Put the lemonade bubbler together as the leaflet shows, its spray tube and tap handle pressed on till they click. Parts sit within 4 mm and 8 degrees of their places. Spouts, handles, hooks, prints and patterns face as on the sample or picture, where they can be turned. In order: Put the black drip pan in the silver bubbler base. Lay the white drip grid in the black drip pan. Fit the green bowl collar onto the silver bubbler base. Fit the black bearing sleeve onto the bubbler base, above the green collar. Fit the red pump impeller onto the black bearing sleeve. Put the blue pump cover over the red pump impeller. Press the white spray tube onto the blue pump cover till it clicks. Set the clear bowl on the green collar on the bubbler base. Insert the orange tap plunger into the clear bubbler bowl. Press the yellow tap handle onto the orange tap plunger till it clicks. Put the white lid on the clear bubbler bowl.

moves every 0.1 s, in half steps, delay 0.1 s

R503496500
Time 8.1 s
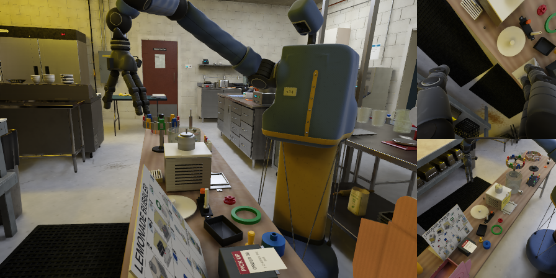C515 R430531465500600500583500444152t500408677i515590678m485590678e463430570

B501502498
R504498501 B502508491
B505516482
B508523474
B510530466
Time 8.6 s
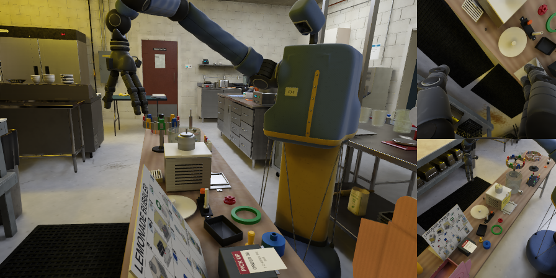C515 R428531470500600500580500440152t500408677i515590678m485590678e465430572

B512537458
B515544450
B517549445
B519554439
B521558434
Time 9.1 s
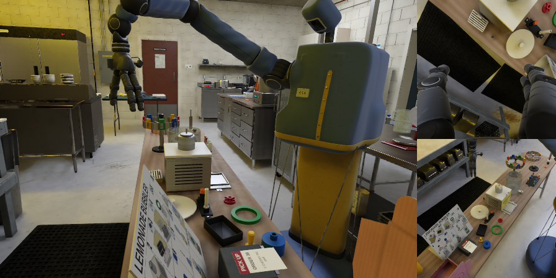C515 R423531489500600500568500427152t500408677i515590678m485590678e477430582

B523561430
B524563427
B524565425
B524566425
B524566425
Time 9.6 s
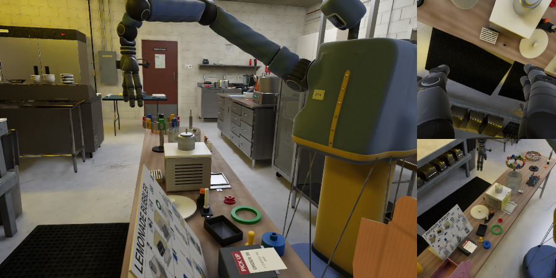C515 R422531519500600500546500411152t500408677i515590678m485590678e498430594

B524564426
B524562428
B522559432
B520556437
B518552442
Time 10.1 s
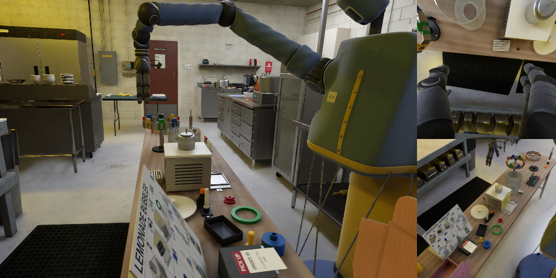C515 R429532548500600500520500402152t500408677i515590678m485590678e523430601

B516546448
B514539455
B511533463
B509526470
B506519478
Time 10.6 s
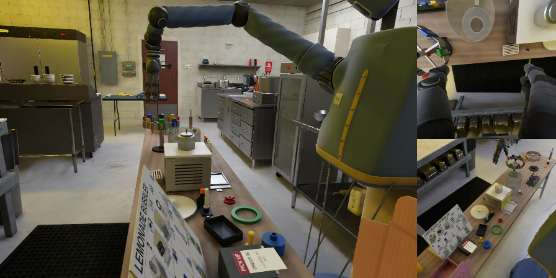C515 R437532565500600500502500400152t500408677i515590678m485590678e541430600

B503511487
hold
hold
hold
hold
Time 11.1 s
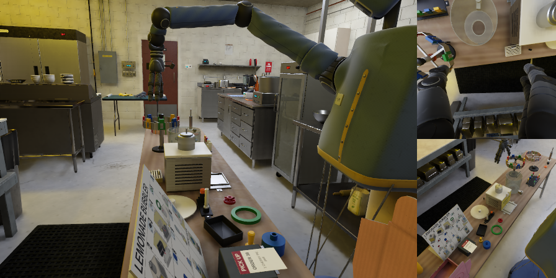C515 R439532569500600500499500400152t500408677i515590678m485590678e545430600

hold
hold
hold
hold
R510502476500498500500t500506500i500494500m500494500
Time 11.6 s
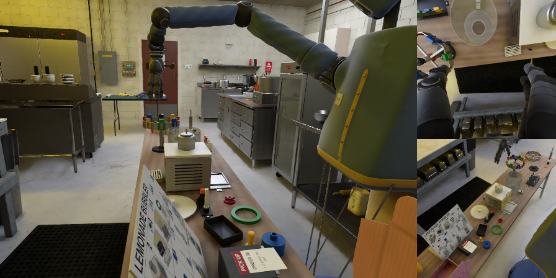C515 R439531569500600500499500400152t500408677i515590678m485590678e545430600

R521508449500496500500t500512500i500488500m500488500
R530514424500492500500t500511500i500489500m500489500
R537516409500490500500t500509499i500490499m500490499e492504491
R540520403500490500500t500507499i500497499m500497499e490502487
R540520403499490501500t500505500i500496500m500496500e486504486
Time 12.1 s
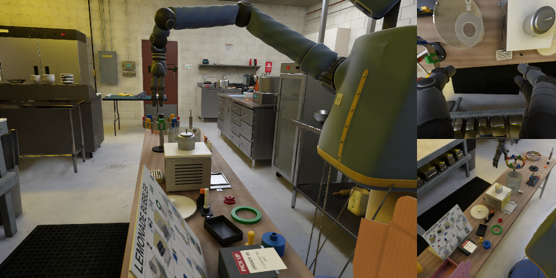C515 R446535551500600500505500400130t500422677i515575678m485575678e544430599

R540522403499490501500t500498501i500497501m500497501
R540520403499492501500t500507502i500489501m500489501
R541522405499492499500t500501500i500500499m500500499
R541522405499490499500t500509501i500494501m500494501e478508471
R541524405497490500500t500498499i500504500m500504500e478506468
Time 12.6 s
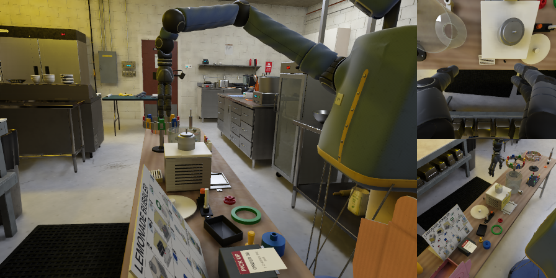C515 R456542525499600500514500401119t500428678i515569678m485569678e540430593

R543522406499490501500t500498499i500503500m500503500e476508470
R545524406499490501500e474512467
R545526409499492499500e472514463
R545528409499492499500e471516461
R545530409499492501500e471514458
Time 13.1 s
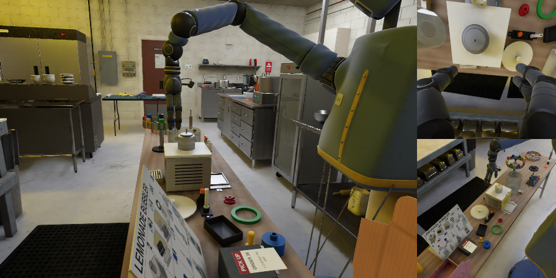C515 R468551497499600500523500403123t500427677i515572678m485572678e532432581

R548530409499490501500e471514456
R550532410497490500500e470518454
R548532412497492500500e470520451
R550532413499492501500e470520446
R550534413499492501500e470522443
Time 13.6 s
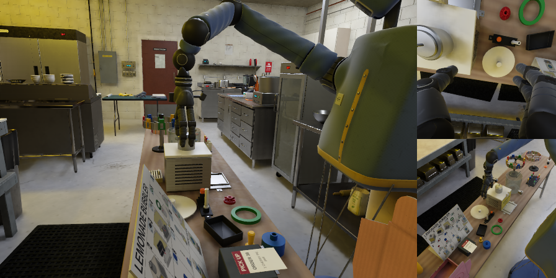C515 R481560472498600499531500405123t500427677i515572678m485572678e524435566

R551536415499492501500e471524442
R552536416499492499500e473524437
R552538416499492499500e473526434
R552538416499492501500e474528433
R554542417499492501500e476530432
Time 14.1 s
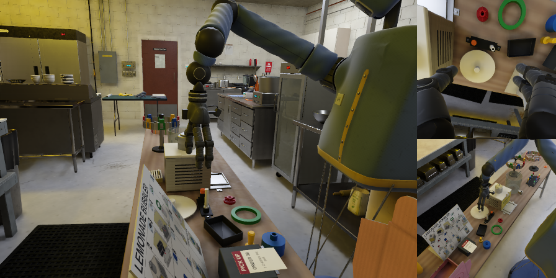C515 R493570451498600499538500407123t500427677i515572678m485572678e518439551

R554542420499494501500e479530429
R554544423499494501500e480534428
R556550426499492501500e480538428
R555554430499492501500e481542429
R555562439499492501500e483548433
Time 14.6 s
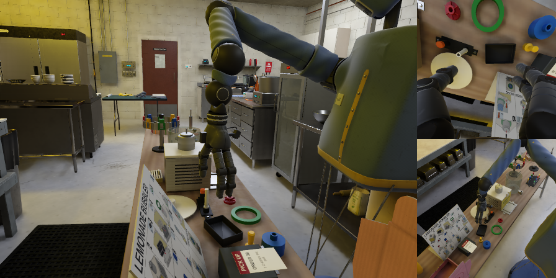C515 R509585428496600499545500411123t500427677i515572678m485572678e512448525

R552570450499492501500e484552440
R542570471499492501500e484550460
R530560491499494501500e486544477
R521546502e489534494
R515532507
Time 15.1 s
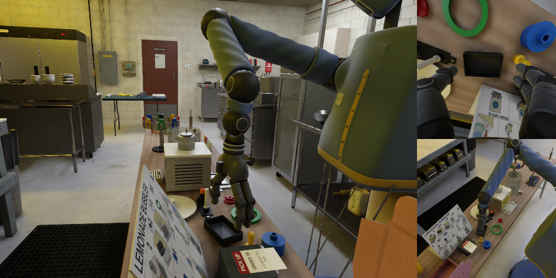C515 R518601421496600498550501413123t500427677i515572678m485572678e509458515

R508514506500498500500
hold
hold
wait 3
R501496499
hold
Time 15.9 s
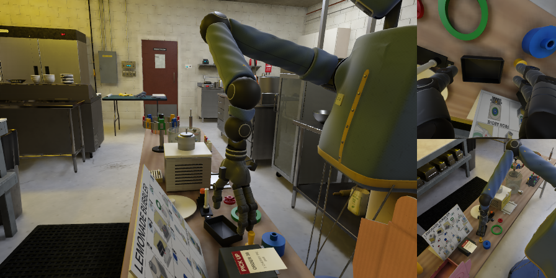C515 R519605422496600498551500414123t500427677i515572678m485572678e508461515

hold
hold
R493504504
R486514511
R491534508499500501500
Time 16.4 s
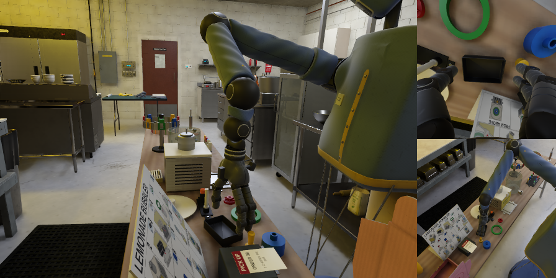C515 R518605423496600498550500414123t500427677i515572678m485572678e508461515

R499548501
R501542499
R503524497
R503510497
hold
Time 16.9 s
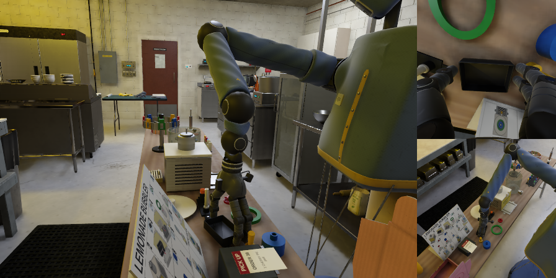C515 R517615424495600497551500414123t500427677i515572678m485572678e506469515

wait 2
Rt500507500i500496500m500496500
hold
Rt500505500i500496500m500496500
Ri500496500m500496500
Ri500496500m500496500
Rt500501500i500496500m500496500
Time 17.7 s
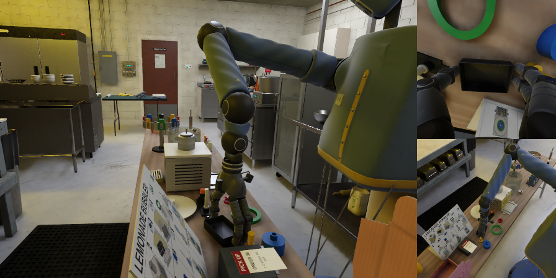C515 R517615424495600497551500414112t500433677i515567678m485567678e506469515

Rt500502500i500496500m500496500
Rt500503500i500496500m500496500
Rt500499500i500501500m500501500
Rt500504500i500497500m500497500
Rt500509500i500494500m500494500
Rt500513500i500490500m500490500
R501492499e501494499
R501482499t500513500i500489500m500489500e503486503
R506478503500502500500e503486509
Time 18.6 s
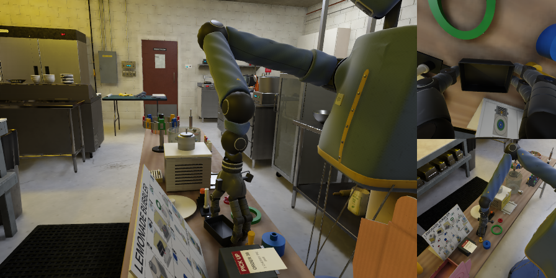C515 R517613424495600497551500414105t500435676i515563678m485563678e506467515

R511480509
R525478526500508500500
R546472553500516500500
R554468576500518500500e503478564
R551468587501518499500e506474572
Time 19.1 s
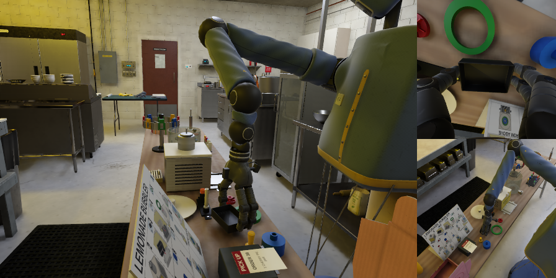C515 R524608433495600497543500410105t500435676i515563678m485563678e507464521

R538472591501518499500e507478582
R525476595501516499500e510482591
R515480599501514499500e512484599
R510488602501512499500e517490601
R504494602501510499500e519496606
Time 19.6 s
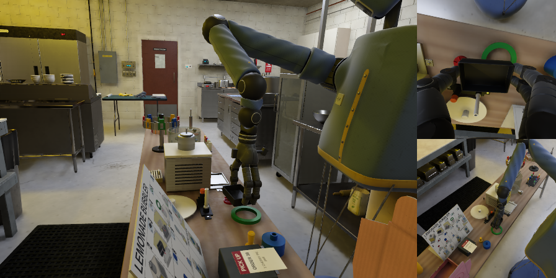C515 R532602459495600498529499404105t500435676i515563678m485563678e509458545

R498496602501510499500e525498607
R494498600501508501500
R490500599501506501500
R484498599503506500500e539504615
R478496599503506500500e546500611
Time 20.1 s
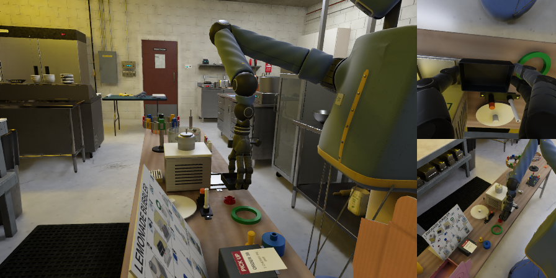C515 R530602488494600498521499402105t500435676i515563678m485563678e517457575

R473494599e553502610
R469494594501502501500e558504608
R465494584e556522604
R465494570503502500500e546542594
R469494552e536536569
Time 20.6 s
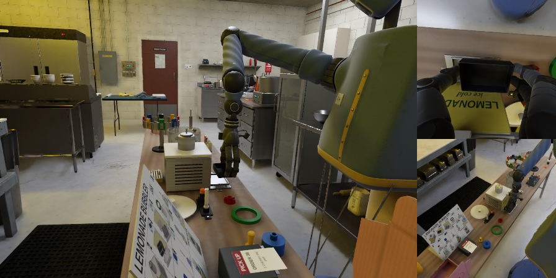C515 R521601515494600498519499402105t500435676i515563678m485563678e534462610

R478496532e522516537
R487496515501500501500e514504520
R497496506
R500496500
R501496499
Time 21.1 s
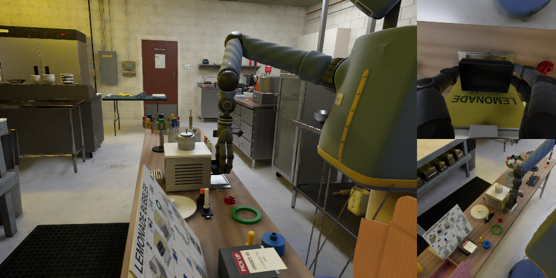C515 R518600521494600499518500402105t500435676i515563678m485563678e538463615

hold
R500516497
R494548497499498501500
R493556498
R496536499e493542507
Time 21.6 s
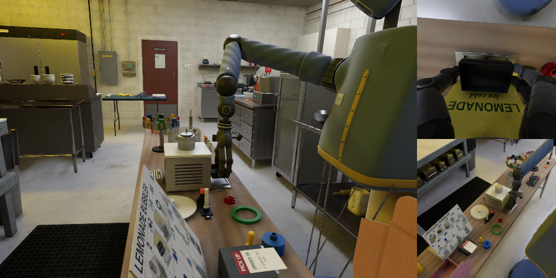C515 R516609521494600498519499402105t500435676i515563678m485563678e535470614

R501514499e500536511
R501508499e503534514
R503506497e503528511
R501506499
R501504499
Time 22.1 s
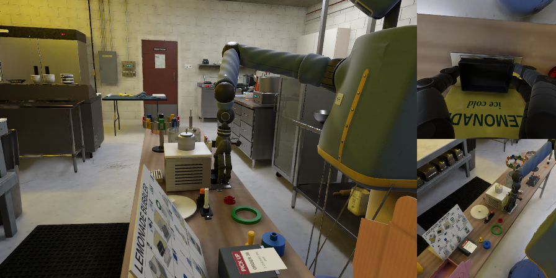C515 R516612521494600498519499402105t500435676i515563678m485563678e535476616

hold
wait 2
R501498499t500507500i500495500m500495500
Rt500501500i500500501m500500501
Rt500499500i500502500m500502500
Rt500497500i500503500m500503500
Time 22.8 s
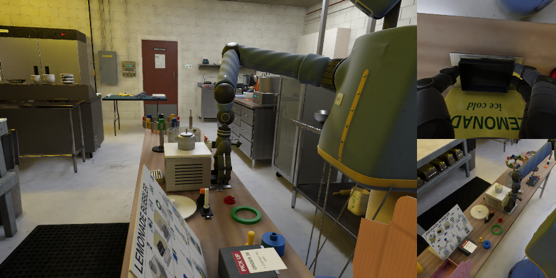C515 R516613521494600498519499402108t500434676i515564678m485564678e534477616

R501490499t500496500i500503500m500503500
R501480499t500493500i500507500m500507500
R503472497t500487500i500514500m500514500
R503470497
R501478499
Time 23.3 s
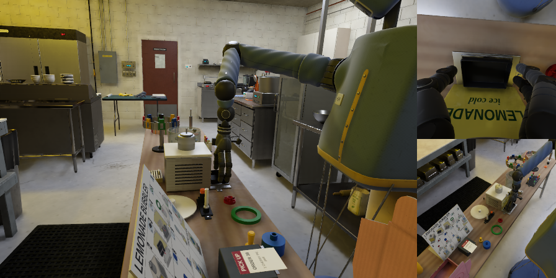C515 R516609521494600498519499402130t500422676i515575678m485575678e535475617

hold
hold
hold
R505478514t500508500i500496500m500496500
R511456531t500514501i500488500m500488500
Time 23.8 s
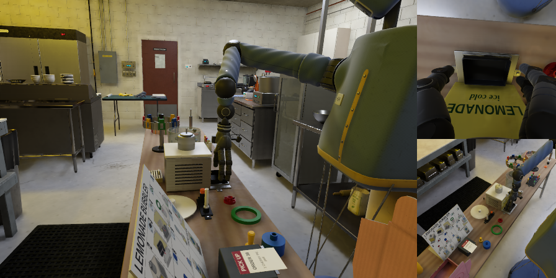C515 R516607521494600498519499402138t500419676i515579678m485579678e536473617

R513434548t500512500i500488500e563466556
R512420561501500499500t500507500i500488500m500489500e575458561
R506412564501500496500t500504500i500488500m500488500e581464564
R497412564t500503500i500488500m500488500e580468557
R483414561501502496500t500505500i500488500m500488500
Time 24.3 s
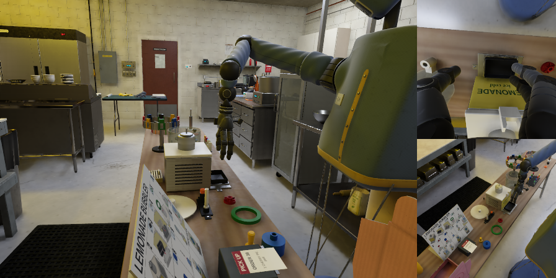C515 R518585538495600498519499402103t500434677i515559678m485559678e558463634

R465416556503502494500t500508500i500488500m500488500
R443424547503504494500t500509500i500488500m500488500
R423436538501506496500t500509500i500488500m500488500e510474496
R409450527501506496500t500509500i500488500m500488500
R402458520503506497500t500509500i500488500m500488500
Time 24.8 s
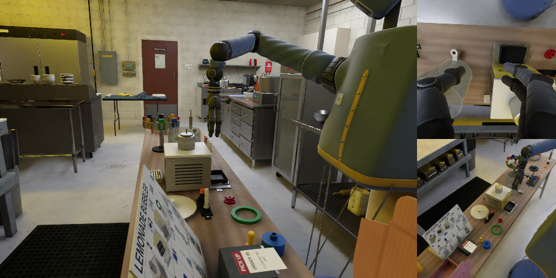C515 R504568550499600498516498401076t500445677i515543678m485543678e565457638

R397470511503506497500t500511500i500488500m500488500e457484458
R397480505503508497500t500512500i500495500m500495500e451466444
R395488501503508497500t500512500i500495500m500495500e447460434
R394492497501508499500t500512500i500497500m500496500e443476433
R393502492503506500500t500502500m500497500e436498434
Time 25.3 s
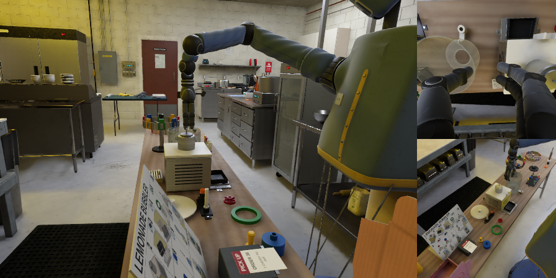C515 R476562553504600499509498400047t500462677i515531678m485531678e554449624

R394512488503506500500t500509498i500491498m500490498e432510432
R397524480501508499500t500502500i500499500m500499500e429518427
R403534474501508499500t500510498i500494499m500494499e426532424
R413546465503508500500t500501501i500503501m500504501e428540422
R424558456503508500500t500501501e432546424
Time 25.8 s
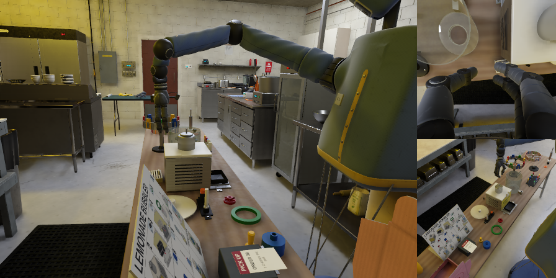C515 R447568549507600499502499400031t500471676i515524677m485524677e535451604

R447572448501506499500e439554431
R467582440500504500500e446566444
R486586436500504500500i500501500e453572454
R498586435501504499500e460570458
R505574442
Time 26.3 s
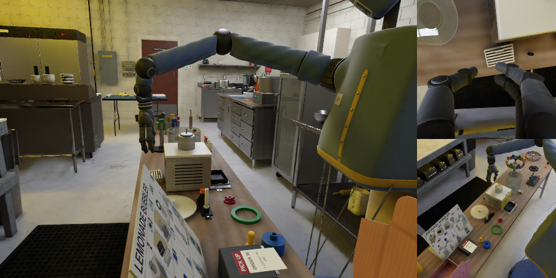C515 R436592533510599500496500400035t500470677i515528678m485528678e517468584

R508560451500502500500
R508540465
R507528476
R504512487
hold
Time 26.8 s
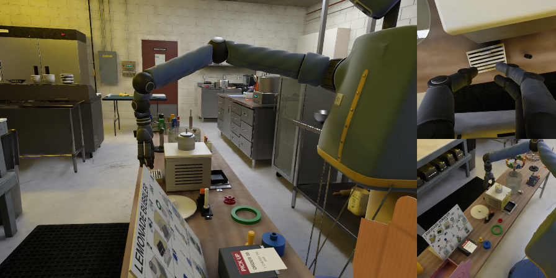C515 R437603525510599500496500400035t500470677i515528678m485528678e514475580

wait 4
R503496497
hold
hold
hold
R516508502500502500500
R527520505
R532526505
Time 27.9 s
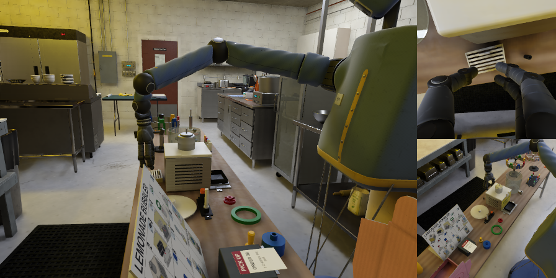C515 R439605525510599500495500400035t500470677i515528678m485528678e514477583

R528524503
R524518502
R517512500
hold
hold
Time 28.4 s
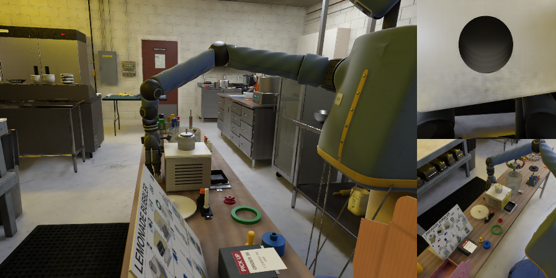C515 R445610526510599500495500400035t500470677i515528678m485528678e516479586

R503498500
hold
Rt500505500i500496500m500496500
Rt500506500i500495500m500495500
Rt500506500i500495500m500495500
Rt500503500i500495500m500495500
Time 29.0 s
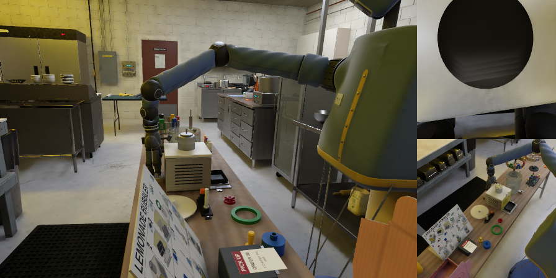C515 R445611526510599499495500400028t500475677i515525678m485525678e516479587

Rt500500499i500495500m500495500
Ri500495500m500495500
Ri500499500m500495500
Ri500501500m500495500
Rm500495500
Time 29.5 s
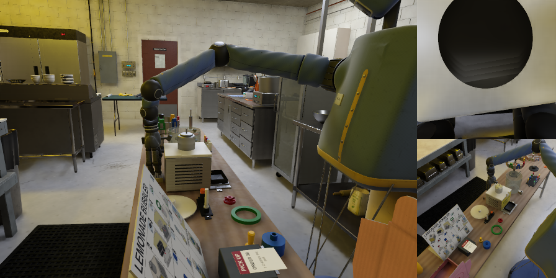C515 R445611526510599499495500400023t500474676i515521678m485518678e516479587

Rm500495500
Rm500495500
Rt500500501m500495500
Rm500495500
Rm500495500
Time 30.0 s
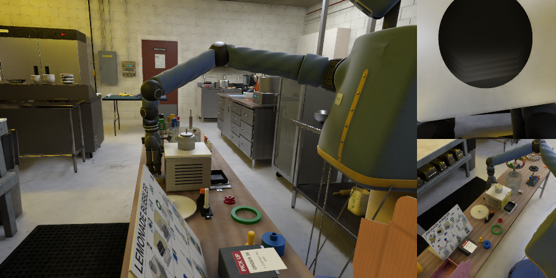C515 R445611526510599499495500400020t500474677i515521678m485512678e516479587

Rt500502499i500499499m500499500
Rt500505498i500496499m500499499
Rt500508497i500494498m500498498
Rm500497498
R503494497i500494498e496498490
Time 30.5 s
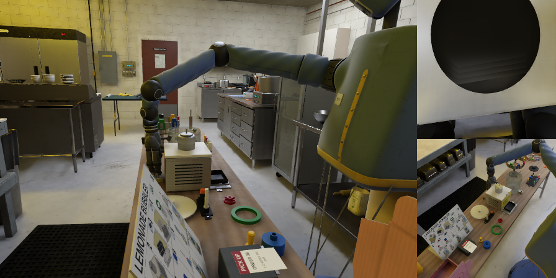C515 R445611526510599499495500400015t500477676i515520678m485508677e516479587

R503484497
R501470499
R497450500
R493432501
R484412504500502500500
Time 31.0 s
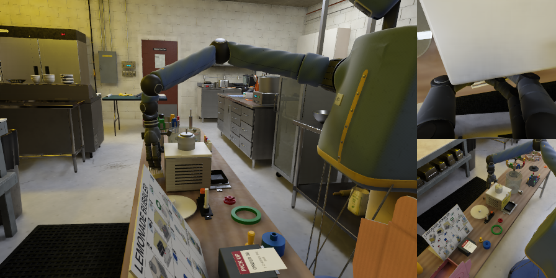C515 R444603526510599499495500400014t500477676i515520678m485506676e517475587

R477398508e506448483
R473392512503502500500
R474394517503502500500
R485396522500502500500e514448492
R501398530e528428500
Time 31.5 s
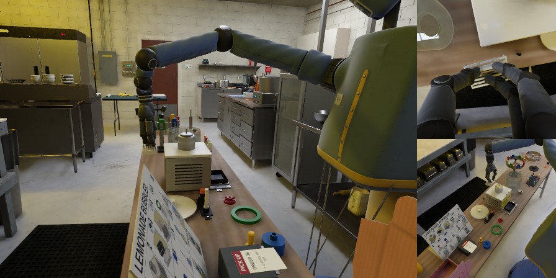C515 R438576530510600499493500400014t500477676i515520678m485506676e520461585

R533406535501502501500e541428522
R560420536501502501500e550446549
R581442538e555466569
R594458534500500500500e558480577
R603472531e559488579
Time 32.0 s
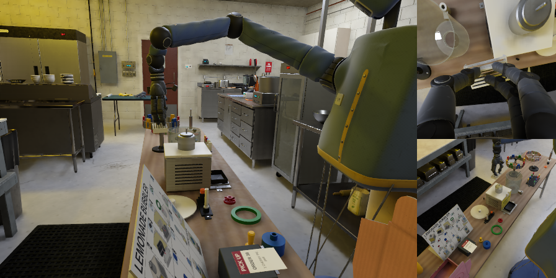C515 R451555540508600499491500400014t500477676i515520678m485506676e533444596

R606480526e560496576
R609488523e563484565
R609496520500500500500e567474555
R609502517e563488556
R610508513e556510560
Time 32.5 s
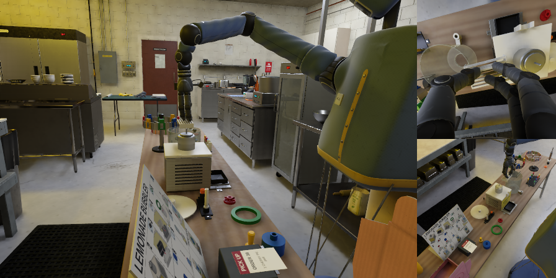C515 R480552547506600499491500400014t500477676i515520678m485506676e552438616

R609516509e551522562
R606524506499498499500e547526555
R605534496e537528547
R598544486t500504499i500493498e522544543
R585556473e501552530
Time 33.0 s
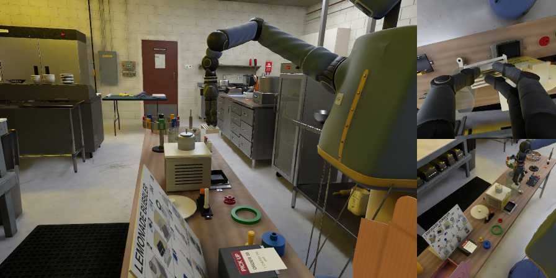C515 R509559548506600499492499400014t500477676i515520678m485506676e566442631

R571568462500502500500e483544511
R550576449e461536491
R531580440e441532471
R508582434499502499500e429536458
R493578432e426540452
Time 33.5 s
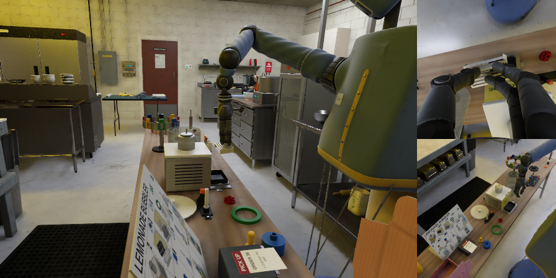C515 R523580536506600499491500400014t500477676i515520678m485506676e558452629

R484564440499502501500e436538456
R480548450497504503500e451532464
R479532464e467524474
R483520474
R492508486
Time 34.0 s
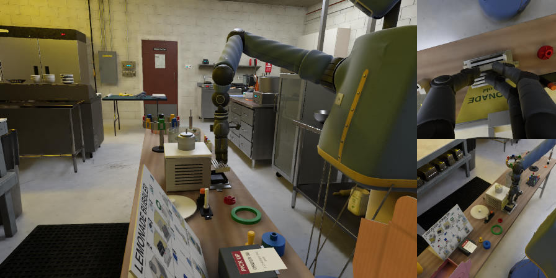C515 R517596522506600498489499401014t500477676i515520678m485506676e539460615

hold
hold
hold
R501506499496500510500
R501514499493500521500e522544543
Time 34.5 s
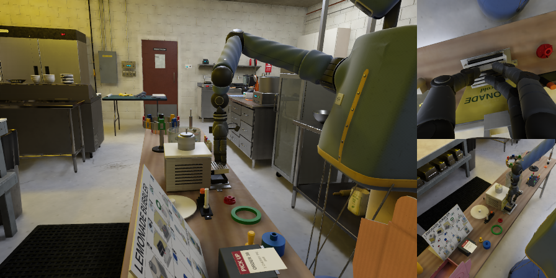C515 R517596521504600497489498401014t500477676i515520678m485506676e539460615

R503518500491502525500e529564558
R504516501491502522500e529556553
R503514500493500515500
R504514499497500508500
R506510497
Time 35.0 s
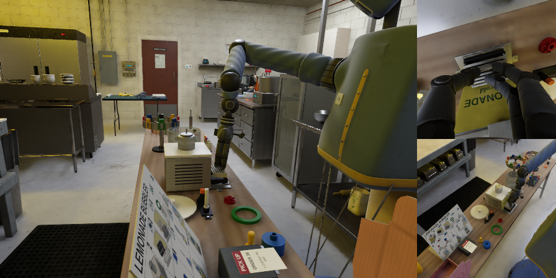C515 R516601522487599491489489401014t500477676i515520678m485506676e544471625

R507506499
R504506499501500499500
R501508499500500494500
R497512497503500489500
R493514498503500486500
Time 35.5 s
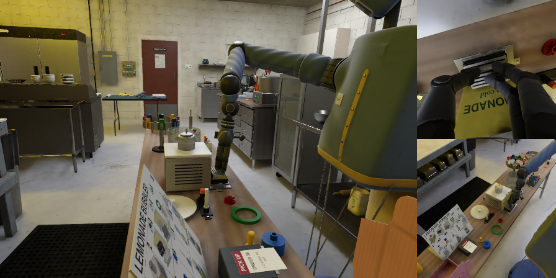C515 R517604522489599491489490401014t500477676i515520678m485506676e544474625

R493512496503500489500
R497508497502500493500
hold
hold
Ri500492497
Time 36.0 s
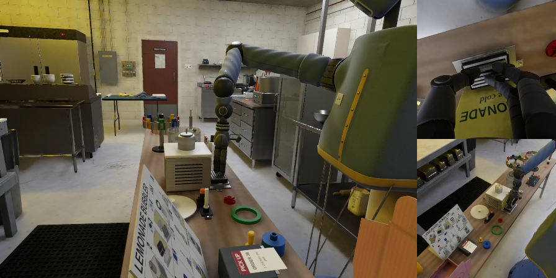C515 R516607522497600493488492401014t500477676i515520678m485506676e540475622

hold
hold
hold
R501498499t500502499i500496499
R501500499t500501500i500500501
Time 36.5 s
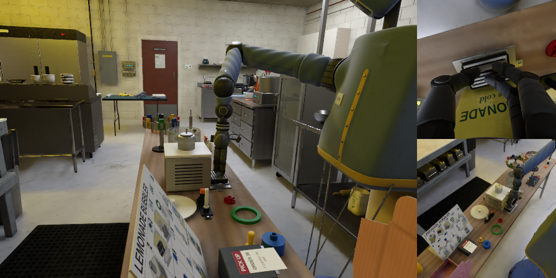C515 R516607522496600493488492401014t500477676i515520678m485506676e540475622

Rt500499500i500502500m500502500
R501496499t500497500i500503500m500503500
R501488499t500496500i500504499m500505500
R501478499t500492500i500507500m500513501
R503470497t500496500i500505500m500517502e510482504
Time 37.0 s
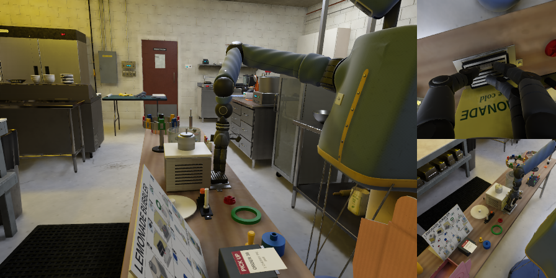C515 R516606522496600493488492401025t500471676i515525678m485512676e541474622

R503470497t500499500m500515502e508480500
R501480499
R501492499m500505501
hold
hold
R507490479501490501500t500496500i500504500m500505500
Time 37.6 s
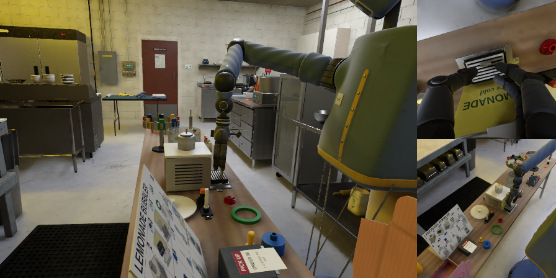C515 R516602522496600493488492401035t500470676i515528678m485527678e542470622

R515482458501480501500t500488500i500513500m500513500
R522476437503472500500t500480500i500520500m500520500
R525476423504466501500t500475500i500525500m500525500e452474430
R526484414504462501500t500474500i500526500m500527500e446476416
R526492409503462500500e445486411
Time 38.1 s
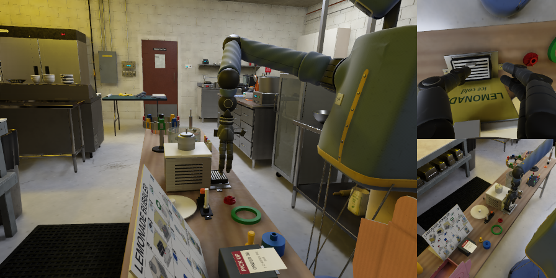C515 R520598509497600494508494401073t500451677i515547678m485547679e533466610

R524500407503464500500m500510499e445496406
R524506407503464500500e447500401
R526510406501462499500e451508397
R527510404501462499500e455508399
R526514406501462499500e461508396
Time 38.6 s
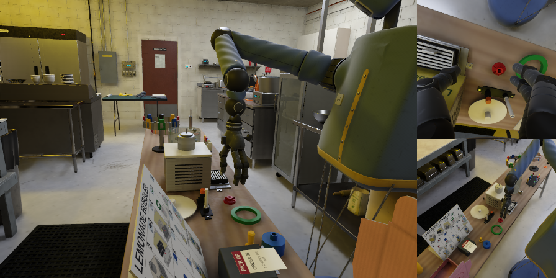C515 R526598484499600497543498410109t500433677i515565678m485565678e517463581

R526516409500462500500i500501500
R526518409500462500500
R527522413503464500500
R524524424503468500500e479516409
R519520437500474500500e487516432
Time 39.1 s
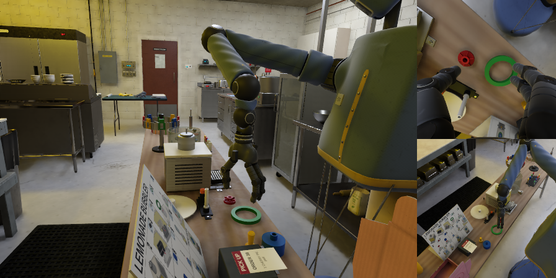C515 R532604459500600499572499431109t500433677i515565678m485565678e508466551

R515514455497482500500e492516457
R512510472500488500500
R506504486500494500500
hold
hold
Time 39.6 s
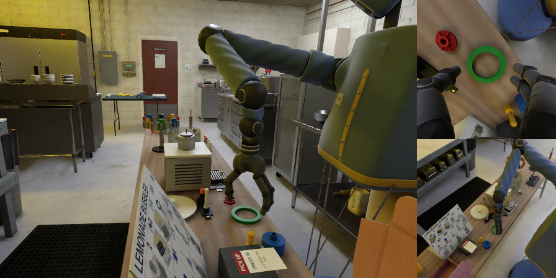C515 R536608448501600499582499443109t500433677i515565678m485565678e505469537

R501498499
hold
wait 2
R501500499
hold
hold
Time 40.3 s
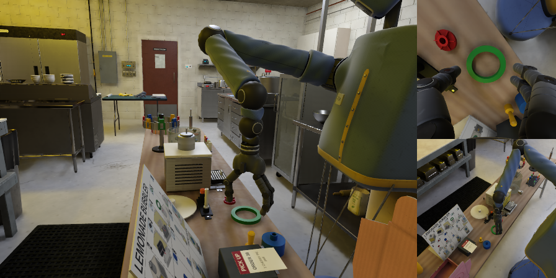C515 R536608448501600499582499443109t500433677i515565678m485565678e505469537

hold
R500510500
R499524501500498500500
R500532500
R501534499
R503524497
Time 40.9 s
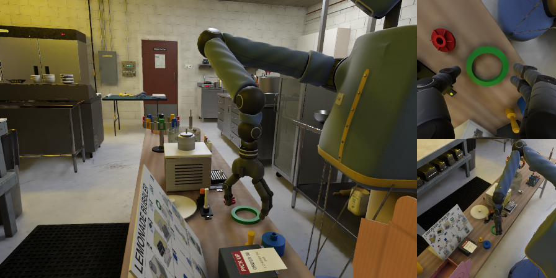C515 R535613448501600499583498444109t500433677i515565678m485565678e504473537

R504514499
R503506500
hold
hold
Rt500506500i500495500m500495500
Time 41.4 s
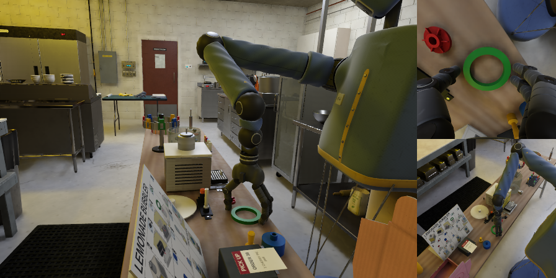C515 R535617448501600499583499444110t500433676i515566678m485565678e504476536

hold
Rm500494500
Ri500495500m500494500
Ri500495500m500494500
Rt500500501i500494500m500494500
Ri500494500m500494500
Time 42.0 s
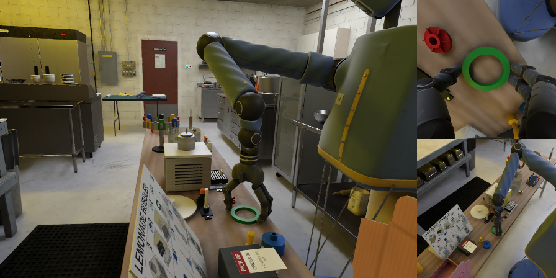C515 R535617448501600499583499444102t500435676i515561678m485559678e504476536

Ri500494500m500494500
Ri500494500m500500501
Ri500494501
Rt500503500i500499501m500499501
Rt500507500i500498500m500496500
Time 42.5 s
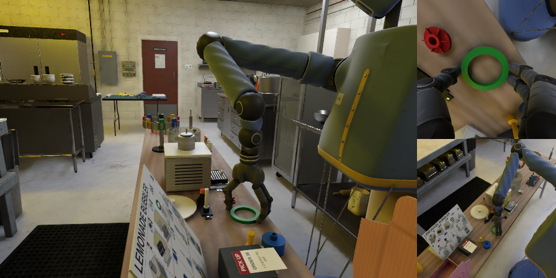C515 R535617448501600499583499444099t500434677i515555678m485556678e504476536

Rt500510500i500495500m500493500
Rt500512500i500493500m500491500
R501502499i500492500
Ri500491500m500491500
R501494499
R501484499
R499468501
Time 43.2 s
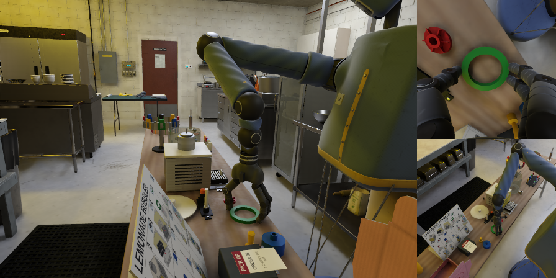C515 R535616448501600499583499444096t500437676i515555678m485555678e504476537

R493448510500496500500e512458521
R481432521500492500500e518440541
R464420535500488500500
R454414547500484500500
R448416553501482501500
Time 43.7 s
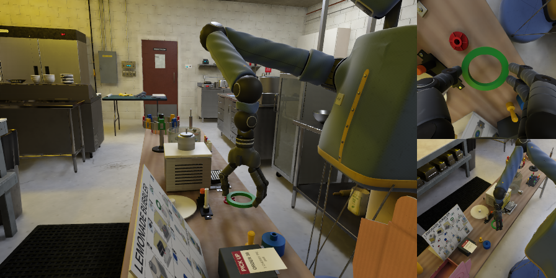C515 R529599455501600499587499450096t500437676i515555678m485555678e510460551

R448420553503480500500e537436576
R447420551501480499500e541440571
R445420553501480501500e543446573
R445422556501478501500e543452567
R445424556503478500500e541456563
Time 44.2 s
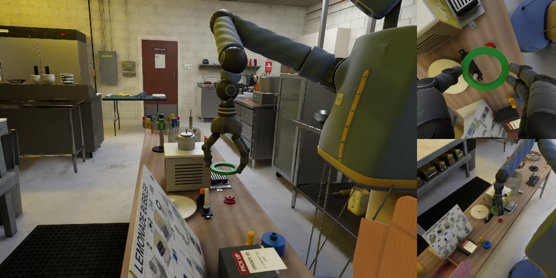C515 R514577470501600499595499468096t500437676i515555678m485555678e521444571

R445424556503480500500e543458559
R444424557501480501500e544460555
R442426558500478500500e543464550
R442430561501476501500e542468546
R441434565501476501500e539472540
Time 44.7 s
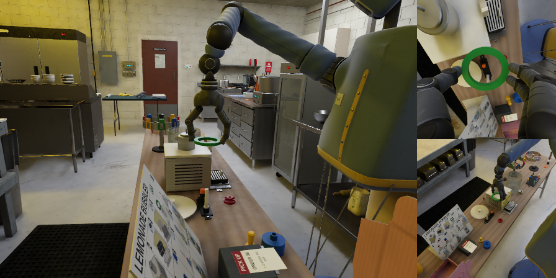C515 R500559485501600499599499486096t500437676i515555678m485555678e531434583

R441444568501476501500e536478537
R438456577501476501500e532486536
R444478574501476501500e522496532
R454498564501480501500
R469512546501484501500
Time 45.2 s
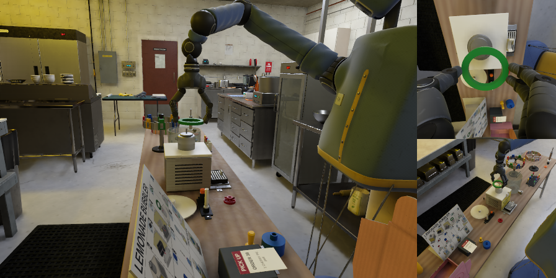C515 R484546506501600499600499510096t500437676i515555678m485555678e541429594

R482516531501488501500
R493512515
R500504503501498501500
hold
R503498497
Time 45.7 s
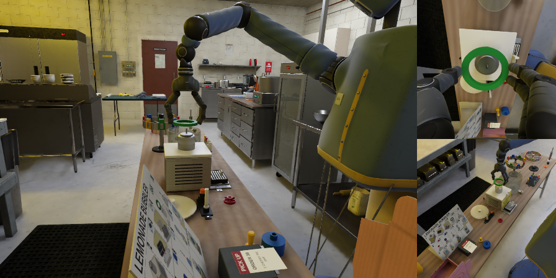C515 R478550514501600499598499519096t500437676i515555678m485555678e542431597

hold
R501504499
R503514497
R506528494501500499500
R507540493
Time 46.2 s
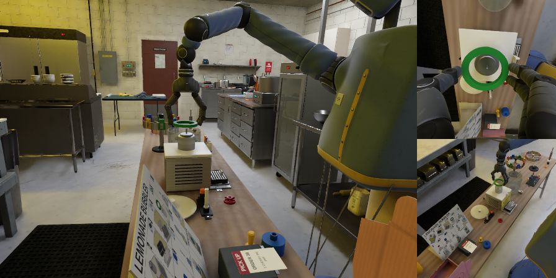C515 R479553514501600499598499519096t500437676i515555678m485555678e540433597

R506544494e482524495
R503538497e486520497
R503534497500500500500
R504540499
R503548500
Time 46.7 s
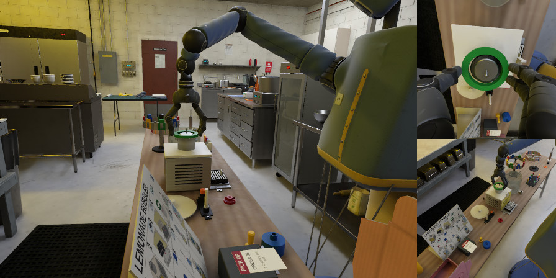C515 R479563513502600500598498519096t500437676i515555678m485555678e537437596

R501548499
R501540499t500512500m500491499
R503526497
R503514497e494512500
Re499504499
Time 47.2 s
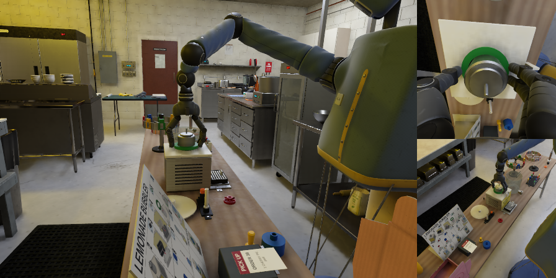C515 R479575513502600500598498519096t500437676i515555678m485555678e533444596

hold
hold
hold
R501498499t500506501i500496500m500496500
R501500499t500500501i500499500m500499500
Rt500499500i500502500m500501500
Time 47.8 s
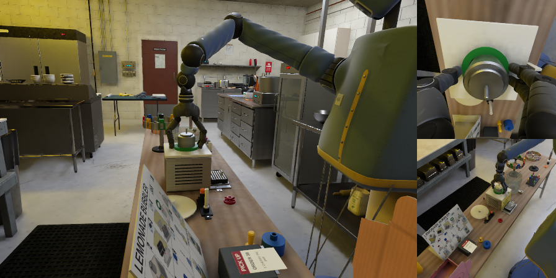C515 R479576513502600500598498519096t500436677i515555678m485555678e533444596

R503498497t500497500i500503500m500503500
R503490497t500497499i500504500m500504500
R501480499t500493500i500510500m500510500
R501472499t500487500i500515500m500516500
R503470497t500492500m500513500
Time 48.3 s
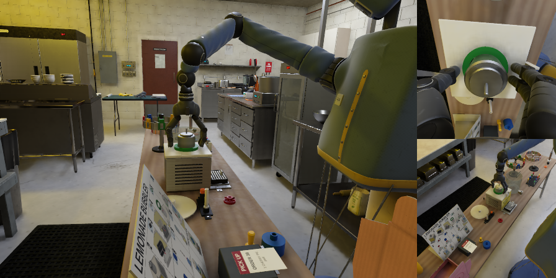C515 R479574513502600500598498519111t500430676i515563678m485563678e533444596

R503478497
Rt500501500
Rt500501500
hold
R501496499t500507500i500496500m500496500
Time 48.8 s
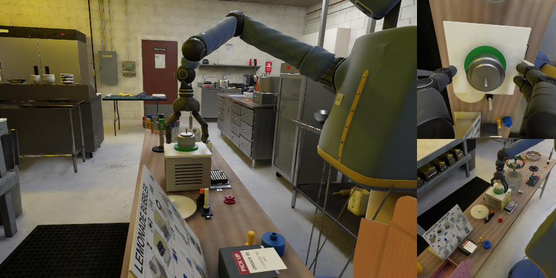C515 R479570513502600500598498519126t500425676i515573678m485573678e535442596

R494486503500492500500t500513500i500488500m500488500
R487474510500482500500i500488500m500488500
R477464514500474500500t500507500i500488500m500488500e509478494
R470460515499468499500t500504500i500488500m500488500
R464460512499464499500t500504500i500488500m500488500
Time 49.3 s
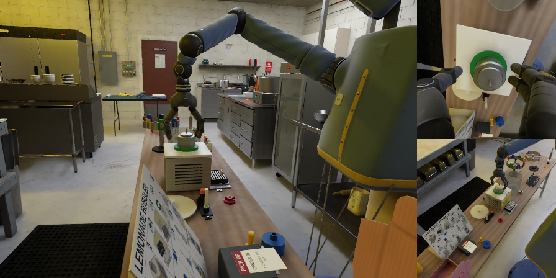C515 R475565516502600500594498534099t500437676i515559678m485559678e536439596

R460468511501464499500t500506500i500488500m500488500
R453476506501466499500t500508500i500488500m500488500
R446484499500466500500t500509500i500488500m500488500e479508473
R441496493500464500500t500509500i500488500m500488500e469526474
R438508488500464500500t500512500i500488500m500488500
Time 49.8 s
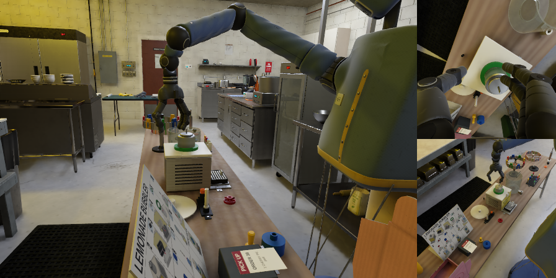C515 R462559518504600500577497563070t500448676i515540678m485541678e535435590

R438518482499464499500t500512500i500488500m500488500
R440522478497466500500t500512500i500488500m500488500
R445530475499466501500t500512500i500488500m500488500
R451536472499464501500t500512500i500495500m500494500e457548455
R460542470500464500500t500512500i500494500m500495500e458554460
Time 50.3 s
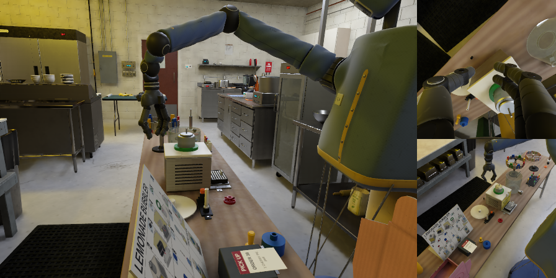C515 R445565513506600500552497586034t500466677i515523678m485523678e525440577

R467550468499466501500t500512500m500496500
R477554467499466501500t500502499i500496499m500496499
R488560467497464500500t500509497i500490497m500490497e468558473
R499564467497464500500t500502499i500498499m500498499e471564484
R508570470497466500500t500510497i500494498m500495498e475556483
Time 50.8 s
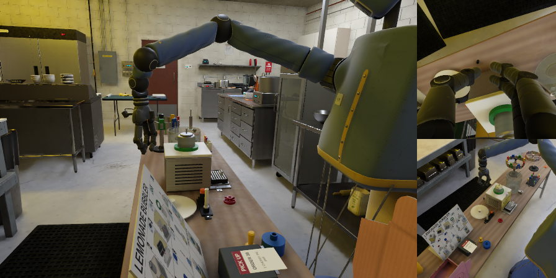C515 R438583504507600501517498599011t500480675i515514677m485514676e514456566

R518574469497466500500t500499502i500504502m500504502e476562490
R526574469497466500500t500501500i500500501m500500501e479564495
R529566475497470500500t500497503i500505502m500504502e485548495
R527552479499476501500t500499501e489532491
R521538485500482500500t500499501i500503500
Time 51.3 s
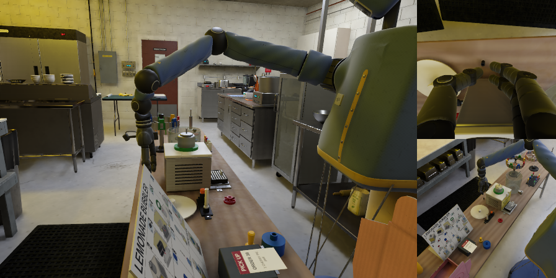C515 R444602497507600501487500599014t500481676i515517678m485517678e510468564

R516524490500488500500
R509510494499494501500
hold
hold
hold
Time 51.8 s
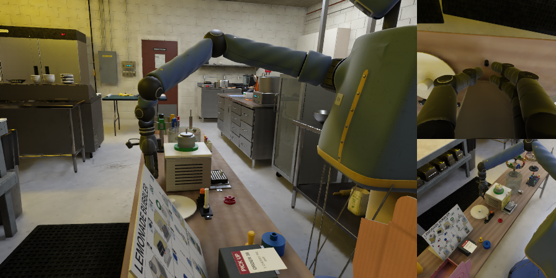C515 R445606496507600501481500598015t500481677i515518678m485518678e510469564

R506510497
R509524497501500499500
R507536499
R501538499
R501528499
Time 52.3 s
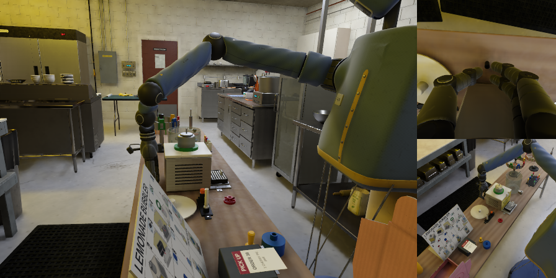C515 R446612496508600502481500598015t500481677i515518678m485518678e509472563

R503516497
hold
R501498499
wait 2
Rt500504500i500497501m500495500
Rt500505500i500496501
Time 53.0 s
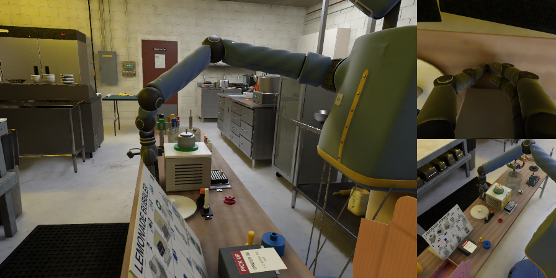C515 R446616496508600501481500598015t500481677i515518678m485518678e508476562

Rt500505500i500496500m500494500
Rt500505500i500494500m500494500
Rt500505500i500494500m500494500
Rt500501500i500499500m500499500
Rt500502498i500497498m500499498
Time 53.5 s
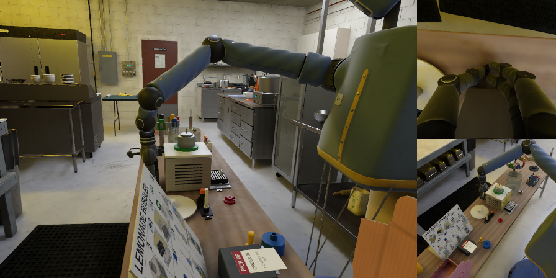C515 R446616496508600502481500598003t500487677i515514679m485510678e508475562

Rm500500499
Rt500504498i500495498m500497499
R503488497t500504499i500495499m500498500
R501474499
R494452500500506500500
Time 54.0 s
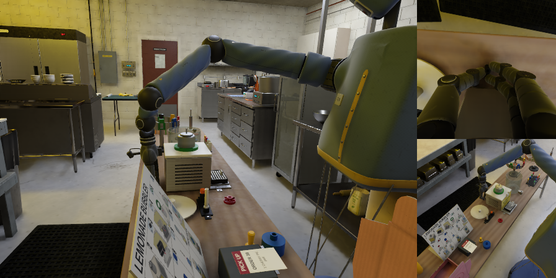C515 R446615496508600502481500598001t500488676i515514678m485508677e508475562

R487436501500512500500
R482422504500522500500
R476412507500532500500
R483412508501536499500
R490416507503536500500
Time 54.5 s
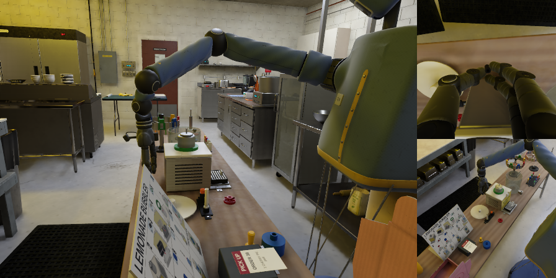C515 R442598497508600500498500600000t500488676i515515679m485507677e511467565

R501420507503536500500
R510422510503536500500
R517426512501536499500e517470520
R522428512501534499500
R530430510503534500500e519466523
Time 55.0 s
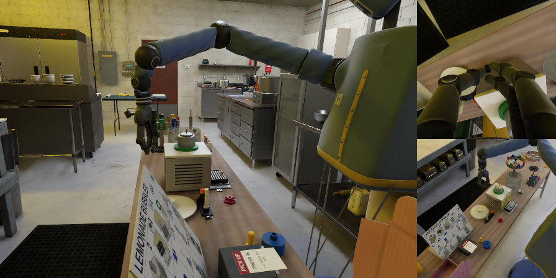C515 R442576500507600498532499595000t500488676i515515679m485507677e515458571

R535434511503536500500e525452517
R539440512501536499500e526456522
R542442512501536499500e528458523
R545448512501536499500e531454520
R548454512503536497500e529468527
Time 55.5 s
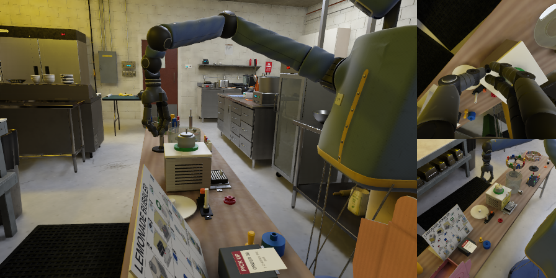C515 R452559504506600498562498578000t500488676i515515679m485507677e524445579

R549460514503536497500e523486536
R549466514501536499500e523492539
R549474514501536499500t500502500i500494498e526484533
R551480512503536497500e528476526
R552488511503536497500e524488530
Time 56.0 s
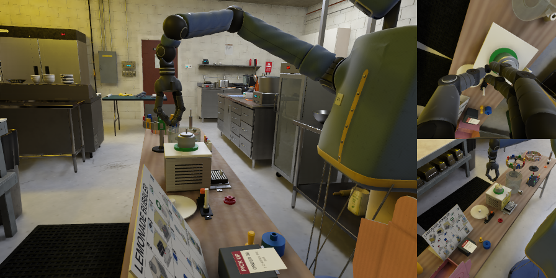C515 R465550508506600497585497552001t500488676i515514679m485507677e532437588

R549498511501534499500e519506537
R542506512500530497500e512516536
R534508509500524497500
R525508506501518499500
R518506502501512499500
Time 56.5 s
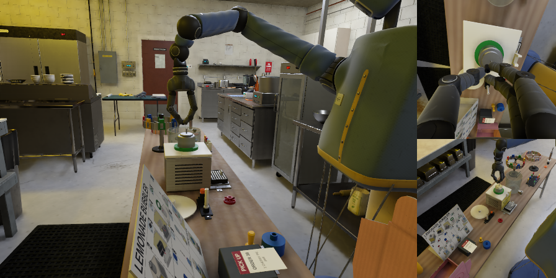C515 R476550511506600496597495525001t500487677i515514679m485507677e538437597

R510502499
hold
hold
R501496499500502500500
hold
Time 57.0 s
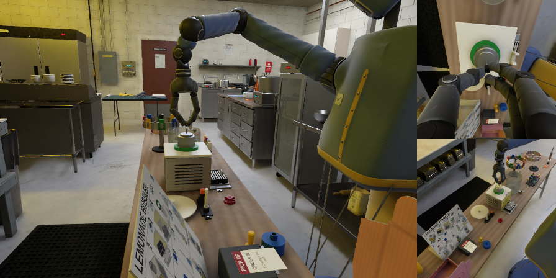C515 R479551512507600496598494519001t500487677i515514679m485507677e538438599

R503496497500500500500
R503498497
hold
R501500499
R501502499499500501500
R504506499
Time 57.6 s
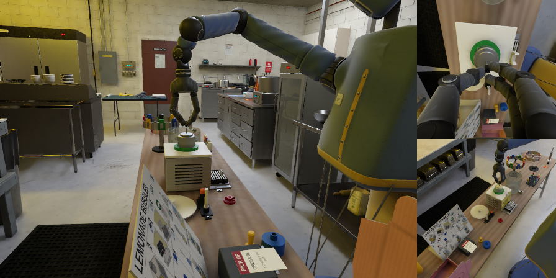C515 R479552512507600496598494519001t500487677i515514679m485507677e538439599

R504508499
R503506497
R500506497
R501506499
R503506497
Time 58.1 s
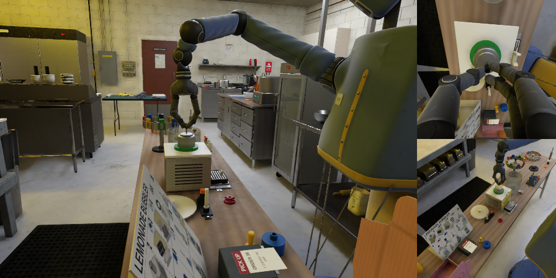C515 R479554512506600495598495519001t500487677i515514679m485507677e538440600

R503506497
R503506497
R501508499
R501508499
R501506499
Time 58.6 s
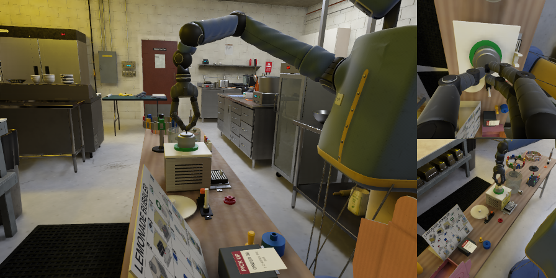C515 R479557512506600495598495519001t500487677i515514679m485507677e537442600

R503506497
R503506497
R501506499
R501504499
hold
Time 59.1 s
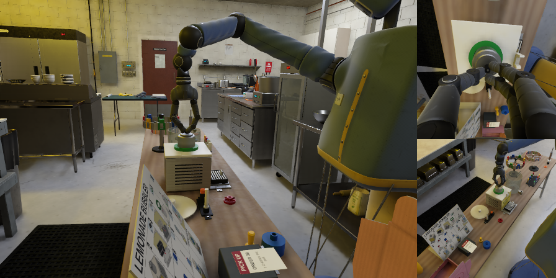C515 R479559512506600495598495519001t500487677i515514679m485507677e536443600

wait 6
Rt500503499i500495498
Rt500495502i500503501m500508503
Rt500475507i500520505m500525507
Rt500449507i500549506m500554507
Rt500427499i500566499m500569499
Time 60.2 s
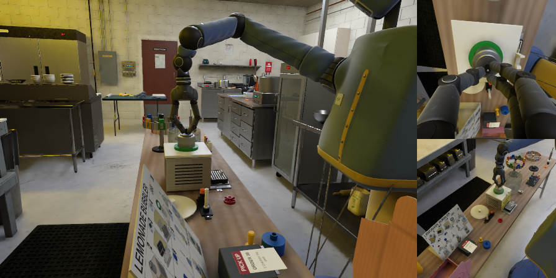C515 R479559512506600495598495519011t500484678i515519680m485516681e536443600

Rt500443495i500552495m500547497
Rt500468492i500531493m500528494
Ri500514496m500516495
hold
R503494497t500501499i500500499m500502498
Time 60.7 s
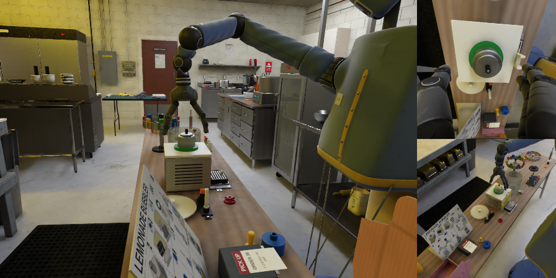C515 R479559512506600495598495519152t500410677i515588679m485584680e536443600

R503478497t500510499i500489499m500490499
R503460497t500513500m500489500
R513468482500504500500t500512500i500490500m500489500
R525494459501510501500t500508500i500489500m500489500
R538520438504518501500t500506500i500488500m500489500
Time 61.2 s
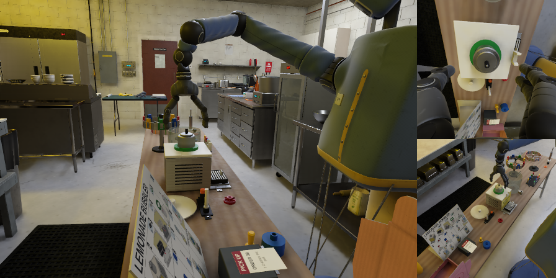C515 R480554510506600495598495518133t500422677i515578678m485577678e537441600

R548534423504522501500t500505500i500489500m500489500e467516463
R557540418501524501500t500506500i500489500m500489500e465520458
R559544420501524501500t500507500i500488500m500489500e464526460
R559548426500524500500t500508500i500489500m500489500e463532458
R559554432500526500500t500508500i500488500m500489500e463536458
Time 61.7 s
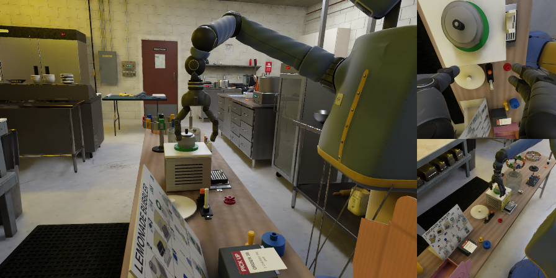C515 R492563491503600497600497497105t500432677i515560678m485559678e529444589

R559562440500528500500t500509500i500488498m500488497e463542456
R559570446501528499500t500509500i500488493m500488492
R559574457500528500500t500509500i500488487m500488486
R559580468501528501500t500509500i500490485m500492488
R557584481501528501500t500511494i500496493
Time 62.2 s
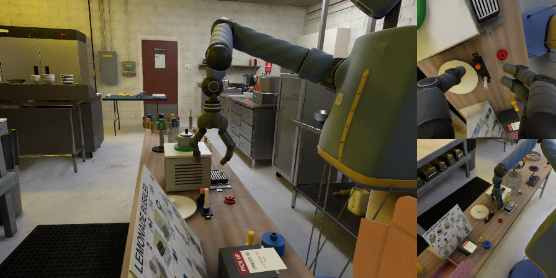C515 R509584474502600498595497468069t500447677i515538668m485538667e516459574

R555586491500528500500t500512489i500498495m500498495e475566483
R547578499500526500500t500512484e480558491
R538566502500522500500t500510492i500497497m500497498e485554495
R530550505500516500500t500498501i500500499m500500499
R518532505500510500500t500499499
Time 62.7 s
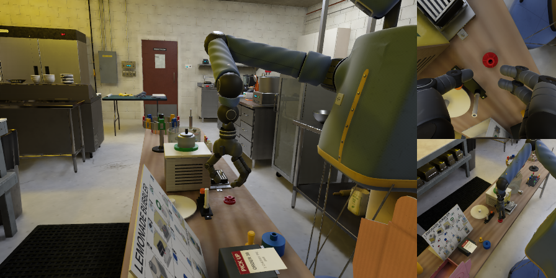C515 R521604473502600499585498448048t500464662i515534661m485534661e511471570

R511516503500506500500t500502497i500499499m500499499
Rt500508496i500494498m500494498
Rt500500498i500501500m500501500
Rt500498498m500502501
Rt500497498
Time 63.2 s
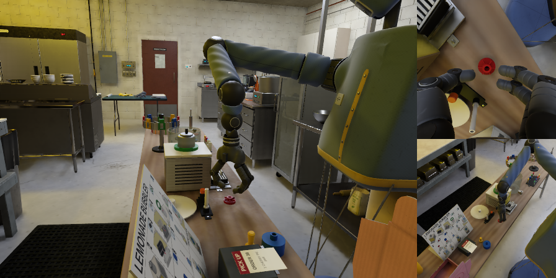C515 R523609474502600499583498444042t500467661i515531659m485531659e510476570

hold
hold
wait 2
R501512499
R501528499
R501544499
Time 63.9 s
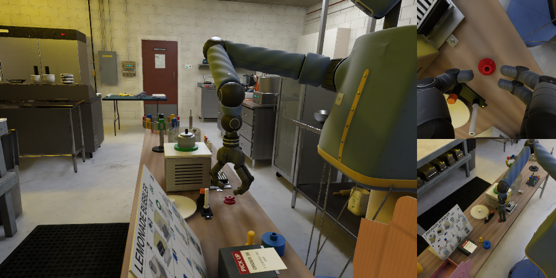C515 R523612474502600499583498444048t500464659i515535660m485534660e509478570

R500550497
R500540497e494530494
R501524499
R503508500
hold
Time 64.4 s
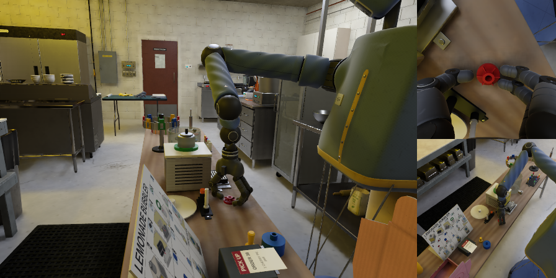C515 R523621474502600499583498444048t500464658i515535660m485534660e508484568

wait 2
R503500497t500504501i500495500m500495500
hold
Ri500495500m500495500
Rt500506500i500495500m500495500
Ri500495500m500495500
Rt500501500i500499500m500499500
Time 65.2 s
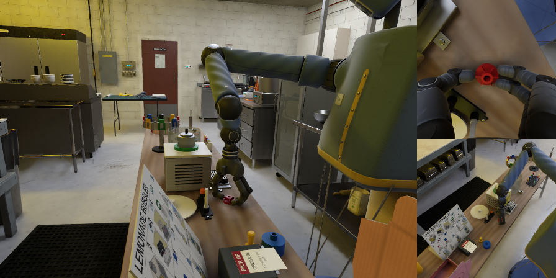C515 R523621474501600499583498444038t500468659i515529660m485528661e508484568

R503500497500500500500t500502499i500499499m500498499
Ri500498499
R501494499t500504499i500497499m500497499
R501484499
R503466497
R500448494
R493428490500502500500
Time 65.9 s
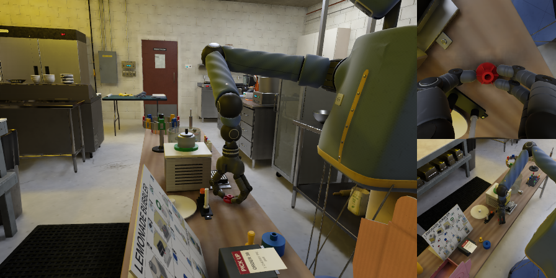C515 R523617474501600499583498444036t500470658i515528660m485528660e509480569

R486412483500504500500e514434500
R479404484501506499500
R475402488501508499500
R466406502500510500500
R460410516500512500500e529448536
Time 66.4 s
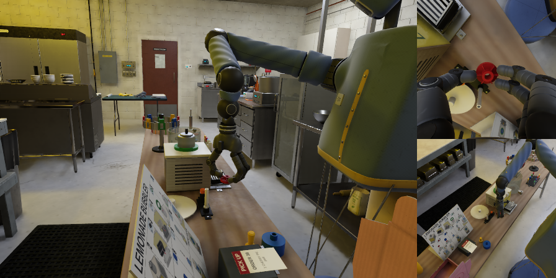C515 R519595471501600499580498440036t500470658i515528660m485528660e512466570

R458416529500514500500e533450543
R457422536501514501500e533456546
R454426544503514500500e534462550
R452430552501516499500e537468553
R452434554500516500500e540466550
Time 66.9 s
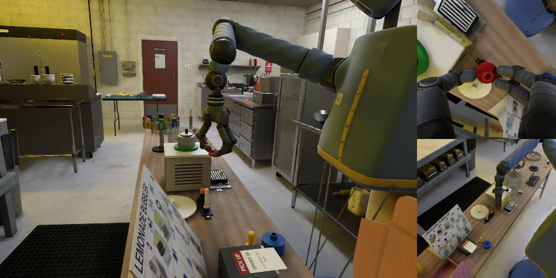C515 R505571481501600498571498429036t500470658i515528660m485528660e524450585

R450436557501516501500e547442538
R449440560503518500500e545446532
R448444561503518500500e536470537
R445456567500520500500e529492542
R442470573500520500500e531482532
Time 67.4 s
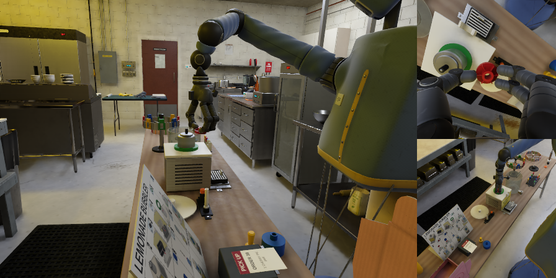C515 R492556496501600498559498420036t500470658i515528660m485528660e534440593

R448486564501520501500e528472517
R462502547501516501500e515488510
R474514531501512501500
R483518520501508501500
R491512511501504501500
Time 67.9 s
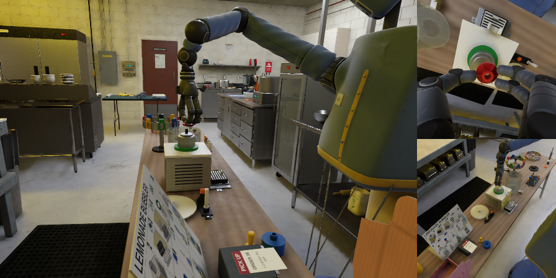C515 R480554512501600498546497411036t500470658i515528660m485528660e539437599

R500504503501502501500
hold
hold
hold
hold
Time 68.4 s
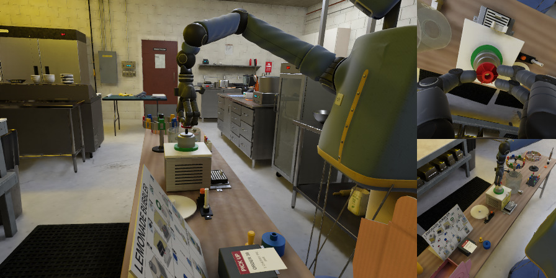C515 R479556514501600498544498410036t500470658i515528660m485528660e539438600

R501498499
R501498499496500496500
R500500497492500491500
R500504500
R501506499
R503504497500500500500
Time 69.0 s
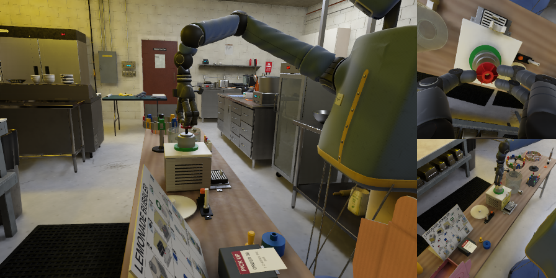C515 R478557514505600494544493410036t500470658i515528660m485528660e539441602

R503504497
R503506497
R501508499i500496499m500497499
R501508499
R503508497
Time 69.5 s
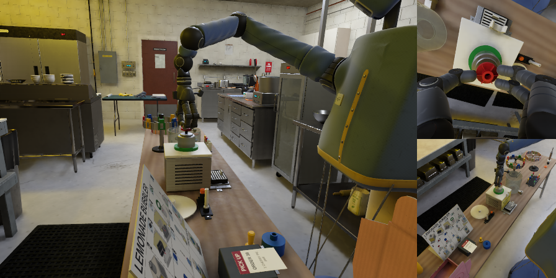C515 R478560514505600494544493410036t500470658i515528660m485528660e538442602

R503508497
R501508499
R501508499
R501508499
hold
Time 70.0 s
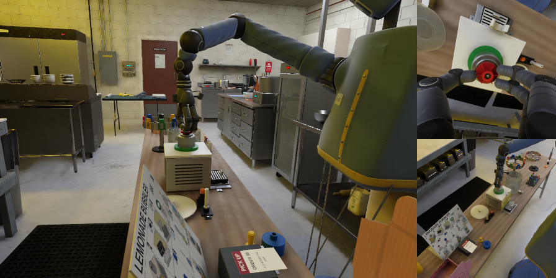C515 R478563514505600494544493410036t500470658i515528660m485527660e537444602

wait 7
Rt500502500i500497499m500498499
R503500497t500501500i500499500m500499500
Rt500499500i500501500m500501500
R501498499t500498500i500502500m500503500
R501488499t500496500i500504500m500504500
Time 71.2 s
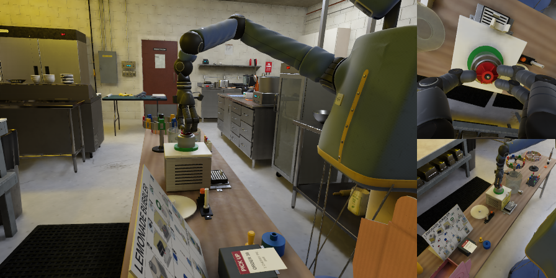C515 R478564514505600494543493410036t500469659i515529660m485528660e537444602

R503476497t500495500i500505500m500505500
R503466497t500494504i500508504m500508504
R501466499i500506504
R501478499
hold
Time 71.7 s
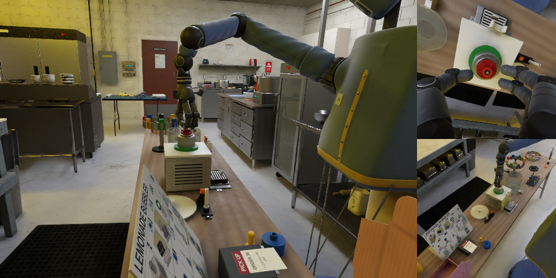C515 R478558514504600494544493410052t500462662i515537664m485536663e538442602

R501496496
hold
hold
hold
hold
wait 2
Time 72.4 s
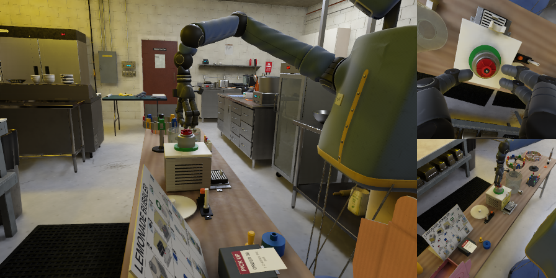C515 R478557514505600494543493410053t500462663i515538664m485537664e538441602

Rt500497502i500502502m500502502
Rt500485511i500514510m500514510
Rt500470515i500533515m500533515
Rt500460512i500544511m500544511
Rt500467504i500537503m500537503
Rt500481500
Rt500492499
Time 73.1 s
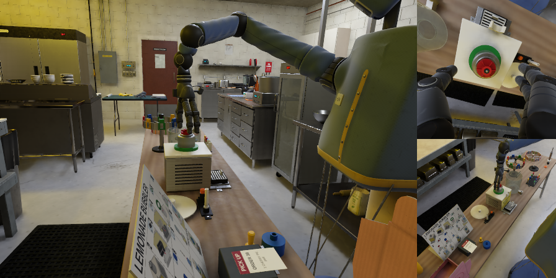C515 R478557514505600494543493410142t500419679i515584679m485583679e538441602

Rt500493499
Rt500495498
hold
R516496496t500508499i500491500m500491500
R540494492t500512500i500487500m500487500
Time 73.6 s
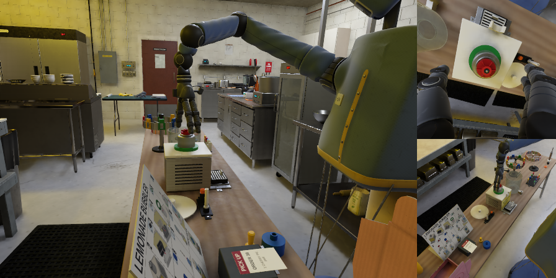C515 R478557514505600494543493410152t500408677i515591678m485591678e538441602

R565494484501502501500t500512500m500489500e513494513
R585496473t500509500i500490500m500489500e513492510
R593500458503502500500t500507500i500489500m500489500e503496500
R587510444t500506500i500489500m500489500e488502484
R576520429501500499500t500506500i500489500m500489500e472504466
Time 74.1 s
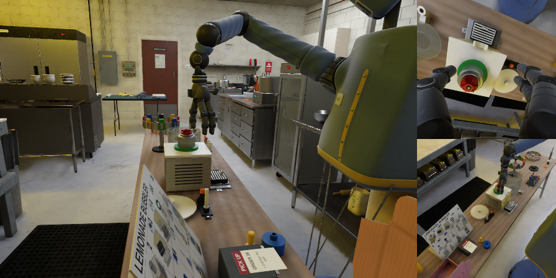C515 R496557508503600496542495410125t500424677i515573679m485572678e541439604

R564526419500500500500t500507500i500489500m500489500e463508450
R555530413500500500500t500507500i500489500m500489500e457510438
R550532413500498500500t500508500i500489500m500488500e453514431
R547532413500498500500t500508500i500489500m500489500e452516424
R545534412t500509500i500495500m500495500e453520420
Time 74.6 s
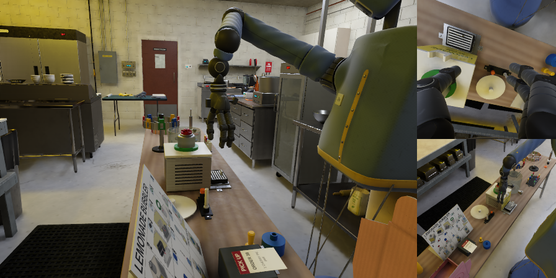C515 R513564486503600497542496409098t500435677i515556678m485555678e531440588

R544536410500500500500t500509500i500495500m500496500e455520416
R544534410t500509500e459520409
R544534410500500503500t500503500i500500499m500499500
R543534412t500504499i500493499m500493499
R543536412i500499500m500499500
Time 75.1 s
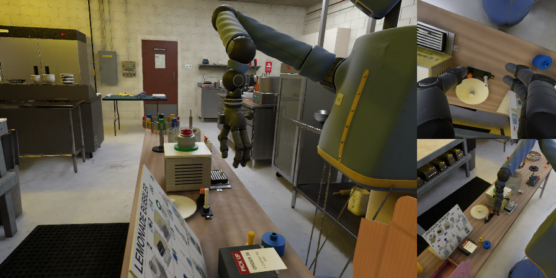C515 R524575462502600499543498410079t500447677i515548678m485548678e518444561

R541536410500498500500t500506500i500495500m500496500e472528402
R541536410t500503500i500502500m500502500e478526396
R541536410e482530398
R541536410499500501500i500502500e486532399
R538536410
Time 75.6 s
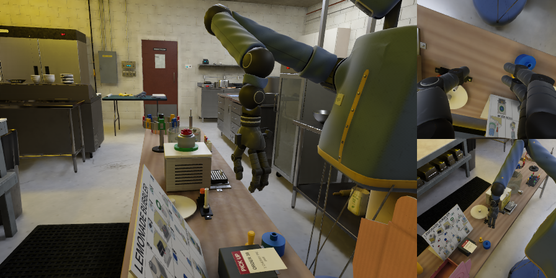C515 R536586435501600500543499410072t500452676i515547678m485546678e510452525

R538536410500500503500
R538536410
R537534417e504532407
R532528430500500500500
R525520445
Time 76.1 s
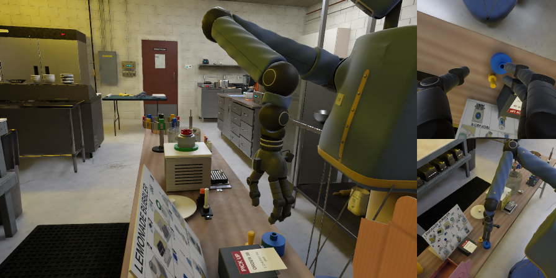C515 R544596413500600500543500410072t500452676i515547678m485547678e510460502

R516514462
R510508479
R506502492
hold
hold
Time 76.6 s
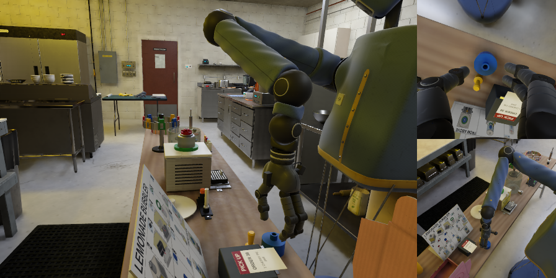C515 R548599404500600500543500410072t500452676i515547678m485547678e512464492

hold
hold
R500500500
hold
hold
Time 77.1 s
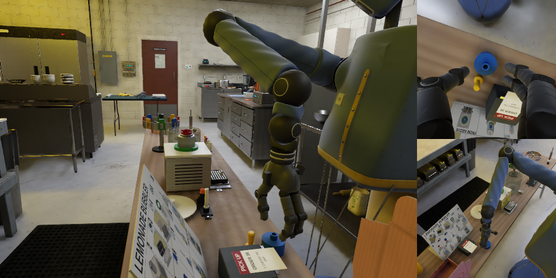C515 R548600404500600500543500410072t500452676i515547678m485547678e512464492

hold
R501506504
R501516507
R501530507
R501540501
R501544499e497532486
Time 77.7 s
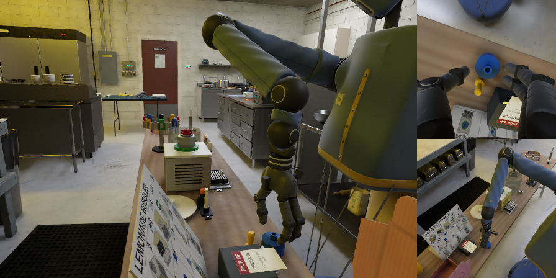C515 R548606405500600500543500410072t500452676i515547678m485547678e510469492

R501542499e499526487
R503530500
R503518500
R503508500
hold
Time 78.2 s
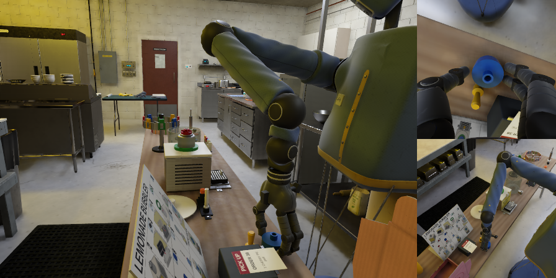C515 R548614405500600500543500410072t500452676i515547678m485547678e510473490

R501498499
hold
Rt500504500i500496500m500496500
Rt500505500i500495500m500495500
Rt500505500m500495500
Rt500505500i500495500m500495500
Rt500505500i500495500m500495500
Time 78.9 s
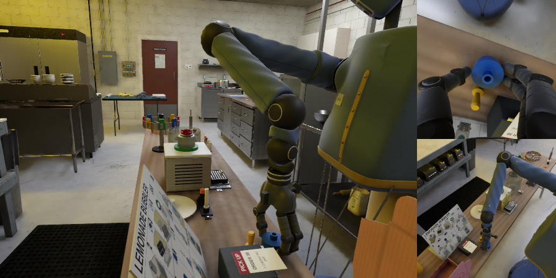C515 R548614405500600500543500410064t500456676i515543678m485543678e510473490

Rt500505500i500495500m500495500
Rt500501500i500499500m500499500
Rt500504500i500498500m500498500
Rt500507498i500496499m500496499
Rt500508498i500494499m500494499
R503496500
R503486500t500508499i500493499m500493499
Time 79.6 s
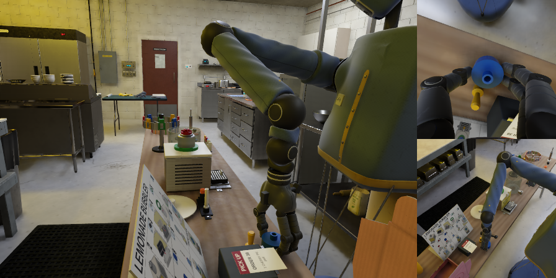C515 R548614405500600500543500410057t500460676i515540678m485540678e510473490

R501474501
R497458508
R494444520
R485430542
R475426563e500436581
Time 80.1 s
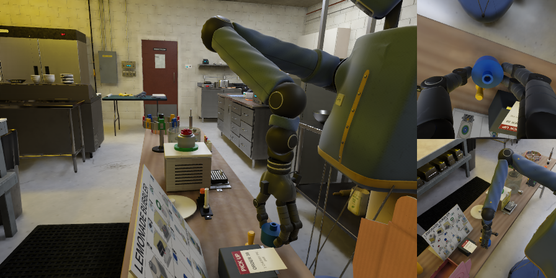C515 R547605407500600500543500410057t500460676i515540678m485540678e510468494

R466428574e501438593
R463432577
R458438580
R452442580
R449444577e515458599
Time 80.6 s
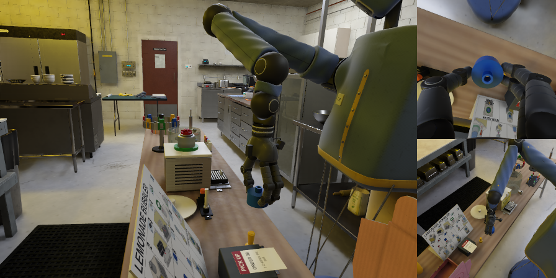C515 R538587427500600499543499410057t500460677i515540678m485540678e511452520

R448444575
R446446574
R445448575
R444448577e531468590
R445448575e535466583
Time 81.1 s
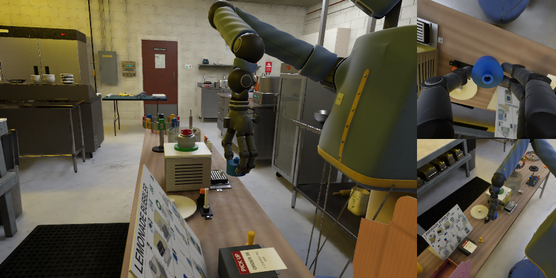C515 R522570452500600499543499410057t500460677i515540678m485540678e518440554

R446448577
R446448577
R445450578
R446452580e538480569
R446454580e540478564
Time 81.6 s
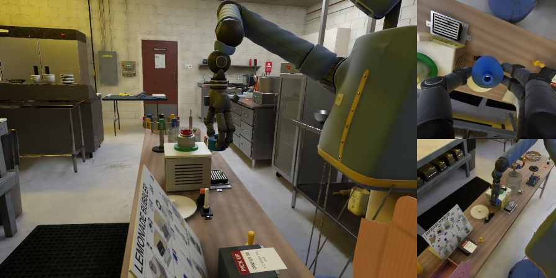C515 R508558472501600499543499410057t500460677i515540678m485539678e526435573

R446454580
R445456581
R446462583
R443468582e532494547
R442478581e526496539
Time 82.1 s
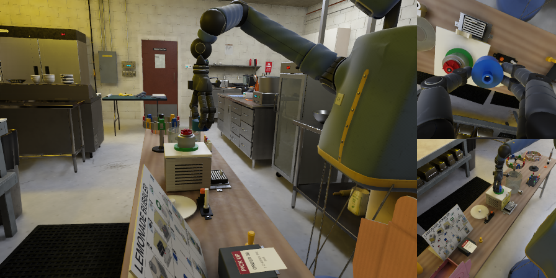C515 R493547495501600499543499410057t500460677i515540678m485539678e537432590

R449494571
R459508556
R471514536503498503500
R484514521
R496506507501500501500
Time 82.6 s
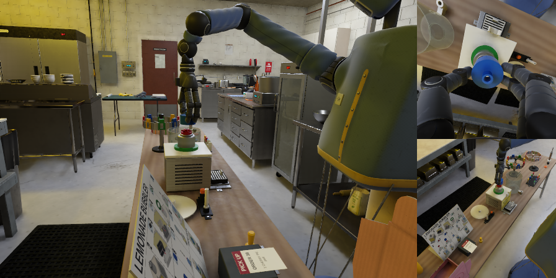C515 R480547513501600500544499410057t500460677i515540678m485539678e541433599

R501500499
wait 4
R503496497
hold
hold
hold
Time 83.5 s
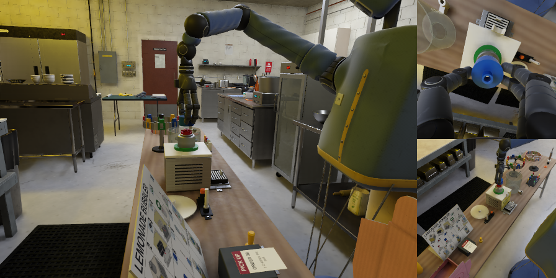C515 R479548514500600500544500410057t500460677i515540678m485539678e541434599

R503510494
R503522494499500499500
R501530496
R501530499e491518503
R503526497
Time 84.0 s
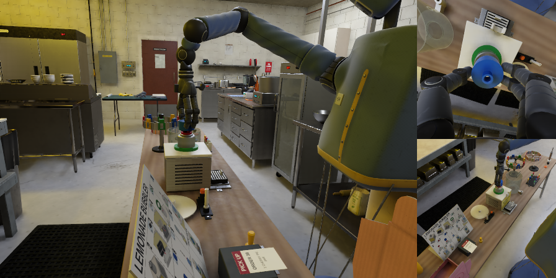C515 R479554514501600499544499410057t500460677i515540678m485539678e539437599

R503518497
R503512497
R501510499
R501504499
hold
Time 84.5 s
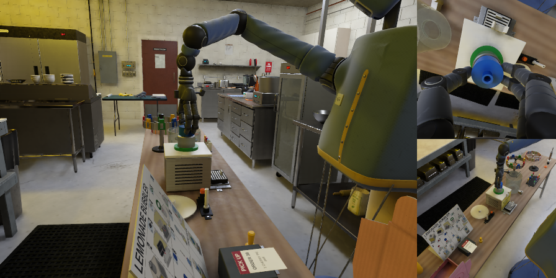C515 R479559514501600500544499410057t500460677i515540678m485539678e538440599

hold
Rt500506499i500495499m500495499
R501498499t500502500i500498500m500498500
Rt500499500i500501500m500501500
Rt500498500i500502500m500502500
R503488497t500497500i500504500m500504500
R503476497t500496500i500504500m500504500
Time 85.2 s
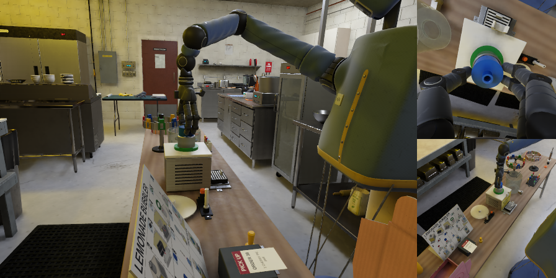C515 R479558514501600499544499410062t500457677i515542678m485542678e538439599

R503468497t500490500i500510500m500510500
R503466497t500491500i500508500
R501478499
hold
hold
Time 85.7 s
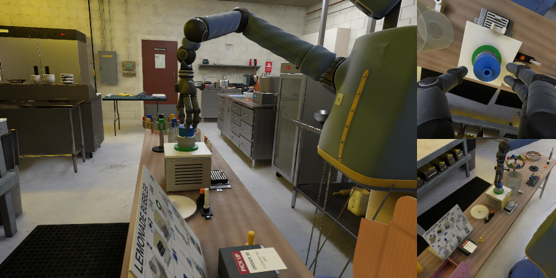C515 R479552514501600499544499410080t500448677i515551678m485551678e540437599

hold
R496482479t500504500i500496500m500496500e495490483
R489470455501500501500t500512500i500488500m500488500e488480462
R488466430t500512500i500488500m500488500e477482444
R494476416501500501500t500512500i500488500m500488500e470488437
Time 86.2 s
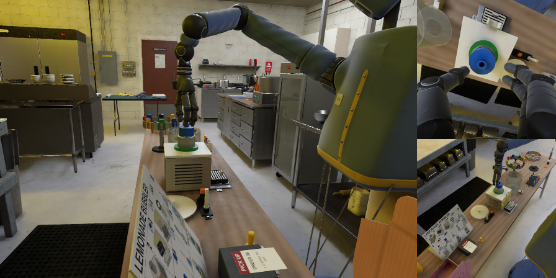C515 R477549508500600500544500410067t500455677i515544678m485544678e538434595

R507500410t500512500i500488500m500488500e466498436
R523526408500500503500t500512500i500488500m500488500
R534546414501500504500t500513500i500488500m500488500
R540556420t500512500i500488500m500488500
R539562426t500504499i500497499m500497499e461532448
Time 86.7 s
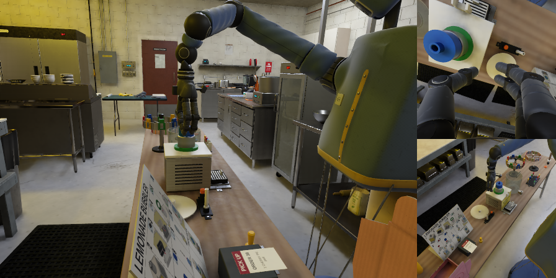C515 R481554484498600502544502410031t500473677i515526678m485527678e529434577

R541568430t500511496i500491497m500491497
R544568430500500500500t500502500i500499500m500498500
R542568431t500510497i500493498m500492498
R541568433500500503500t500515494i500488496m500488496e466542441
R542566434t500499501i500501501m500501501e469542439
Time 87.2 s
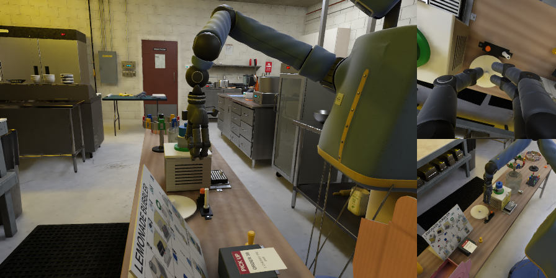C515 R492575463498600502544503410004t500488673i515515675m485515675e516446558

R538556441t500501500i500498500m500498500e473540446
R529546452t500489504i500506503m500506503e478536454
R522534465t500493503
R516522476
R509508489
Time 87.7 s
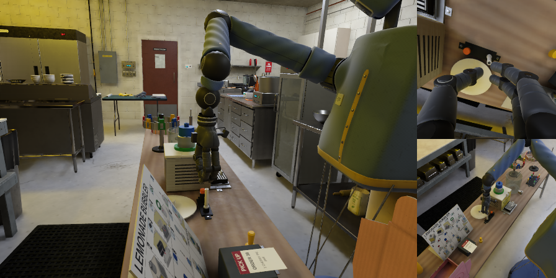C515 R499587452497600502544503410014t500481676i515518678m485518678e512453547

R504500496t500499500
R503498497
hold
R501500499
R501512499
R500528500
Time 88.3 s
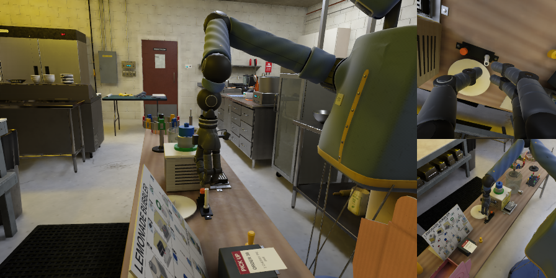C515 R500589451497600502544503410016t500480677i515519678m485518678e511455545

R501548499
R501564499e483546488
R501570499e483550486
R501562499e486546488
R504546499
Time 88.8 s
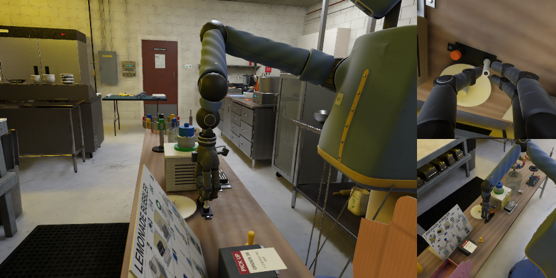C515 R499604451498600502544503410016t500480677i515519678m485518678e507463543

R501526499
R501512499
hold
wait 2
R503496500
hold
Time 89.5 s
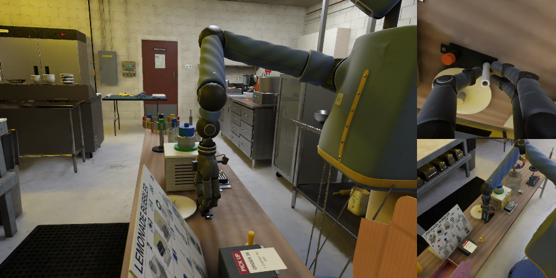C515 R499610451497600502544503410016t500480677i515519678m485518678e506469542

hold
hold
Rt500505500i500496500m500496500
hold
Rt500505500i500496500m500496500
Rt500505500i500496500m500496500
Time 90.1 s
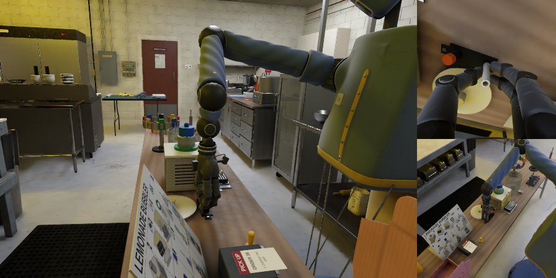C515 R500610451497600502544503410008t500484677i515515678m485515678e506469542

Rt500505500i500496500m500496500
Rt500499500i500501500m500495500
Rt500499500i500501500m500495500
Rm500495500
Rt500505498i500496499m500500499
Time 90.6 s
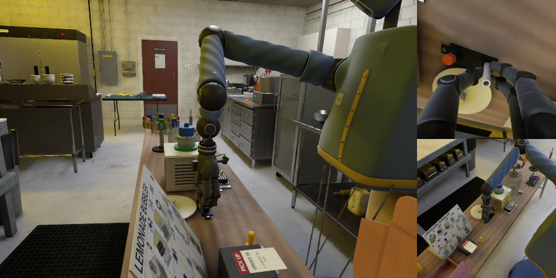C515 R500610451497600502544503410005t500485677i515516678m485509678e506469542

Rt500506498i500495499m500500499
R504492499
R504482499
R501464501i500495498
R500448503
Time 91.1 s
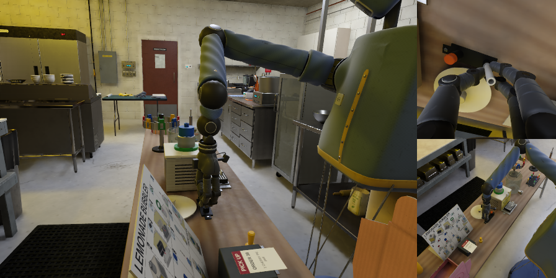C515 R500607451497600502544503410001t500488676i515515679m485508677e506468543

R495432515500502500500e517456526
R488418534500504500500e523446547
R484412549500506497500e529446564
R481414558500508497500e531450570
R479416559499508499500e534456573
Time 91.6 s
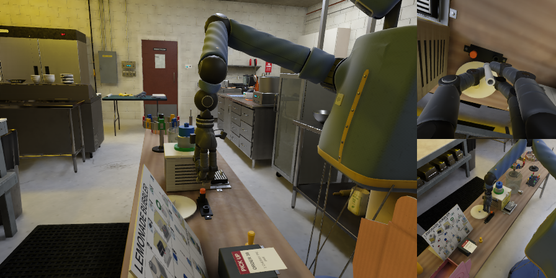C515 R497587460498600501540502409001t500488676i515515678m485508677e512455553

R479418559499506499500e536458571
R479420559500508497500e537460567
R478418560500508497500e539462563
R478420560500508497500e540464559
R478420563501508499500
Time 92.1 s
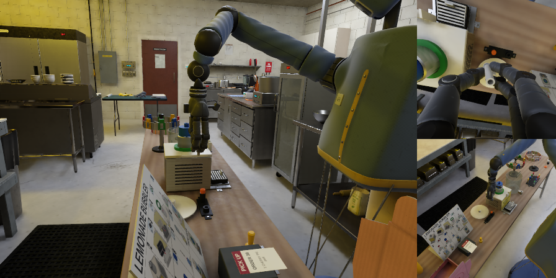C515 R491565478499600499534500406001t500488676i515515678m485508677e523442573

R478422563501510499500
R476424565500510497500
R472430572500510497500e542474552
R469440577500510500500e549460542
R470456576500510500500e549458531
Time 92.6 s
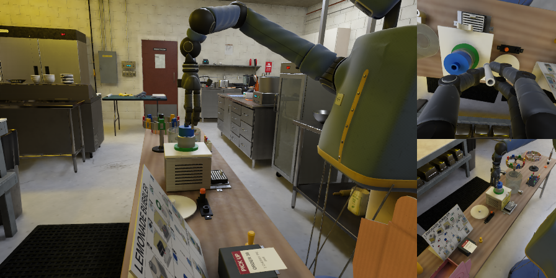C515 R483544499501600498524498403001t500488676i515515678m485508677e538431591

R473476567501508499500e532480527
R478490552501506499500e515500524
R484500538e505508520
R491504522500502500500e501510513
R498500507
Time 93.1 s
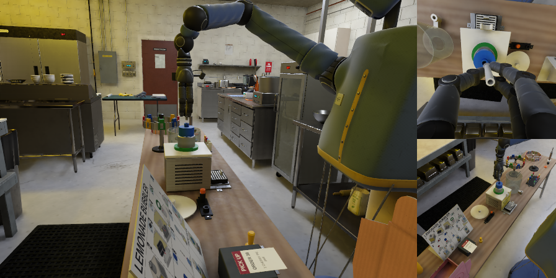C515 R477541513502600498519497402001t500488676i515515678m485508677e543428596

hold
hold
hold
R501500499t500502500i500494498
R500504500497500497500
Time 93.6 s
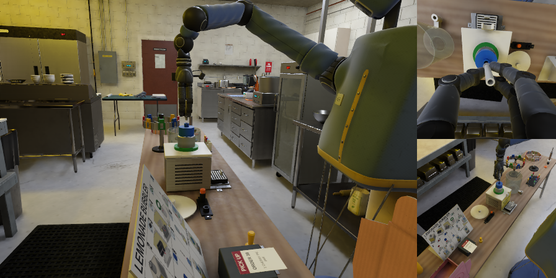C515 R477542513502600498519497402001t500488676i515515678m485508677e544429597

R500508500494500494500
R500508500496500496500
R501508499
R503506497
R503506497
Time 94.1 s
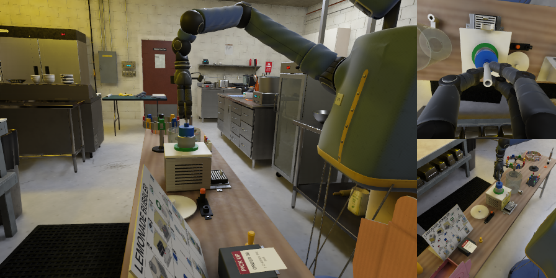C515 R477544514505600495519494402001t500487677i515514678m485508677e543431598

R503506497
R504506499
R501506499
R501506499
R503506497
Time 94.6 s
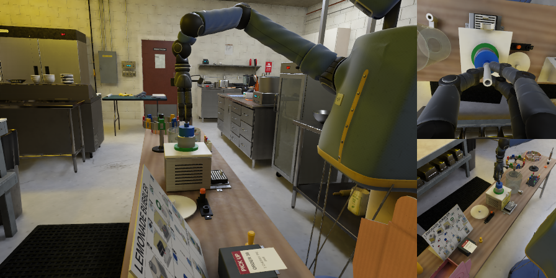C515 R477547513505600495519494402001t500487677i515514678m485508677e542433599

R503504497
R501502499
hold
R503498497
hold
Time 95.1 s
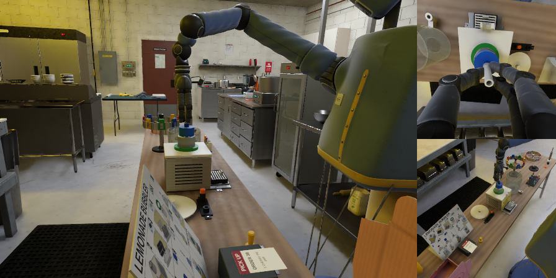C515 R477548513505600495519494402001t500488677i515514678m485508677e541433599

hold
hold
hold
hold
R501502499
R501506499t500506497i500493497m500498499
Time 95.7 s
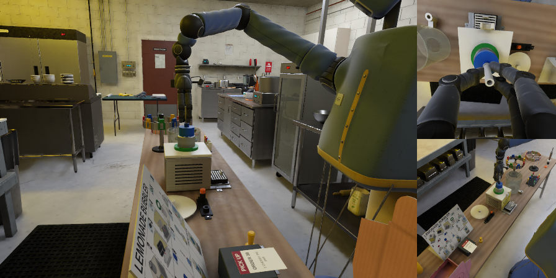C515 R477548513505600495519494402001t500488677i515514678m485508677e541434599

R501508499t500510496i500490496m500495498
R501510499t500510496m500494498
R503512497i500489496
R503514497
Ri500489496
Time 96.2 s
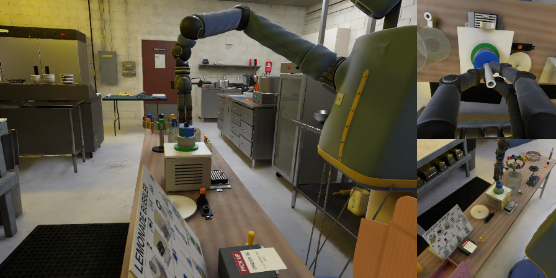C515 R477549513505600495519494402000t500490676i515514678m485504676e541434599

Rt500510496i500490497
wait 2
R503504497t500505498i500495499m500499500
R503498497t500499500i500499500m500499500
R503498497t500498500i500501500m500502500
Rt500497500i500502500m500503500
R504494499t500497500i500503500m500505500
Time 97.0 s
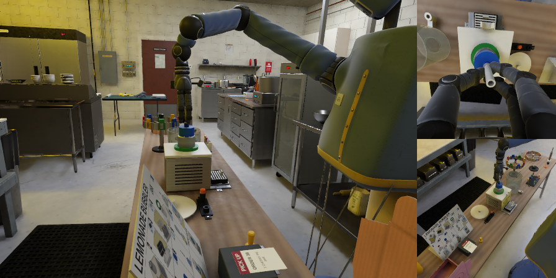C515 R477549513505600495519494402000t500488676i515516678m485504676e541434599

R504482499t500491500i500508499m500511501
R503458497i500507500m500512502
R503436497i500503500m500510502e517472497
R501424499i500498500m500506501e521466496
R503424506500502500500t500499501e524468499
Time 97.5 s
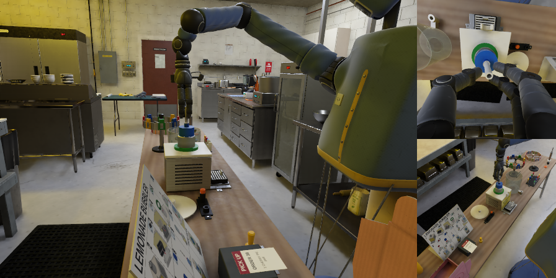C515 R477541513504600495519494402018t500479676i515523678m485517677e544430599

R502448526497506500500i500498500e528486523
R503478552496512504500e533508551
R506502578494516506500e541528577
R508512592493520504500e547540589
R507522596493524504500e548546587
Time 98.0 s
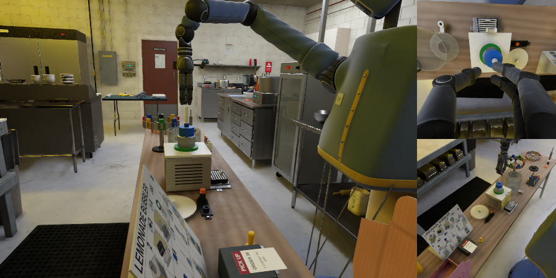C515 R477531524501600491511491401019t500478677i515520678m485520678e553428609

R505528592496524504500e548550581
R507534588496522504500e547552574
R507536588494522503500e547554572
R507538591496522501500e547552566
R507540591496522501500m500501500e547552560
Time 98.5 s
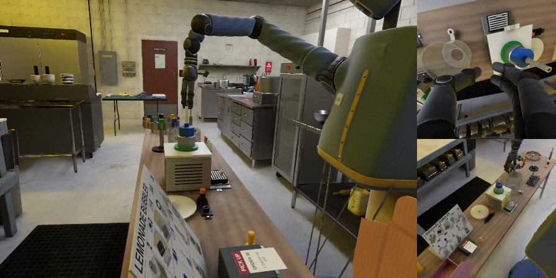C515 R479539550496599485490485402019t500478677i515520678m485520678e567441631

R506540589496520501500e546552556
R506540589496520501500e544552552
R507542588497520500500e544554549
R507542588497520500500e543554545
R506544586496520501500e545552540
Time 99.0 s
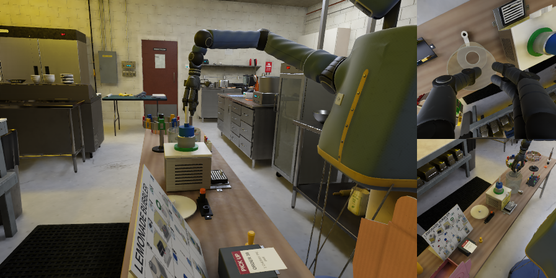C515 R480553578492598481469480407020t500478677i515520678m485521678e583458649

R504544585496520501500e543548536
R504538574497516500500
R503530558497512500500
R504522541497510500500
R502514528500508500500
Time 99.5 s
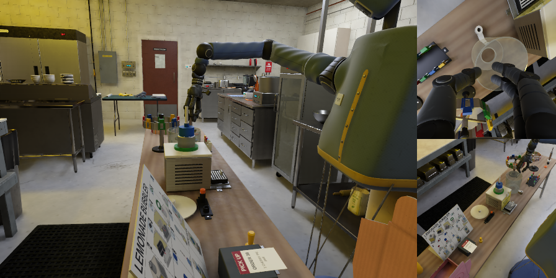C515 R481563597489597478456476413020t500478677i515520678m485521678e591467655

R501504513
hold
hold
R503496497
hold
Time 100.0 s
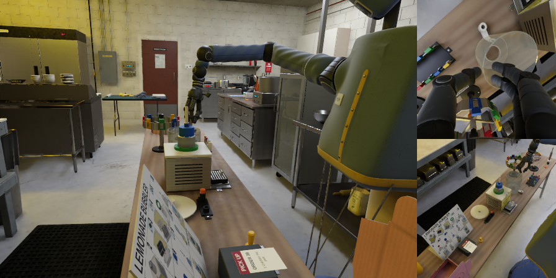C515 R481566601488597479453476415020t500478677i515520678m485521678e593469656

R506504497
R510518496499502501500e507528510
R510540496e503544511
R507562499500502500500e496538507
R501576499e491528503
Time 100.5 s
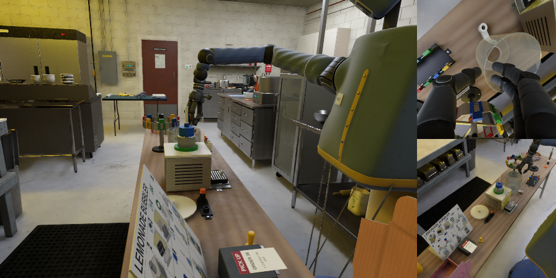C515 R482571601488597478453475416020t500478677i515520678m485521678e594474658

R500582497e491528503
R503582497e489538503
R503574497e491550506
R503558497e494550506
R501538499e500538506
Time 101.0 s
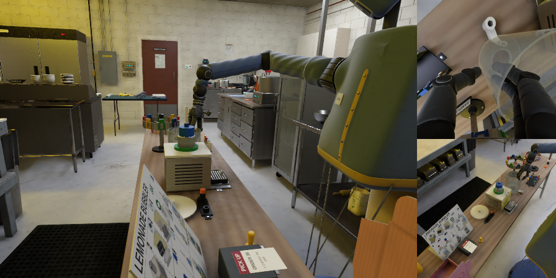C515 R482593601489597479452476416020t500478677i515520678m485521678e590483658

R501518499
hold
hold
hold
hold
Rt500506499i500496500m500496500
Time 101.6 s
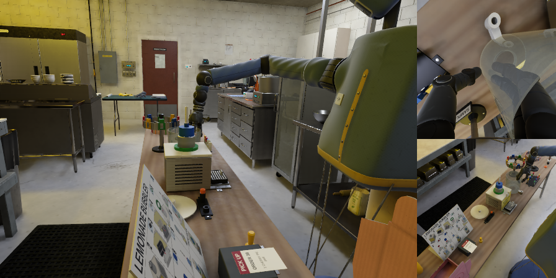C515 R482599601488597478452475416020t500478677i515520678m485521678e590487659

hold
Rt500505500i500495500m500496500
Rt500504500i500495500m500496500
Rt500504500i500495500m500496500
Rt500505500i500495500m500496500
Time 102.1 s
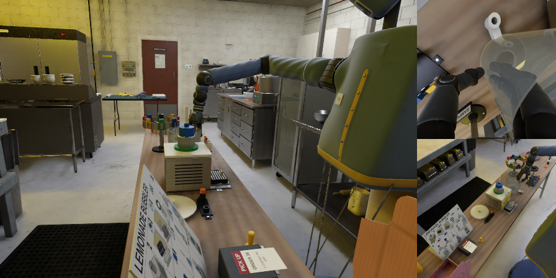C515 R482599601488597478452475416007t500485676i515514678m485515678e590487659

Rt500504500i500495500m500496500
Rt500501500i500501500m500496500
Ri500498499m500500501
Rt500509496i500491496m500494497
Rt500518491i500484493m500487494
Rt500524487i500480491m500482491
R503490497
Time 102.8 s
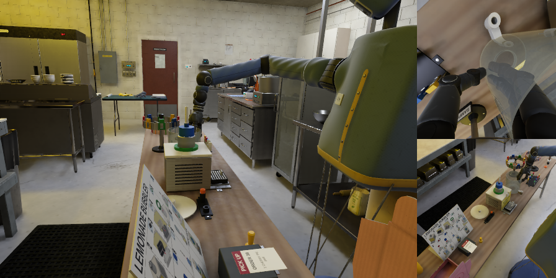C515 R482599601488597478452475416000t500490676i515511678m485511678e590487659

R503478497t500522488
R501458499
R501436496
R502412490
R500396483e508474500
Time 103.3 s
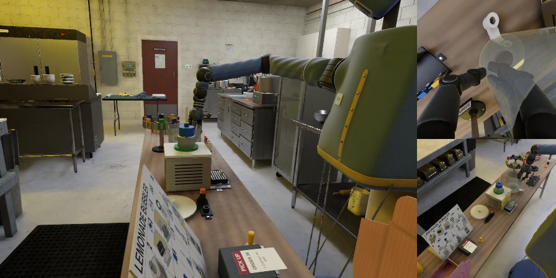C515 R482592601488597479452476416000t500490676i515511678m485511677e591486659

R498388474e501466496
R499386467497498500500e496466493
R499388462497496500500e490466490
R499392456e487462487
R499394450497498500500e486460486
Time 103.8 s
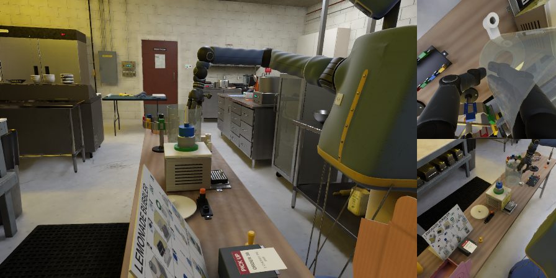C515 R482564595488597479453476415000t500490676i515510678m485511677e591476657

R498394449497496500500e485460484
R499394450e482460481
R501396449496498499500e482462481
R501396446494496500500e483460480
R502398445496496501500e485450476
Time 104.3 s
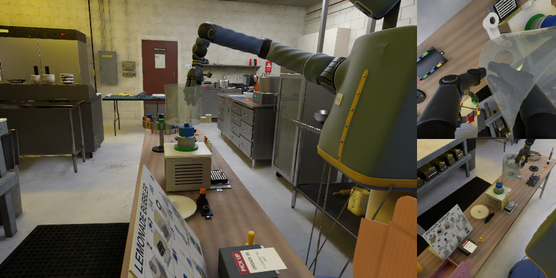C515 R481537582489597479455476414000t500490676i515510678m485511677e585464652

R504402441497496500500e489440472
R507404435497494500500e495428466
R510412427496494501500e504414460
R513422418497492503500e512404455
R517442408497490503500e506422458
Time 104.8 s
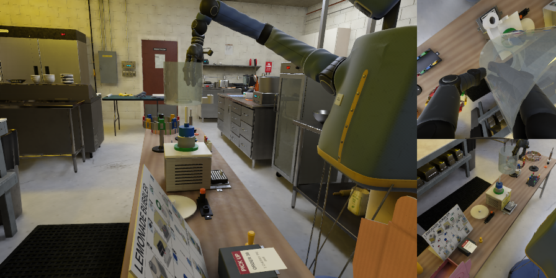C515 R482510563490597477459475412000t500490676i515511678m485511677e583437638

R520462400496490501500e491456467
R517486400494490500500e478484477
R514508405493492501500e472500483
R510532429494494503500
R508554465496496501500
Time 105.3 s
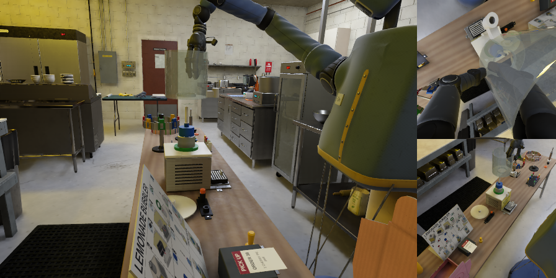C515 R486505539491597476467475409000t500490676i515510678m485511677e578428629

R506568489
R503572497
R503560500
R503540497
R503522497
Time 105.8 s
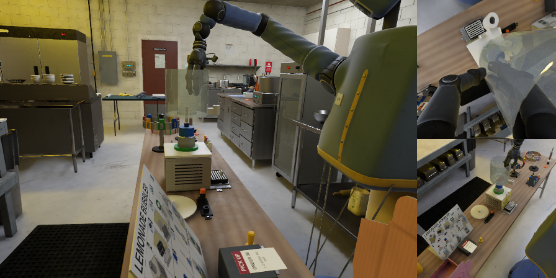C515 R486525534492597476468474409000t500490676i515510678m485511677e572438632

hold
hold
hold
R501494499496500501500
R503498497
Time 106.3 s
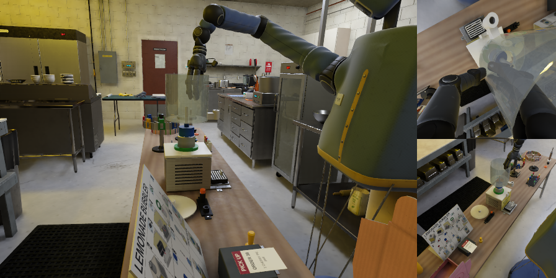C515 R486527534492597476468474409000t500490676i515510678m485511677e571439632

R504518499493504501500
R507540499493506501500
R506550500
R503546497496502501500
R503538497
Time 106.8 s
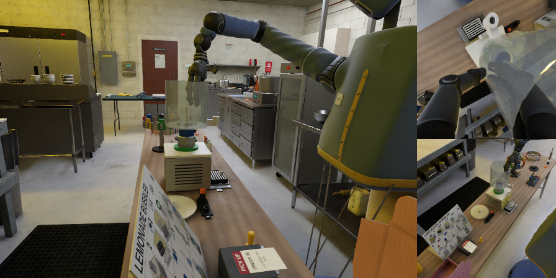C515 R487535534491596474466472410000t500490676i515510678m485511677e571445635

R504532499e498520507
R504528499e499516504
R503526497t500522489m500482491
R501528499
R501530499
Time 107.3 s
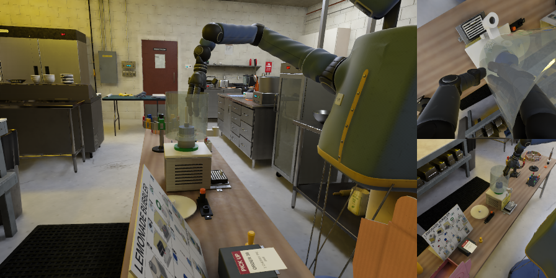C515 R487547534490596473465472411000t500490676i515510678m485511677e568450637

R503526497
R504520499
R504512499
R503506497
hold
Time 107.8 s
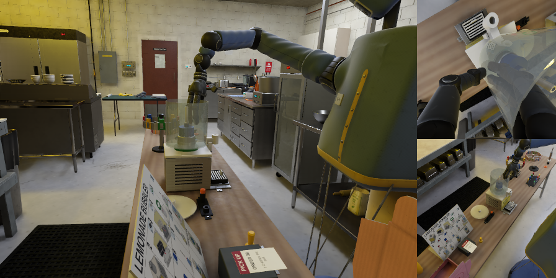C515 R487554534490596473465471411000t500490676i515510678m485511677e567453637

R501496499
hold
hold
R503500497500500500500t500517492i500487494m500486494
R503502497t500506497i500495498m500495498
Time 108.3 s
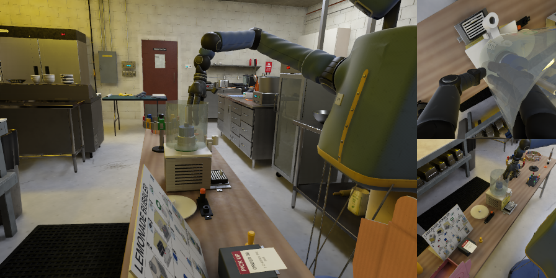C515 R487555534490596473465472411000t500490676i515510678m485511677e567453637

Rt500499500i500501500m500501500
Rt500498500i500502500m500502500
Rt500497500i500503500m500503500
Rt500496500i500504500m500504500
Rt500489500i500510500m500510500
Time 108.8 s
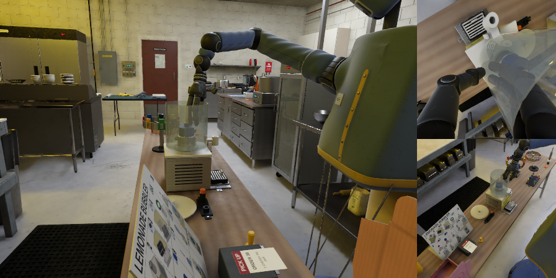C515 R487556534490596474465472410005t500486676i515513678m485514678e566453637

R501496499t500491500i500511500m500511500
R501482499i500510500m500510500
R501464499i500504500e511488503
R503442497i500499500m500499500e517474500
R503422497i500497500m500496500
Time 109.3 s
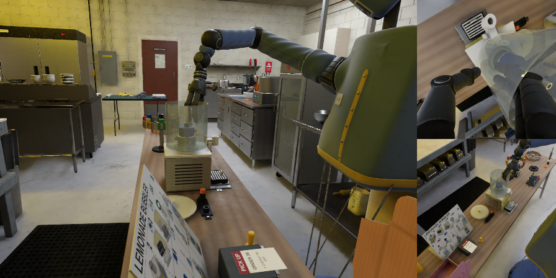C515 R487551534490596473465471411027t500477676i515525678m485526678e568452637

R503406497
R501398496e519462493
R504406493e516460488
R510426485e509466486
R529448455506498500500
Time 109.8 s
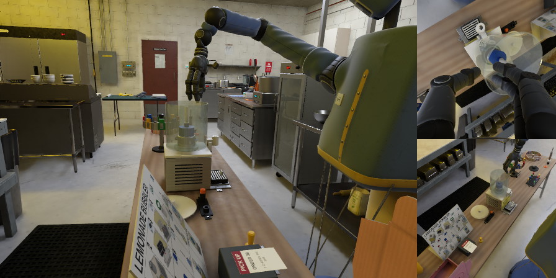C515 R488525533490596473465471411023t500477676i515522678m485522678e573440634

R547466424510498499500
R557482406513498499500e467456446
R555490402511498500500e466454439
R553502402510500499500e459460434
R547518402510500499500e450468428
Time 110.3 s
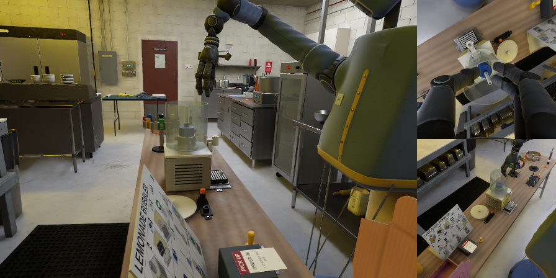C515 R500520512490598482467480408023t500477676i515522678m485522678e567429622

R536540407508498500500e440482424
R523558414507498499500e433496425
R513576424507500499500e428512428
R505586434506500500500e428524431
R500592445504500499500e430532437
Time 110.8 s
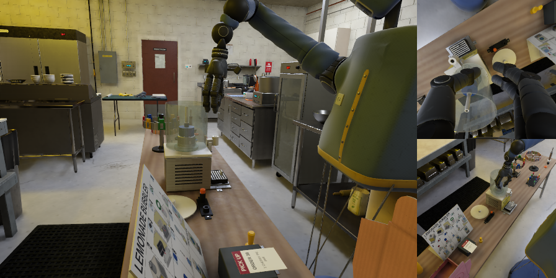C515 R506536489491599491467488406023t500477676i515522678m485522678e549424599

R495594452504500499500e432540438
R492598455504500501500e435548438
R491598456504500501500e437550438
R489598463504500501500e440556441
R488600467504500501500e443560447
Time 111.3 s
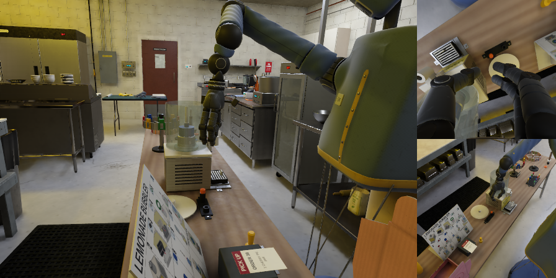C515 R503566475492600497467494406023t500477676i515522678m485522678e527436576

R485602473504500501500e447564448
R485602479504498501500e453566454
R486588486503498500500e462562467
R489572494503500500500e471554478
R490552498e480538486
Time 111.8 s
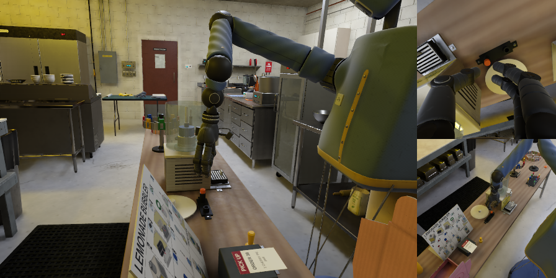C515 R499590471493600500467498406023t500477676i515522678m485522678e517449564

R494534500501500501500e487526493
R499514499
hold
hold
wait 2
R500498500
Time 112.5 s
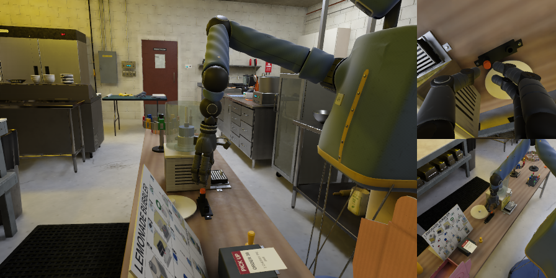C515 R498597471492600501467499406023t500477676i515522678m485522678e514455561

hold
hold
hold
R503512500501500501500
R504526499503500500500
R504534499
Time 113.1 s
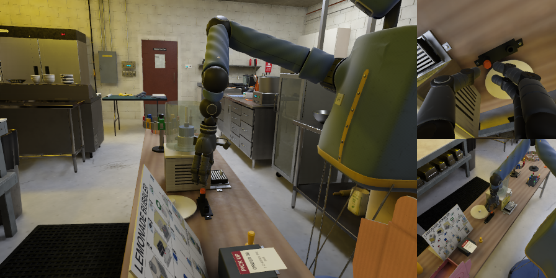C515 R498598471492600502467499406023t500477676i515522678m485522678e513456561

R503532497
R503524497
R504514499
hold
R501498499
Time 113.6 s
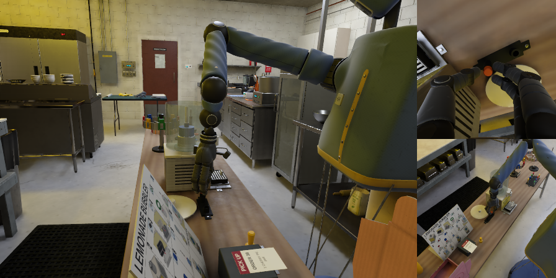C515 R498606471493600502467500406023t500477676i515522678m485522678e511462560

hold
hold
Rt500503500i500496500m500497500
R501498499t500504500i500495500m500496500
Ri500495500m500496500
Rt500504500i500495500m500496500
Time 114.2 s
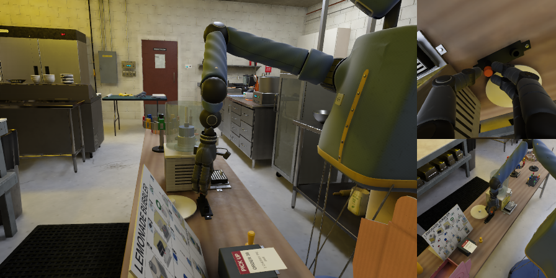C515 R498606471492600502467500406017t500479676i515519678m485520678e511462560

Rt500504500i500495500m500496500
Ri500495500m500496500
Rt500499500i500499500m500496500
Rt500501500i500499499m500499500
Rt500504499i500497499m500498499
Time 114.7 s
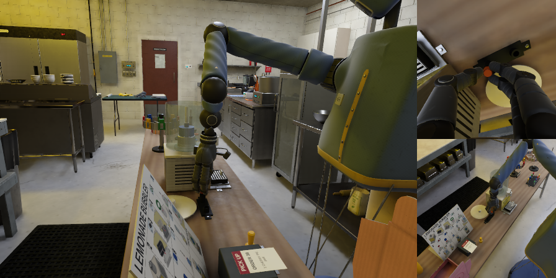C515 R498606471492600502467500406011t500482676i515515678m485515678e511462560

Rt500506498i500496498
R501496499t500504499i500497499
R501486499i500496499m500497499e504488499
R501474499i500497499e507480499
R503454497
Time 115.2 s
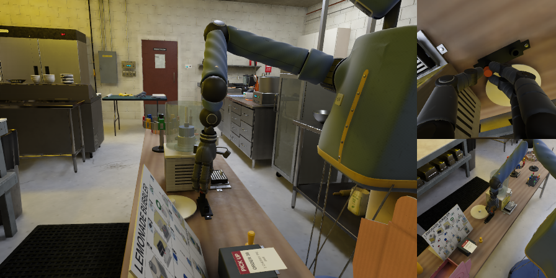C515 R498604471492600502467500406009t500483676i515514678m485516678e511460559

R504436499501498501500
R514422503500494500500t500504498
R527414508500488500500e531444529
R535412525500482500500t500505498i500496499e540438545
R537416542501476499500m500496499e547442560
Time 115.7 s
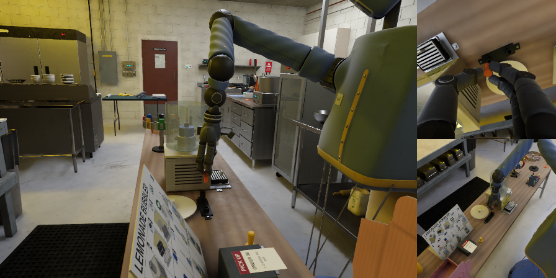C515 R503583474491600501475499403009t500483676i515514678m485515678e519444567

R536422557500474497500e552452577
R531426564500474497500m500496498e558456586
R527428571501474499500e562460587
R526430573501474499500e566466589
R523432573501474499500e571472590
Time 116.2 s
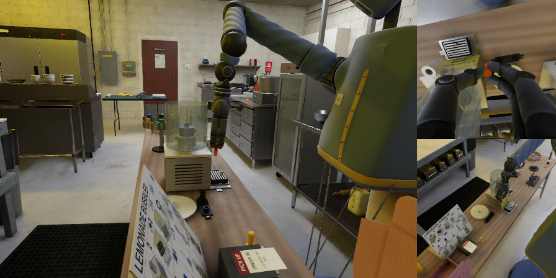C515 R511565490492600499498499400008t500484676i515513678m485515678e533434584

R518434577501474499500e573480590
R510442582501470499500e575490592
R500456583501468499500e571500588
R489478572501472501500e553512569
R482494556501476501500
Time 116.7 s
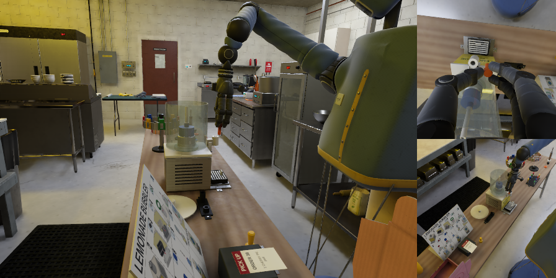C515 R513550514492600496527499404008t500484676i515513678m485515677e556429612

R480504536503482500500
R484508524503488500500
R493504510t500504499m500497499
Rt500503499i500498499
hold
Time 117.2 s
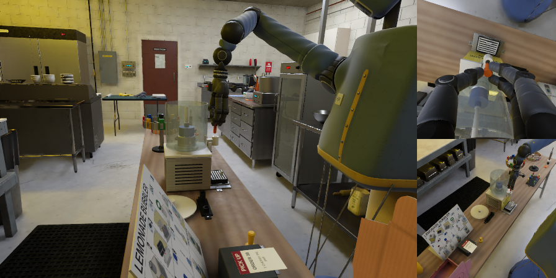C515 R509552520493600497537499407008t500483676i515513678m485515677e558432617

hold
hold
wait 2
R501498496
hold
hold
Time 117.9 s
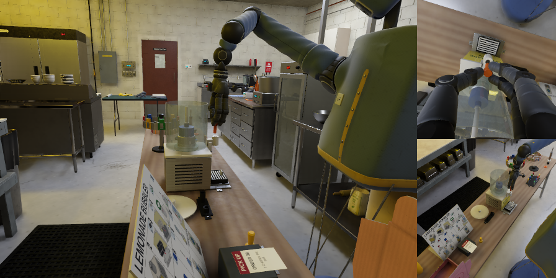C515 R509552520492600497537500407008t500483676i515514678m485515677e558432617

R503496497
hold
R504500499500500497500
R504504499500500494500
R503506500500500494500
R503510500
R504512499
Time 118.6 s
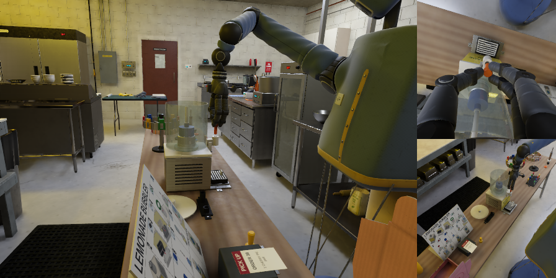C515 R510553520496600497537498407008t500483676i515514678m485515677e557433616

R503514497
R503520497e493512501
R503530497e490516501
R503532497e487520504
R501526499e489520505
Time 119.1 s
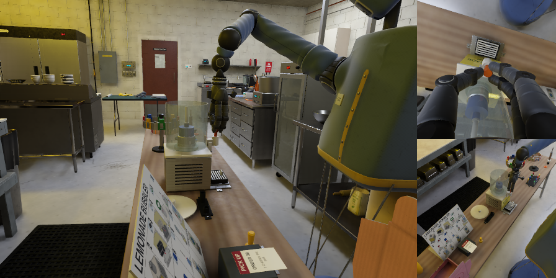C515 R510560520496600497536498407008t500483676i515514678m485515677e555435616

R501514499e494514506
R503504497
hold
hold
hold
R501498499t500502500i500499500m500499500
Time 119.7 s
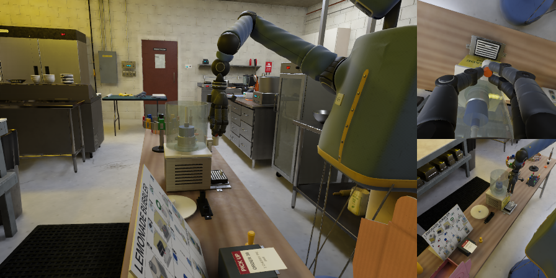C515 R510563520496600497536498407008t500483676i515514678m485515677e553437616

Rt500499500i500499500m500499500
Rt500498500i500502500m500502500
R503496497t500497500i500503500m500503500
R503484497t500496500i500505500m500504500
R503470497t500495500i500507500m500505500
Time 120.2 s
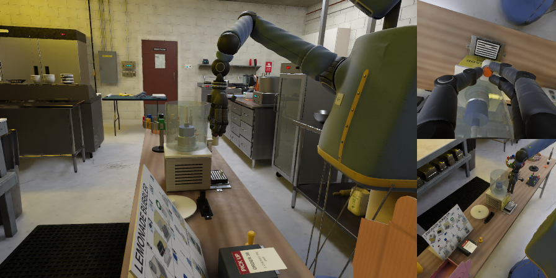C515 R510563520496600497536498407012t500481677i515515678m485517678e553437616

R506466494500498500500t500497500
R513472487500496500500
R532482464500490500500e496484482
R549494436500482500500e479480461
R550506413501476499500t500499500e457486441
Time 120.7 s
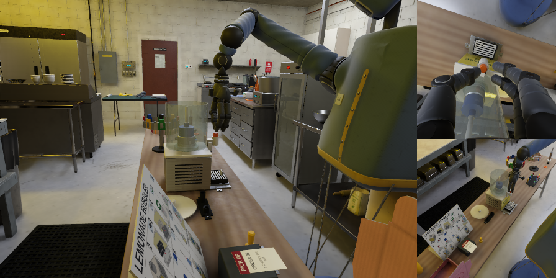C515 R513556517496600496540498408022t500477677i515522678m485522678e554433614

R541518402500474497500e445494428
R530526399499472499500e439500420
R523530400497472500500e439506414
R519530398499472501500e438510410
R517534397499472501500e439516406
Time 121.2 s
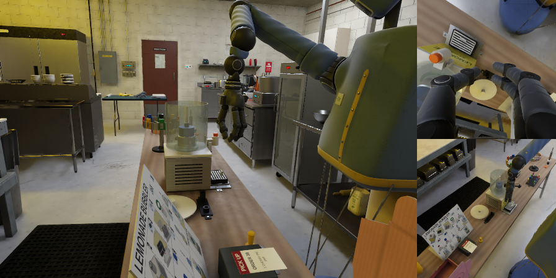C515 R523562491497600496561499421023t500476677i515522678m485522678e539429591

R514536400497472500500e446520404
R514536400497472500500
R514536400499474501500
R514536400499474501500e458526396
R513536398499472501500e464526396
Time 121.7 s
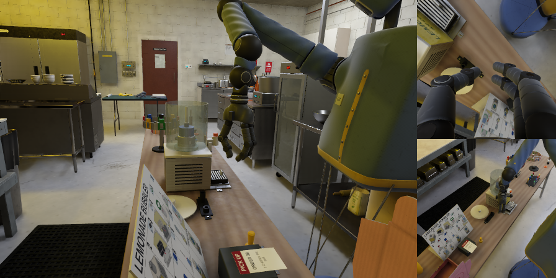C515 R526572463498600495580499440023t500476677i515522678m485522678e524434562

R513536398499472501500e468528400
R513536398499474501500e472532399
R512534400499474501500e478530402
R512534400499474501500e483532402
R510534398497474503500e489532402
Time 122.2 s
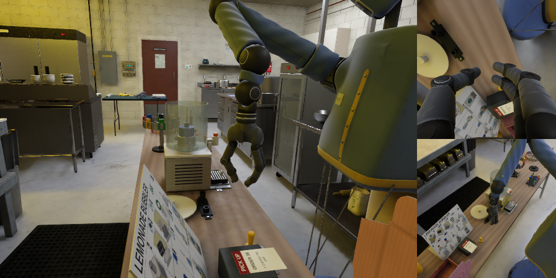C515 R529583436499600495593499462023t500476677i515522678m485522678e516440531

R510536398497474503500e493532404
R510534401499474501500e497532405
R510530415499478501500e500530419
R508526431499482501500e501524438
R507518449499486501500
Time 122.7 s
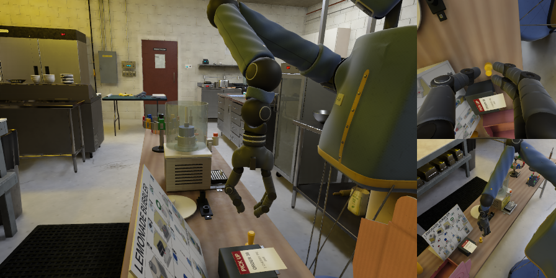C515 R531593409499600495599500485023t500476677i515522678m485522678e515448504

R503510466499490501500
R503504483
R501500496
hold
hold
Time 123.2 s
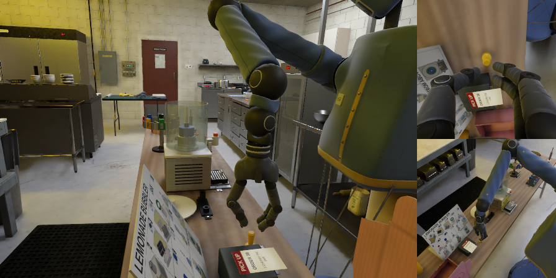C515 R532596401499600494600500493023t500476677i515522678m485522678e515451496

hold
hold
hold
R501498501
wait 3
R501512499
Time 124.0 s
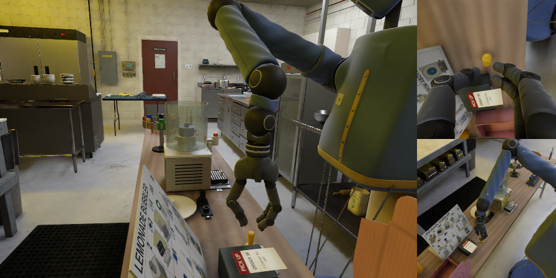C515 R532596401499600494600500493023t500476677i515522678m485522678e515451496

R503526497499500501500
R503538497
R501544499
R501544499e493532484
R501542499
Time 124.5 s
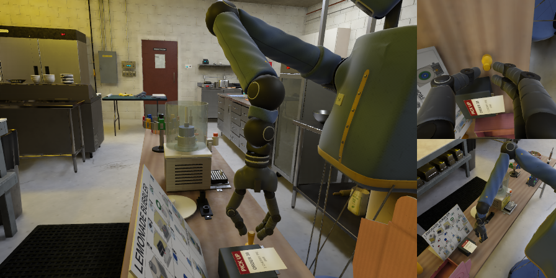C515 R532604401499600493600501493023t500476677i515522678m485522678e513457494

R503530497
R503518500
R501506501
hold
hold
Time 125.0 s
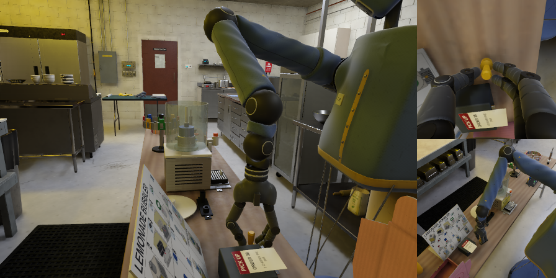C515 R532611401499600493600501493023t500476677i515522678m485522678e512462492

R501498499
Rt500504500i500495500m500496500
Rt500505500
Rt500505500i500495500m500496500
Rt500505500i500495500m500495500
Rt500505500i500495500
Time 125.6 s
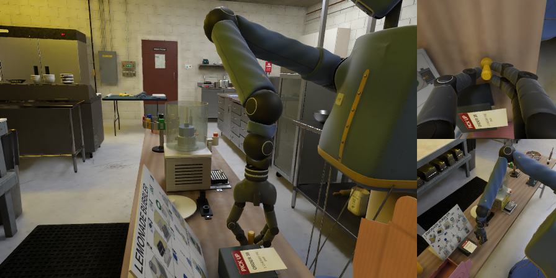C515 R532611401499600493600501493014t500481677i515517678m485518678e512462492

Rt500505500i500494500m500495500
Rt500499500i500500499m500495500
Ri500500499m500495500
Rm500495500
Rm500495500
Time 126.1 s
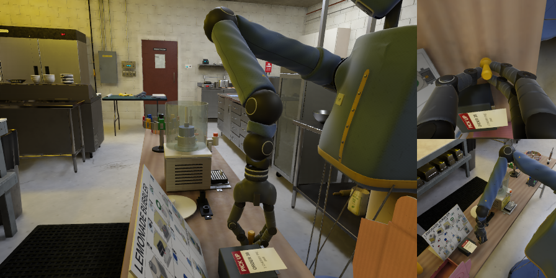C515 R532611401499600493600501493008t500482677i515516678m485511678e512462492

Rt500504499i500497499m500499499
Rt500507498i500495499m500499499
R501496499
R500488500t500504499
R501480501i500494498m500499500
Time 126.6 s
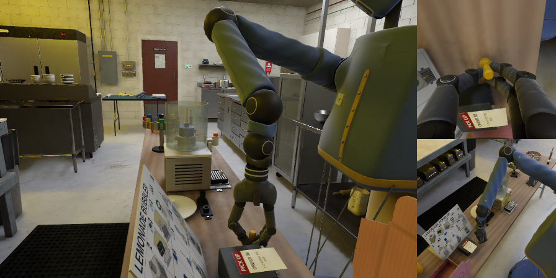C515 R532611401499600493600501493004t500486676i515515679m485508677e512462492

R501476504500502500500
R503474514500504500500
R501460541501510499500e498470547
R499448571501516499500e497458575
R497444586500520500500e497458595
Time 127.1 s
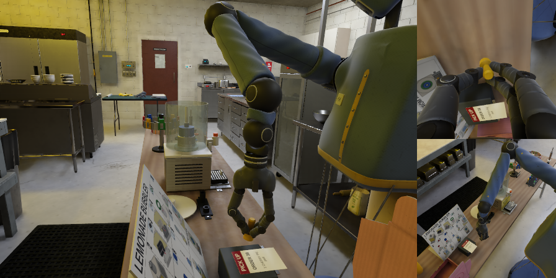C515 R532601410498600493599501486003t500485676i515515679m485507677e512454503

R498446593500522497500t500504499i500493498m500499500e500464600
R496446593500524497500e504466602
R496448590501524499500e507464605
R497448589503524497500e512466599
R497448589503522497500e517466604
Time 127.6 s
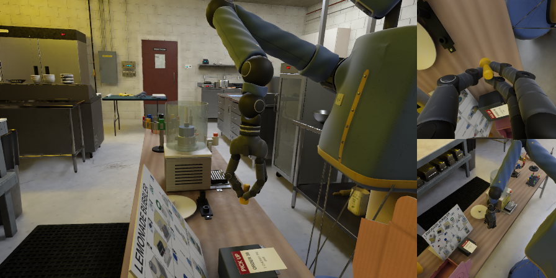C515 R531588433498600493594500466003t500485677i515515679m485506677e513445525

R496446590501522499500e524466605
R496448590501524499500e528466607
R494448589501524499500e534468607
R494448589503524497500e538472608
R496448588503524497500e543472608
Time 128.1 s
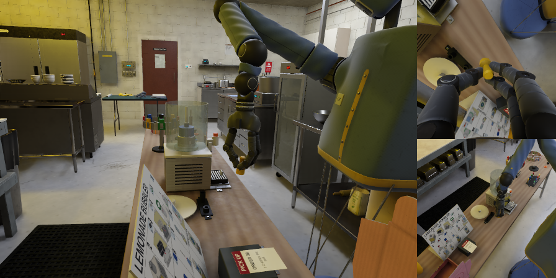C515 R529573461498600493583498444002t500485677i515515679m485506677e523434560

R494448589501524499500e549476606
R494450589501524499500e553480607
R491450589501524499500e558484606
R489450589503526497500e562488601
R484452590503526497500e565492599
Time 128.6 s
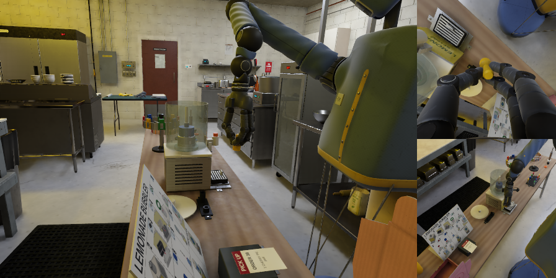C515 R527559486498600493568497426002t500485677i515515679m485506677e539428590

R480456589501526499500e565498596
R472458589501526499500e564504589
R462466587501528499500e558510577
R452476583503528497500e546516564
R447488563501522499500e526518541
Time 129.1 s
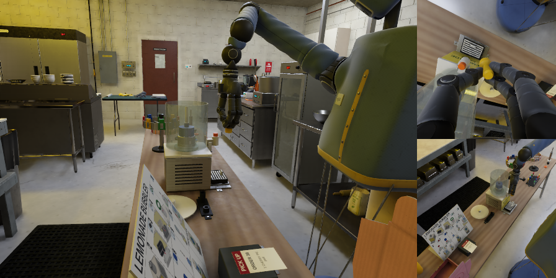C515 R518550511498600493547495412002t500485677i515515679m485506677e556429613

R447502546503518500500
R457508528503514500500
R470508515503508500500
R486502505
hold
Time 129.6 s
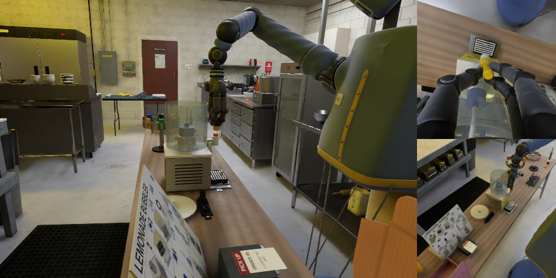C515 R508552519499600494537495407002t500485677i515515679m485506677e557433616

hold
hold
hold
R501498496
hold
hold
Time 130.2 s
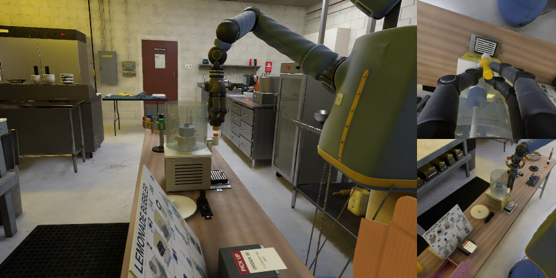C515 R508552519498600495537496407002t500485677i515515679m485506677e556432616

R503496497
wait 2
R500500497497500500500
R500504497490500498500
R500508500486500497500
R500508503489500497500
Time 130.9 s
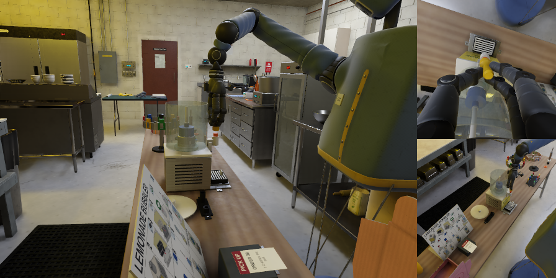C515 R508552518499600491537492408002t500485677i515515679m485506677e557434618

R501508499
R501506496t500503499i500493497
R501506496
R503506497
R504506499e500504503
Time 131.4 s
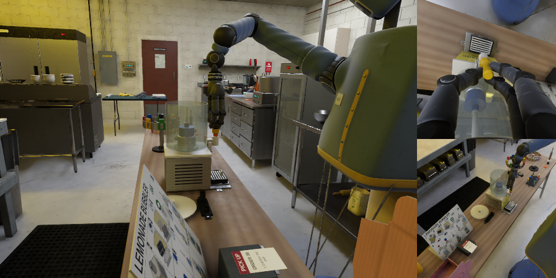C515 R508555519500599487537487408003t500485677i515514679m485506677e558439622

R503506500e500504503
R501506499e499506504
R503508497
R503508497
hold
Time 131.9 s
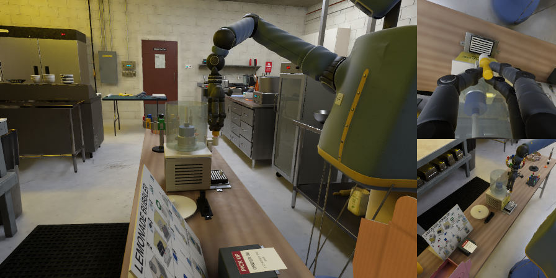C515 R508557519500599486537487408003t500485677i515514679m485506677e557439622

hold
hold
R501502499
R501506499t500507497i500491496m500498498
R501508499t500510496i500488495m500495497
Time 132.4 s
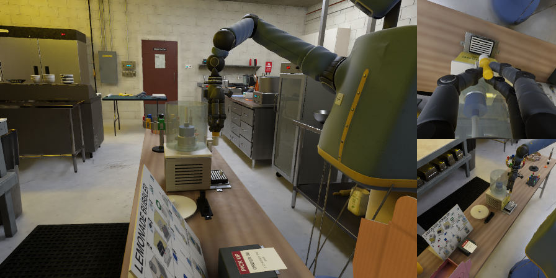C515 R508558519500599486537487408002t500485677i515514678m485506677e557440622

R501512499i500487495
R503516497t500511495i500489496
R503518497
hold
R503516500t500506497i500491498m500502501
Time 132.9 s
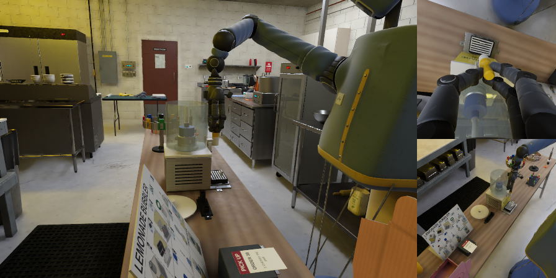C515 R508559519500599486537487408000t500487676i515516677m485502674e556441622

Rt500503499i500494499m500504502
hold
R503514497
R503506497t500499500i500498501m500507502
R504500499t500491501i500506501m500515502
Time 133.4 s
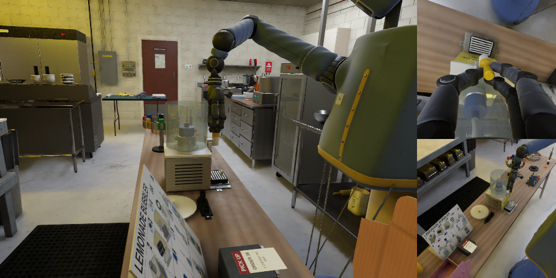C515 R508559519501599486537487408002t500486676i515516677m485506676e556441622

R504498499t500486501i500512501m500520502
Rt500486501i500512501m500516501
R503492497t500490500i500508500
R503482497t500496500i500503500
R503458497t500499500e517482503
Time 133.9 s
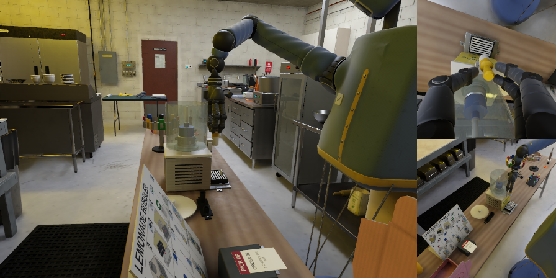C515 R508559519500599486537487408034t500470677i515528678m485527679e557440622

R504438496t500501500e525470500
R512440486501502499500
R520456472503506500500
R535478444504508499500
R545496417506512497500e459472437
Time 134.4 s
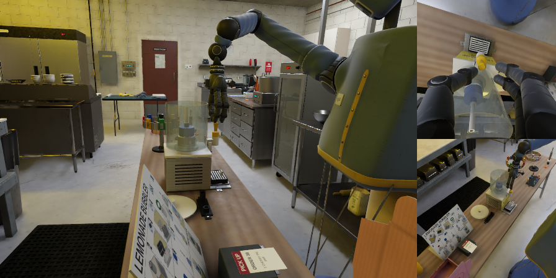C515 R511546515499599488534488407034t500471677i515528678m485527679e558432617

R537518403507512499500e439476417
R523536403507510499500e428492411
R502550410504510499500e424510410
R485558415503508500500e425522411
R469562422503506500500e428532414
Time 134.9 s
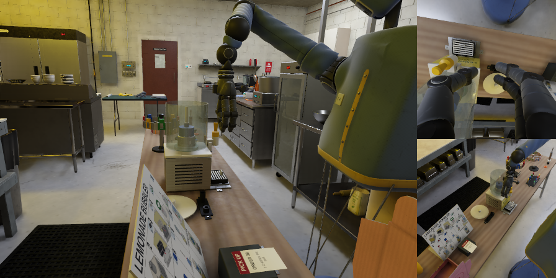C515 R517553492500600494525494403034t500471677i515528678m485527679e543428596

R459564426e432538418
R450564431501504501500e438542424
R443564438501504501500e443548430
R436566448501502501500e450550437
R431566455501502501500e454550438
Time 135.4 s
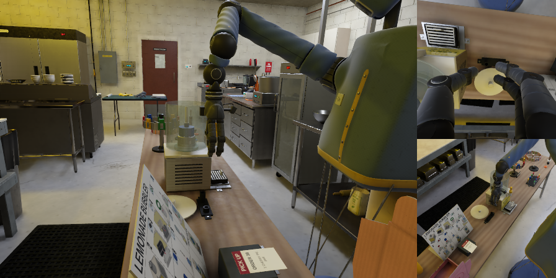C515 R504571473501600497521497402034t500471677i515528678m485527679e525437571

R427566459e459552443
R424566462501502504500
R423564466
R424562470501500501500
R433556476501500501500e475546451
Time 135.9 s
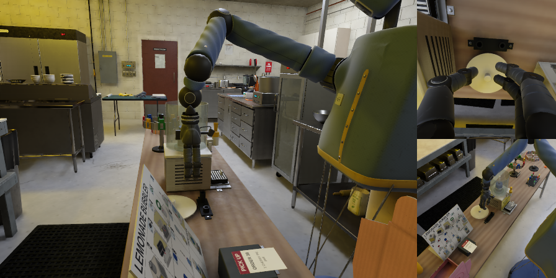C515 R482592461501600499519499402034t500471677i515528678m485527679e512454551

R442546481
R458530488501502504500
R473518492
R487508496
hold
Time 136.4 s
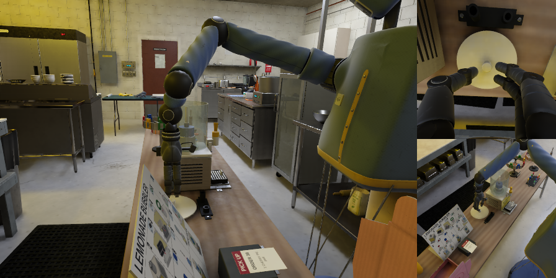C515 R470601457500600500518500402034t500471677i515528678m485527679e509460543

hold
hold
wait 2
R500498500
hold
hold
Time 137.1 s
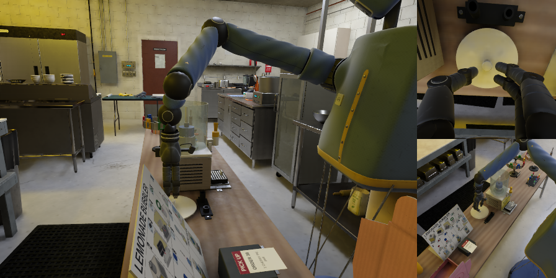C515 R470602457500600500518500402034t500471677i515528678m485527679e508460543

hold
R504508499
R506522500
R504538501
R503542500
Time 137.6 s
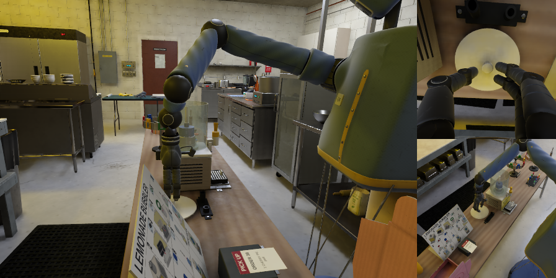C515 R470606457500600500518500402034t500471677i515528678m485527679e508462543

R501534499e492526489
R501520499
R501506499
hold
R501498499
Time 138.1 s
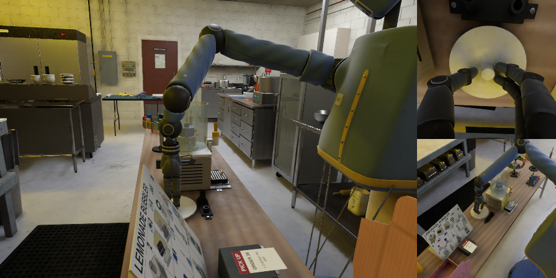C515 R470613457500600500518500402034t500471677i515528678m485527679e506467542

hold
Rt500504500i500495500m500494500
Rt500505500
Rt500505500i500495500m500494500
Rt500505500i500495500m500494499
Rt500505500i500495500m500494499
Rt500505500i500495500m500494500
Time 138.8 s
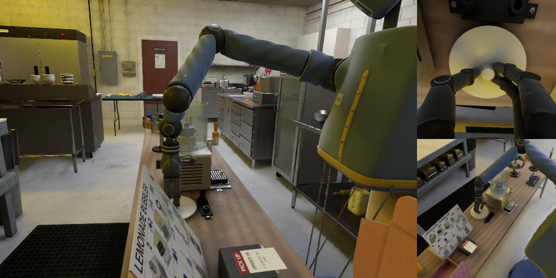C515 R470613457500600500518500402021t500477677i515521678m485520678e506467542

Rt500501500i500499500m500499500
Rt500505498i500496498m500496498
Rt500509496i500493497m500493497
Rt500512495i500491496m500490496
R501496499
R501486499t500508497i500494498m500493497
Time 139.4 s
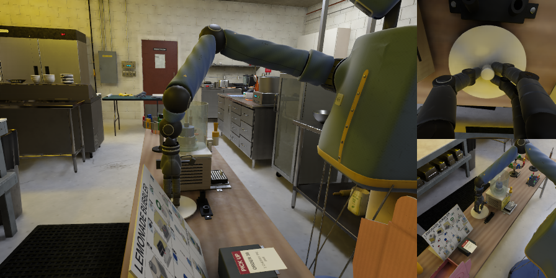C515 R470613457500600500518500402017t500479676i515519678m485518678e506467542

R501470499m500493498
R501450499
R503430500e513460504
R504410501t500509497i500493498m500492497e518444507
R503396500t500510497i500492498m500491497e522438512
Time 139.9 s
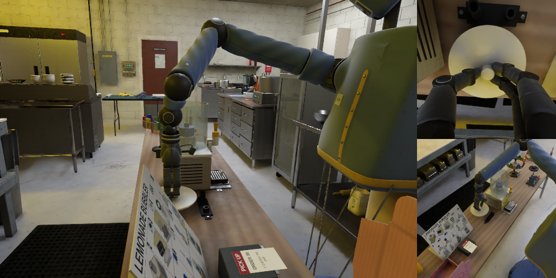C515 R470601458499600500518500402017t500479676i515519678m485518678e508461544

R503390503t500511496i500491497m500490496e525438512
R503390506501500499500e527440513
R504388504e528440512
R506390503m500491497e531438509
R506392503e531442509
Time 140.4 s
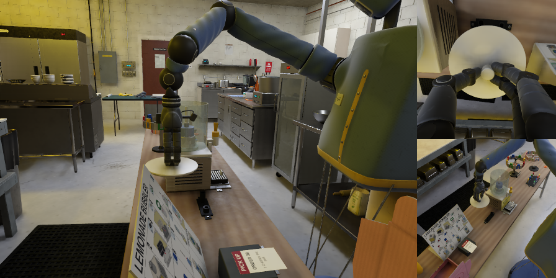C515 R471571459499600500518500402017t500479676i515519678m485518678e516442548

R504390504e532444508
R506390506e534446506
R507390507e535446505
R507390507e537446503
R508392511e538448505
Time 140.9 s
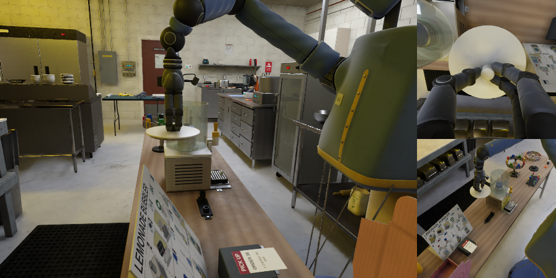C515 R472541461500600500519500402017t500479676i515519678m485518678e527425552

R510400521e539452512
R511408534
R516434551
R521462568
R520484572e526492561
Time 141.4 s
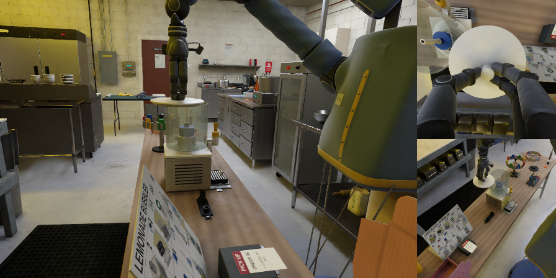C515 R475519471500600499518500402017t500479676i515519678m485518678e538413559

R519496568e523496556
R515500550
R511498531
R507498513
R504498501
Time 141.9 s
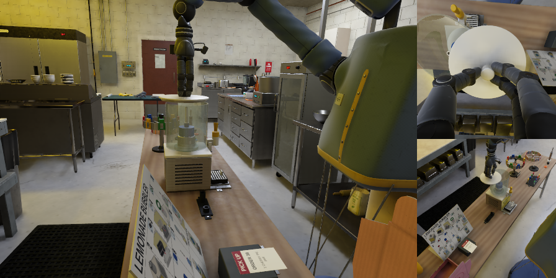C515 R479518486500600499519500402017t500479676i515519678m485518678e544411573

hold
hold
R502498520
R503498547
R503500575e523510561
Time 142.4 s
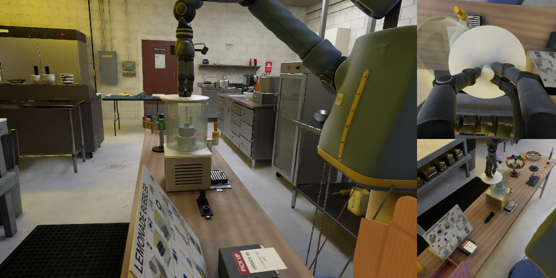C515 R479518489500600500518500402017t500479676i515519678m485518678e545412575

R503502595e530510571
R502502600499500499500e533514574
R501502591e530514566
R502508551
R501510513
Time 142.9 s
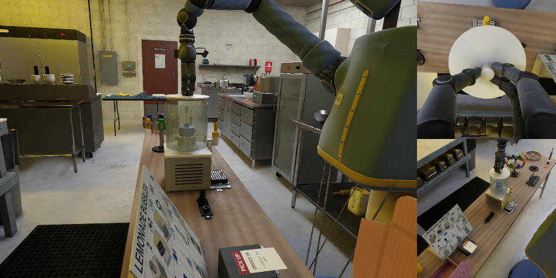C515 R479520514500600498519498402017t500479676i515519678m485518678e553414593

R500510494
R503510494
R504510499
R503508500
R501506499
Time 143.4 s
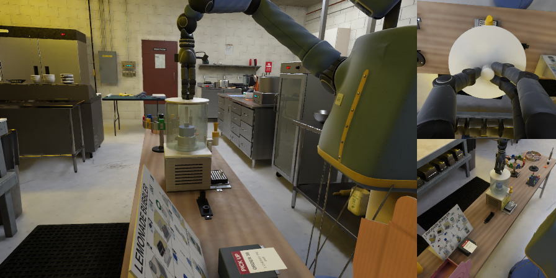C515 R479524514501600499519499402017t500479676i515519678m485518678e553416595

R501506496
hold
hold
hold
hold
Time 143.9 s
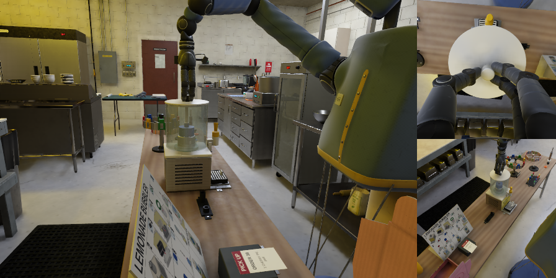C515 R479525514501600499518499402016t500479676i515519678m485518678e552417595

hold
R503496497
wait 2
R503498497t500506498i500496499m500495498
Rt500500501i500499500m500499500
R503498497t500498500i500501500m500502500
R503496497t500497500i500503500m500503500
R503486497t500497499i500504500m500504500
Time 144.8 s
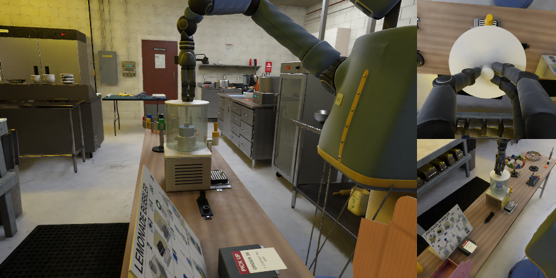C515 R479526514501600499519499402019t500477677i515520678m485519678e552417595

R503472497t500493500i500507500m500508500
R503450497t500495500i500506500e516480496
R501430499e524470491
R503420497500500500500e530458482
R503422497e539444468
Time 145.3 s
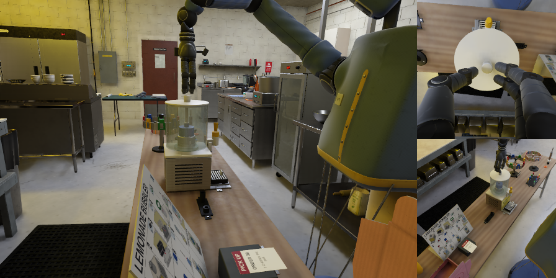C515 R479516514500600499518499402034t500471677i515527678m485528678e555413594

R501436496e533452471
R503456497e517476483
R501478499
R500492500
hold
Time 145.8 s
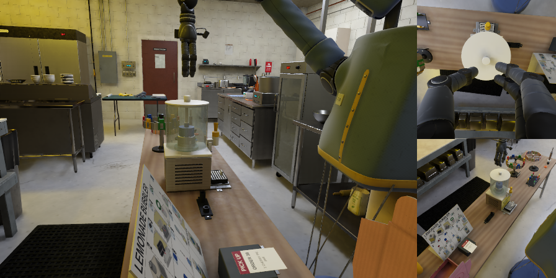C515 R480501514500600498519498402035t500471677i515528678m485528678e563403588

hold
hold
hold
hold
hold
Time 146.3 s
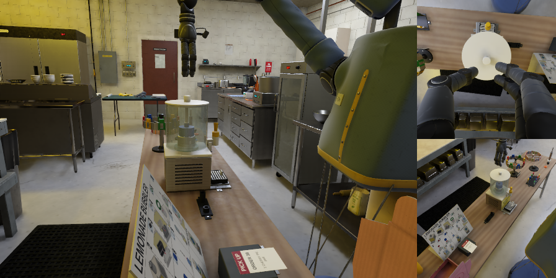C515 R479501514500600499519498402035t500471677i515528678m485528678e563403588

hold
hold
hold
hold
hold
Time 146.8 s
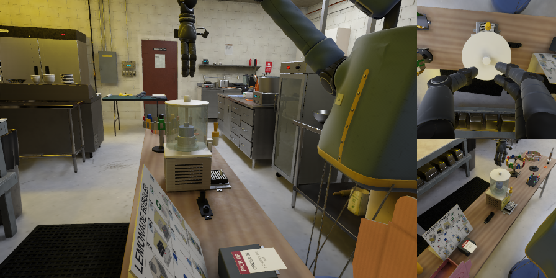C515 R479501514500600499519498402035t500471677i515528678m485528678e563403588

hold
hold
hold
hold
hold
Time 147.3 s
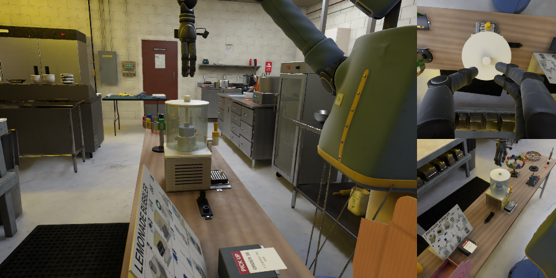C515 R479501514500600499519498402035t500471677i515528678m485528678e563403588

done
